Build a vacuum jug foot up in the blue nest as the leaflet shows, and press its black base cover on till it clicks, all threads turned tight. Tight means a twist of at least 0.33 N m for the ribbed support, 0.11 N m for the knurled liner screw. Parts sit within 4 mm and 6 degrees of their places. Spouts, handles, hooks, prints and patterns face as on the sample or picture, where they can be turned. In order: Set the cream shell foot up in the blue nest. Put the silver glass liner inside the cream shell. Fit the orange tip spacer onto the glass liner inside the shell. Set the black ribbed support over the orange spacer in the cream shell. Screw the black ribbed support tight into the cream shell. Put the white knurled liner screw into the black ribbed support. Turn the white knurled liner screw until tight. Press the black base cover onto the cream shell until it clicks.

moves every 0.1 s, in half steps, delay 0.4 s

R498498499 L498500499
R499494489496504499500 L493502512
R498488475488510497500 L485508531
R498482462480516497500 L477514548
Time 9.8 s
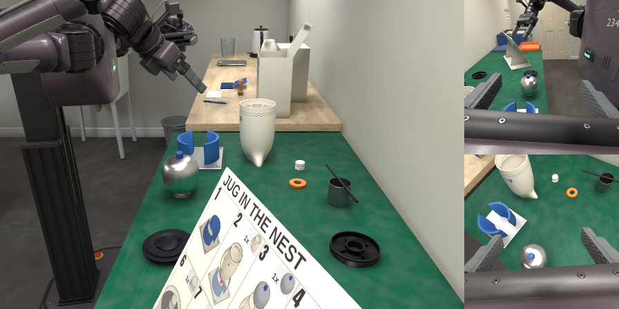C524 R475555471549573548564507423110e372532421 L451548592495507400401510506110e373558673

R498476452474520495500 L472516557
R502474447473522493500e484460512 L476514552
R503474443472524495500e477448517 L481510540
R501474442474524495500e477442525 L487506526
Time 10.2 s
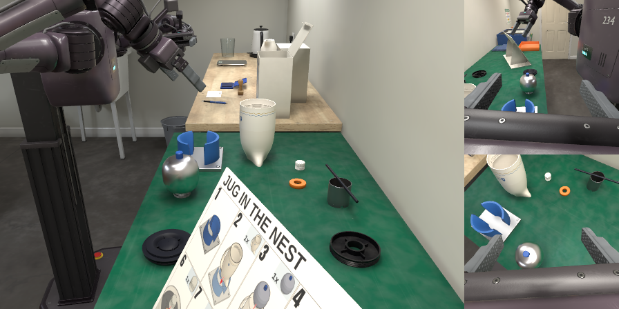C524 R476553465553576538558500419110e372530422 L448550598495507400401510506110e370558672

R499472442472522495500e479450523
R499470442472522495500
R499470442473524493500
R498472444475522493500
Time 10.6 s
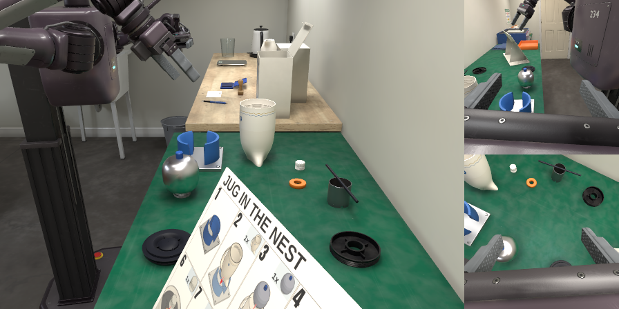C524 R476547453560579511543480412110e368520426 L445553608495507400401510505110e368555673

R497474448476520496500
R497478456478518496500
R499482467483514495500
R499488481490508497500
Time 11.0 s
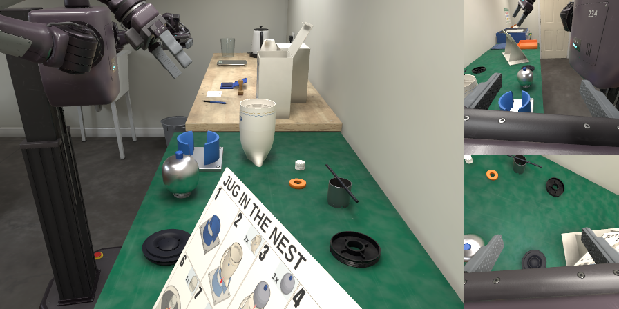C524 R476541440563576484526460412110e366512429 L445553608495507400401510506110e368555673

R496496491
R497500497
hold
hold
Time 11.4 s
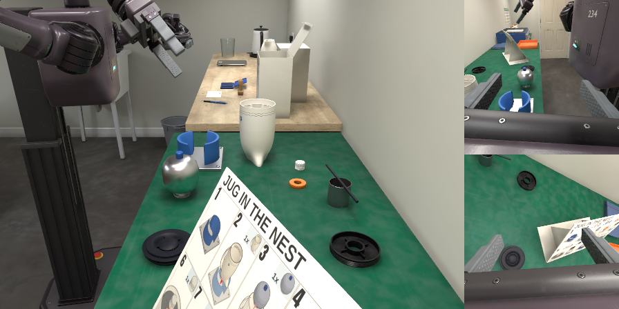C524 R476537433562572468516449416110e366507431 L445553608495507400401510506110e368555673

hold
hold
R496500499 L496500499
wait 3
B500499500
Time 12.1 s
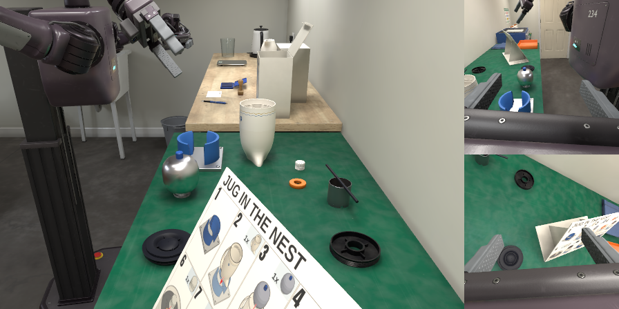C524 R476537433562572468516449416110e366507431 L445553608495507400401510506110e368555673

B499491500
B497477500
B495463500
B493453500
B493447499
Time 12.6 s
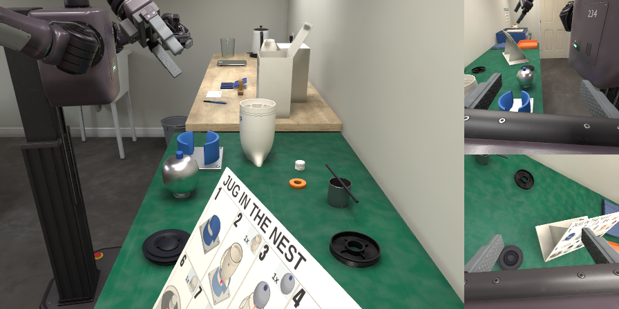C524 R476537433562572468516449416110e366507430 L444553608495507400401510506110e368555671

L497498497 B493447499
B494452500
B495462500
B497475500
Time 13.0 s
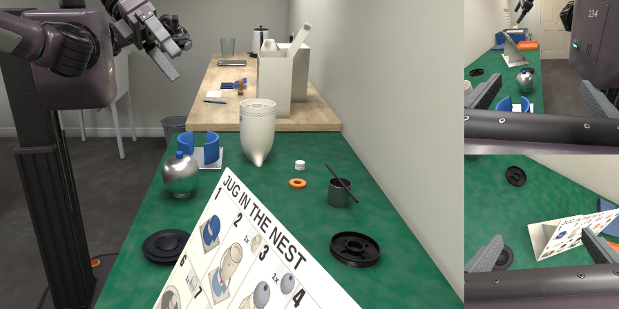C524 R476537415562572468516449416110e366508410 L445553590495507400401510506110e369556652

B498490500
hold
hold
hold
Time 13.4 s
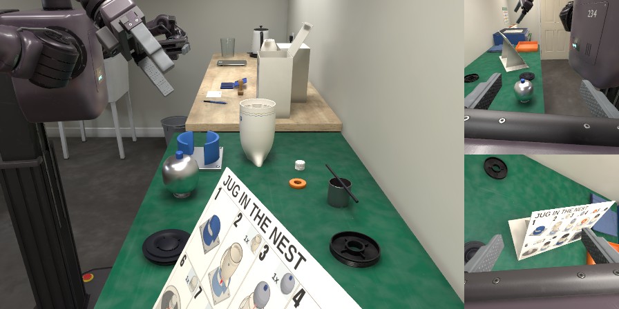C524 R477538393562572469516449415110e367507393 L446552569495507400401510506110e369555634

hold
hold
hold
hold
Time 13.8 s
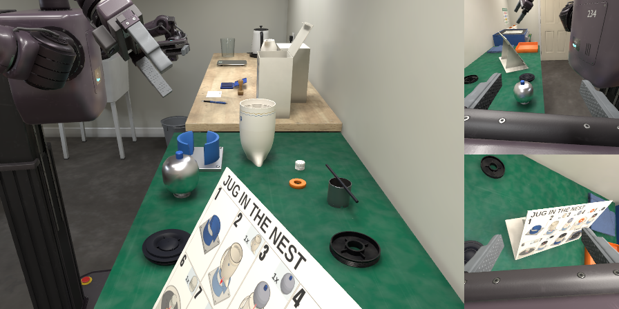C524 R476537395562572468516448416110e367507393 L445553570495507400401510506110e369555634

hold
hold
R500500500
R504502501502500499500
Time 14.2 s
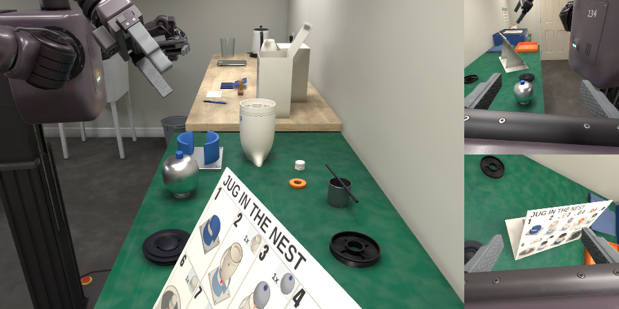C524 R476537393562572468516449416110e367507392 L445553568495507400401510506110e369555634

R510506503507498498500
R515508506511496497500e514516485
R520510511513496497500e525522478
R527514515516496496500e529524477
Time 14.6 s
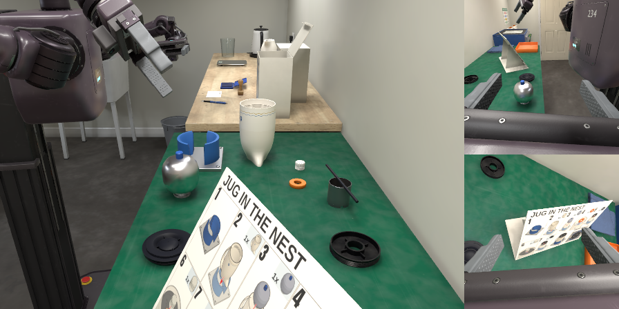C524 R477537394562572468516449416110e367507392 L445553569495507400401510506110e369555634

R536518520520494495500e531528475
R541518525522494496500e536530472
R546520531524492496500e545536471
R550524538526492497500e553540471
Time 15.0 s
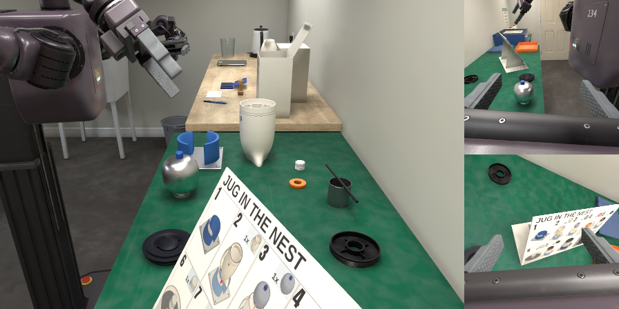C524 R481539396564573476517456412110e372512388 L445553569495507400401510506110e369555634

R554526546528490497500e561540475
R558526555528490497500e566540478
R561526566528490497500e575540483
R563526575527488499500e582542487
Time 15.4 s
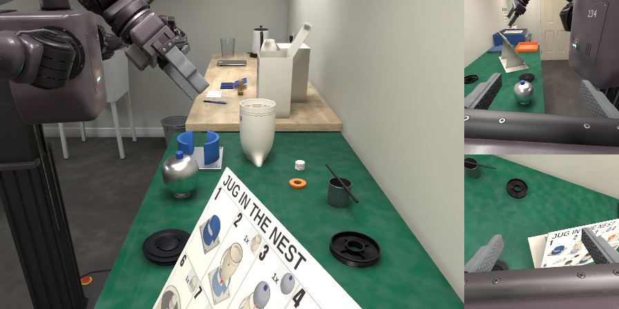C524 R491544402567574493521472406110e382519381 L445553569495507400401510506110e369555634

R564524585527486501500e589538493
R562524595524486502500e593534500
R559526603522486504500
R555524612519484505500
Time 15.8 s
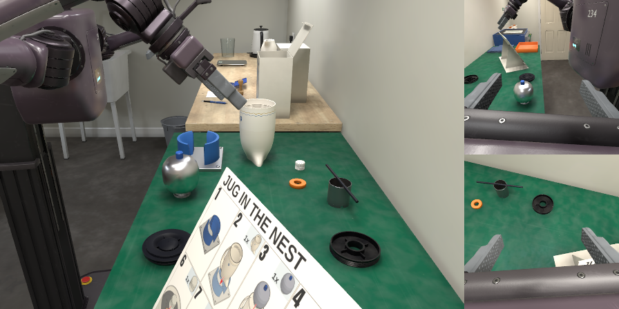C524 R505550415568572514528492404110e398529377 L445553569495507400401510506110e369555634

R549522621517484507500e600518527 Le502498501
R543522627515484506500e596510534
R538518630511484505500e594504544
R528522629507486506500e592500550
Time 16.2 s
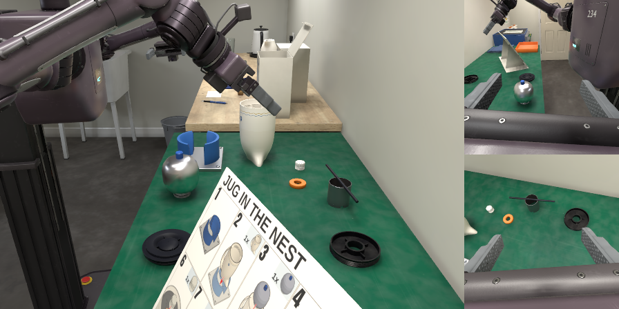C524 R520557437564569534539510408110e420536378 L445553569495507400401510506110e369556634

R522518628503486505500e587492554
R514520626499486502500e580486563
R507520622498486501500e574486565
R503518615496488501500e566478569
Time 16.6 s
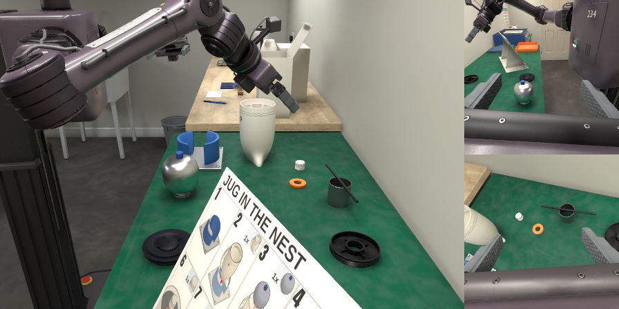C524 R531562465555568549549521415110e441536387 L445553569495507400401510506110e369556634

R498518607494490500500e559476572
R495518598492490498500e551476572
R493518589491490495500e542472569
R493516579489492495500e535470569
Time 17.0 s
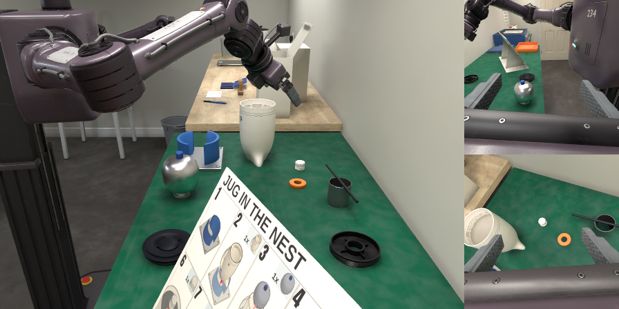C524 R535567493547570553557522421110e458532401 L445553569495507400401510506110e369556634

R492514568489494495500e528472565
R492512560491494494500e521474560
R493512550491496494500e517478554
R493510542491496494500e513480551
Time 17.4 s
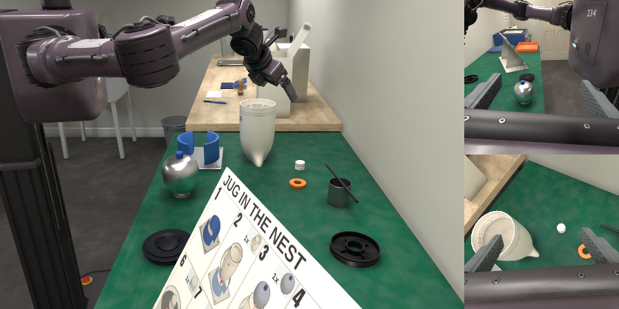C524 R535571515545573552563515424110e468526416 L445553569495507400401510506110e369556634

R493508533493496494500e510484542
R495504526495498495500e507488535
R497502520495498495500e504488530
R497502512
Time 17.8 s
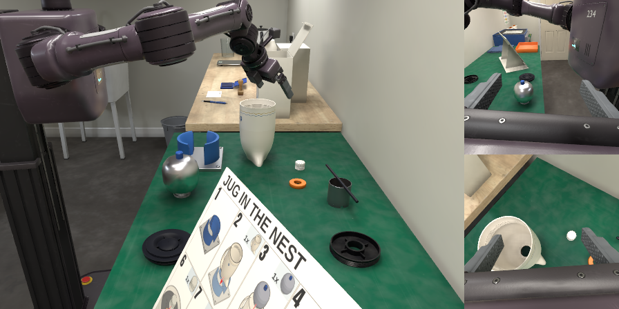C524 R534575528546575547567506426110e472521428 L445553569495507400401510506110e369556634

R497500505
R498500499
hold
hold
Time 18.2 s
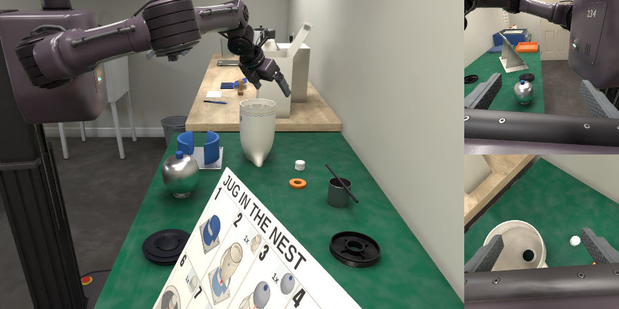C524 R533576535548576545568501427110e473518434 L445553569495507400401510506110e369556634

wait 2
R497498497498500499500
hold
R499496496
hold
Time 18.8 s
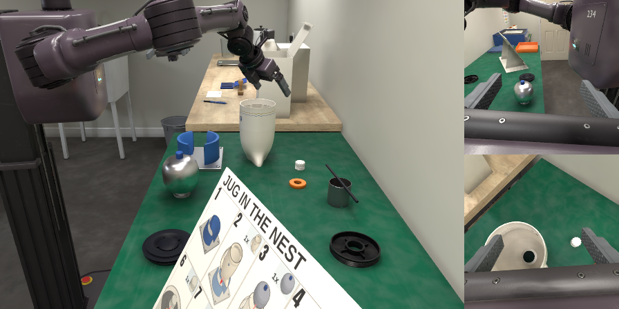C524 R533576535548575545568501427110e473518434 L445553569495507400401510506110e369556633

hold
R497498497
R496502499501500498460
R499524502502500499460
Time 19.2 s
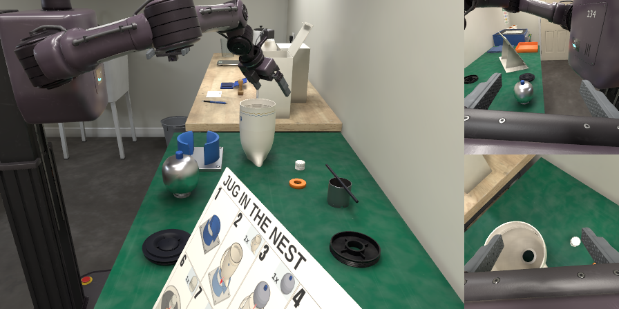C524 R533576535548576544568500427110e473518434 L445553569495507400401510506110e369556634

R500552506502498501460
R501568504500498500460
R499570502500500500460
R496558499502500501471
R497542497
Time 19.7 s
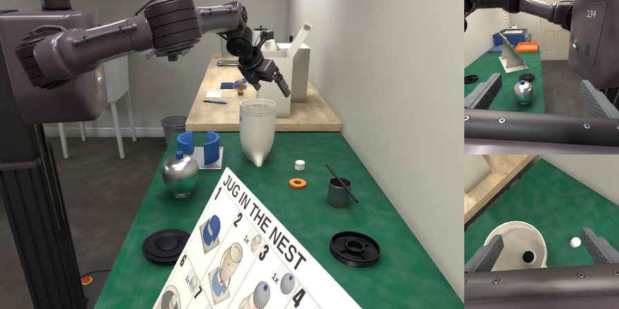C524 R533580536548575545568500427100e474521435 L445553569495507400401510506110e369556634

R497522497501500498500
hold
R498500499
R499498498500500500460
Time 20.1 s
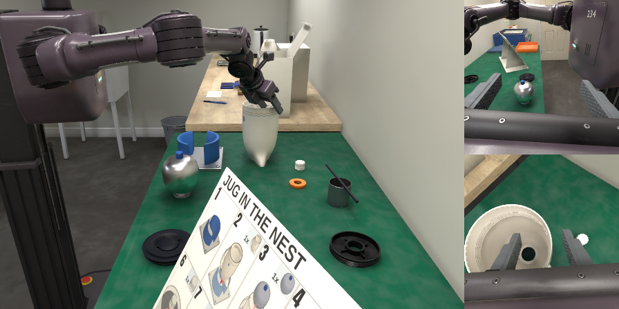C524 R534594536548575546569500427049e475527435 L446553569495507400401510506110e369556633

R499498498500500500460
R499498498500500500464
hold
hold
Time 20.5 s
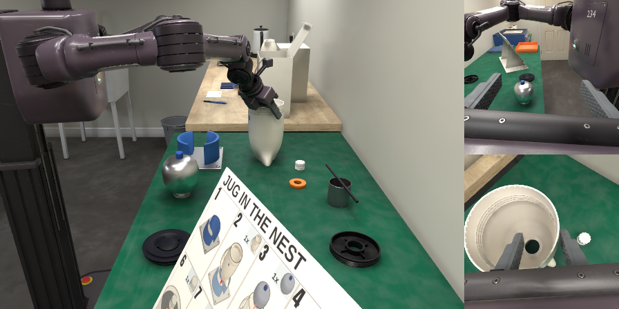C524 R534596536548575545569500427043e475528435 L445553569495507400401510506110e369556633

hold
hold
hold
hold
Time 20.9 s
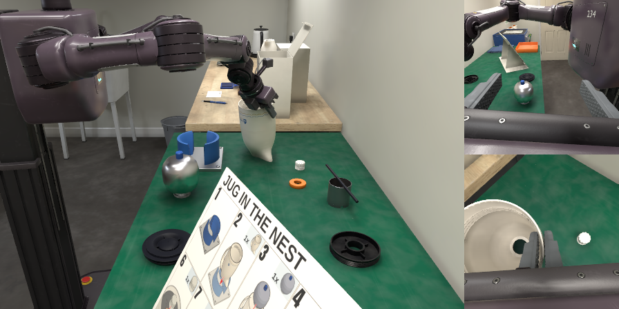C524 R534596536548575545569500428007e475528436 L445553569495507400401510506110e369556634

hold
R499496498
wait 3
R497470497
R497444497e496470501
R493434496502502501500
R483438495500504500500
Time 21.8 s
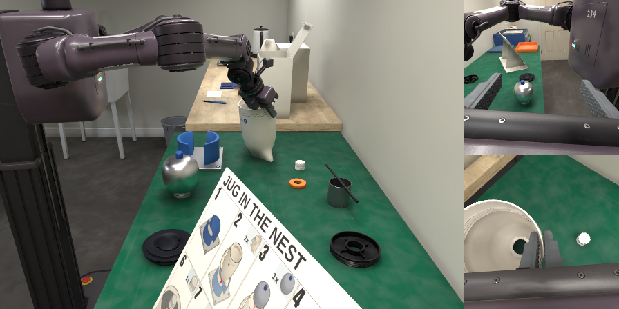C524 R534596536548575545569500427007e475528436 L445553569495507400401510506110e369556633

R458440493499508502500
R433442488499514504500
R417448486497520503500
R409454486497522503500
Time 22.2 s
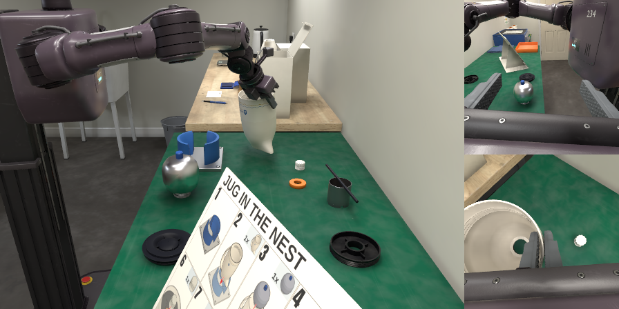C524 R533585536548575545568500427007e474521435 L445553569495507400401510506110e369556633

R403464484498520506500e489456520
R401470484498522508500e478434527
R399478481496522507500e465416536
R399490481496522507500e454410541
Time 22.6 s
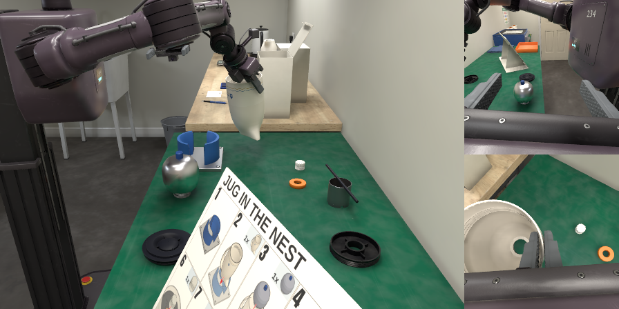C524 R518573534552577537559500419007e472513435 L445553569495507400401510506110e369556634

R404506479495524509500e449416544
R417520478495522511500e451432545
R443530481495518511500e463454538
R467532485497514510500e478476527
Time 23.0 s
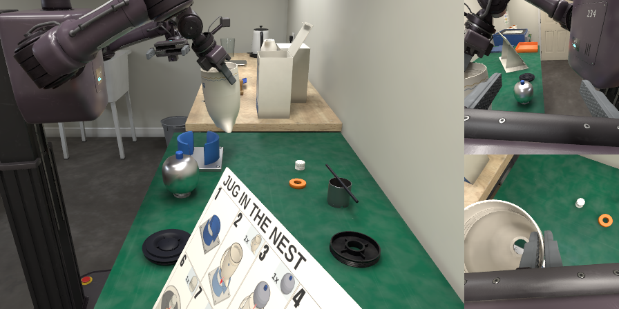C524 R496568532553580527545500411007e464496442 L445553569495507400401510506110e369556634

R486520490e492490514
R495506495e498498506
hold
hold
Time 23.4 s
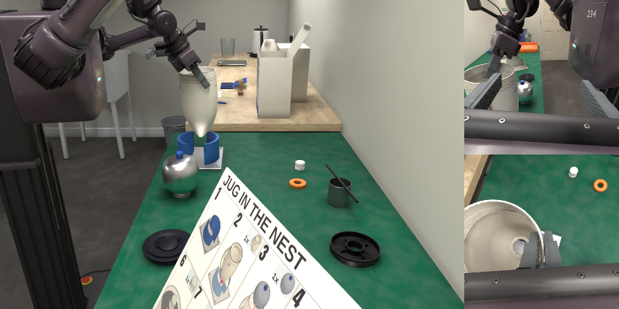C524 R481573528551585516531500405007e456485450 L445553569495507400401510506110e369556634

hold
hold
hold
R499500498
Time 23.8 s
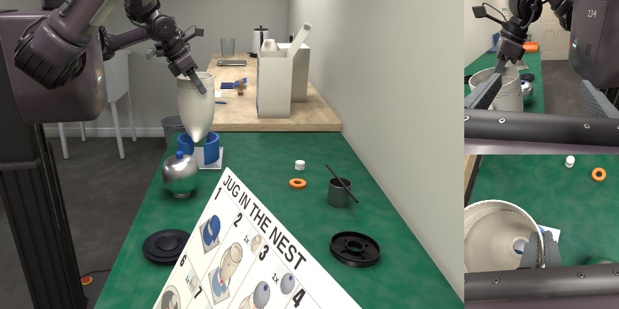C524 R480575528550585515529500404007e456485451 L445553569495507400401510506110e369556634

hold
hold
hold
R495510495498502501500
R494524490496504501500
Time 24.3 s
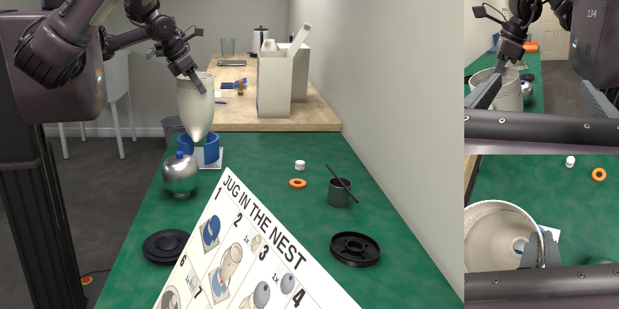C524 R480575528550585515530500404007e456485451 L445553569495507400401510506110e369556634

R496538493
R497550497
R499554498
R497552497
R497546497
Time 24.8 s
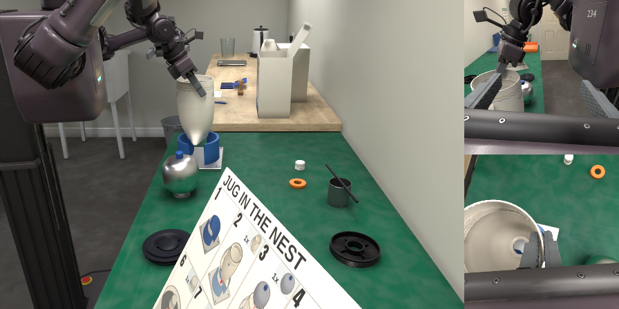C524 R479579527550586513528498404007e458486454 L445553569495507400401510506110e369556634

R497536497e507514519
R497518497
hold
R496498499
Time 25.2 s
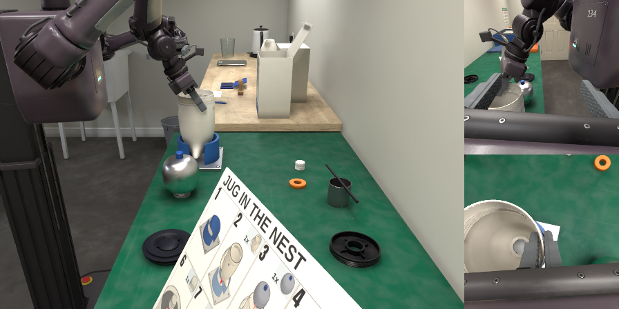C524 R479591527550586513528498404007e462492459 L445553569495507400401510506110e369556634

hold
R496500499499500502523
hold
hold
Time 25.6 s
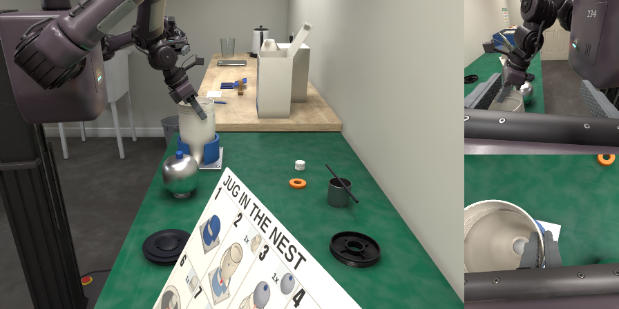C524 R479595527550586512528498404007e462492461 L445553569495507400401510506110e369556634

hold
hold
hold
hold
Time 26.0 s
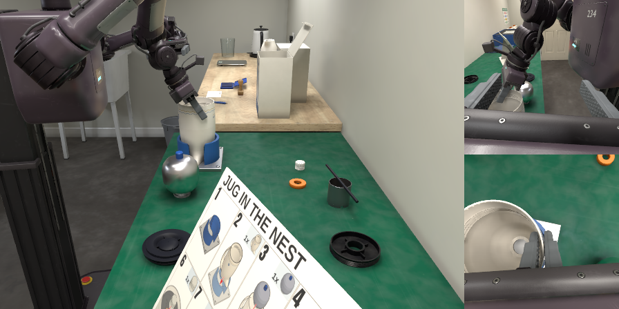C524 R479595527550586512527497404007e462492461 L445553569495507400401510506110e369556634

hold
hold
R499498498
hold
hold
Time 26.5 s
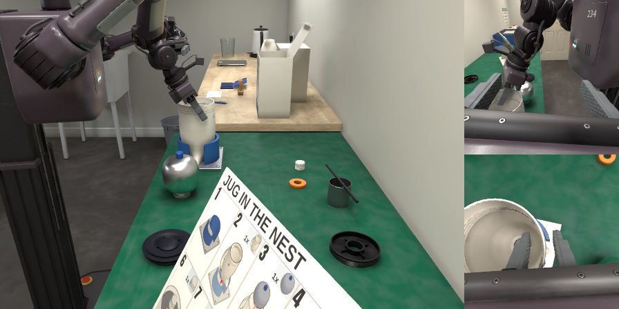C524 R479595527549586512528498404030e462492461 L445553569495507400401510506110e369556634

R499468498
R499438498500500500515
R497422495
R497420495
R499434496500494500500
R500454494500486500500
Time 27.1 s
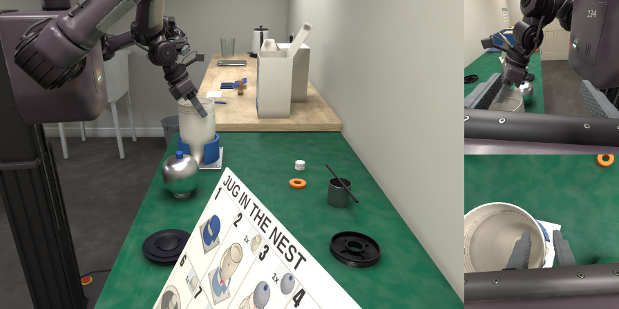C524 R479588527549586512528498404030e460490458 L445553569495507400401510506110e369556634

R499474489500476500500
R497486487500468500500e498502446
R497494487499464502500e499508442
R498502485499464502500
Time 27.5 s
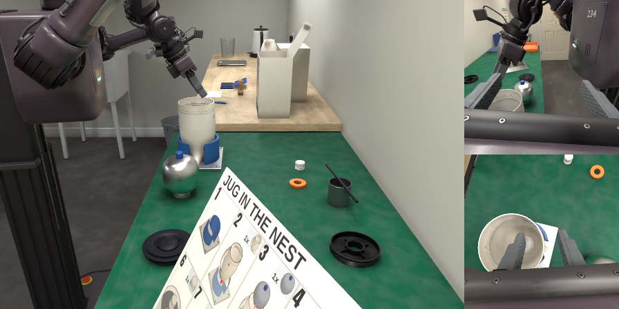C524 R479574526549586515533498406045e456485449 L445553569495507400401510506110e369556634

R496506482499464502500
R498506483500462500500
R499510481500462500500
R498512477501464502500
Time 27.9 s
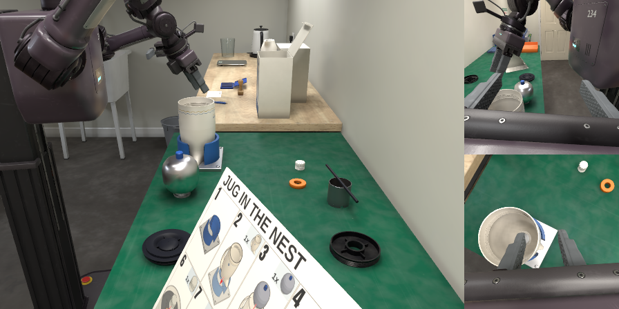C524 R479573524542587526556498417045e456487436 L445553569495507400401510506110e369556634

R500512475502464501500
R501514473500462500500e492530444
R500516471500462500500e489530447
R498518468502462501500e489536447
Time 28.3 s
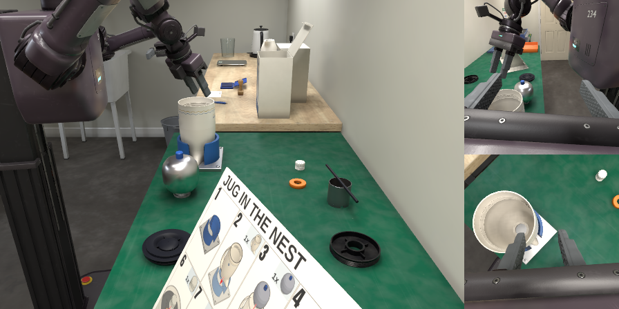C524 R479575520532587537577499437045e456493422 L445553569495507400401510506110e369556634

R496520462502462501500e485538446
R495522457502462499500e481538447
R490526452504464499500e477540448
R483528446504464501500
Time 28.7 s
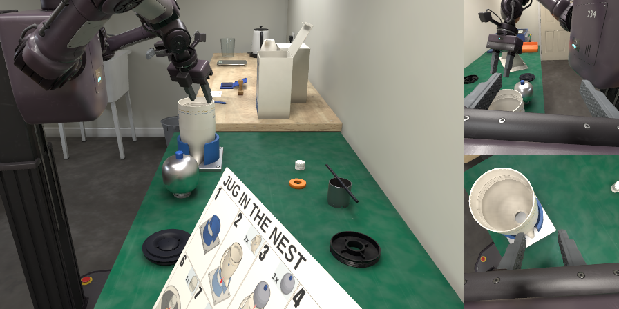C524 R479579514520587546592499462045e453501410 L445553569495507400401510506110e369556634

R475530438504462499500
R467532431506462500500e457562443
R459532427506464502500e453568444
R459530429506468502500e449564449
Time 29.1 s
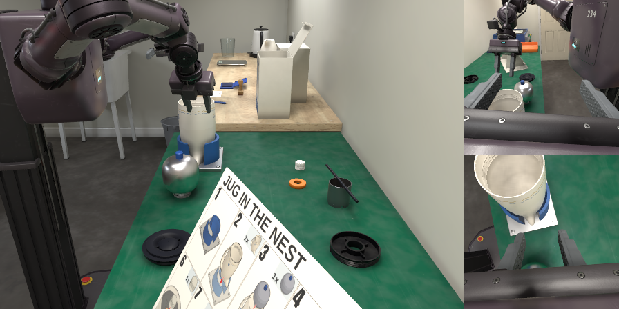C524 R477584504506585552599500489045e447510398 L445553569495507400401510506110e369556634

R464524441504474501500e458550464
R470518457502482501500e468530479
R483508477500490500500
hold
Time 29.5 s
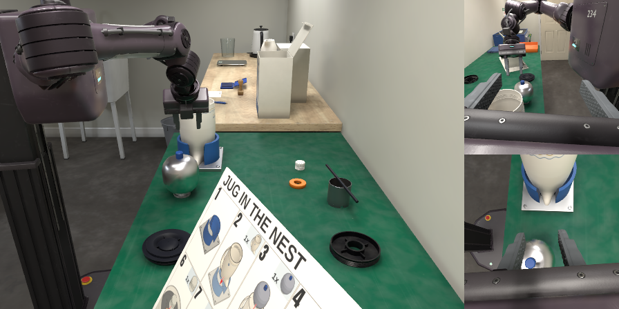C524 R469591489491582556599500516045e436524385 L445553569495507400401510506110e369556634

R498500499500500500500
R498500499
hold
R498502499
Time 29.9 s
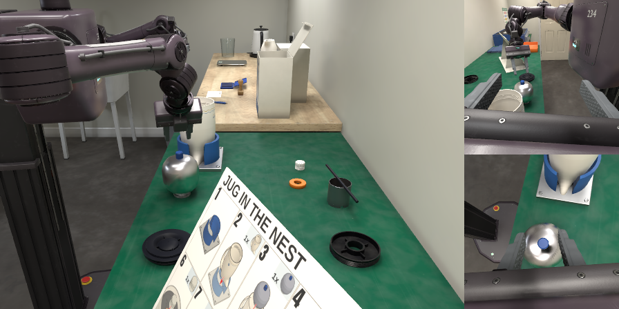C524 R465594483486582556597500525045e431529382 L445553569495507400401510506110e369556634

R498516499
R498532499498500499500
R498542499
R498542499
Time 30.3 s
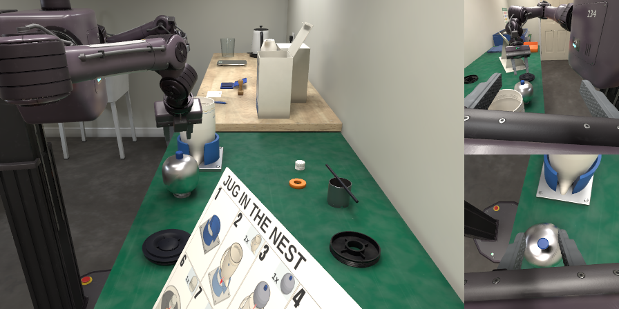C524 R465594483486582556597500525045e431529382 L445553569495507400401510506110e369556634

R498534499500500500500
R499526498
hold
R498502499
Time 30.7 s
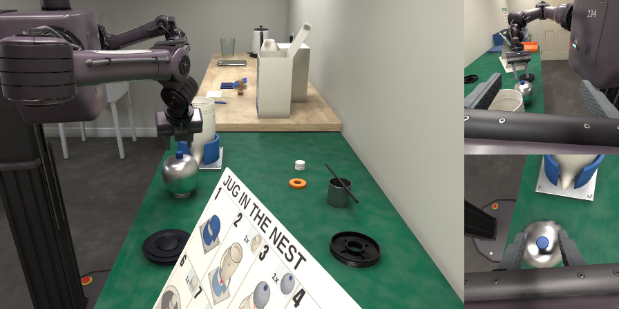C524 R465603483486582555597500525045e433530383 L445553569495507400401510506110e369556634

hold
R498500499500500500463
hold
hold
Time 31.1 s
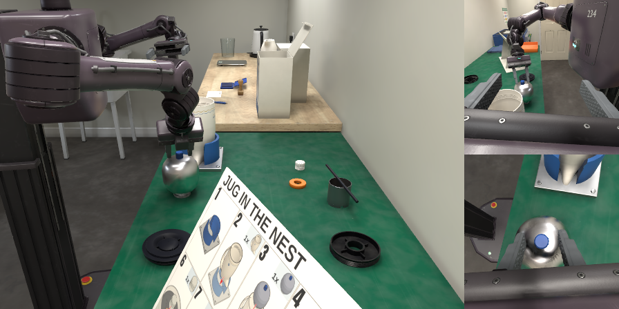C524 R465606483486582555597500525045e434530384 L445553569495507400401510506110e369556634

hold
hold
hold
hold
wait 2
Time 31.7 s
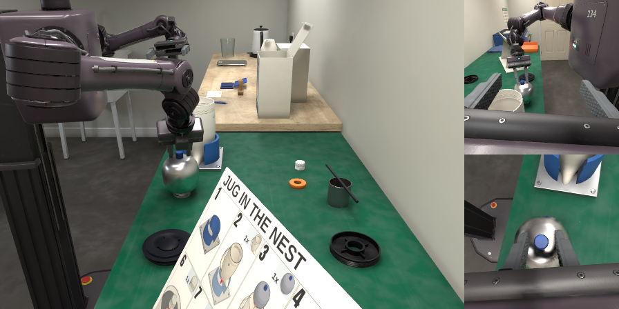C524 R465606483486582555597500525021e434530384 L445553569495507400401510506110e369556634

hold
R499472498
R498444499
R499432504
R497428510500502500500
R499420527500506500500
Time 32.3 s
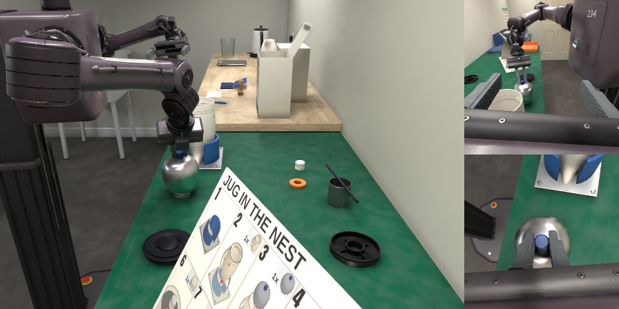C524 R465604483486582555597500525019e433530383 L445553569495507400401510506110e369556634

R502412540502510501500
R504410549502510501500
R503412552500512500500
R502414556501512498500
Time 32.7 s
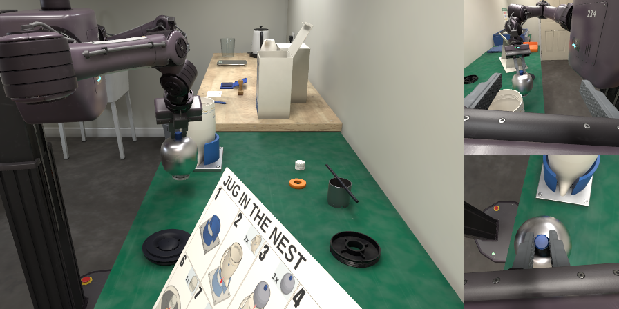C524 R465588486487582555597500522019e433527384 L445553569495507400401510506110e369556634

R502414556502514499500
R501416558502514501500e527446540
R502420563500514500500e527438547
R504426569501518498500
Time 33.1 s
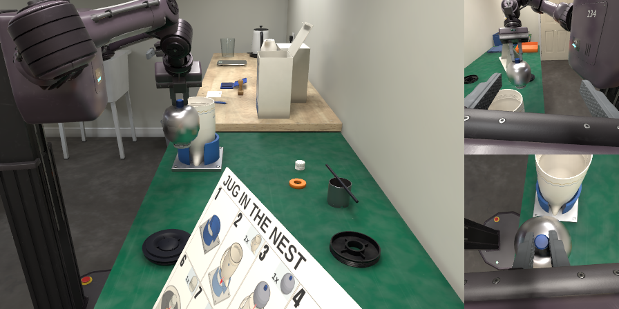C524 R466569498492583556599500514019e440517389 L445553569495507400401510506110e369556634

R503434575502520499500
R502450577502520501500
R505466576502522501500
R507492566500524500500
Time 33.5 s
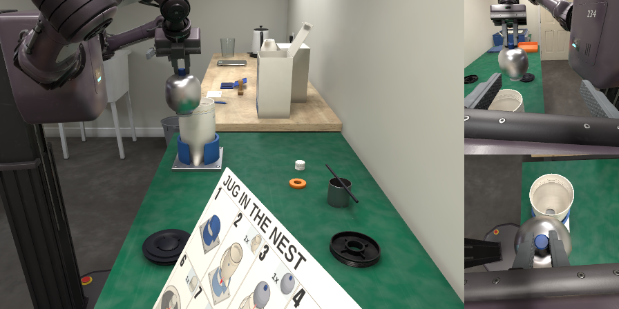C524 R467551512499583556600500501019e446504400 L445553569495507400401510506110e369556634

R507514550501522498500
R509528527502520499500e514490535
R508530508502516501500
R505518497500508500500
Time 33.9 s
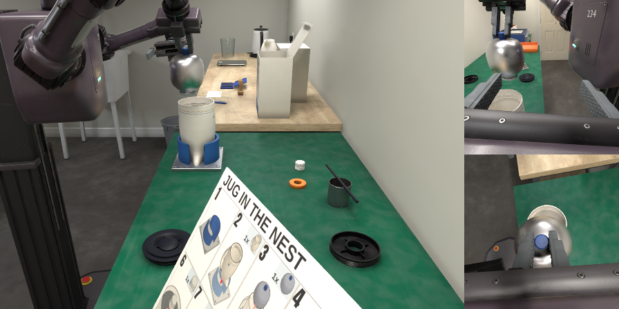C524 R469544529508583556599500485019e453495415 L445553569495507400401510506110e369556634

hold
hold
R496498499
R498500501
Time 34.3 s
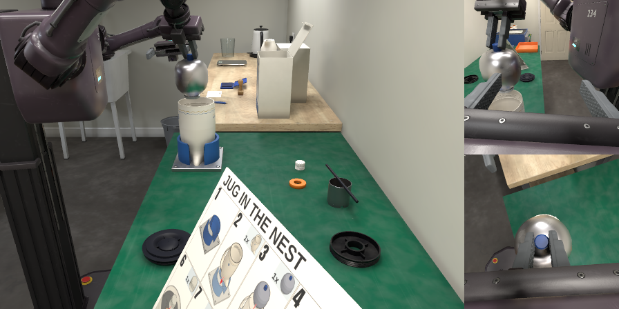C524 R471550534515582555596500473019e455494420 L445553569495507400401510506110e369556634

R503508519
R507518537500502500500
R506532533
R502542517
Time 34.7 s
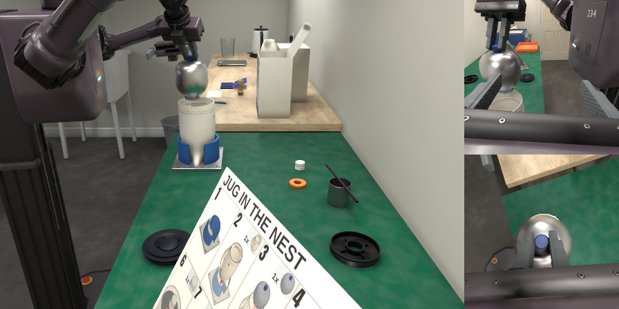C524 R471550534515582555596500473019e455494420 L445553569495507400401510506110e369556634

R499548504
R497554497
R497556495e514520508
R497556497e514518508
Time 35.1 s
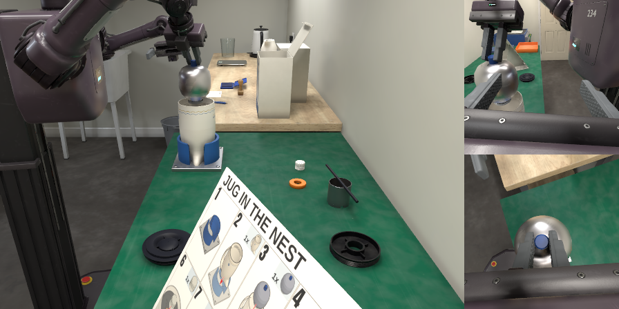C524 R473558541516582554596500473019e460495428 L445553569495507400401510506110e369556634

R496556499e518522511
R499554498e518524509
R499554496e516526509
R497556495e516526510
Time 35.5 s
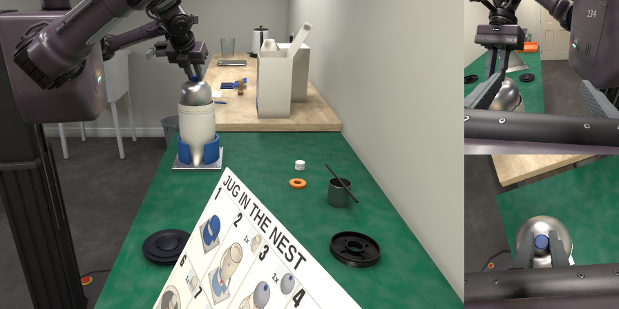C524 R473570541516582555596500473019e463499429 L445553569495507400401510506110e369556634

R497556497e518526511
R499552498e518528511
R499544498e514524510
R499534496e509518506
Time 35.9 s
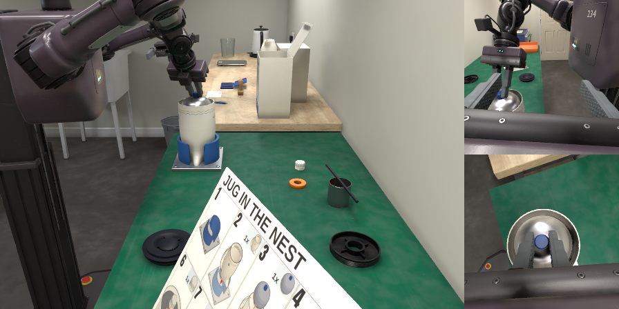C524 R473584541516582555596500473019e467505432 L445553569495507400401510506110e369556634

R499514498e505510503
R497502497e502504501
Re501500502
hold
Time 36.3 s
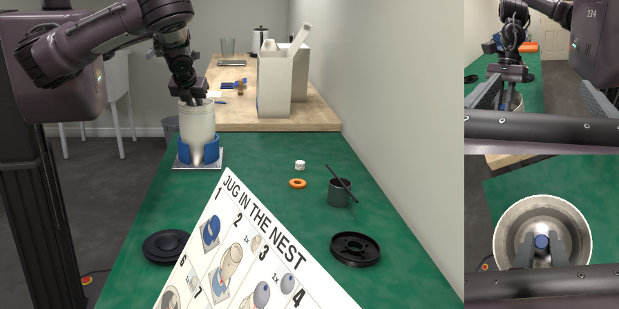C524 R473594541516582555596500473019e470510434 L445553569495507400401510506110e369556634

R499500498500500500513
hold
hold
hold
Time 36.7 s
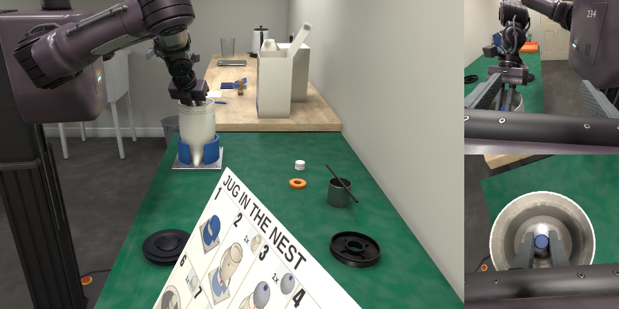C524 R473594541516582555596500473019e470510434 L445553569495507400401510506110e369556634

hold
hold
hold
hold
R499468498
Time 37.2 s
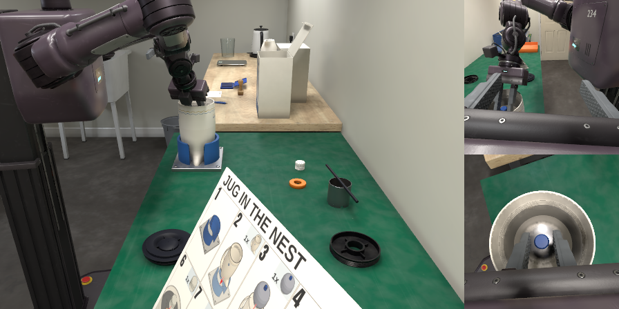C524 R473595541516582555596500473032e470510434 L445553569495507400401510506110e369556634

R499436498500500500540
R497418497
R499416496e475460485
R511430489500502500500
R530450479498506499500
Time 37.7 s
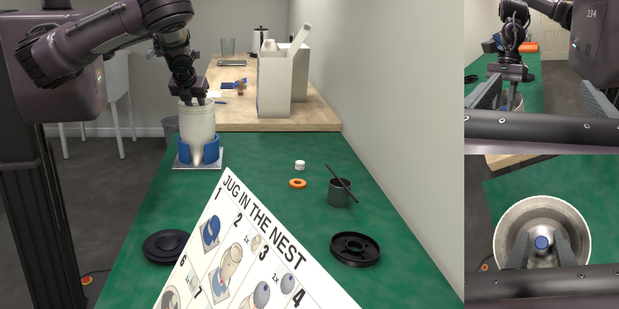C524 R473588541516582555596500473032e468507432 L445553569495507400401510506110e369556634

R557476464498514501500
R581498451495518503500
R592516444495520503500
R590528443495520503500
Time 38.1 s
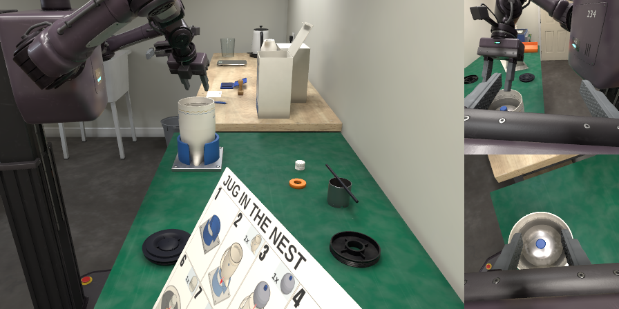C524 R476573539517583554596499470068e463500428 L445553569495507400401510506110e369556634

R587540445496522501500e505516489
R582548447496522501500
R580554449495520503500
R580558449495518503500
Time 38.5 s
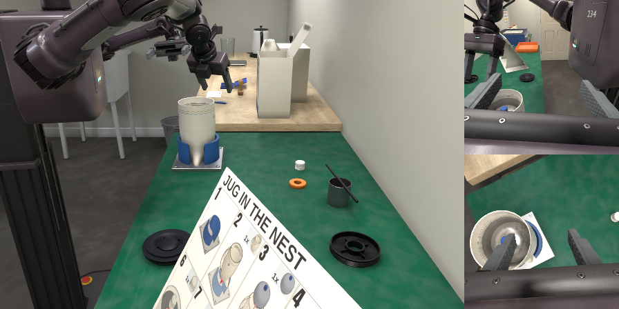C524 R495575527522585548590501457072e463504422 L445553569495507400401510506110e369556634

R577562452496518501500
R574566456496518501500
R572568457495518503500
R572568457498516501500
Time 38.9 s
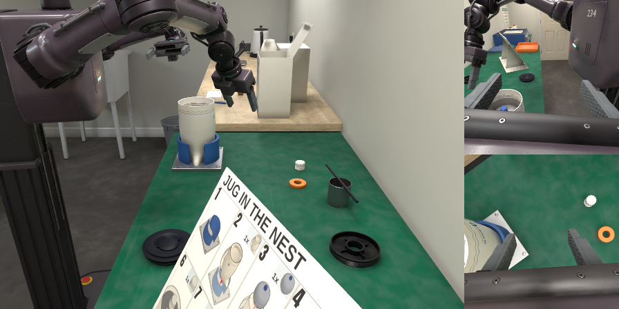C524 R514588516527587541582501443072e465509421 L445553569495507400401510506110e369556634

R572568457498516501500
R572568457497516503500e520534532
R568564462498514501500
R561560467498512501500
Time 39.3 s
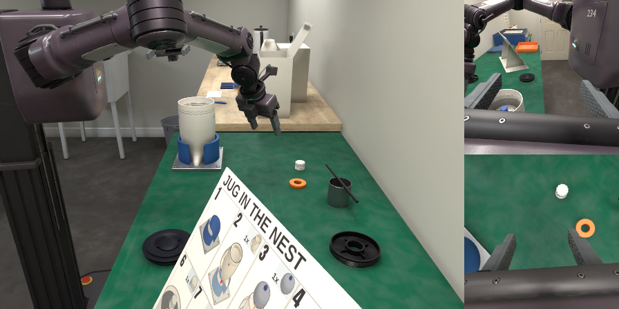C524 R531603506531589534574500433072e469517423 L445553569495507400401510506110e369556634

R549548472498510501500
R535532478500508500500
R516516488
hold
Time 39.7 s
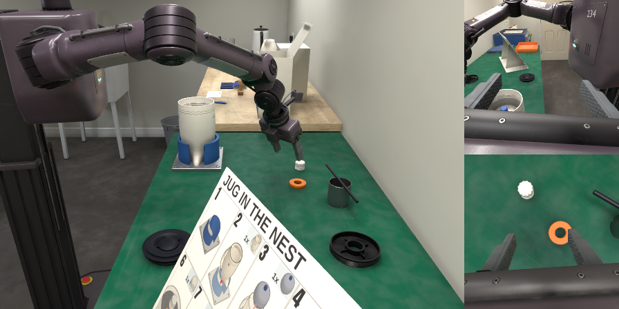C524 R546618497532590529566500425072e473525430 L445553569495507400401510506110e369556634

hold
hold
R501516496498502499500
R499534496
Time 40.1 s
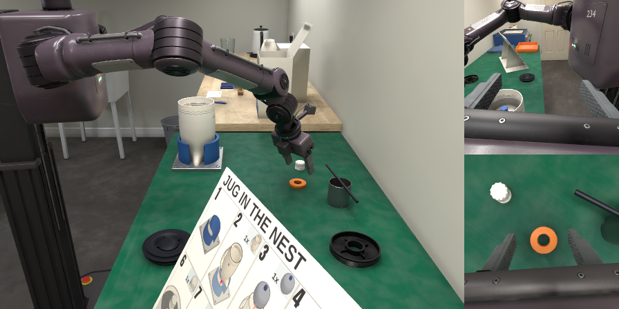C524 R551623495532591527564501423072e474528432 L445553569495507400401510506110e369556633

R497544497
R499542496
R499534496
R497524497
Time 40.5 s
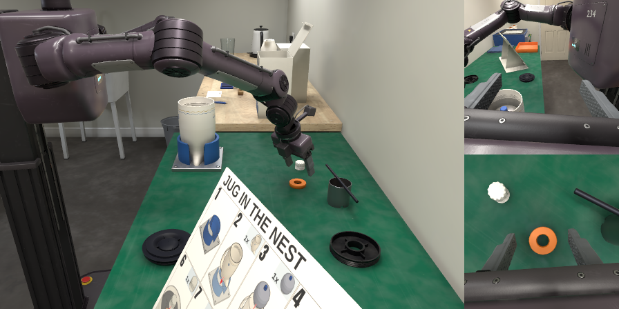C524 R551627495533591526563500423072e475530433 L445553569495507400401510506110e369556634

R496512499
hold
hold
R499498498500500500464
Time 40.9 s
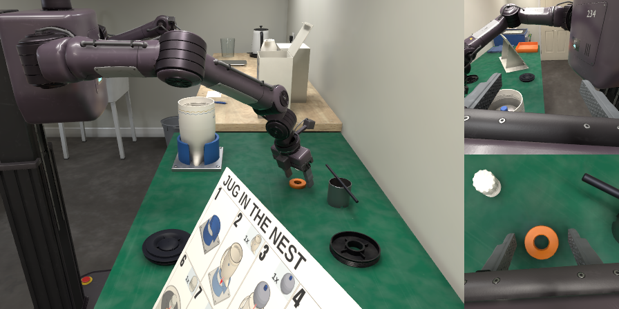C524 R551635494533591526563500422072e476535434 L445553569495507400401510506110e369556633

hold
hold
hold
hold
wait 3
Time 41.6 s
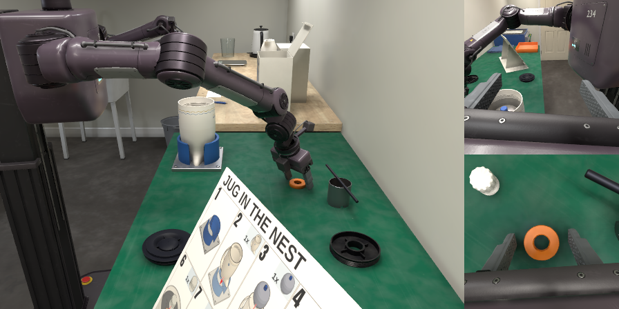C524 R551635494533591526563500422071e476535435 L445553569495507400401510506110e369556633

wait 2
R499470498
R496442499
R491428502
R481428507
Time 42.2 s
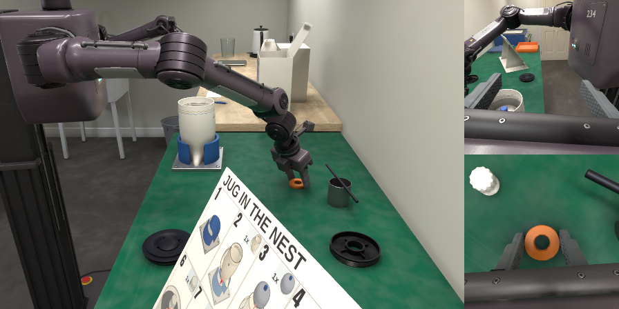C524 R551635494533591526563500422049e476535435 L445553569495507400401510506110e369556634

R463424523e490452491
R443422534500498500500
R433424540
R430428544
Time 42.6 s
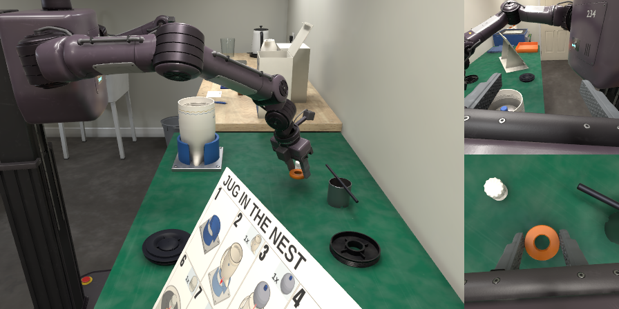C524 R550623495533591526563499422049e474527431 L445553569495507400401510506110e369556633

R428432543500498500500
R427434542
R424434544499496502500
R422436543499496502500
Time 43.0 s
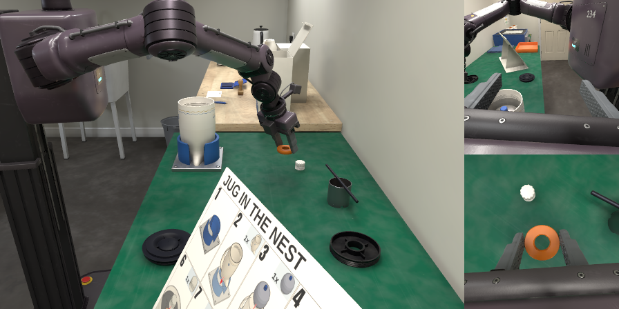C524 R538606504533591527564499423049e471517429 L445553569495507400401510506110e369556634

R420438543500496500500e489460518
R418442544500496500500e488460522
R418444544500494500500e489466524
R416450544499494502500e491470527
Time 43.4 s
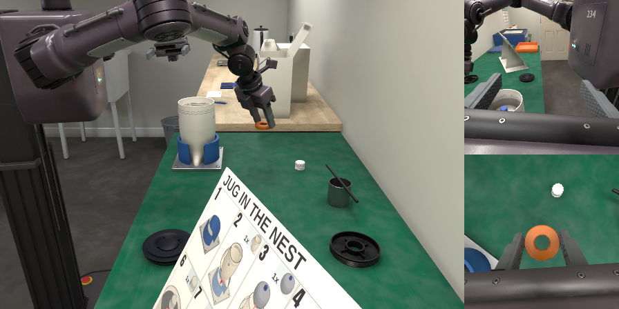C524 R522592514532591527565499424049e468509430 L445553569495507400401510506110e369556634

R411454545501492502500e490470530
R409462546502492501500
R407472546500492500500
R410482544500490500500
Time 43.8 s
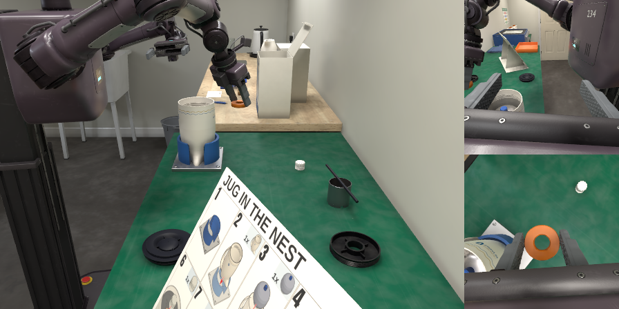C524 R504579525532591528568499427049e466501435 L445553569495507400401510506110e369556634

R426500536500490500500
R445520527500492500500
R467542514
R487558503
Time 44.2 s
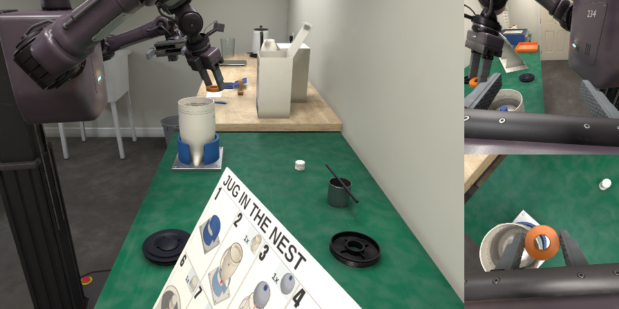C524 R484572536529591530573499431049e464495443 L445553569495507400401510506110e369556634

R497560497
R499548496
R497526497e504508507
R497508497
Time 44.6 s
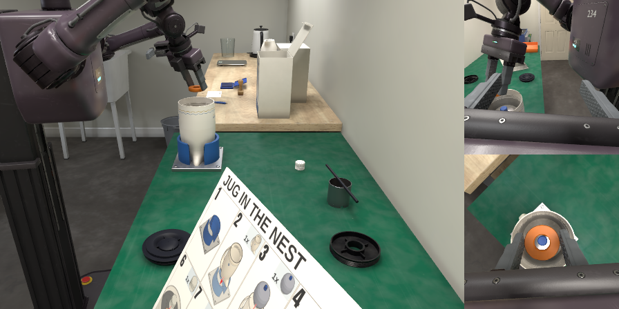C524 R474578542528591531576499435049e466498449 L445553569495507400401510506110e369556634

hold
hold
hold
hold
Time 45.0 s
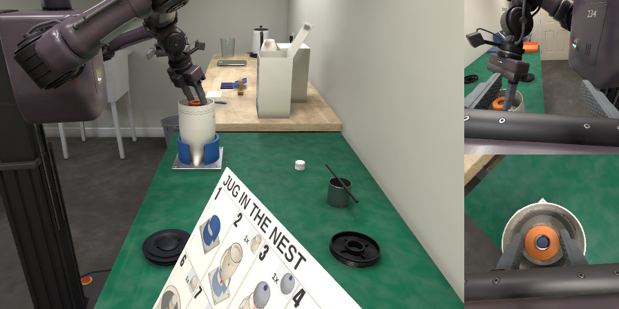C524 R474587541528591531575499434049e468500451 L445553569495507400401510506110e369556634

hold
R499498496
hold
hold
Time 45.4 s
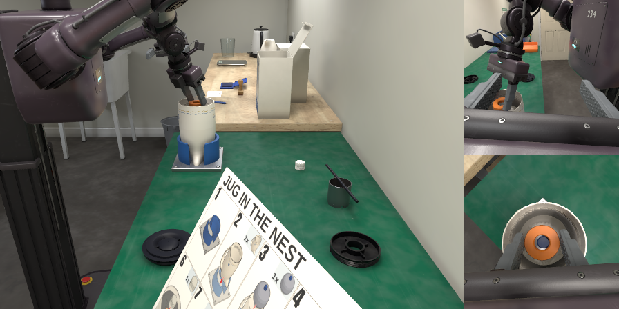C524 R474587541528591531576499434049e468500451 L445553569495507400401510506110e369556634

hold
R499512498
R497522497499498502500
R497524497
R499522496
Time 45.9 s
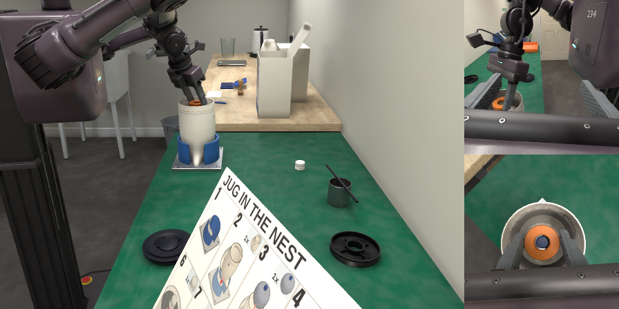C524 R474587541528591532576499434049e468500450 L445553569495507400401510506110e369556634

R497520497
R497518497
R499510498
hold
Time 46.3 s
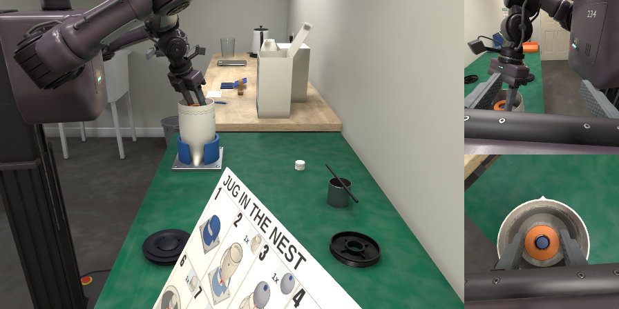C524 R474591541527591531576500435049e469503451 L445553569495507400401510506110e369556634

hold
R499498498
hold
hold
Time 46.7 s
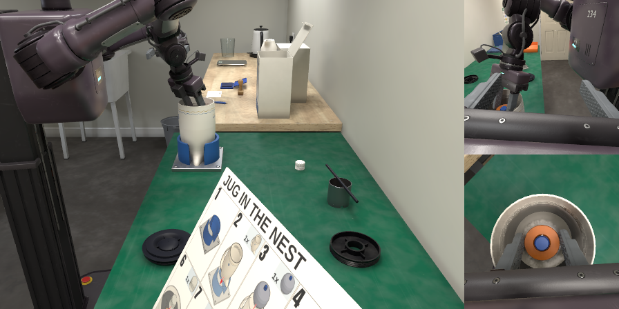C524 R474594541527591532576500435049e470504452 L445553569495507400401510506110e369556634

hold
R499498498500500500510
R499498498500500500509
hold
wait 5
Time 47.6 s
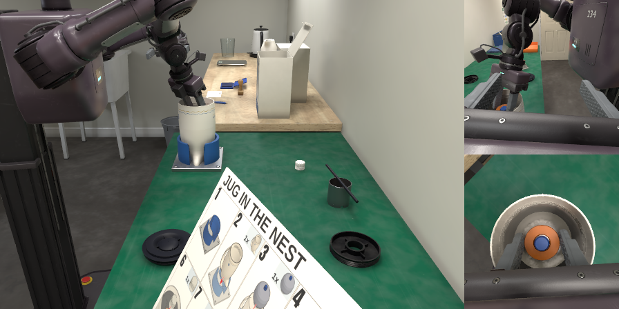C524 R474594541527591531576500435050e470504452 L445553569495507400401510506110e369556634

hold
hold
R497500497
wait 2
R497470497
R497440497
R499422498
R499420496
R507434488501502498500
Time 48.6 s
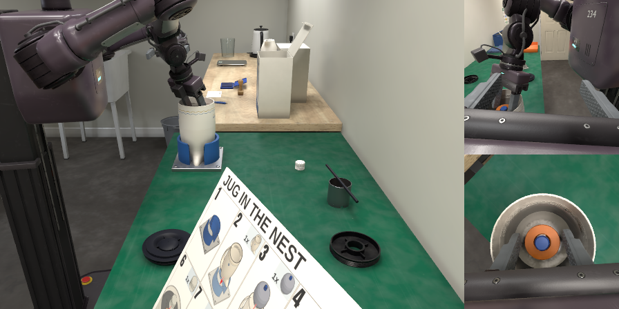C524 R473594541527591531576500435058e469503451 L445553569495507400401510506110e369556634

R517454474501506498500
R538476450502510499500e491494450
R556494430502514499500
R565508418503516497500
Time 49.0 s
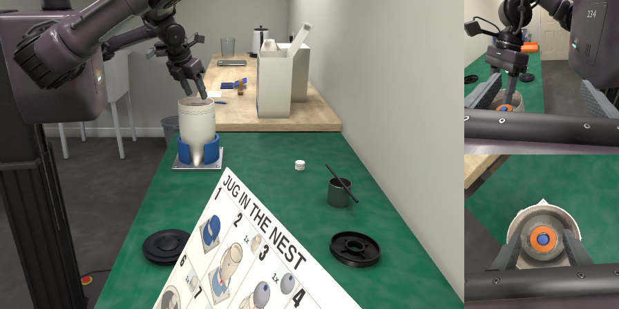C524 R474577541527591532576500435058e465497446 L445553569495507400401510506110e369556634

R568518415503516497500
R566524416503516497500
R565526418503516497500
R563528420503514497500e485530438
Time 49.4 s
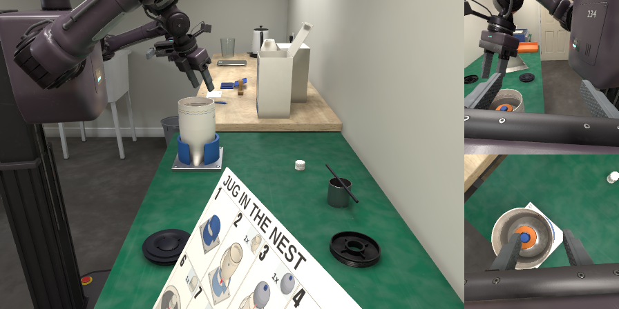C524 R483573529531590530570500429058e463498432 L445553569495507400401510506110e369556634

R563530418503514497500e482528443
R563530418501514496500
R563532418501514496500
R565534418503514497500
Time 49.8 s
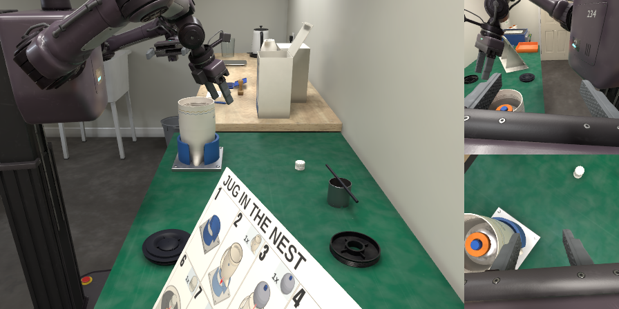C524 R498579510537589528561500421058e461505416 L445553569495507400401510506110e369556634

R563536420503512497500
R561536419501512496500
R563534420501512496500e484524473
R563536420501512496500e487518480
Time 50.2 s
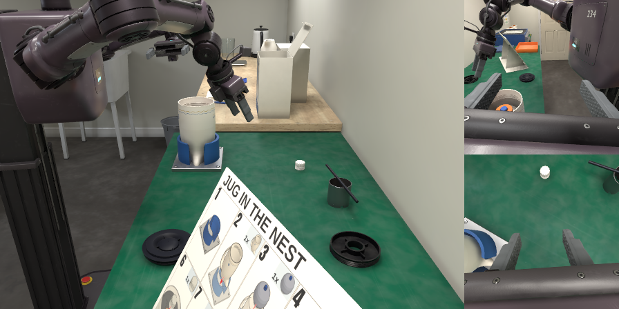C524 R513586492542587526552500415058e456513405 L445553569495507400401510506110e369556634

R561536419501512496500
R561536419503512497500
R561536419503514497500
R561538419501514496500
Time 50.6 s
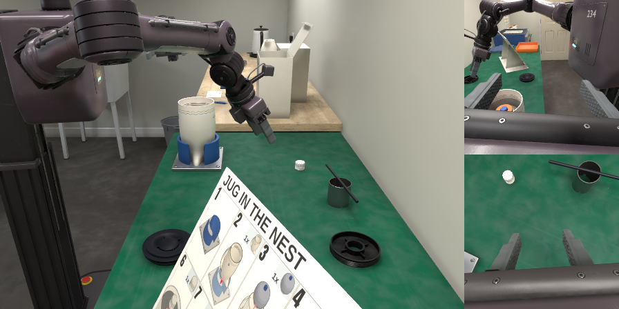C524 R527595474546586523544500410058e452519398 L445553569495507400401510506110e369556634

R560536421501512496500
R560534421501512496500
R561534419501512496500
R559536418501512496500
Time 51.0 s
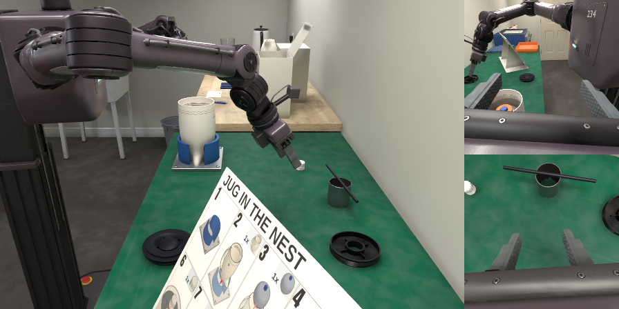C524 R541603455550585519535501406058e451525395 L445553569495507400401510506110e369556634

R559536420501512496500
R557532426501512496500
R552528431501512496500
R540522444499508496500
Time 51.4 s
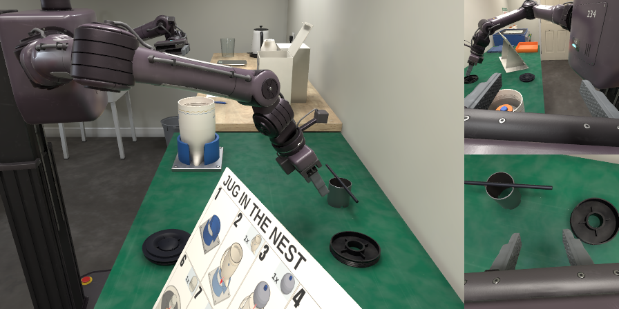C524 R554612437553583515526501404058e453529397 L445553569495507400401510506110e369556634

R527516462499506498500
R513506481
hold
R498498499
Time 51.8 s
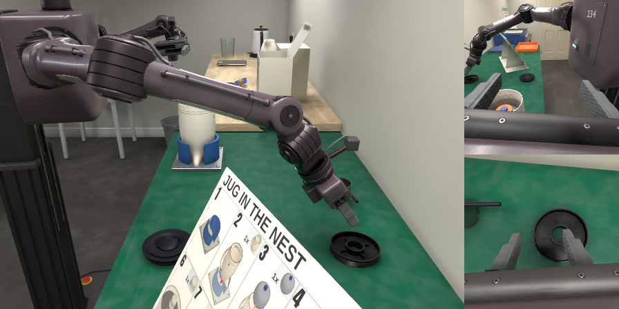C524 R566620420556582511518501402058e458534401 L446553569495507400401510506110e369556634

hold
R496498499500502500500
R498500499500510500500
R499500498500518500500
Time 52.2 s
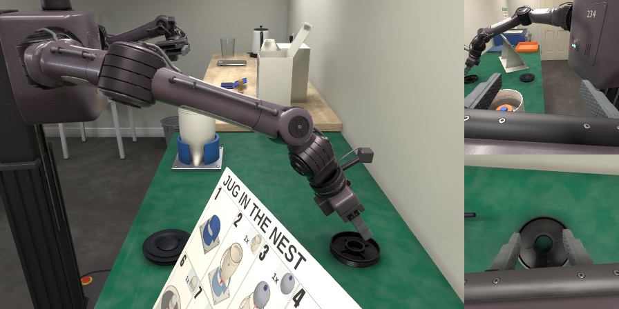C524 R569621417557582509516500401058e460535403 L445553569495507400401510506110e369556634

R498502499500526500500
R498504499501532498500
R498506499500534500500
R499506498500534500500
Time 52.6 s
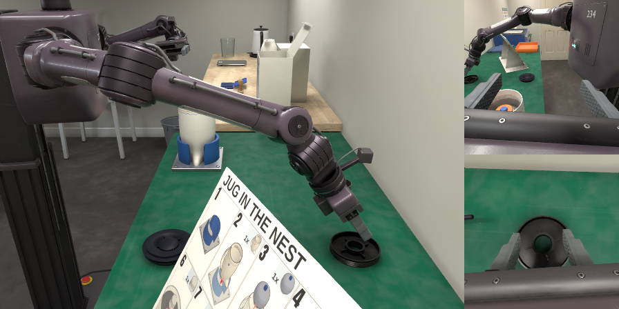C524 R569621416557582505509500400058e460535403 L445553569495507400401510506110e369556634

R497506497500534500500
R496510499500534500500
R499510498500530500500
R497514497500524500500
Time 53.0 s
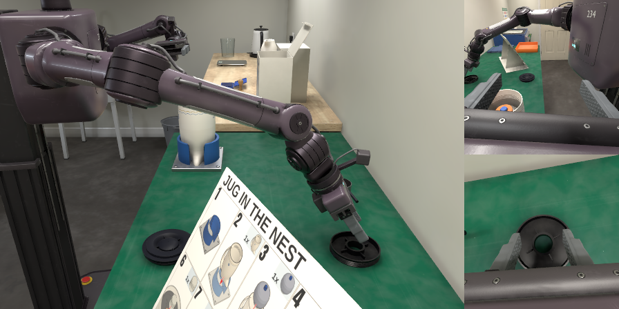C524 R570623416557582491483500401058e462537406 L445553569495507400401510506110e369556634

R496520499500518500500
R496526499500512500500
R498532499
R498530499
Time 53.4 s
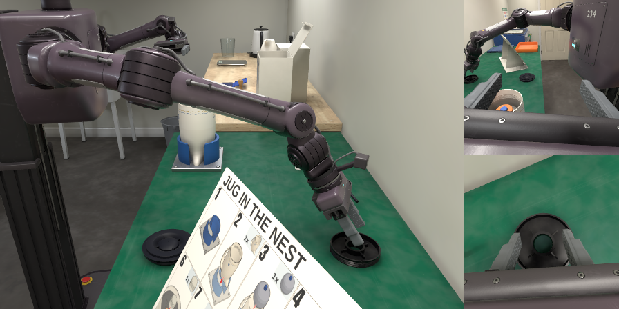C524 R569626416553582478461501408058e466539411 L445553569495507400401510506110e369556634

R496518499
hold
hold
R498498499500500500469
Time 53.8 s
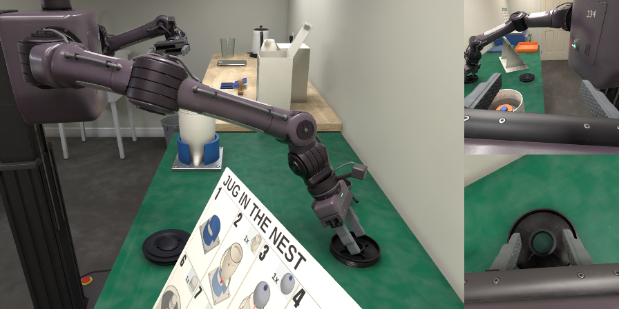C524 R569633416552582475456500410058e467543414 L445553569495507400401510506110e369556634

hold
hold
hold
hold
hold
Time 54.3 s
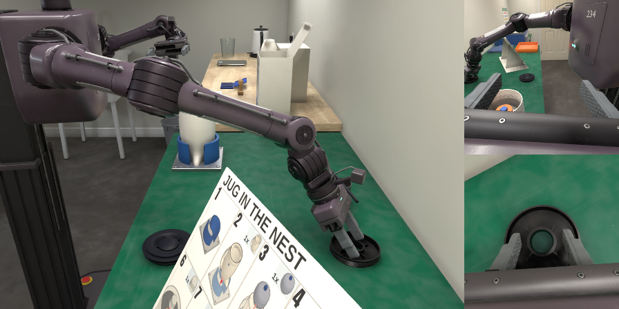C524 R569633416552582475457500410058e468543414 L445553569495507400401510506110e369556633

hold
hold
hold
hold
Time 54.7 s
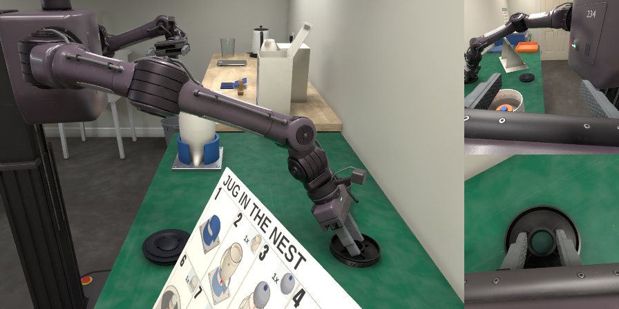C524 R569633416552582475457500410039e468543414 L445553569495507400401510506110e369556634

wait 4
R498470501
R496444501
R493438502
R490442508500496500500
R476442527500488500500
R458440549500482500500e476464467
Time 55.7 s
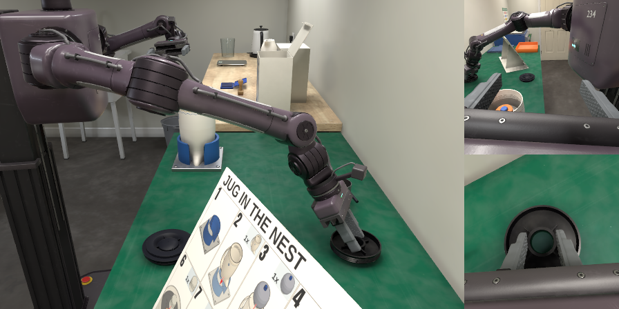C524 R569628416552582475457500410039e467540412 L446553569495507400401510506110e369556634

R444440562500476500500e472466464
R438442568500474500500e471470468
R438446570500472500500
R437448572500472500500
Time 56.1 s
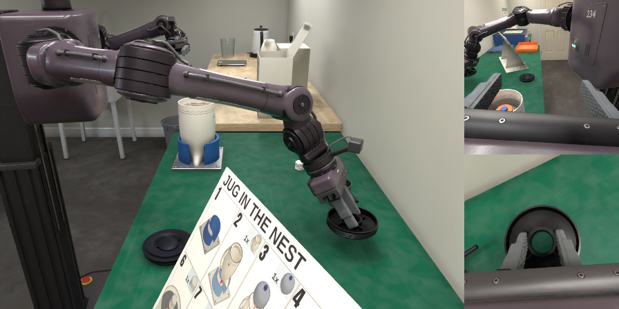C524 R564615422554582480464500407039e462533406 L446553569495507400401510506110e369556634

R437452574499472502500
R436454576499472502500
R434454576500472500500
R434456576500474500500
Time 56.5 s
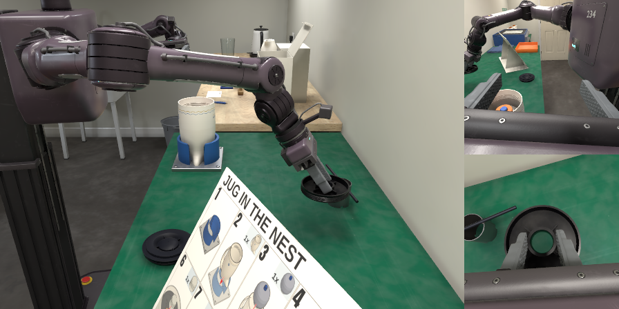C524 R551602438557581491484500401039e455528398 L445553569495507400401510506110e369556634

R434458578500474500500e499480504
R431460579502476501500e502474509
R432462577501478502500e507480512
R432464577499478502500e514482518
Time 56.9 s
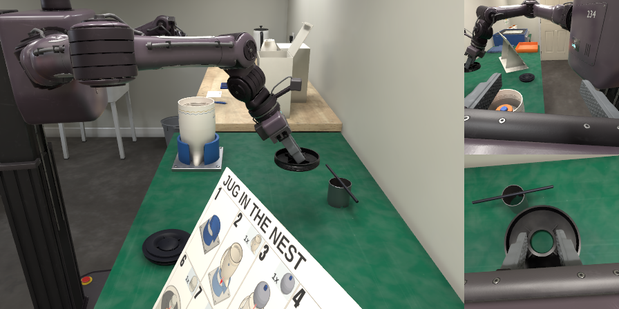C524 R537592455558581503505500400039e451525396 L445553569495507400401510506110e369556634

R431468579500478500500e517478523
R433468579500480500500e521476530
R431470579500482500500e523474537
R431472579500482500500e524470542
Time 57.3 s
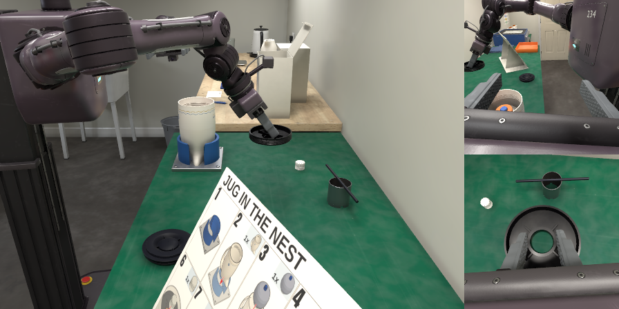C524 R523584473556582513523500403039e452520398 L445553569495507400401510506110e369556634

R431474579500482500500e524468548
R429476578500484500500e527468555
R429478580501484502500e523464560
R429480580502484501500e511446567
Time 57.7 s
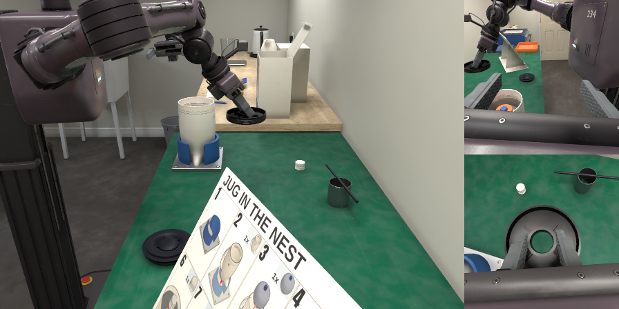C524 R508577492554582521537500407039e457514405 L445553569495507400401510506110e369556634

R429482578500486500500e509446575
R429484578500488500500e511460582
R429490578500490500500e512468588
R432496577502492501500e498460593
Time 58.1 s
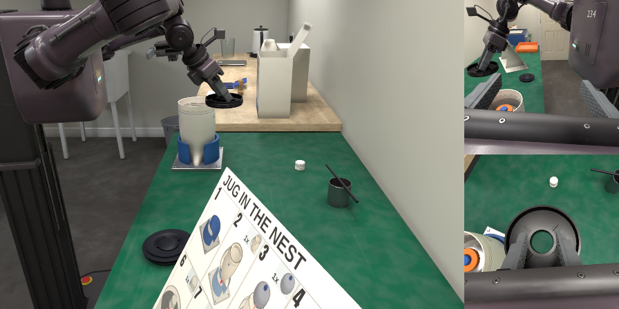C524 R493573510551582528548500412039e461504419 L445553569495507400401510506110e369556634

R437506572502498501500e487456596
R443520557500504500500e489472596
R462530535500508500500e496494578
R481532516502510501500
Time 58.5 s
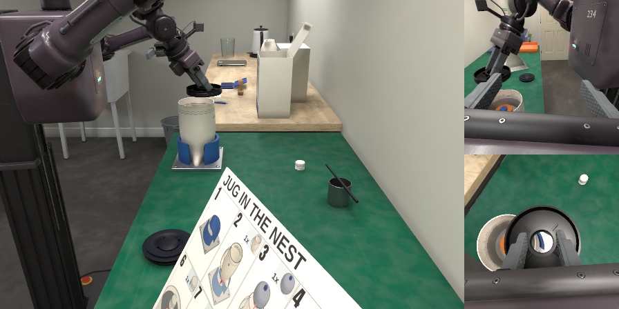C524 R478571529548582532555500416039e463495438 L445553569495507400401510506110e369556634

R493520502502508501500
hold
R497500495
hold
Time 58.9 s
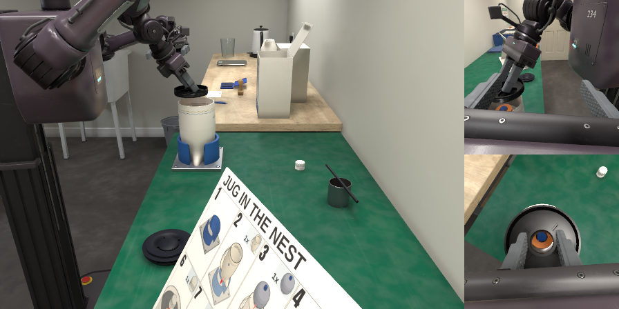C524 R470577538550582529550500413039e462491456 L445553569495507400401510506110e369556634

hold
hold
hold
R501500496
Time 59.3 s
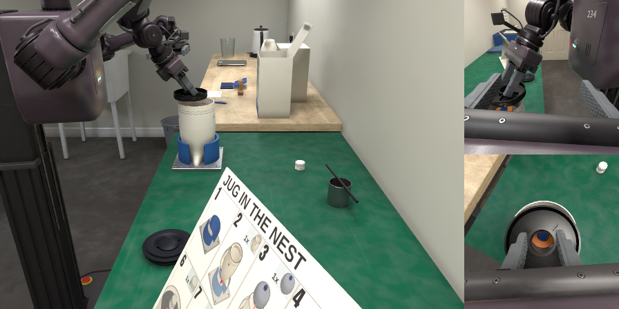C524 R470578538550582528549500413039e462492457 L445553569495507400401510506110e369556634

hold
hold
hold
R511506505
R522516512
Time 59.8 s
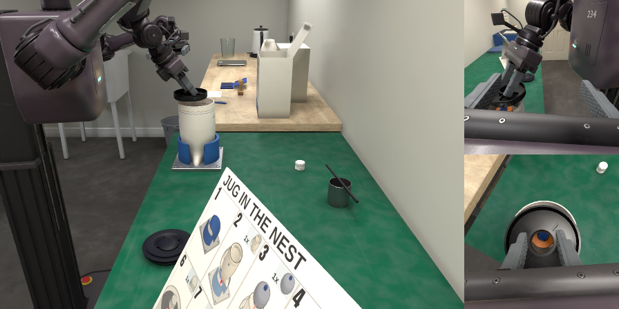C524 R470578538550582528549500413039e462492457 L445553569495507400401510506110e369556634

R516522509
R506524502500500500500
R499526498
R497526497
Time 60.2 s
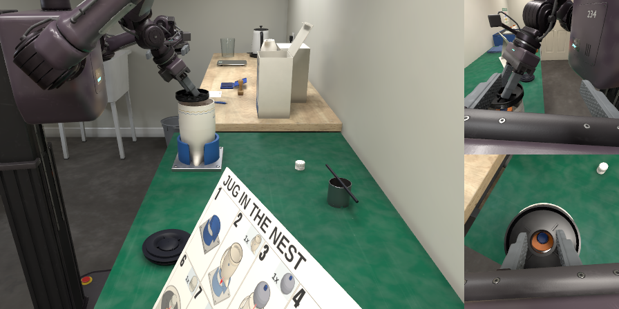C524 R473580540550582528549500413039e463493458 L445553569495507400401510506110e369556634

R497526497
R499524498
R499514498
hold
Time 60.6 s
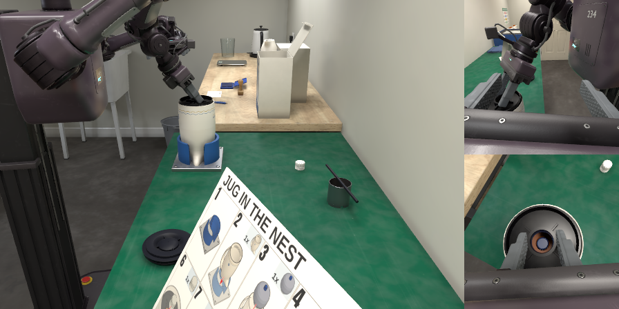C524 R474586540550582528549500413039e465496460 L445553569495507400401510506110e369556634

hold
R499498498500500500500
hold
hold
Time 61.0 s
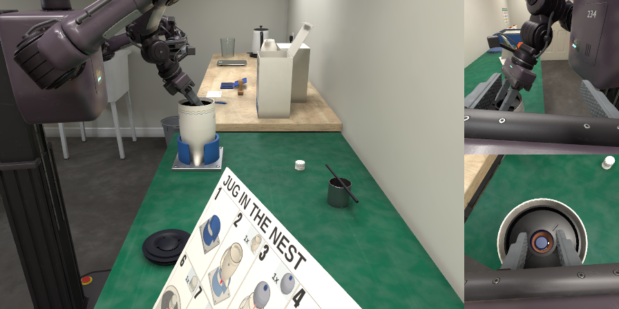C524 R474589540551582528549500413039e465498461 L445553569495507400401510506110e369556634

hold
R497498497500500500513
hold
hold
hold
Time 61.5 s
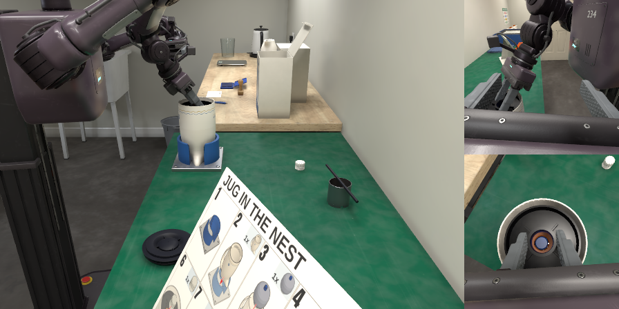C524 R474589540550582528549500413039e465498461 L445553569495507400401510506110e369556634

hold
hold
hold
R499500498495500509500
R499500498489500520500
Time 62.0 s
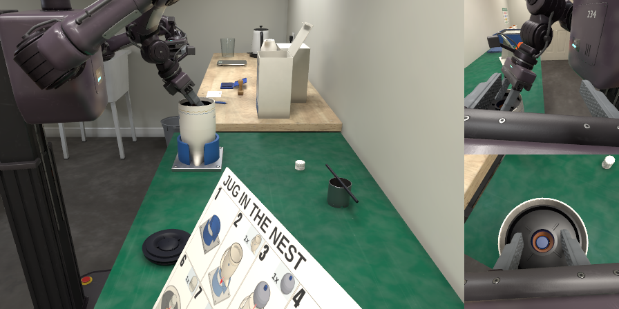C524 R474589540550582528549500413052e465498461 L445553569495507400401510506110e369556634

R499500498485500525500
R499500498485500527500
R496500499484500529500
R495502497485500527500
R495502495485498527500
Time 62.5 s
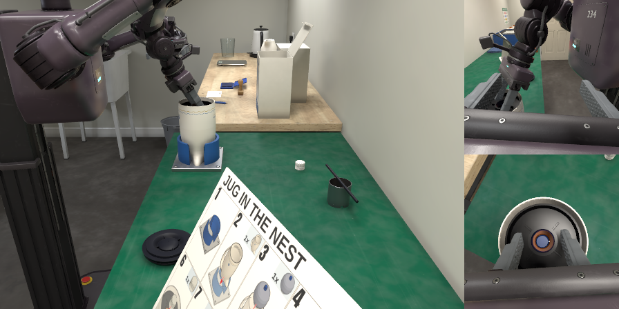C524 R474589540540589522549500413052e466499460 L445553569495507400401510506110e369556634

R495502495485500527500e496500524
R493502494483500526500e485486531
R493500494485500527500e487492534
R495500497489500518500
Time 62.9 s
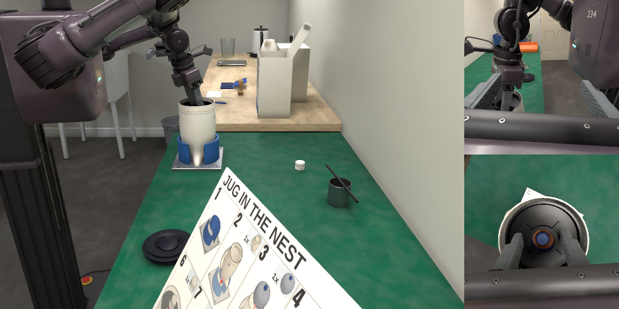C524 R473590540519598511549500413052e467501461 L445553569495507400401510506110e369556634

R497500497496500507500
hold
R499498496
hold
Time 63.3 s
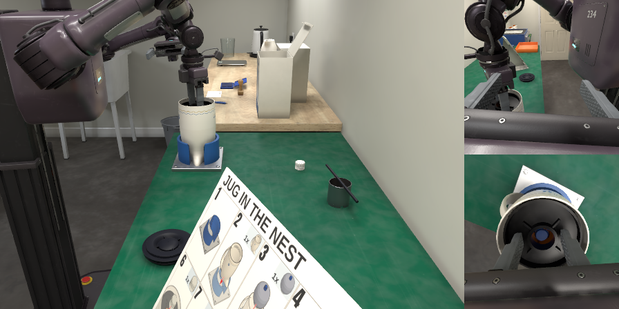C524 R473590540501600500549500413052e465500467 L445553569495507400401510506110e369556634

hold
R501490498501492498500
R501482498500480500500
R499486496500452500500
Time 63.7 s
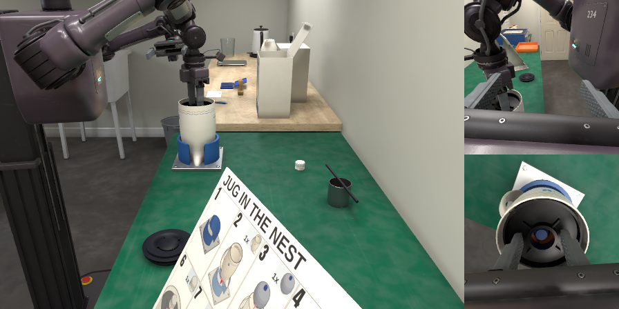C524 R473590539500600500549500413052e465500467 L445553569495507400401510506110e369556633

R499492496500424500500
R499496498500420500500
R498498499500424500500
R499500498500428500500
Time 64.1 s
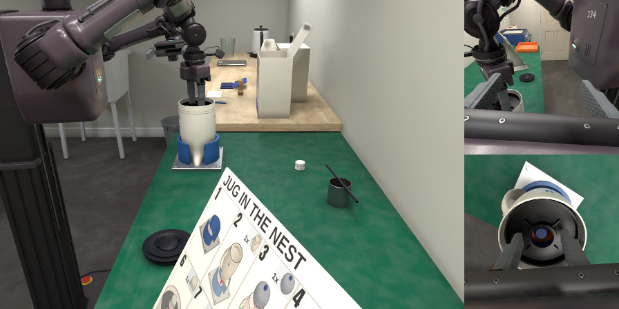C524 R473588539500600500565500424052e464498467 L445553569495507400401510506110e369556634

R497500497500428500500
R497498497500428500500e481478507
R499498498500428500500
R499500498502428501500
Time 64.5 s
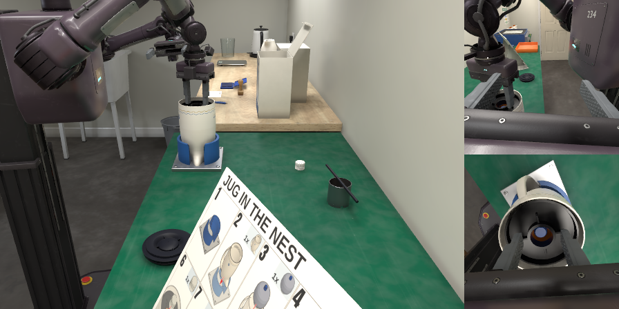C524 R473588539500600500596500474052e461494468 L445553569495507400401510506110e369556634

R499502496502432501500
R499508496500456500500
R499512498500480500500
R498510499
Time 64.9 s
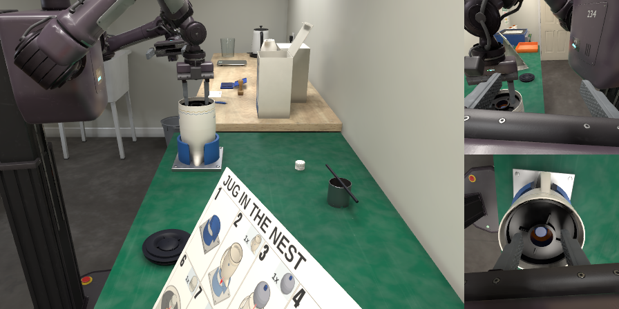C524 R473588539500600500596500529052e457489469 L445553569495507400401510506110e369556634

R499504498
hold
hold
R497500497500500500475
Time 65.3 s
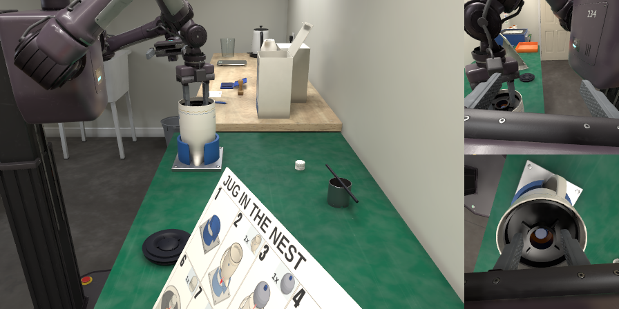C524 R473590539500600500587500549052e457489470 L445553569495507400401510506110e369556634

hold
hold
R499498498
hold
hold
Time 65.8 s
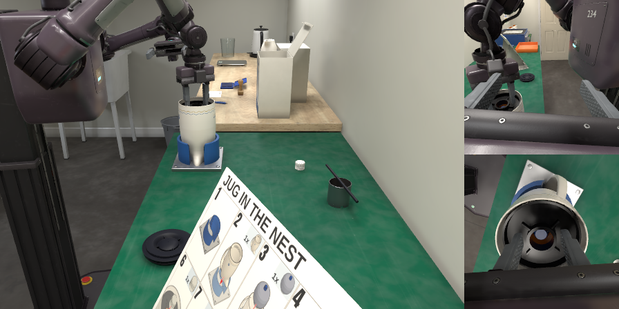C524 R473590539500600500587500549052e457489470 L445553569495507400401510506110e369556634

R499498498501508498500
R499498498501544498500
R499498498500584500500
R501498498501602498500
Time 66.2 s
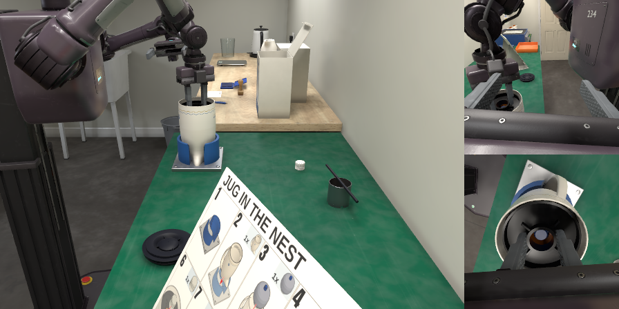C524 R473590539500600500587500549039e457489470 L445553569495507400401510506110e369556634

R501498498501604498500
R501498498501604498500e517524498
R501498498501604498500
R499498498501604498500
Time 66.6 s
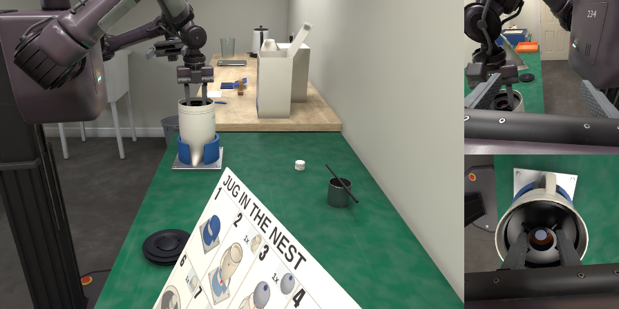C524 R473590539500600500600500497039e461493469 L445553569495507400401510506110e369556634

R499498498501604498500e513520499
R499498498501604498500e503506503
R499498498501604498500e501502504
R499498498501606498500e498500506
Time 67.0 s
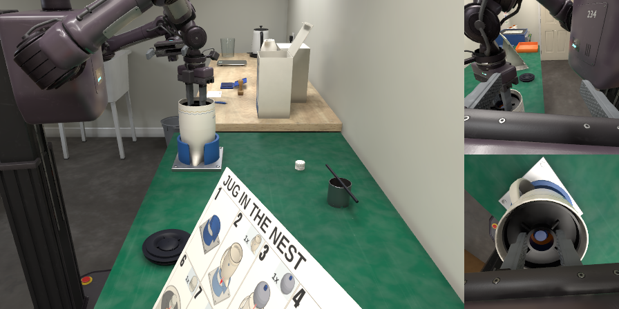C524 R473591539499600500568500426039e465499467 L445553569495507400401510506110e369556634

R499498498501606498500e497496505
R499498498500604500500e498500506
R501498498500604500500e499502504
R499498498501604498500e501504504
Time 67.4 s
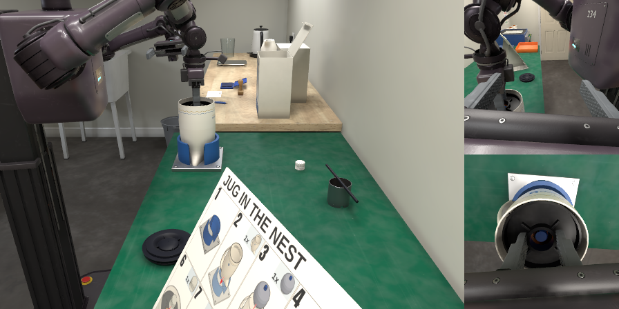C524 R473591539500600500493500400039e466500467 L445553569495507400401510506110e369556634

R499498498501604498500e501502504
R499498498501604498500e501502504
R499498498501606498500e497498503
R501498498501606498500e499502502
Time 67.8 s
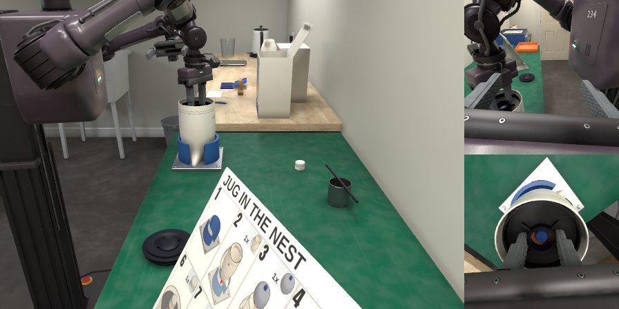C524 R473591539500600500424500435039e466500467 L445553569495507400401510506110e369556634

R501498498501604498500e499500504
R501498498501604498500e503506503
R501498498501598498513
R501498498502560499500
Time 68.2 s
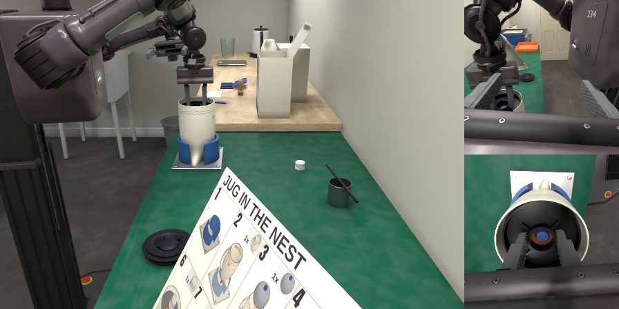C524 R473591539500600500401500510039e466500467 L445553569495507400401510506110e369556634

R499498498502520499500
hold
hold
hold
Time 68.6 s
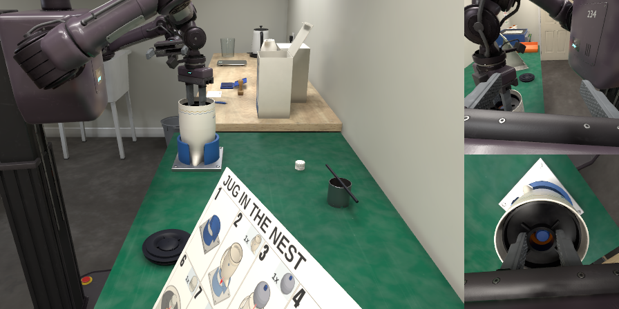C524 R473591539500600500427500569039e467503467 L445553569495507400401510506110e369556634

R499498498e495492505
R499490498500492500500e490484506
R497484497500480500500e484474506
R497486497500452500500e478466506
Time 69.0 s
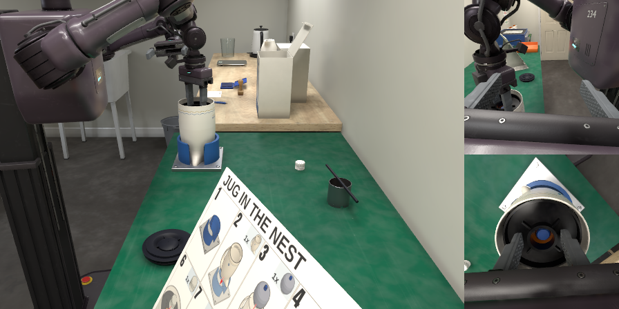C524 R473591539500600500428500570052e467503467 L445553569495507400401510506110e369556634

R497492497500422500500e477470508
R499496498500406500500e486482507
R499498498500400500500
R499500498500398500500
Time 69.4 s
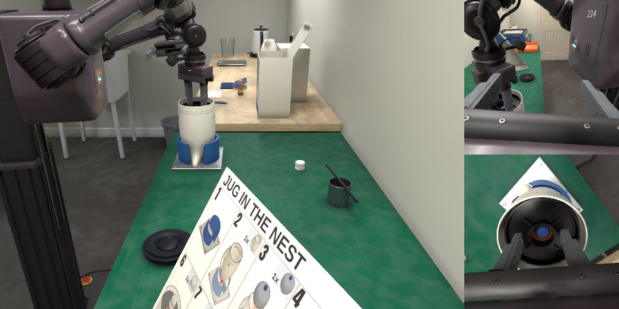C524 R473589539500600500416500555052e464497467 L445553569495507400401510506110e369556634

R499500496500396500500
R499498498500396500500e475476510
R497498497500398500500
R497498497500398500500
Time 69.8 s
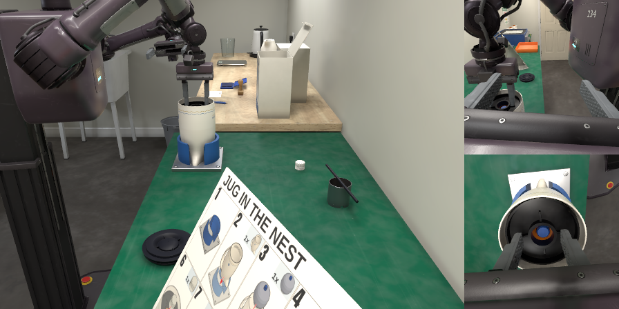C524 R473588539500600500402500483052e461493468 L445553569495507400401510506110e369556634

R499498498500396500500e474476512
R499498498502396501500
R499498498502398501500
R499500498500398500500e469480516
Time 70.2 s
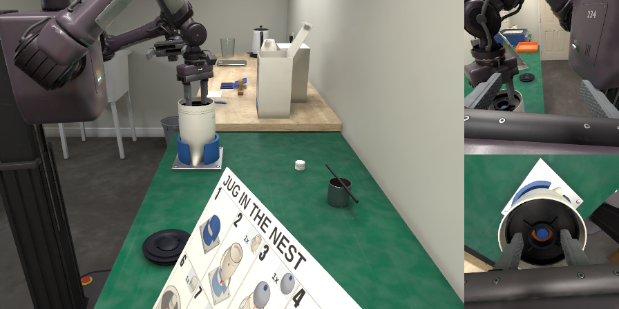C524 R473588539500600499444499417052e455488470 L445553569495507400401510506110e369557634

R499500498501396498500
R499498498501396498500
R499498498500398500500e487494509
R499498498500398500500e504504501
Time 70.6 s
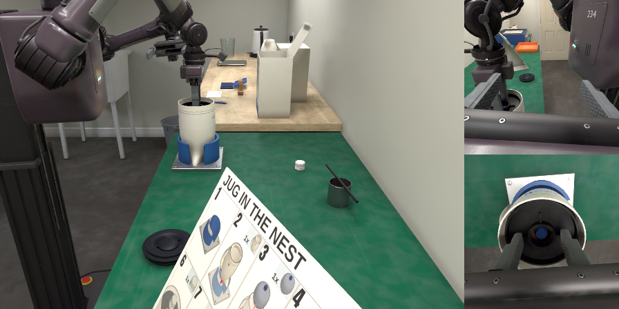C524 R473588539500600500520500402052e449482472 L445553569495507400401510506110e369556634

R499498498500398500500e506504502
R499498498500396500500e501502504
R499500498500396500500e501502504
R497500497500398500500e503502503
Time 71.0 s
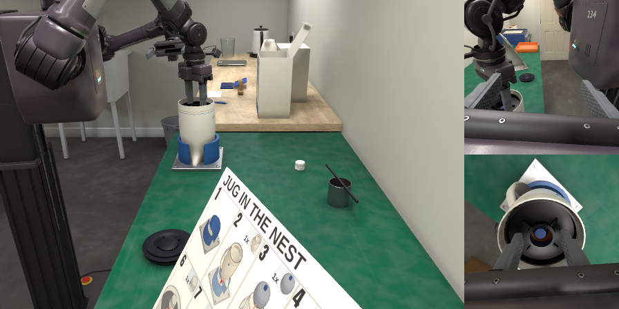C524 R473588539500600500584499446052e446480474 L445553569495507400401510506110e369556634

R497498497500400500500e501502504
R499500498499410502500e501504504
R499502498499426502500
R499508498500454500500e502504507
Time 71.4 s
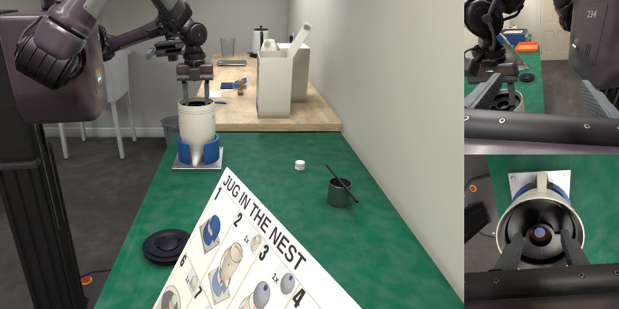C524 R473588539501600500598500522052e446480474 L445553569495507400401510506110e369556634

R499512498501480498500e513510506
R499510498500492500500e514512502
R499504498e512510501
R497502497
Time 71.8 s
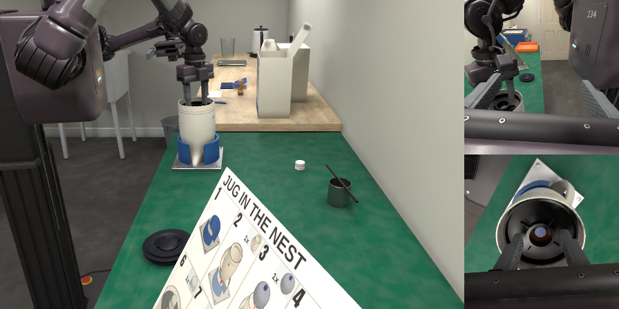C524 R473589539500600500572500569052e445480474 L445553569495507400401510506110e369556634

hold
R499498498
R499498498502502501475
hold
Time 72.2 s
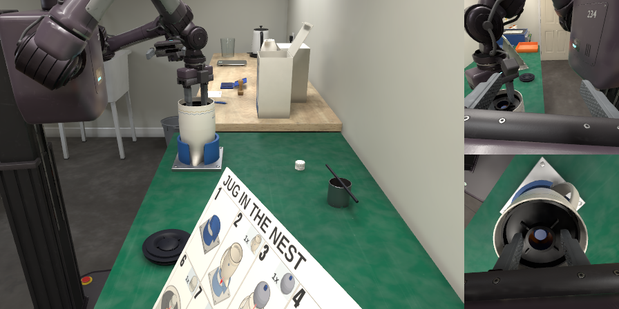C524 R473591539500600499569500572052e448482474 L445553569495507400401510506110e369556634

R499498498500500500500
hold
hold
hold
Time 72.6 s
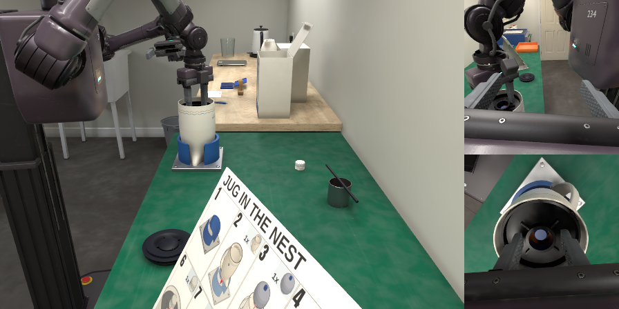C524 R473591539500600500570500571052e448482474 L445553569495507400401510506110e369556634

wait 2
R499500498501544498504
R499500498501588498500
R501500498500602500500
R501500498502604501500
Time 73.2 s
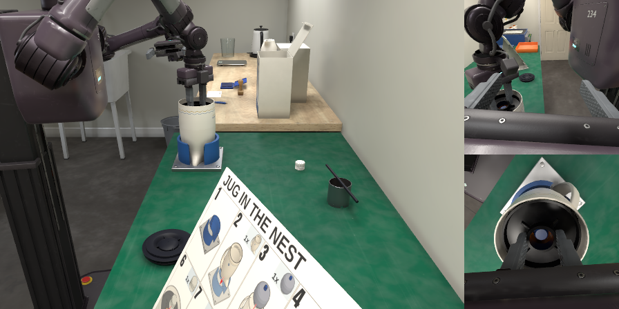C524 R473591539500600500570500572039e448482474 L445553569495507400401510506110e369556634

R499500498502604499500
R499500498501602498500
R500500500501602498500e522524496
R500500500502604499500
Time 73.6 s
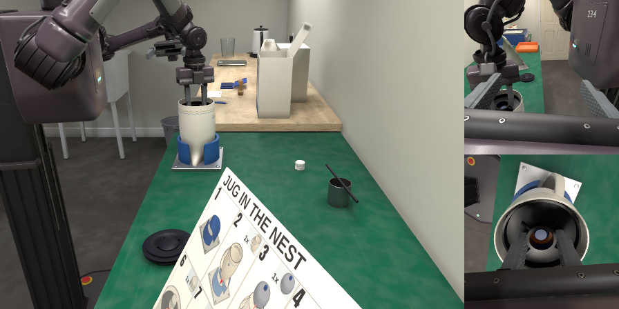C524 R473591539500600499599500517039e454487471 L445553569495507400401510506110e369556634

R501500498502604499500
R501500498500602500500
R499500498500602500500e519524499
R499500498501604498500
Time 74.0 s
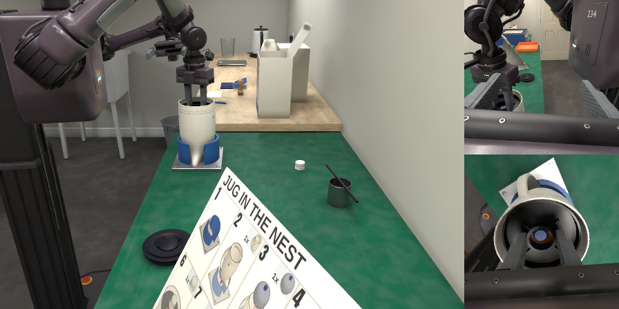C524 R473591539500600499581500441039e460492469 L445553569495507400401510506110e369556634

R499500498501604498500
R499500498502596501500
R499500498502558501500
R499500498500522500500
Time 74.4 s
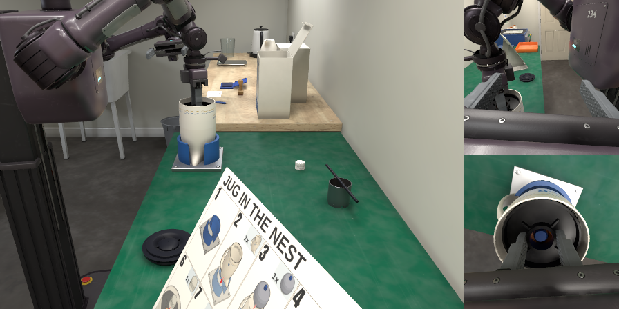C524 R473591539500600499515500401039e464498468 L445553569495507400401510506110e369556634

hold
hold
R497500497500504500512
hold
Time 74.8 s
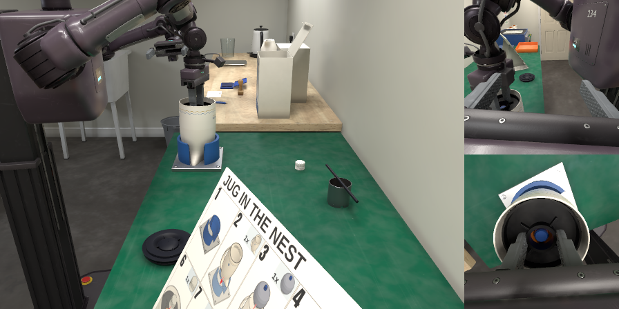C524 R473591539500600500462500408040e467502467 L445553569495507400401510506110e369556634

hold
hold
hold
hold
hold
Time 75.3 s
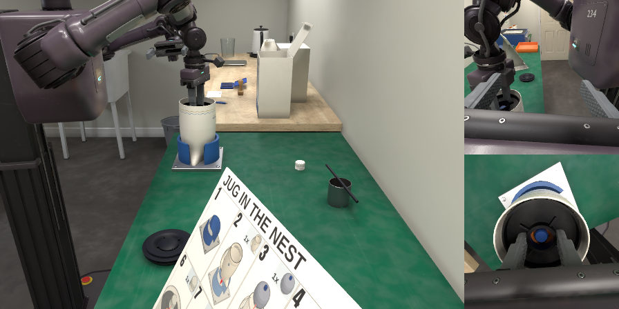C524 R473591539500600500461500408040e467502467 L445553569495507400401510506110e369556634

hold
R499468498e479466501
R499440498e468448498
R499430498501498498500e466452497
R503436495e463452498
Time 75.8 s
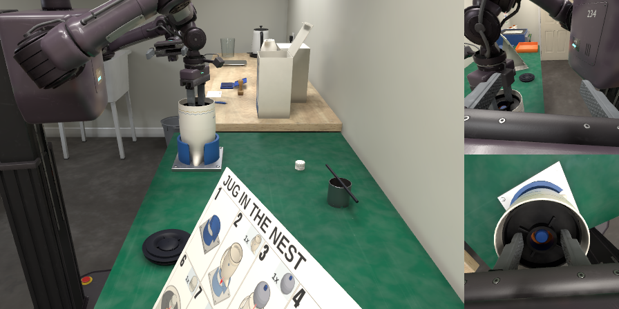C524 R473591539500600499460499409052e467502467 L445553569495507400401510506110e369556634

R526454488499494496500e468462502
R552478483496486491500
R578504477495480486500
R598522474494476482500
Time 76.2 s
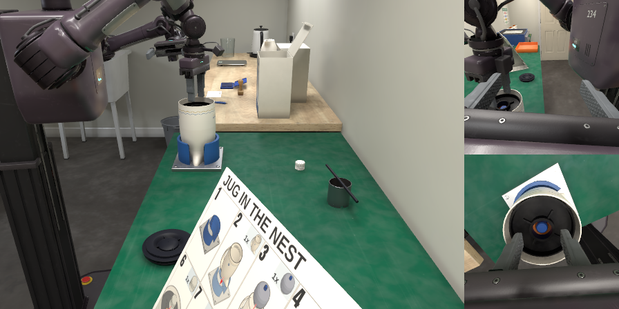C524 R473579539501600500460500408052e459490466 L445553569495507400401510506110e369556633

R602536474495476480500
R599542477497478479500
R596548480498478477500
R594554482498480477500
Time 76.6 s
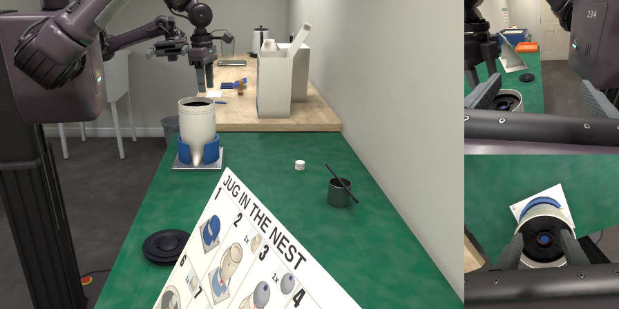C524 R487577535509600497471500404052e457488467 L445553569495507400401510506110e369556634

R591558483500484477500
R591560485502484478500e534550505
R590560487501486480500e542566499
R589562486501488480500e543576495
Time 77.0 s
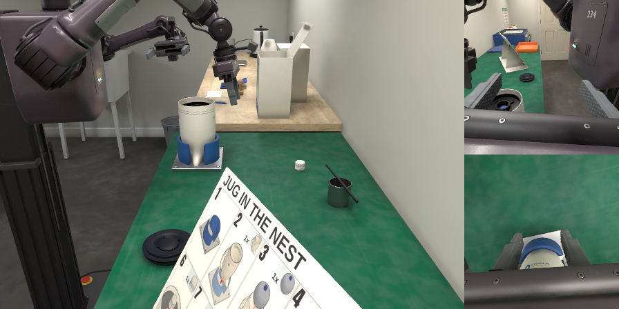C524 R509587530525597497488500401052e461494469 L445553569495507400401510506110e369556633

R587564484501490480500e540584490
R587564484501492480500e533584494
R583560485503494480500e527584493
R574552487503494482500e522584489
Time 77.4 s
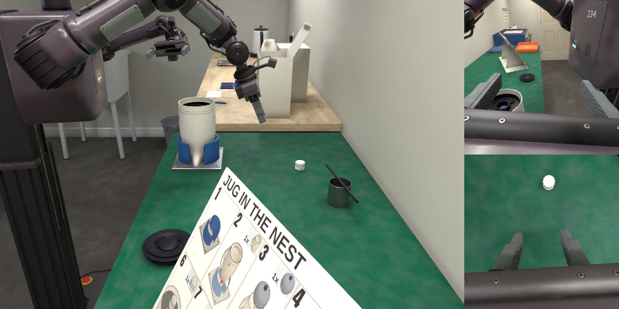C524 R530600527539592500500500400052e469506468 L445553569495507400401510506110e369556633

R559542487502496484500e515572492
R542532489503498488500e509554498
R520516493e504532501
hold
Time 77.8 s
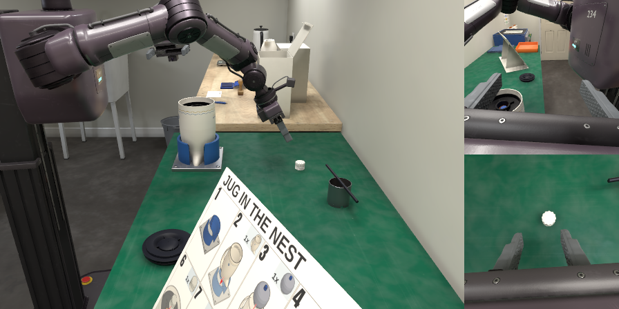C524 R549614524552585503506500400052e475524465 L445553569495507400401510506110e369557633

hold
hold
hold
hold
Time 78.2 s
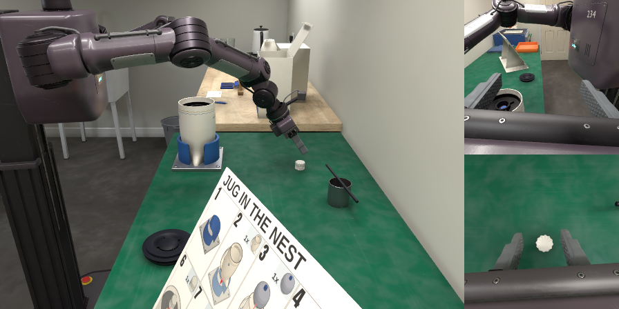C524 R558619522557582505508500400052e476531464 L445553569495507400401510506110e369557633

R497518495e501522502
R498538493e503540503
R498546493e502544507
R499542496498500499500 Le503494503
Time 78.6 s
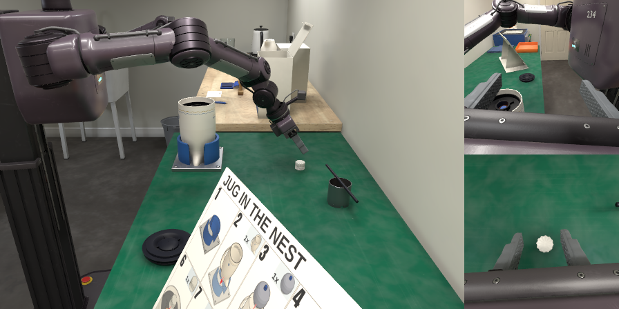C524 R557619522557582505508500400052e476531464 L445553569495507400401510506110e369557633

R497536497
R498522499
R497514497
R499502498
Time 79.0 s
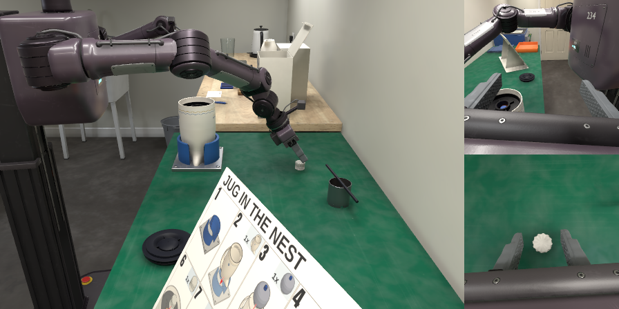C524 R557629521557582504508500400052e476538465 L446553569495507400401510506110e369558633

hold
R497498497502500501464
hold
hold
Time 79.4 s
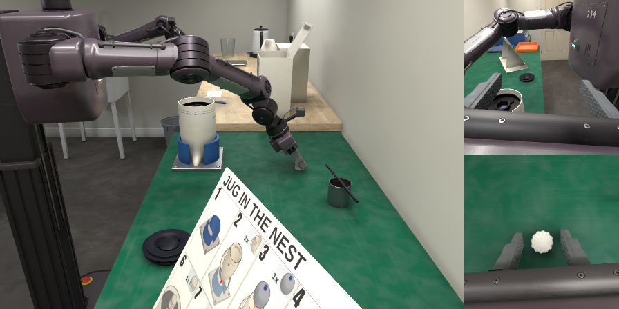C524 R557633521557582504508500400052e476540466 L445553569495507400401510506110e369557633

hold
hold
hold
hold
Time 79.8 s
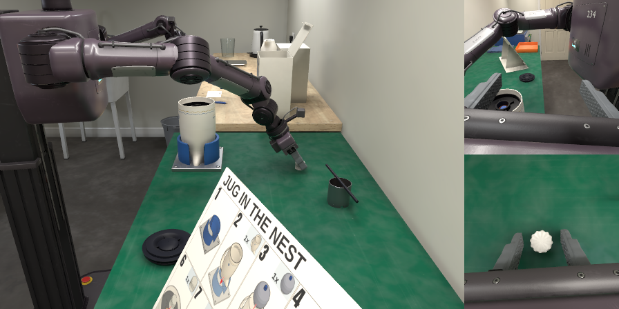C524 R557633521557582505508500400052e476540466 L445553569495507400401510506110e369557633

hold
hold
hold
R499472498
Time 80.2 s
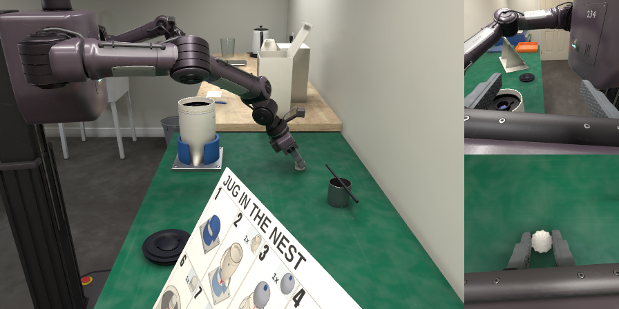C524 R557633521557582505508500400028e476540466 L445553569495507400401510506110e369557633

R497444497
R492432498
R484434500500496500500
R462430504498490499500
R440426507498486499500
R427426509500482500500
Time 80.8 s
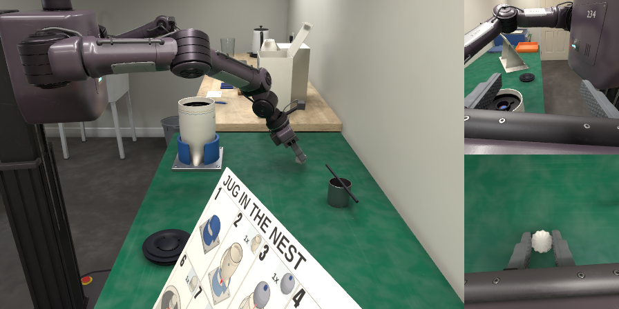C524 R557623521557582505508500400028e477534463 L445553569495507400401510506110e369557633

R422430512502480501500
R418432513500480500500
R418434513499480502500
R418436513499482502500
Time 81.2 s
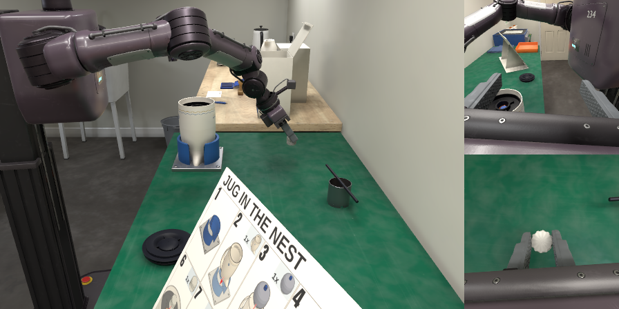C524 R545607524557582510518500402028e476522454 L445553569495507400401510506110e369557633

R416438513500484500500
R412440512500484500500
R411442514499484502500e482460491
R411444516499486502500
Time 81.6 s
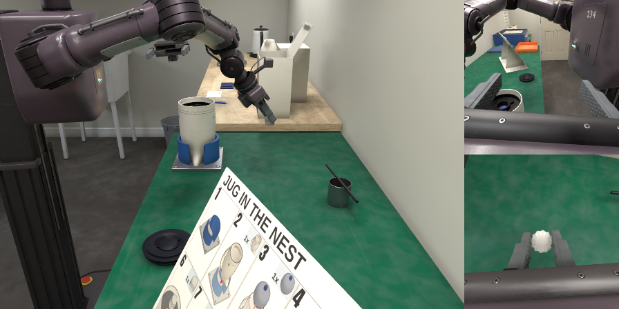C524 R528593527554582519533500405028e473512446 L445553569495507400401510506110e369556633

R409448515500488500500
R407452515500490500500
R407454516499492502500
R406462518499494502500e478462527
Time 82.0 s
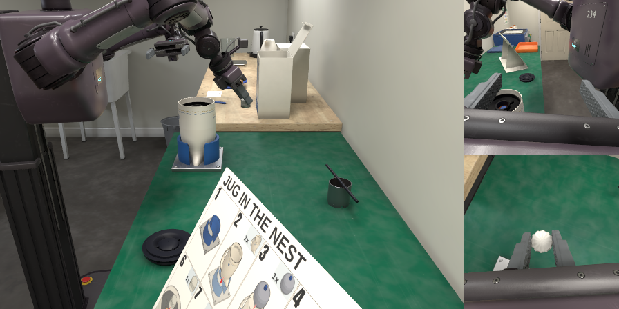C524 R508580531552582525544500410028e469503443 L445553569495507400401510506110e369556634

R407474521500496500500e465448538
R421492518500500500500e470458544
R438512515e486482544
R464536509
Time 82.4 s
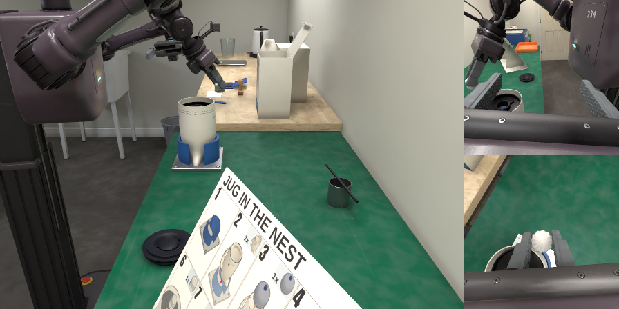C524 R488570536550582528549500413028e464495446 L445553569495507400401510506110e369556634

R485554502
R495556497
R497544497
R497524497
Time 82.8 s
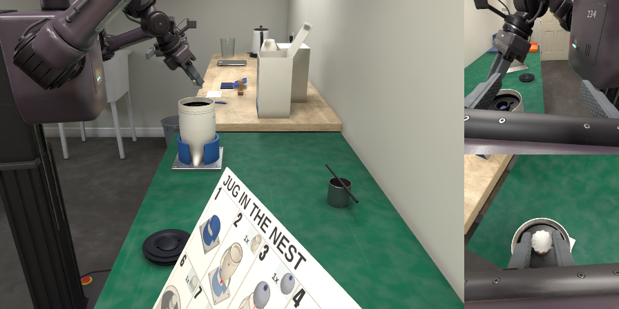C524 R475572540550582528549500413028e461490455 L445553569495507400401510506110e369556634

hold
hold
hold
hold
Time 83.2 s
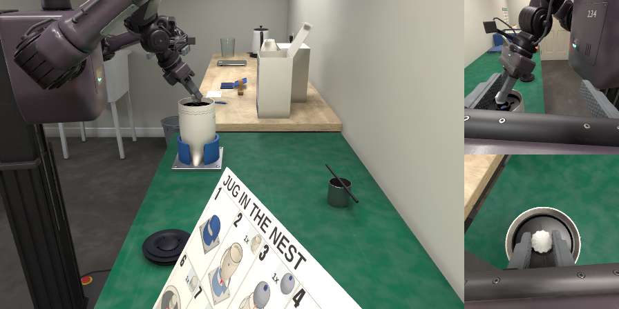C524 R474582540550582528549500413028e463494458 L445553569495507400401510506110e369556634

hold
R501510498500502500500
R501520498
R498518499
R498512499
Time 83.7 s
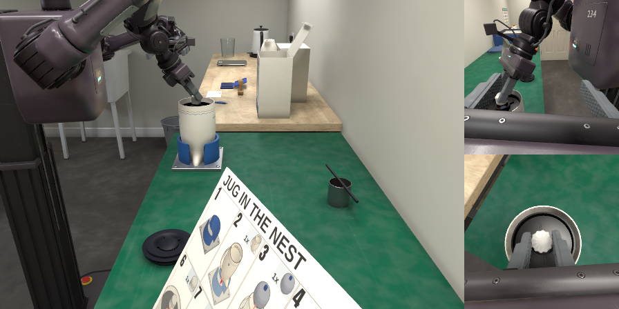C524 R474582540550582528549500413028e463494458 L445553569495507400401510506110e369556634

R499508498
hold
hold
hold
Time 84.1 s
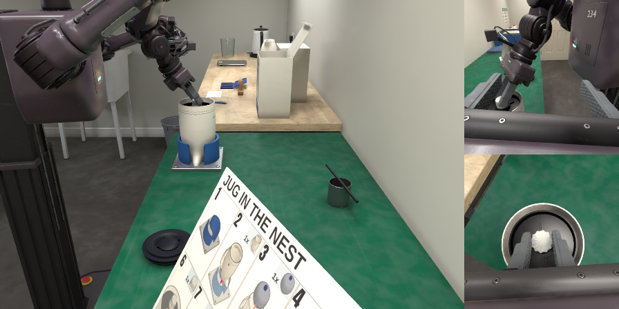C524 R474586540550582528549500413028e464496460 L445553569495507400401510506110e369556634

R499500498500500500500
hold
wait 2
R499498498
hold
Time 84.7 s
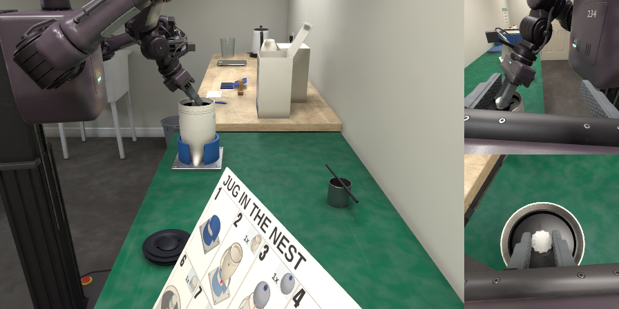C524 R474586540551582528549500413028e464496460 L445553569495507400401510506110e369556634

hold
hold
R499498498500500500514
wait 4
R499500498496500507500
R499500498489500520500
R499500498485500527500
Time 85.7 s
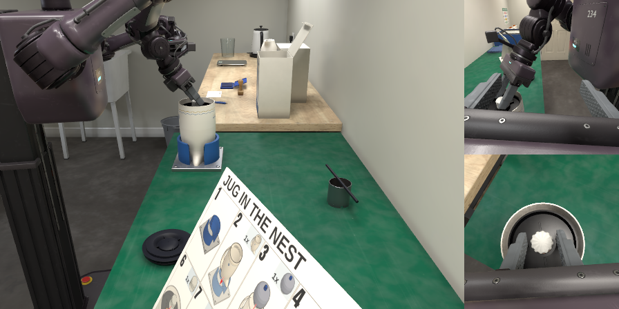C524 R474586540551582528549500413042e464496460 L445553569495507400401510506110e369556634

R499500498485500527500
R497500497485500527500
R495500497485500527500
R495502495485500527500
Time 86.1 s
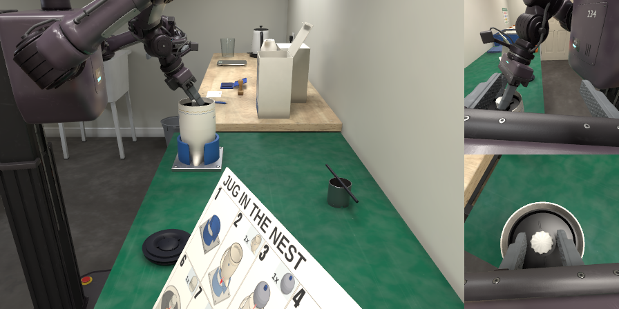C524 R475586540542588523548500412042e465497459 L445553569495507400401510506110e369556634

R493502494485500527500e496500524
R493502494485500527500e488490530
R493500496485500527500e487492534
R495500497489500520500
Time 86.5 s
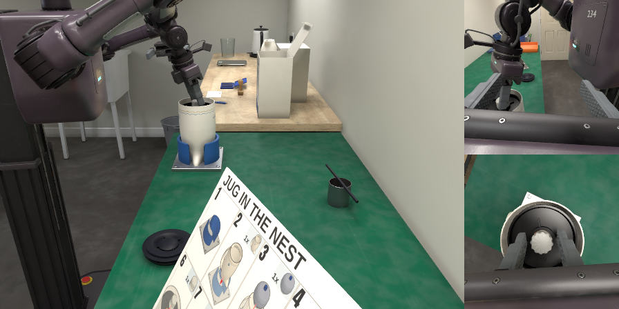C524 R474587540522597512548500413042e467500461 L445553569495507400401510506110e369556634

hold
hold
hold
hold
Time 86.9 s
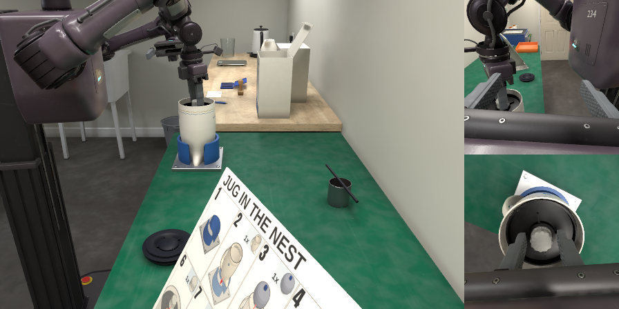C524 R473587539502600501548500413042e464498467 L445553569495507400401510506110e369556634

hold
R499500498500456500500
R497500497500412500500
R497498497500398500500
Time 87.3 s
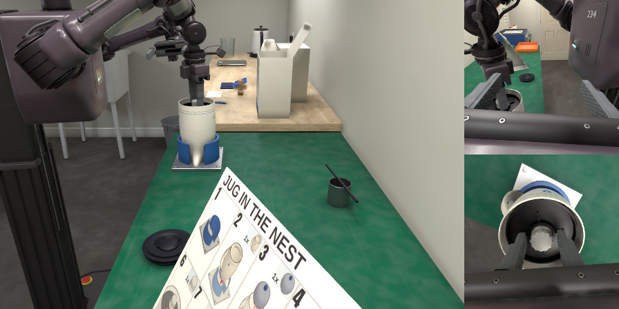C524 R473587539500600500549500413042e465498467 L445553569495507400401510506110e369556633

R497498497500398500500
R499498498500398500500e477472508
R499498498500396500500
R499498498500396500500
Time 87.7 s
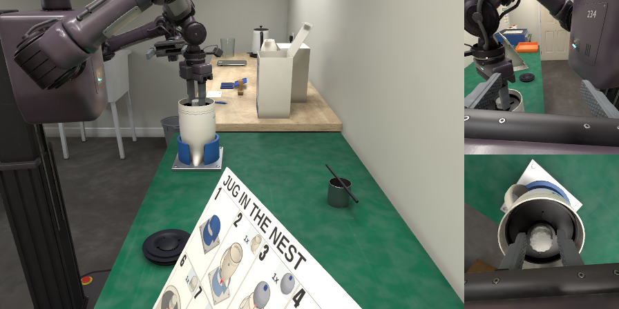C524 R473588539500600500581500441042e462495467 L445553569495507400401510506110e369556634

R499500498502398501500
R497498497502398501500
R499498498500398500500
R499498498500398500500
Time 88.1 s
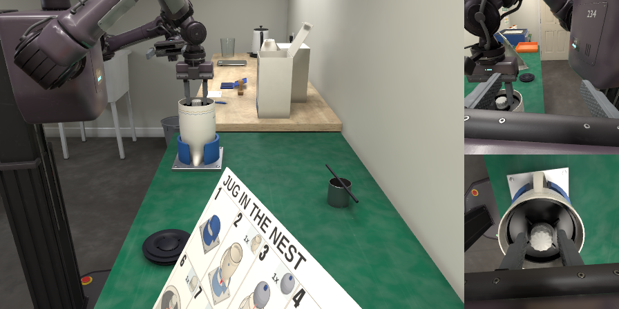C524 R473587539500600499599500516042e457489469 L445553569495507400401510506110e369556634

R499498498500404500500
R497500495500440500500
hold
hold
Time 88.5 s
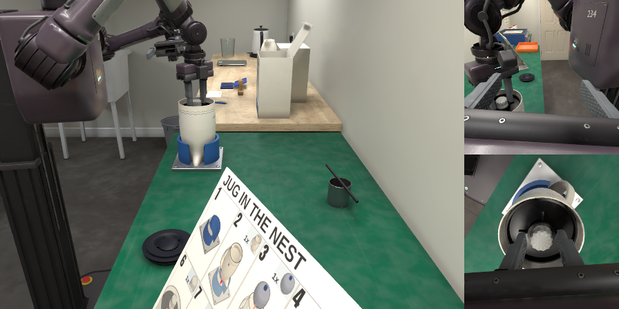C524 R473587539500600500558500581042e452484471 L445553569495507400401510506110e369556634

R501498498500500500474
hold
hold
hold
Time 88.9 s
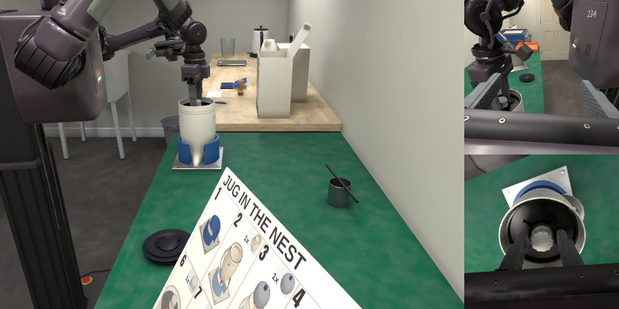C524 R473588539500600500525500597042e450482471 L445553569495507400401510506110e369556634

hold
hold
R497498497500508500500
R497498497500546500500
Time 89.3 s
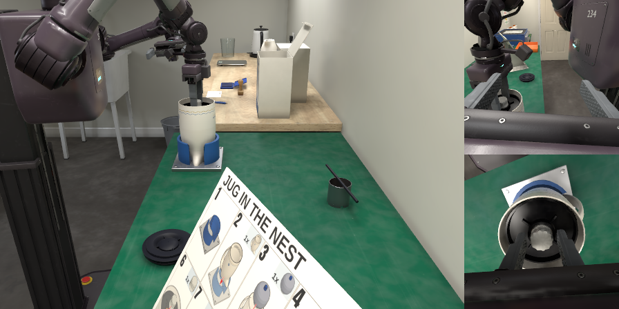C524 R473587539500600500525500597037e450483471 L445553569495507400401510506110e369556634

R499498498501584498500e518516496
R499498498501602498500
R499498498500604500500
R499498498500604500500
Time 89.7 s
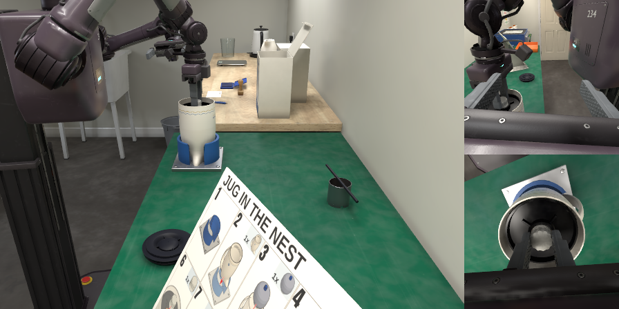C524 R473587539500600500532500595028e451483471 L445553569495507400401510506110e369556634

R499498498501604498500
R499498498501604498500
R499498498501604498500
R499498498500604500500e518522501
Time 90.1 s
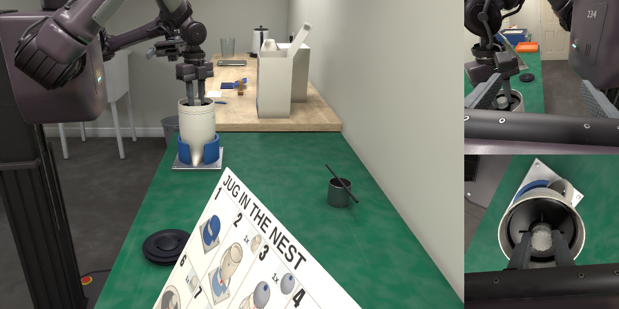C524 R473588539500600500589501546028e457489469 L445553569495507400401510506110e369556634

R499498498500606500500
R499498498501606498500
R499498498501604498500e512520501
R499498498500604500500e503506505
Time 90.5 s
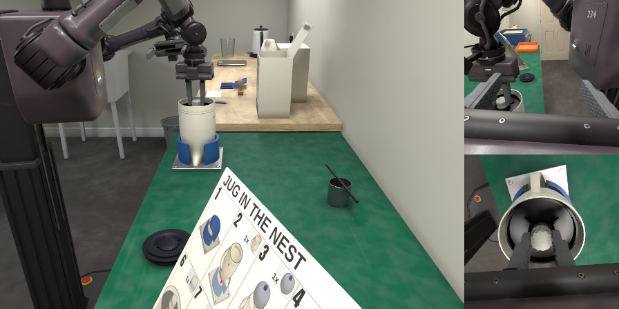C524 R473588539500600500595500468028e462494467 L445553569495507400401510506110e369556633

R499498498500604500500e497498505
R499498498501604498500e498500506
R499498498501604498500e498502506
R499498498500604500500e500504506
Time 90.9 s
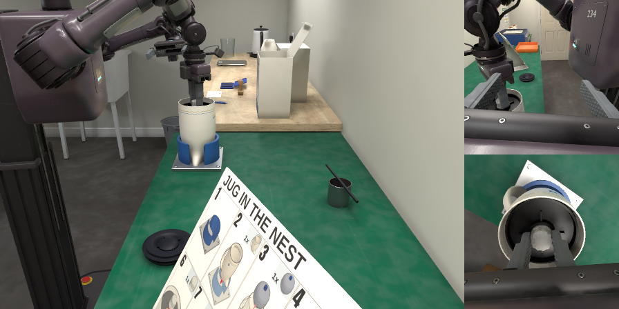C524 R473588539500600500542500409028e465498466 L445553569495507400401510506110e369556634

R499498498500604500500e498498506
R499498498500604500500e501502504
R499498498500606500500e498500506
R499498498500606500500e498500506
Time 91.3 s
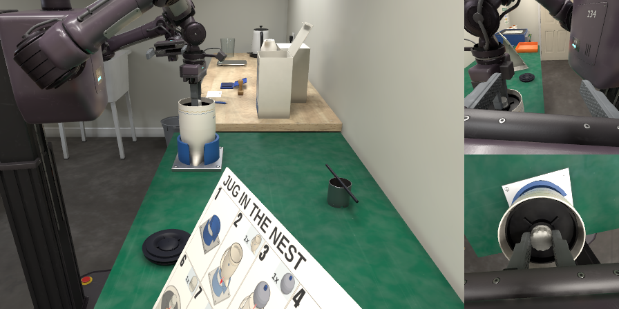C524 R473588539500600500464500407028e464498467 L445553569495507400401510506110e369556634

R497498497501604498500e499500504
R499498498501604498500e501504504
R499498498500604500500e501502504
R499498498500606500500e501504502
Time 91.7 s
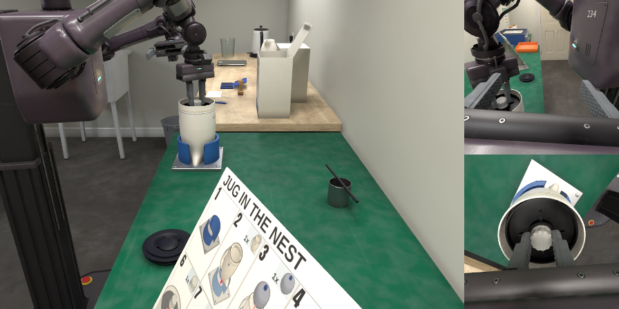C524 R473588539500600500408500462028e464498467 L445553569495507400401510506110e369556634

R499498498500598500514e499500504
R499498498500560500500
hold
hold
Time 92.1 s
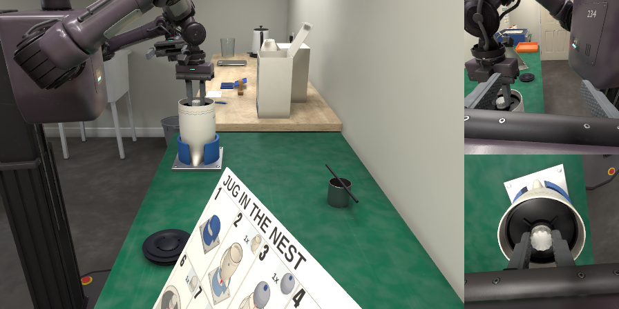C524 R473588539500600500408500540028e465498467 L445553569495507400401510506110e369556634

hold
hold
R499498498500494500500
R499498498500456500500
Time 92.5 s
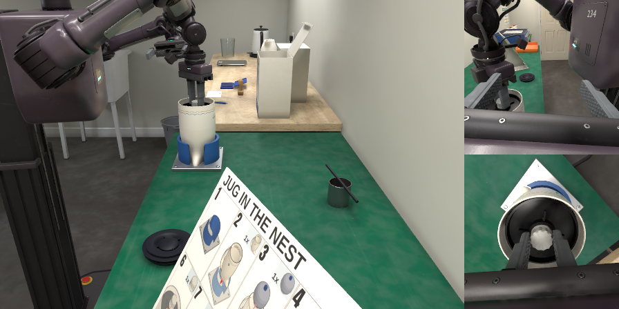C524 R473588539500600500429500570042e465498467 L445553569495507400401510506110e369556634

R497500497502414501500e482478506
R497500497502396501500
R497498495501392498500
R499498498501392498500e477472510
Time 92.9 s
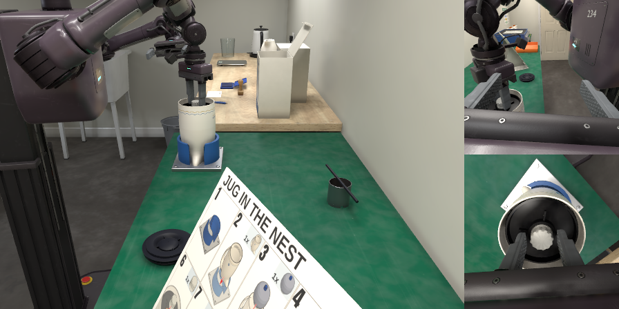C524 R473588539500600499424500565042e464497467 L445553569495507400401510506110e369556634

R499498498500394500500
R497498497500392500500
R499498498500392500500e472476513
R499498498500394500500
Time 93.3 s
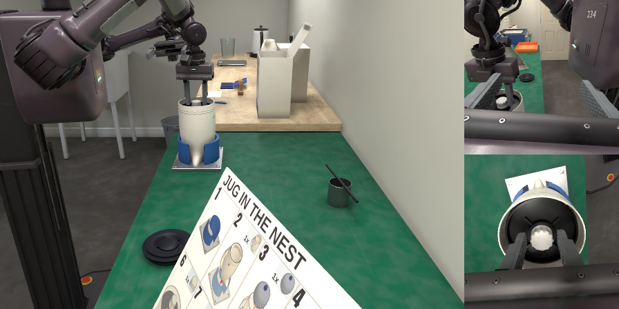C524 R473588539500600500400500492042e459491468 L445553569495507400401510506110e369556634

R499500498500394500500
R499500498500392500500e471478515
R497498497500392500500
R499498498502394501500
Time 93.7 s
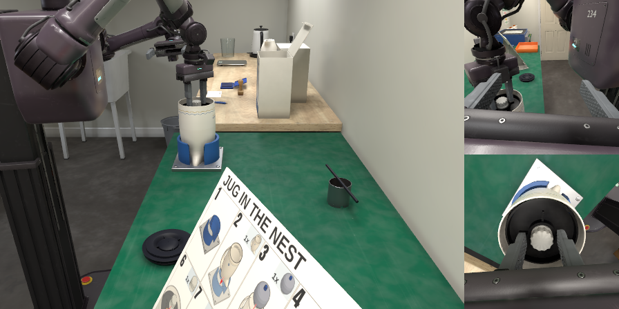C524 R473588539500600500438500421042e453485470 L445553569495507400401510506110e369556634

R499500498502394501500
R499498498501392498500e485494510
R499498498501392498500e499502504
R499498498500394500500e503504503
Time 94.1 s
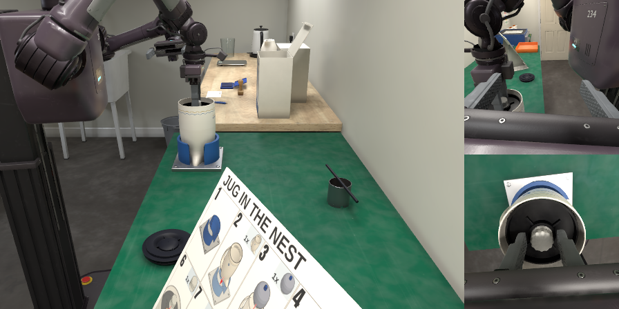C524 R473588539500600500516500401042e447481473 L445553569495507400401510506110e369556634

R499498498500394500500e503504503
R499500498500392500500e503502503
R497500497500392500500e500500506
R497498497500394500500e497500505
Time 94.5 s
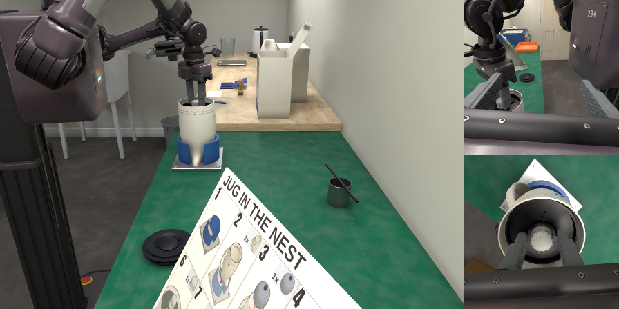C524 R473588539500600500584500445042e445480474 L445553569495507400401510506110e369556634

R499498498500394500500e501504504
R499500498500392500500e505506503
R499498498500400500500e503504503
R499498498500438500500
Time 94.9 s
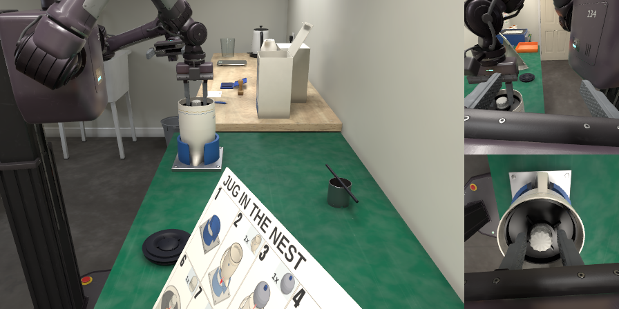C524 R473588539500600500597500524042e445479474 L445553569495507400401510506110e369556634

hold
hold
R499500498500500500474
hold
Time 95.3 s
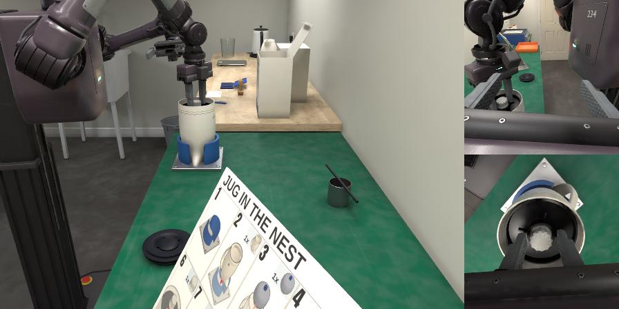C524 R473588539500600500554500584042e445480474 L445553569495507400401510506110e369556634

hold
R497498497
hold
hold
hold
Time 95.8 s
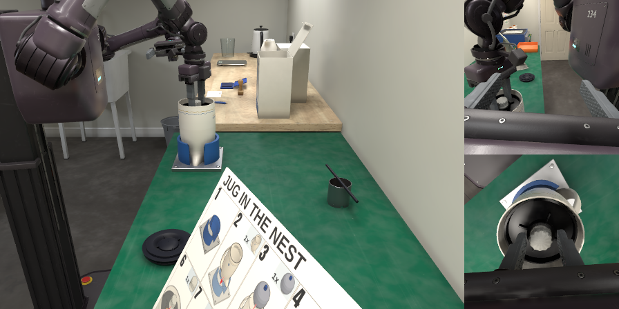C524 R473588539500600500551500586042e445480474 L445553569495507400401510506110e369556634

R499498498
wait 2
R499498498500546500500
R499498498500592500500
R499498498500606500500
R499498498500606500500
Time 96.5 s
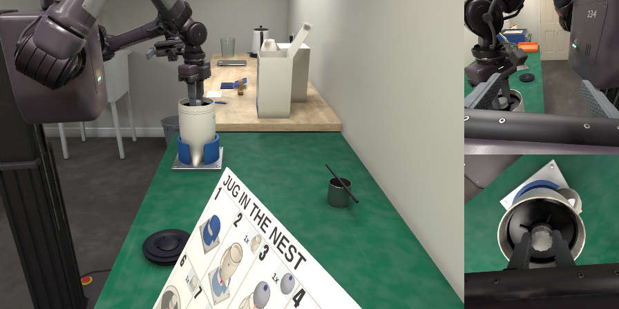C524 R473588539500600500551500586028e445480474 L445553569495507400401510506110e369556634

R499498498500608500500
R499498498500608500500
R499498498501606498500
R499498498501608498500
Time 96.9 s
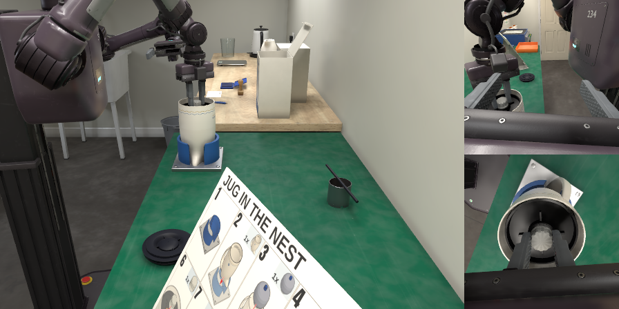C524 R473588539500600500593500537028e452484471 L445553569495507400401510506110e369556634

R499498498501608498500e521524497
R499498498500606500500
R499498498500606500500
R499498498501608498500
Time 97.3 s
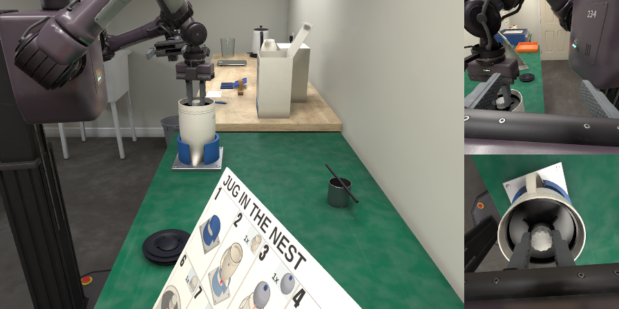C524 R473588539500600500590500457028e458490469 L445553569495507400401510506110e369556634

R499498498501608498500e517524498
R499498498501606498500e512518501
R499498498501606498500e503506503
R499498498500608500500e497498503
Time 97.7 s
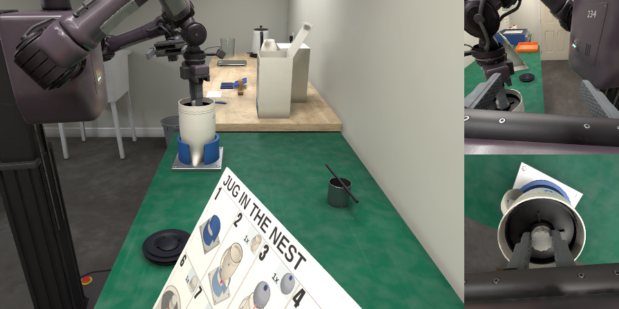C524 R473588539500600500529500404028e463496467 L445553569495507400401510506110e369556634

R499498498501608498500e499500504
R499498498501606498500e497496505
R499498498500608500500e501502504
R499498498500608500500e499502504
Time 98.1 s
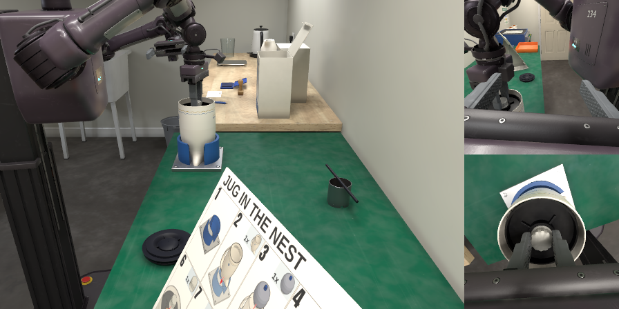C524 R473588539500600500450500414028e465498467 L445553569495507400401510506110e369556634

R499498498501608498500e499502504
R499498498501606498500e499500504
R499498498500606500500e505508503
R499498498500600500514e501502504
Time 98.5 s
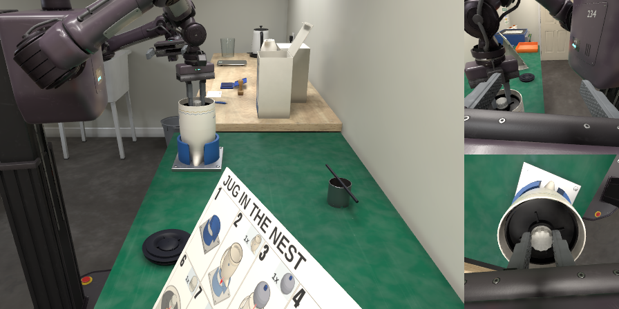C524 R473588539500600500402500479028e465498467 L445553569495507400401510506110e369556634

R499498498500562500500
hold
R497498497501504498500
hold
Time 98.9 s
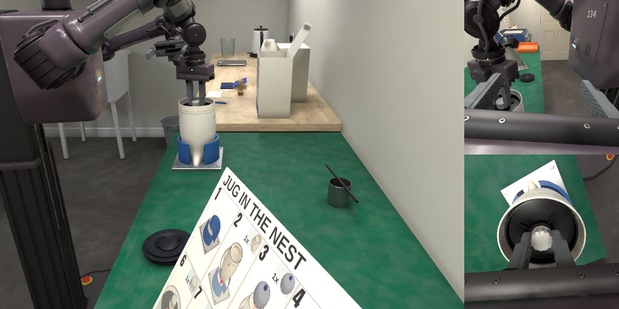C524 R473588539500600500417500556028e465499467 L445553569495507400401510506110e369556634

hold
R499498498500492500500e494494507
R499498498500454500500e488484507
R497500497500412500500
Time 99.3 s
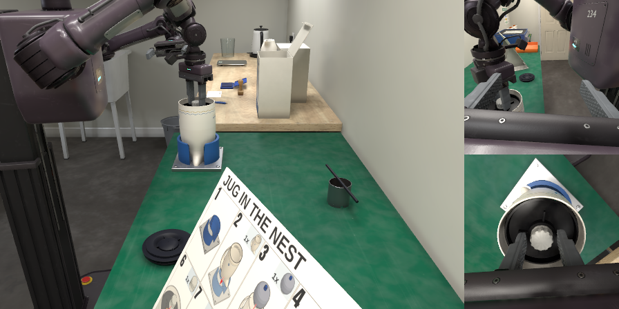C524 R473588539500600500429500571042e465499466 L445553569495507400401510506110e369556634

R499498498500396500500
R499498498500394500500e477474510
R499498498500392500500
R497498497500392500500
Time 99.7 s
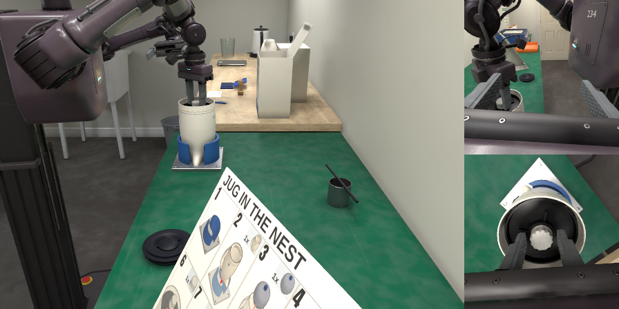C524 R473588539500600500414500551042e463496467 L445553569495507400401510506110e369556634

R497500497500392500500e474474512
R499500498500392500500
R499498498500394500500
R499498498500394500500e472476513
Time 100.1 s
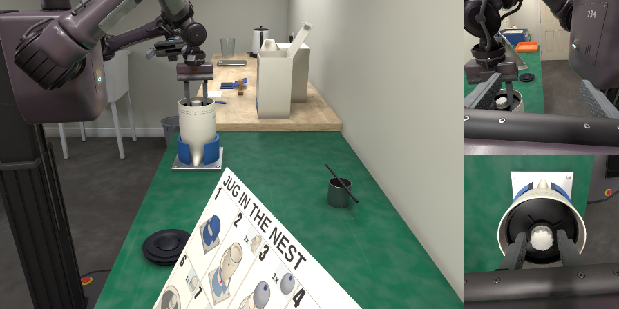C524 R473588539500600500404500472042e458490468 L445553569495507400401510506110e369556634

R499498496500394500500
R499498498502394501500
R499500498502392501500e469482515
R499498498501392498500e474486514
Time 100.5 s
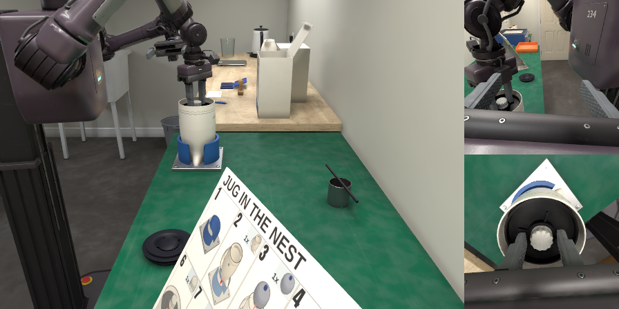C524 R473588539500600499456499410042e452484471 L445553569495507400401510506110e369556634

R499498498501394498500e494498507
R499498498500394500500e501502502
R499500498500394500500e501502504
R499498498500392500500e501502504
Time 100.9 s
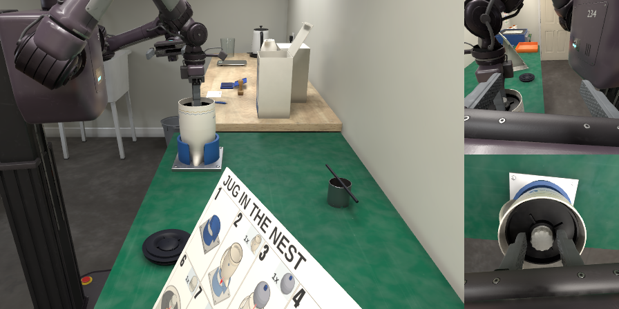C524 R473588539500600500536500407042e445480474 L445553569495507400401510506110e369556634

R497498497500392500500e501502504
R497498497500394500500e498502506
R499500498500394500500e501504504
R499500498500392500500e503504503
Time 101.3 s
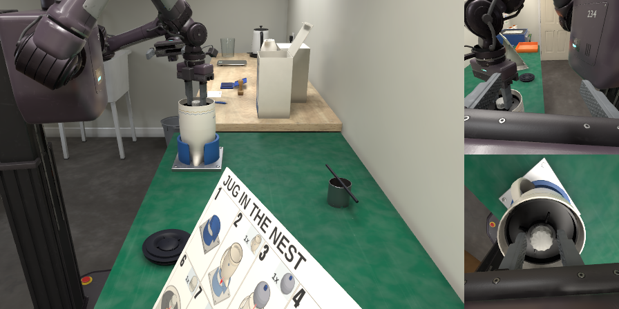C524 R473588539500600500593500463042e445480474 L445553569495507400401510506110e369556634

R499498498500392500500e503504503
R499498498500400500500e501502504
R499498498500438500500
R499498498500480500500
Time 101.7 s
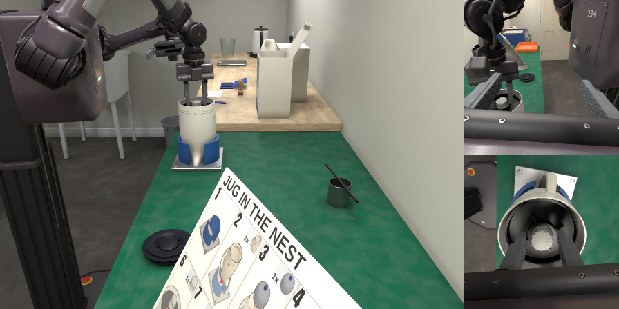C524 R473588539500600500590500543042e445480474 L445553569495507400401510506110e369556634

hold
R499500498500500500474
hold
hold
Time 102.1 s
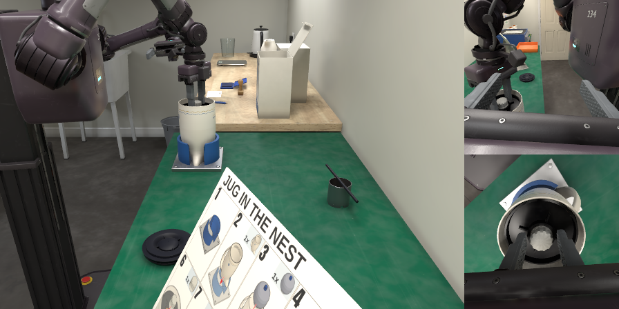C524 R473588539500600500551500586042e445480474 L445553569495507400401510506110e369556634

hold
hold
hold
R497498497500508500500
R497498497500546500500
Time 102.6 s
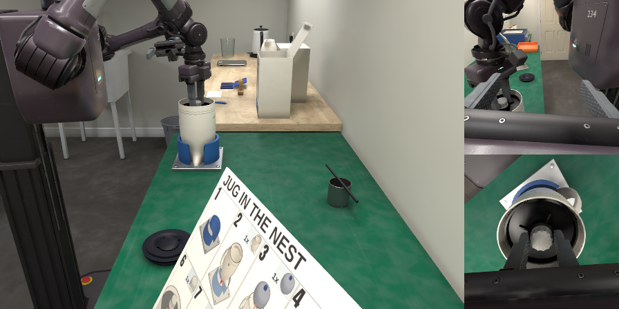C524 R473588539500600500551500586029e445480474 L445553569495507400401510506110e369556634

R499498498500586500500
R499498498500604500500
R499498498500608500500
R499498498500608500500
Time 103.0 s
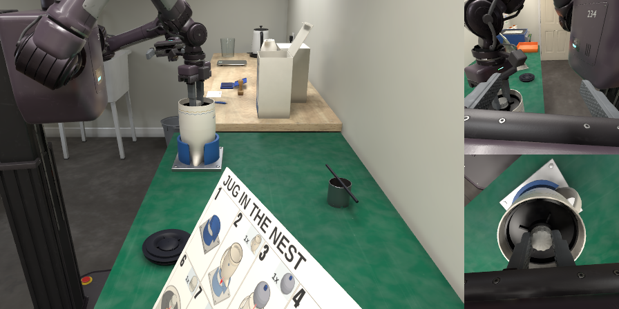C524 R473588539500600500564500577028e446480473 L445553569495507400401510506110e369556634

R499498498500606500500
R499498498501606498500
R499498498501608498500
R499498498501608498500
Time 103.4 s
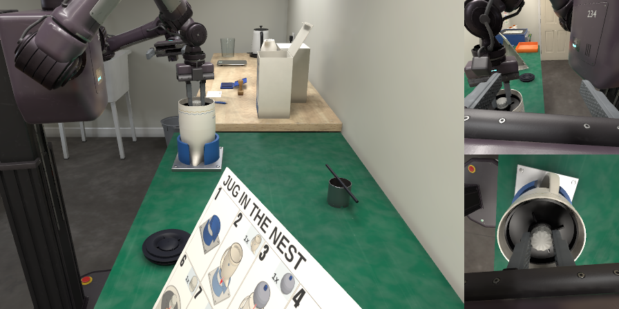C524 R473588539500600500600500506028e453486470 L445553569495507400401510506110e369556634

R499498498502606499500e519524497
R499498498502606501500
R499498498500606500500
R498498499500608500500
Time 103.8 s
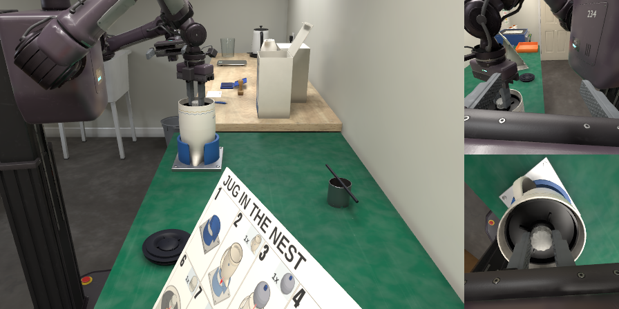C524 R473588539500600500572500431028e460492468 L445553569495507400401510506110e369556634

R499498498501608498500e512518501
R499498498501606498500e501504502
R499498498500606500500e497498505
R499498498500608500500e499500504
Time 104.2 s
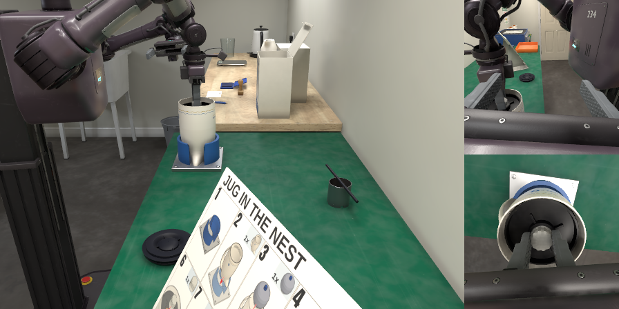C524 R473588539500600500499500400028e464498467 L445553569495507400401510506110e369556634

R499498498501608498500e501502504
R499498498501606498500e501502504
R499498498500608500500e498498506
R499498498500608500500e499500504
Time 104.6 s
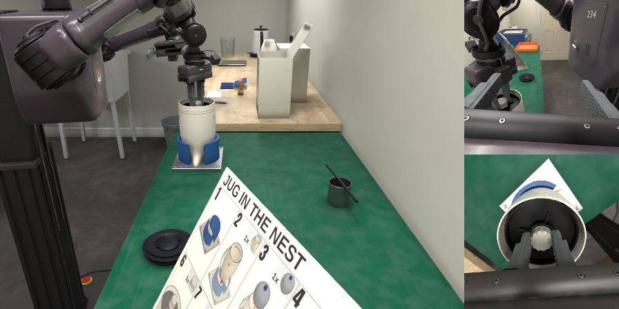C524 R473589539500600500426500433028e465498467 L445553569495507400401510506110e369556633

R499498498501608498500e497498503
R499498498500608500500
R499498498500600500500e507512504
R499498498500560500500
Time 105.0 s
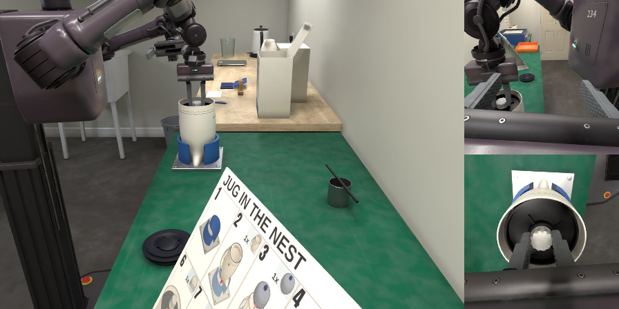C524 R473589539500600500400500509028e465498467 L445553569495507400401510506110e369556634

R499498498501520498500
hold
hold
R499498498500500500514
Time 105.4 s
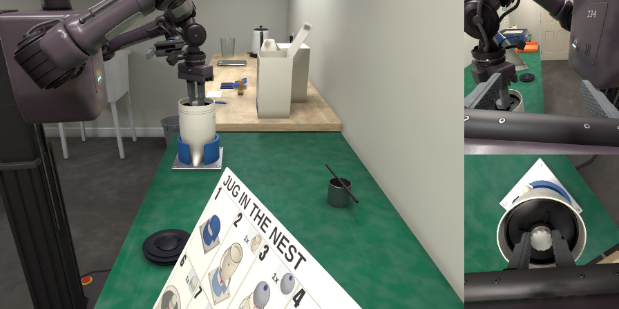C524 R473589539500600500428500569028e466500467 L445553569495507400401510506110e369556634

hold
hold
hold
R497498497500492500500
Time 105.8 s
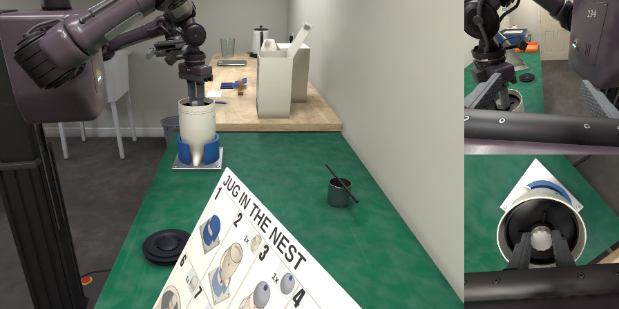C524 R473589539500600500429500570028e466500467 L445553569495507400401510506110e369556634

R497498497500454500500e488486505
R499500498500414500500
R499498498500396500500
R499498498500394500500e480472507
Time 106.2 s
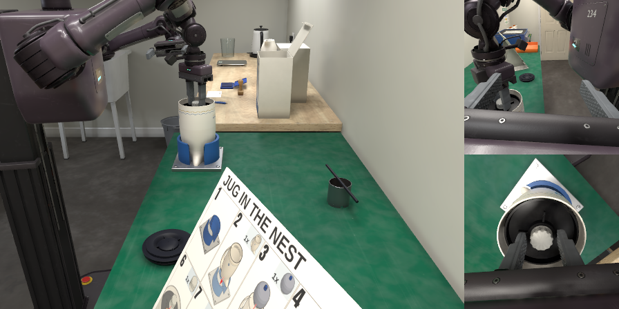C524 R473588539500600500427500569042e466500467 L445553569495507400401510506110e369556634

R497500495500394500500
R497498497500392500500
R499498498502392499500e475474510
R499498498502394501500
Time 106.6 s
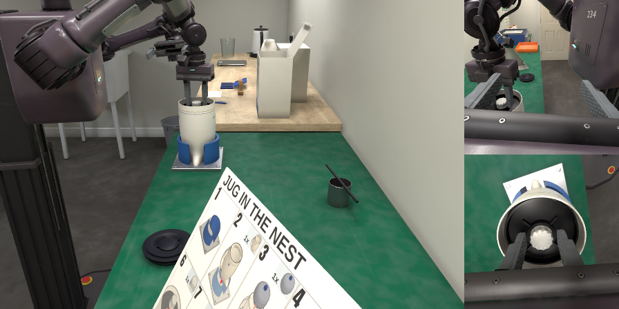C524 R473589539500600500400500502042e462494468 L445553569495507400401510506110e369556634

R499498498500394500500
R499498498500392500500e471476515
R499500498500392500500
R499500498501394498500
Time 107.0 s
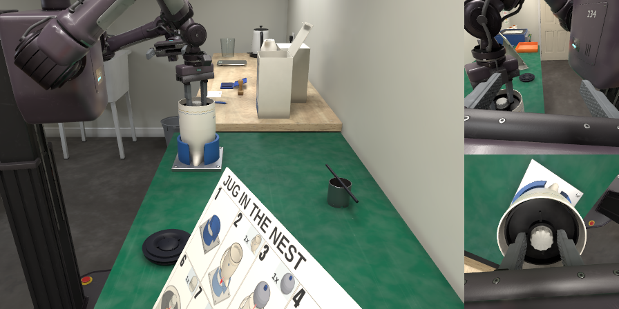C524 R473589539500600500431500428042e456488469 L445553569495507400401510506110e369556634

R497500497500394500500
R499498496500394500500e469480516
R499498498502392501500e478486511
R499498498502392501500e495498505
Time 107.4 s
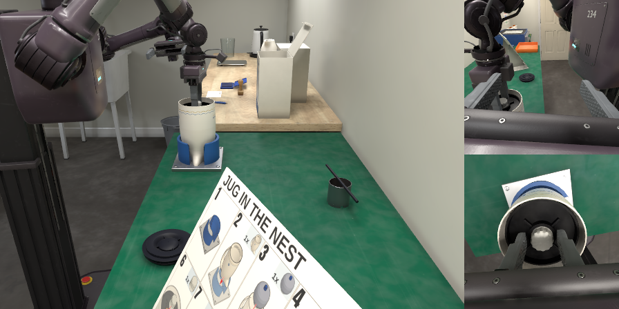C524 R473589539500600500506500400042e450483472 L445553569495507400401510506110e369556634

R499498498500394500500e499502504
R499498498500394500500e498502506
R499498498500392500500e501502504
R499498498500392500500e506504502
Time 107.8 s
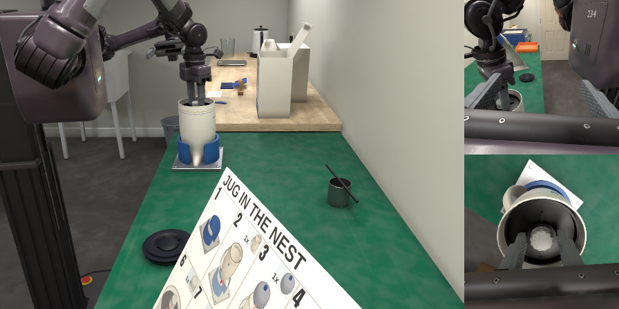C524 R473589539500600500578500437042e446480474 L445553569495507400401510506110e369556634

R497500497500394500500e506504502
R499500498500394500500e499502504
R499498498500392500500e497500505
R499498498500400500500e501502502
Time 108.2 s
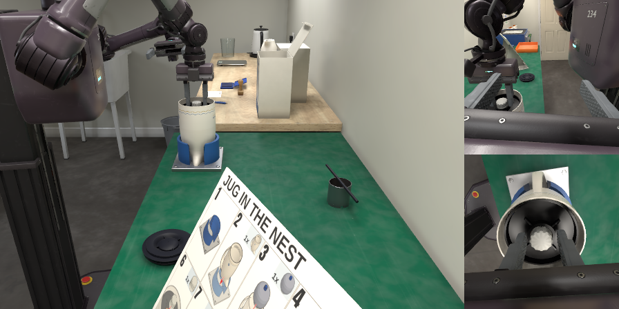C524 R473588539500600500599500514042e446480474 L445553569495507400401510506110e369556634

R497498497500438500500
hold
hold
R499500498500500500474
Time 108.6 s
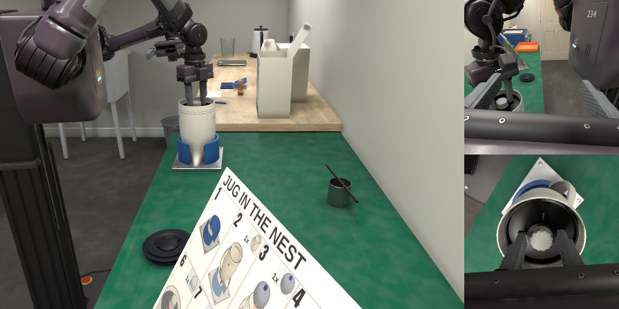C524 R473589539500600500559500581042e445480474 L445553569495507400401510506110e369556634

hold
hold
hold
hold
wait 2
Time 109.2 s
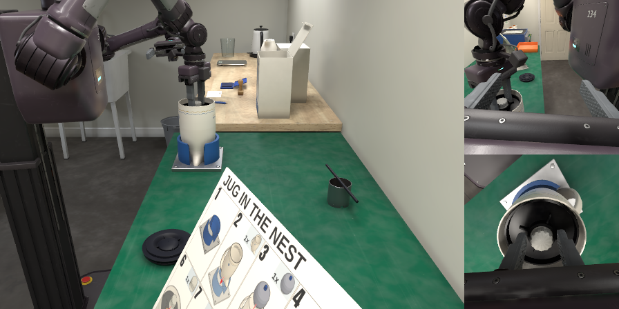C524 R473589539500600500551500586042e445480474 L445553569495507400401510506110e369556634

hold
R499498498500542500504
R499498498500584500500
R499498498502596501500
R499498498502596499500
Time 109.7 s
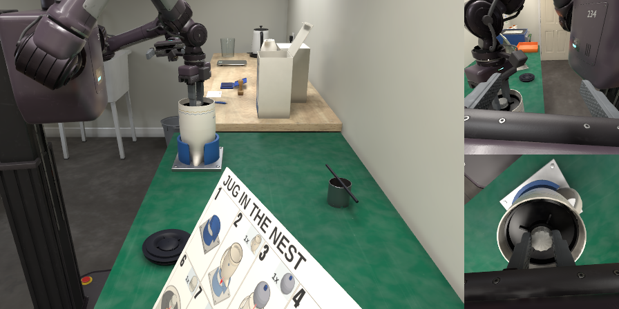C524 R473589539500600500551500586028e445480474 L445553569495507400401510506110e369556634

R499498498501598498500
R499498498500598500500
R499498498500598500500
R499498498501598498500
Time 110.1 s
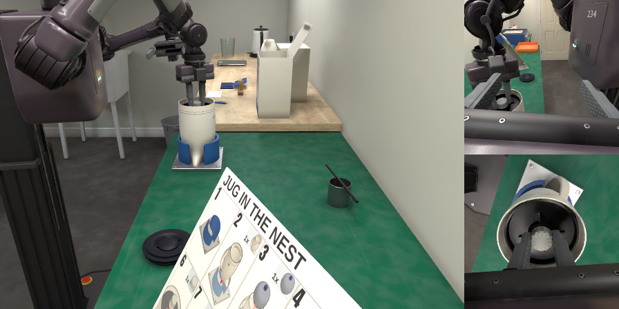C524 R473589539500600500594500534028e451484471 L445553569495507400401510506110e369556634

R499498498501598498500
R501498498500598500500
R501498498500596500500
R499498498501596498500e517522498
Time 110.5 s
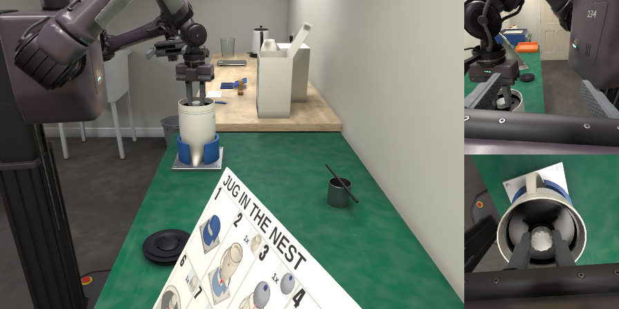C524 R473589539500600500592500460028e458490469 L445553569495507400401510506110e369556634

R499498498501598498500
R499498498501598498500
R499498498501598498500e510516503
R499498498500596500500e501502504
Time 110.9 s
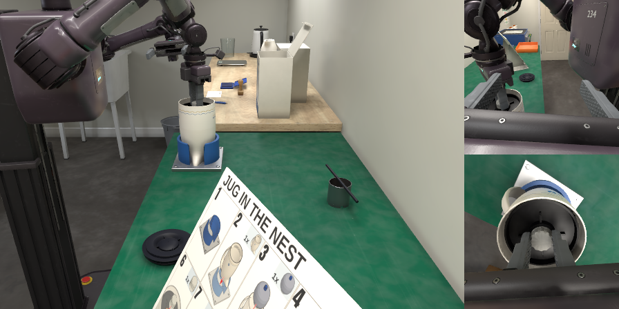C524 R473589539499600500540500408028e462495467 L445553569495507400401510506110e369556634

R497500497500598500500e499502504
R497500497500592500500e497498505
R497500497500558500500
R497500497500522500500
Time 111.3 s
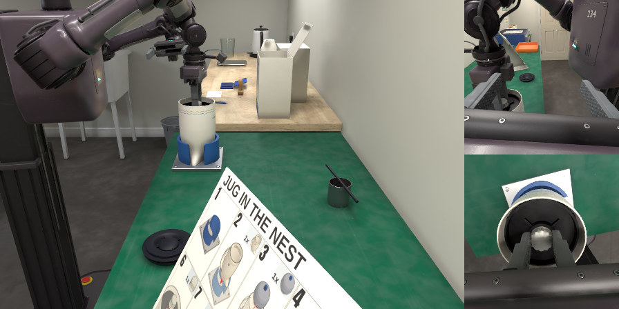C524 R473589539500600500467500406028e465498467 L445553569495507400401510506110e369556634

hold
hold
R497500497500502500513
hold
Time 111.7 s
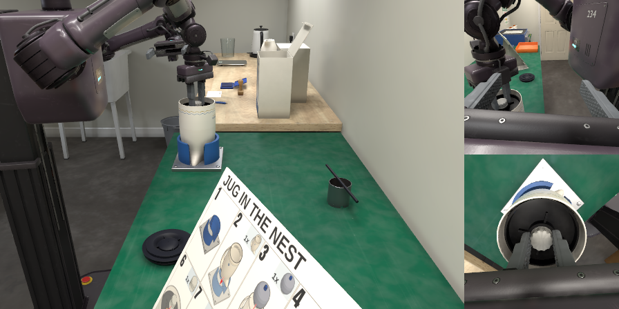C524 R473589539500600500430500428028e464498467 L445553569495507400401510506110e369556634

hold
hold
hold
hold
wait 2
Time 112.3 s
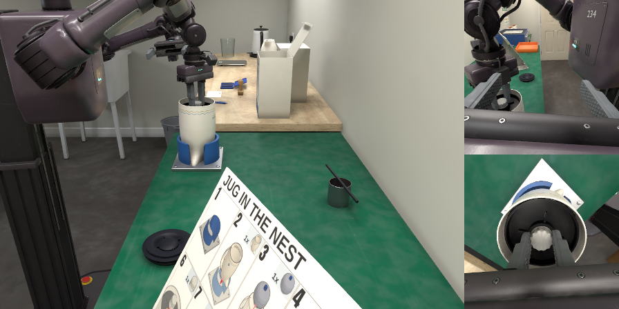C524 R473589539500600500430500429038e464498467 L445553569495507400401510506110e369556634

R499470498
R499442496500500500540e478466496
R500438494500500500540e472458495
R499446487501496498540e472460490
R505462460499486498540e473460470
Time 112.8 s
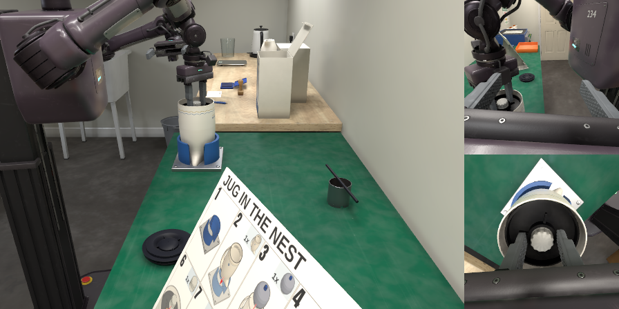C524 R473587539500600500430500429041e464497467 L445553569495507400401510506110e369556634

R511480428497476497540e481468447
R515496407497468495533e490480429
R518506395497464495500e494488422
R520514396496464493500e492492421
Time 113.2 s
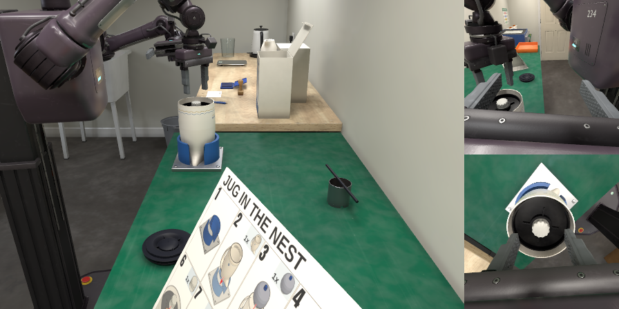C524 R473575535501600499433500426077e458488462 L445553569495507400401510506110e369556634

R521520398496464491500e494504422
R522524400496464491500e495512420
R526526401496464491500
R528532402496464491500
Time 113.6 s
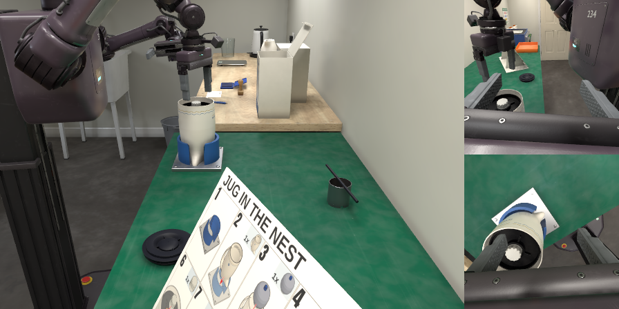C524 R477576513506600498455501411110e455484444 L445553569495507400401510506110e369556634

R528536404497464489500
R527536408499466487500
R524538409500466485500e485562403
R520540410500464485500e481586393
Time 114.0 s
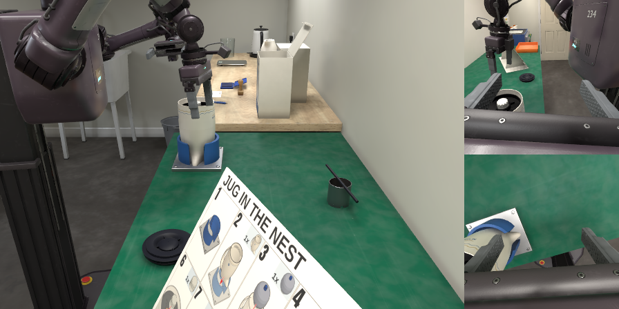C524 R483583492513599498481501402110e452488425 L445553569495507400401510506110e369556634

R516542411502464486500e464596393
R511544414502466484500e445612394
R503544418502466484500e424626399
R492540421504468485500
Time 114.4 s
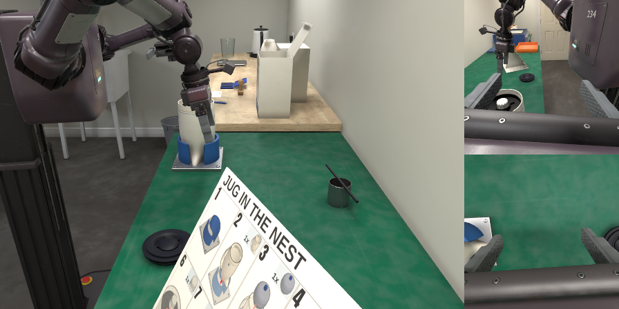C524 R488591472523597503509501400110e447501404 L445553569495507400401510506110e369556634

R482538427506470485500
R472538433506470485500e360628458
R466536435506472485500e347606482
R458534431508472486500e337570504
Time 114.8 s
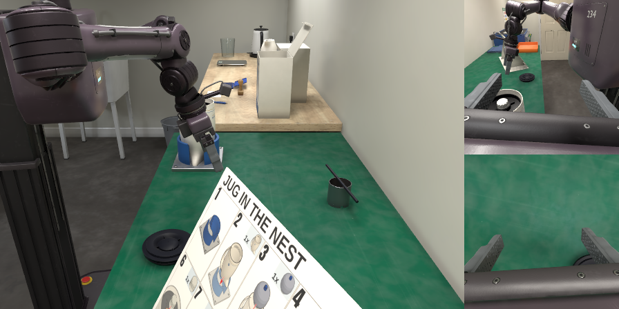C524 R489601453532594513534501406110e429528382 L445553569495507400401510506110e369556634

R451536427510468484500e336552526
R449536428510468484500e355542540
R446534432510470486500e385528544
R451528443509474488500
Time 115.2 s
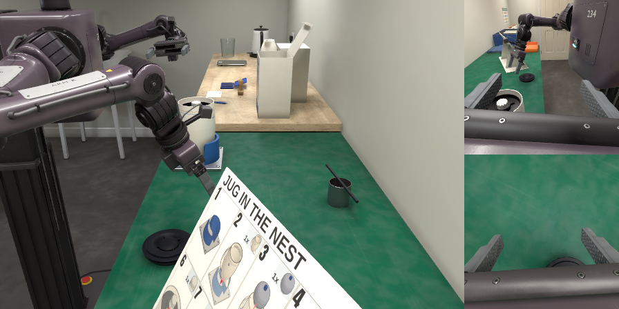C524 R481610439538589526554501416110e395551378 L445553569495507400401510506110e369556634

R461522459508480492500
R474514472505488495500e477484508
hold
R496500499501498498500
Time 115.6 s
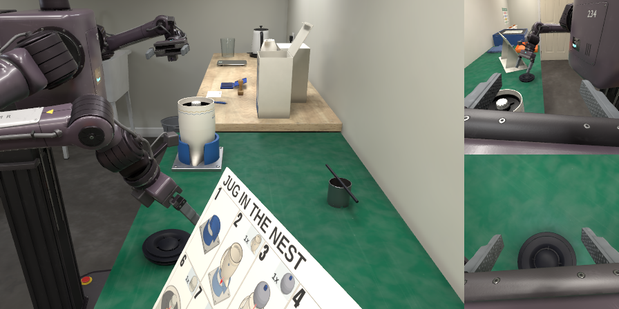C524 R469617424540582542572500430110e368557387 L445553569495507400401510506110e369556634

hold
hold
R498510499499494502500
R498522499499488502500
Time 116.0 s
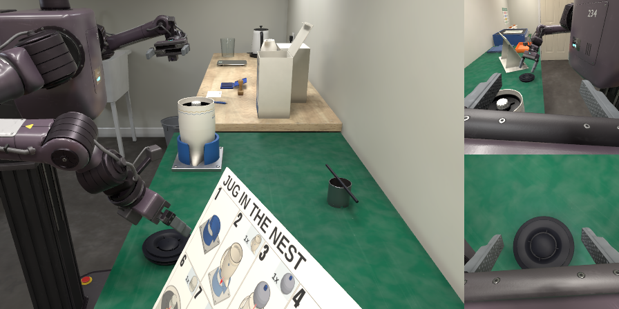C524 R466619421540579546576500435110e365555389 L445553569495507400401510506110e369555634

R498536501499488502500
R498546501500492500500
R498542499500496500500e516506494
R498530499e507508498
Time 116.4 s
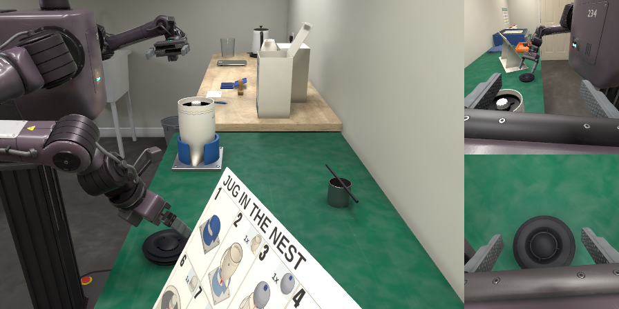C524 R466621421537580548579500438110e367554387 L445553569495507400401510506110e369555634

R498516499
hold
hold
R498498499500500500472
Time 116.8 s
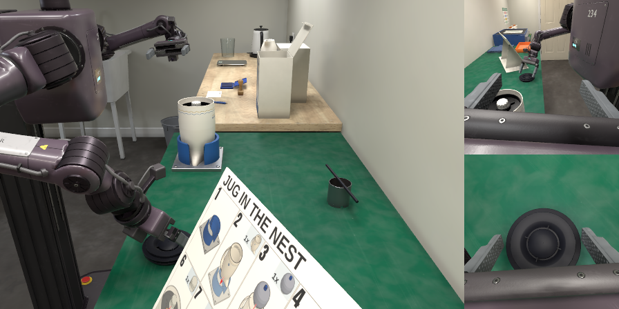C524 R466630421534580549581501442110e370555385 L445553569495507400401510506110e369556634

hold
hold
hold
hold
hold
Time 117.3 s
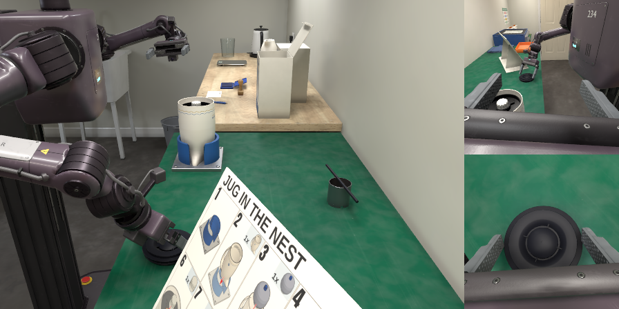C524 R466631421535580549581501442110e370555385 L445553569495507400401510506110e369556634

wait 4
R499500502
hold
R498498501
hold
hold
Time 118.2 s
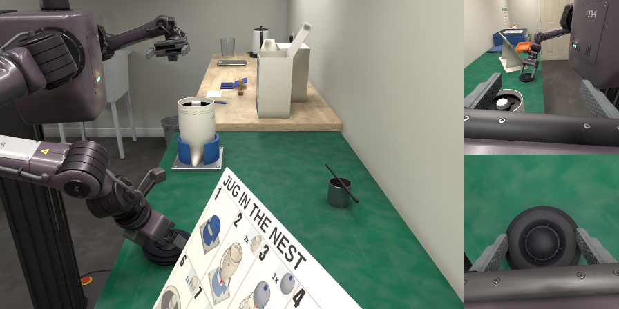C524 R466631421535580549581501441094e371555385 L445553569495507400401510506110e369556634

R498470499
R498442499e491496504
R499434504e493496502
R505436514e502498499
R515436535500502500500e516504494
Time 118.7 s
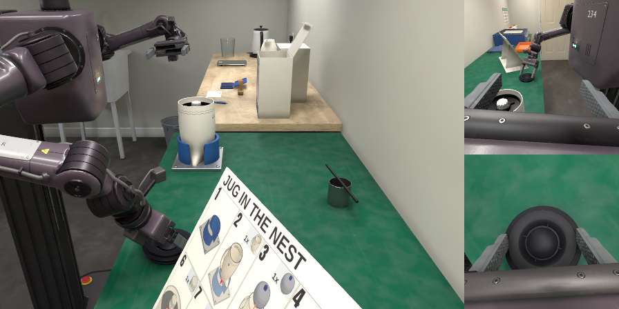C524 R466630421535580549581501441094e370554386 L445553569495507400401510506110e369556634

R530432560500504500500e533504486
R538434574500506500500e551500479
R540440581500506500500e565494474
R540442583501506498500e581486474
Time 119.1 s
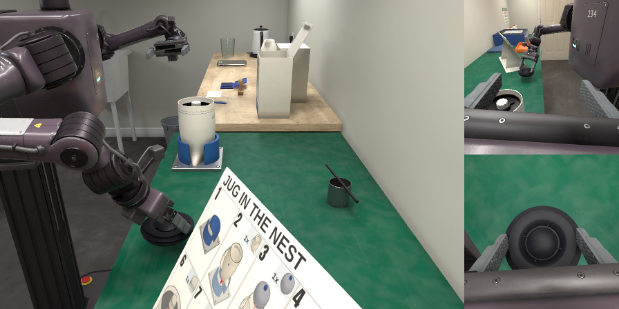C524 R467616423535580549581501441094e370554386 L445553569495507400401510506110e369556634

R539444585501506498500e595474476
R538446589500506500500e607466479
R536448590502508501500
R532448591502508501500
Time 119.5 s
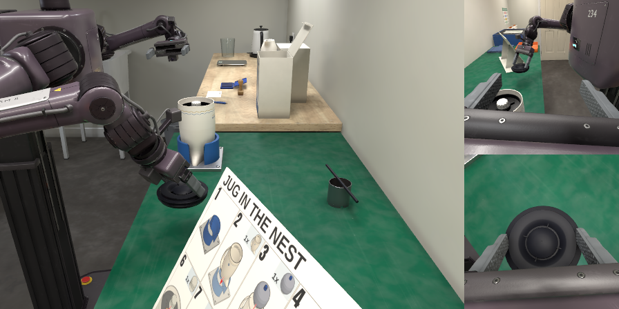C524 R476602440537580547578500438094e385553380 L445553569495507400401510506110e369556634

R525448594501506498500
R516450595501506498500
R509452598502508501500
R500456599502508501500
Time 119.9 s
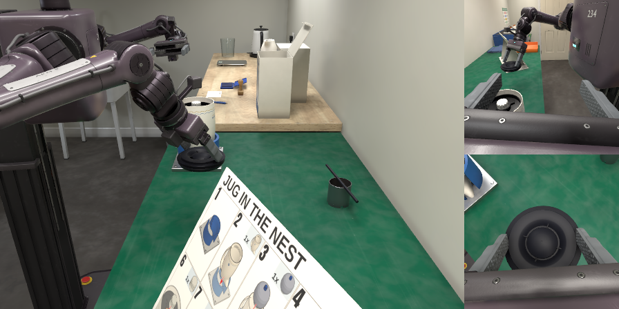C524 R486590459539580545575501433094e410542377 L445553569495507400401510506110e369556634

R492460601500506500500e601418571
R481462601500506500500e589416584
R473464600501506498500e578420595
R465470600502506499500e565426604
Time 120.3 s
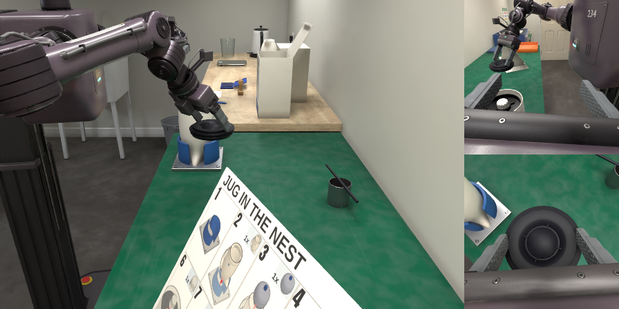C524 R490580481542580542571501429094e435525385 L445553569495507400401510506110e369556634

R460474597502506501500
R452480593500506500500
R445488591500506500500
R440500583502506501500
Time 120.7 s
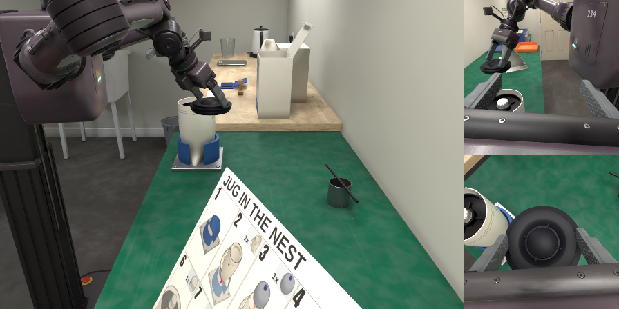C524 R486572504544580540568500426094e453507406 L445553569495507400401510506110e369556634

R444512572502504501500e507468612
R457524551500502500500
R474530528500502500500
R487518511
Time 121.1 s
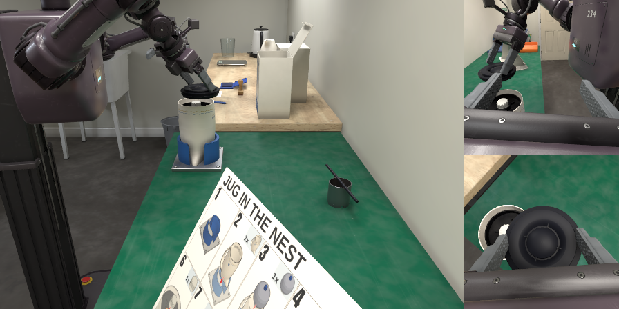C524 R476568525546580538564500423094e461495433 L445553569495507400401510506110e369556634

hold
hold
R497500497
R500502500
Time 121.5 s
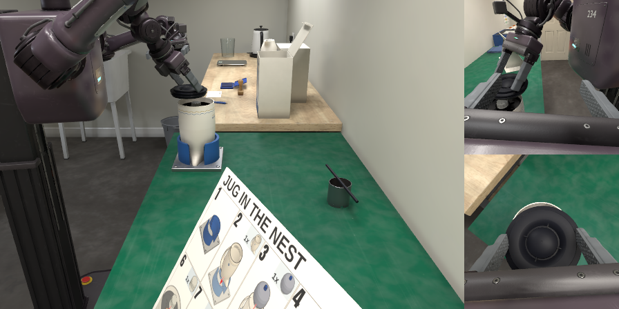C524 R468574536547580537562500421094e462493447 L445553569495507400401510506110e369556634

R517508513
R531514523502500501500
R524522517
R511528507
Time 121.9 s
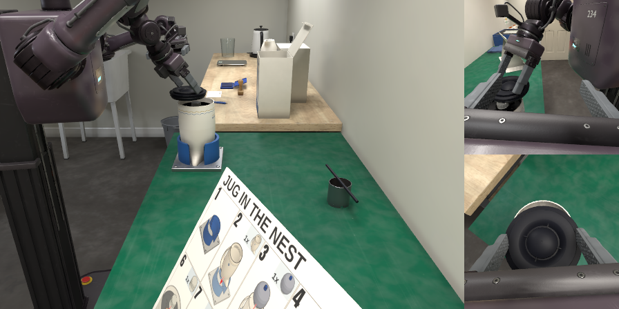C524 R468574536547580537562500421094e463493447 L445553569495507400401510506110e369556634

R500528500
R497524497
R497512497
hold
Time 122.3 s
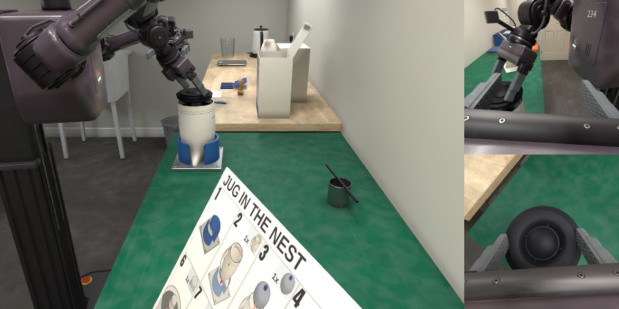C524 R474578540546580538562501421094e465497450 L446553569495507400401510506110e369556634

R499502498
hold
R499504498
R499506498
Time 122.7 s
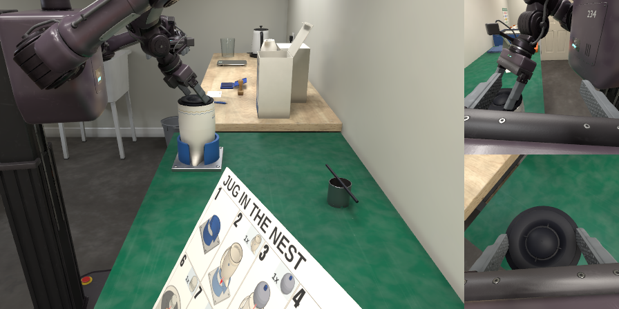C524 R474582540547580538562501421094e466498451 L445553569495507400401510506110e369556634

R499510498
R499514498
R499518498
R499522498
R499524498
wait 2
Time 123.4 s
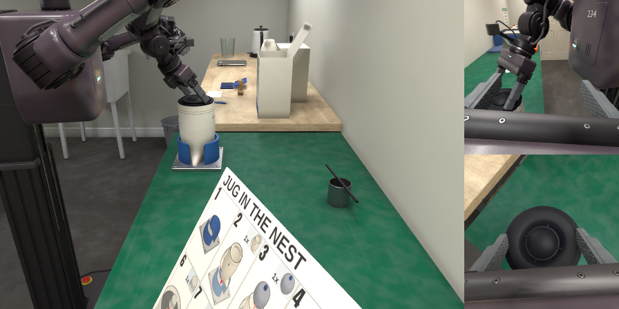C524 R474582540548579538562501421094e467498451 L445553569495507400401510506110e369556634

R499516498
R499506498
R499500498
R499496498499498502500
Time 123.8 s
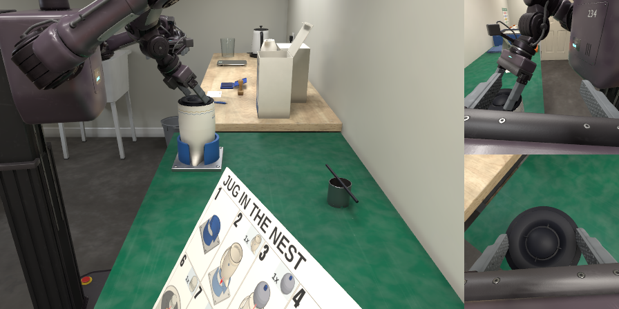C524 R474582540548579539562501421094e467499451 L445553569495507400401510506110e369556634

R497494497500494500500
R497492497502490501500
R496492499502490501500
R497496497501492498500e499498489
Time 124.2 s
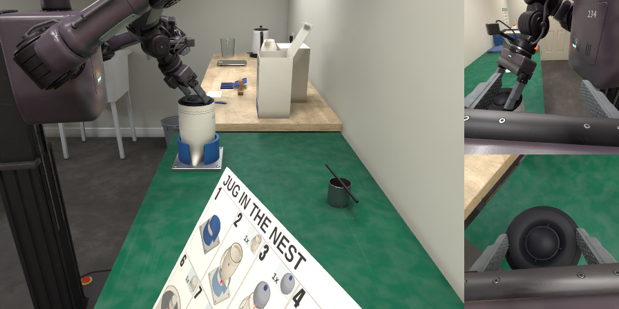C524 R474582540547580538562501422094e467499451 L446553569495507400401510506110e369556634

R496500499e499496498
R497502497500498500500
hold
hold
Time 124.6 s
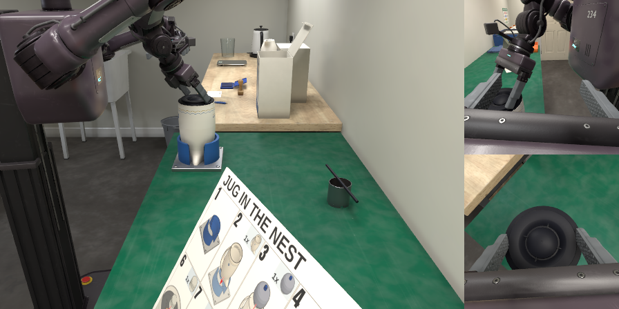C524 R474582540544580541568501426094e467499447 L445553569495507400401510506110e369556634

hold
hold
R499500498500500500516
hold
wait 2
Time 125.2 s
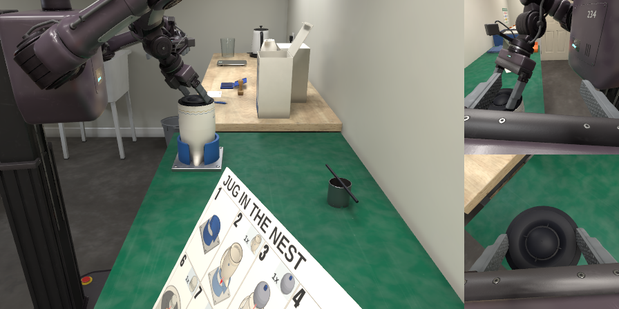C524 R474582540544580541568501427094e467499447 L445553569495507400401510506110e369556634

hold
hold
hold
hold
hold
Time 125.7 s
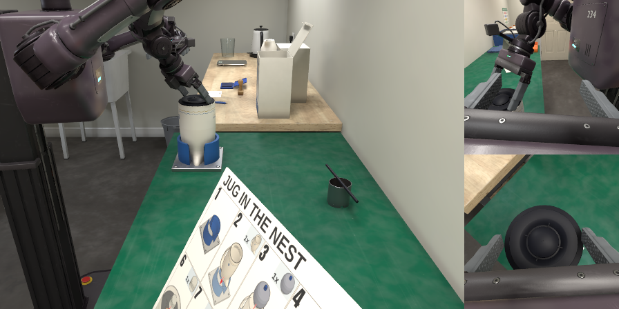C524 R474583540544580541568500427110e467499447 L445553569495507400401510506110e369556634

hold
R497500495
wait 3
R499474496
R499446496
R495426495
R491420494499500502500
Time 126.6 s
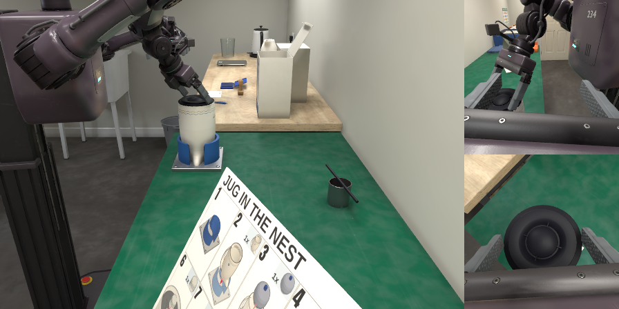C524 R474583540544580541568500427110e467499447 L445553569495507400401510506110e369556634

R486424484
R479432478498500501500e474468474
R477446477500500500500e475474477
R478460480502500499500
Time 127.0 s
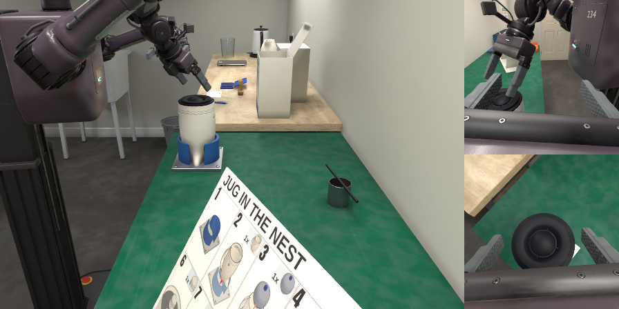C524 R473568539543580541568501427110e463494442 L445553569495507400401510506110e369556634

R489480487
R497494495501500498500
hold
hold
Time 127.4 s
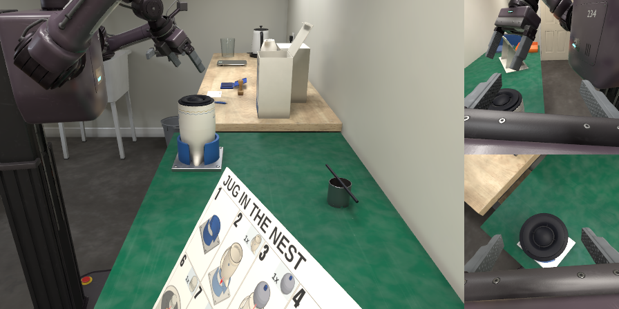C524 R469556535543580541568501427110e457488436 L445553569495507400401510506110e369556634

hold
hold
hold
hold
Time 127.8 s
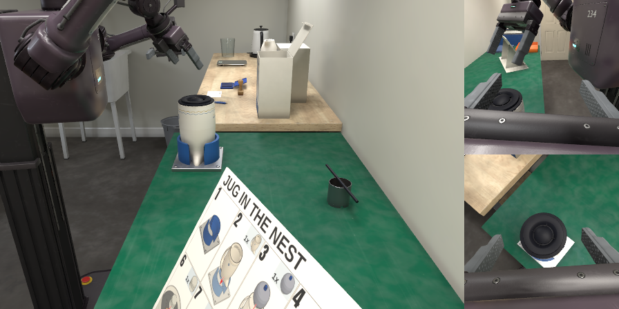C524 R469555535544580542568501427110e457488436 L445553569495507400401510506110e369556634

hold
hold
hold
hold
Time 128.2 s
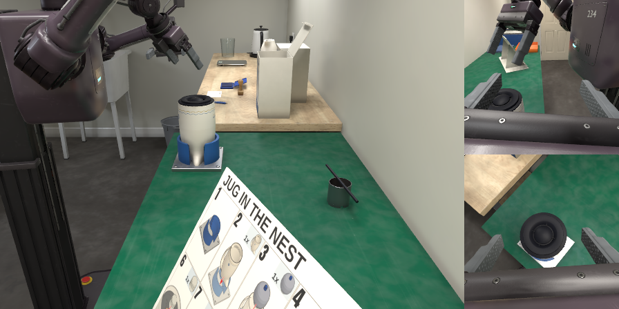C524 R468555535544580542568501427110e457488436 L445553569495507400401510506110e369556634

hold
hold
hold
hold
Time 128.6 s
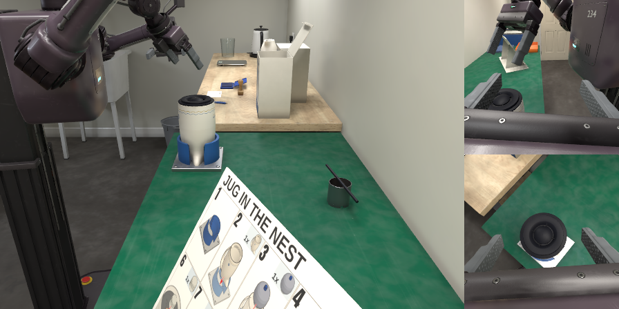C524 R468555535544580542568501427110e457488436 L445553569495507400401510506110e369556634

done
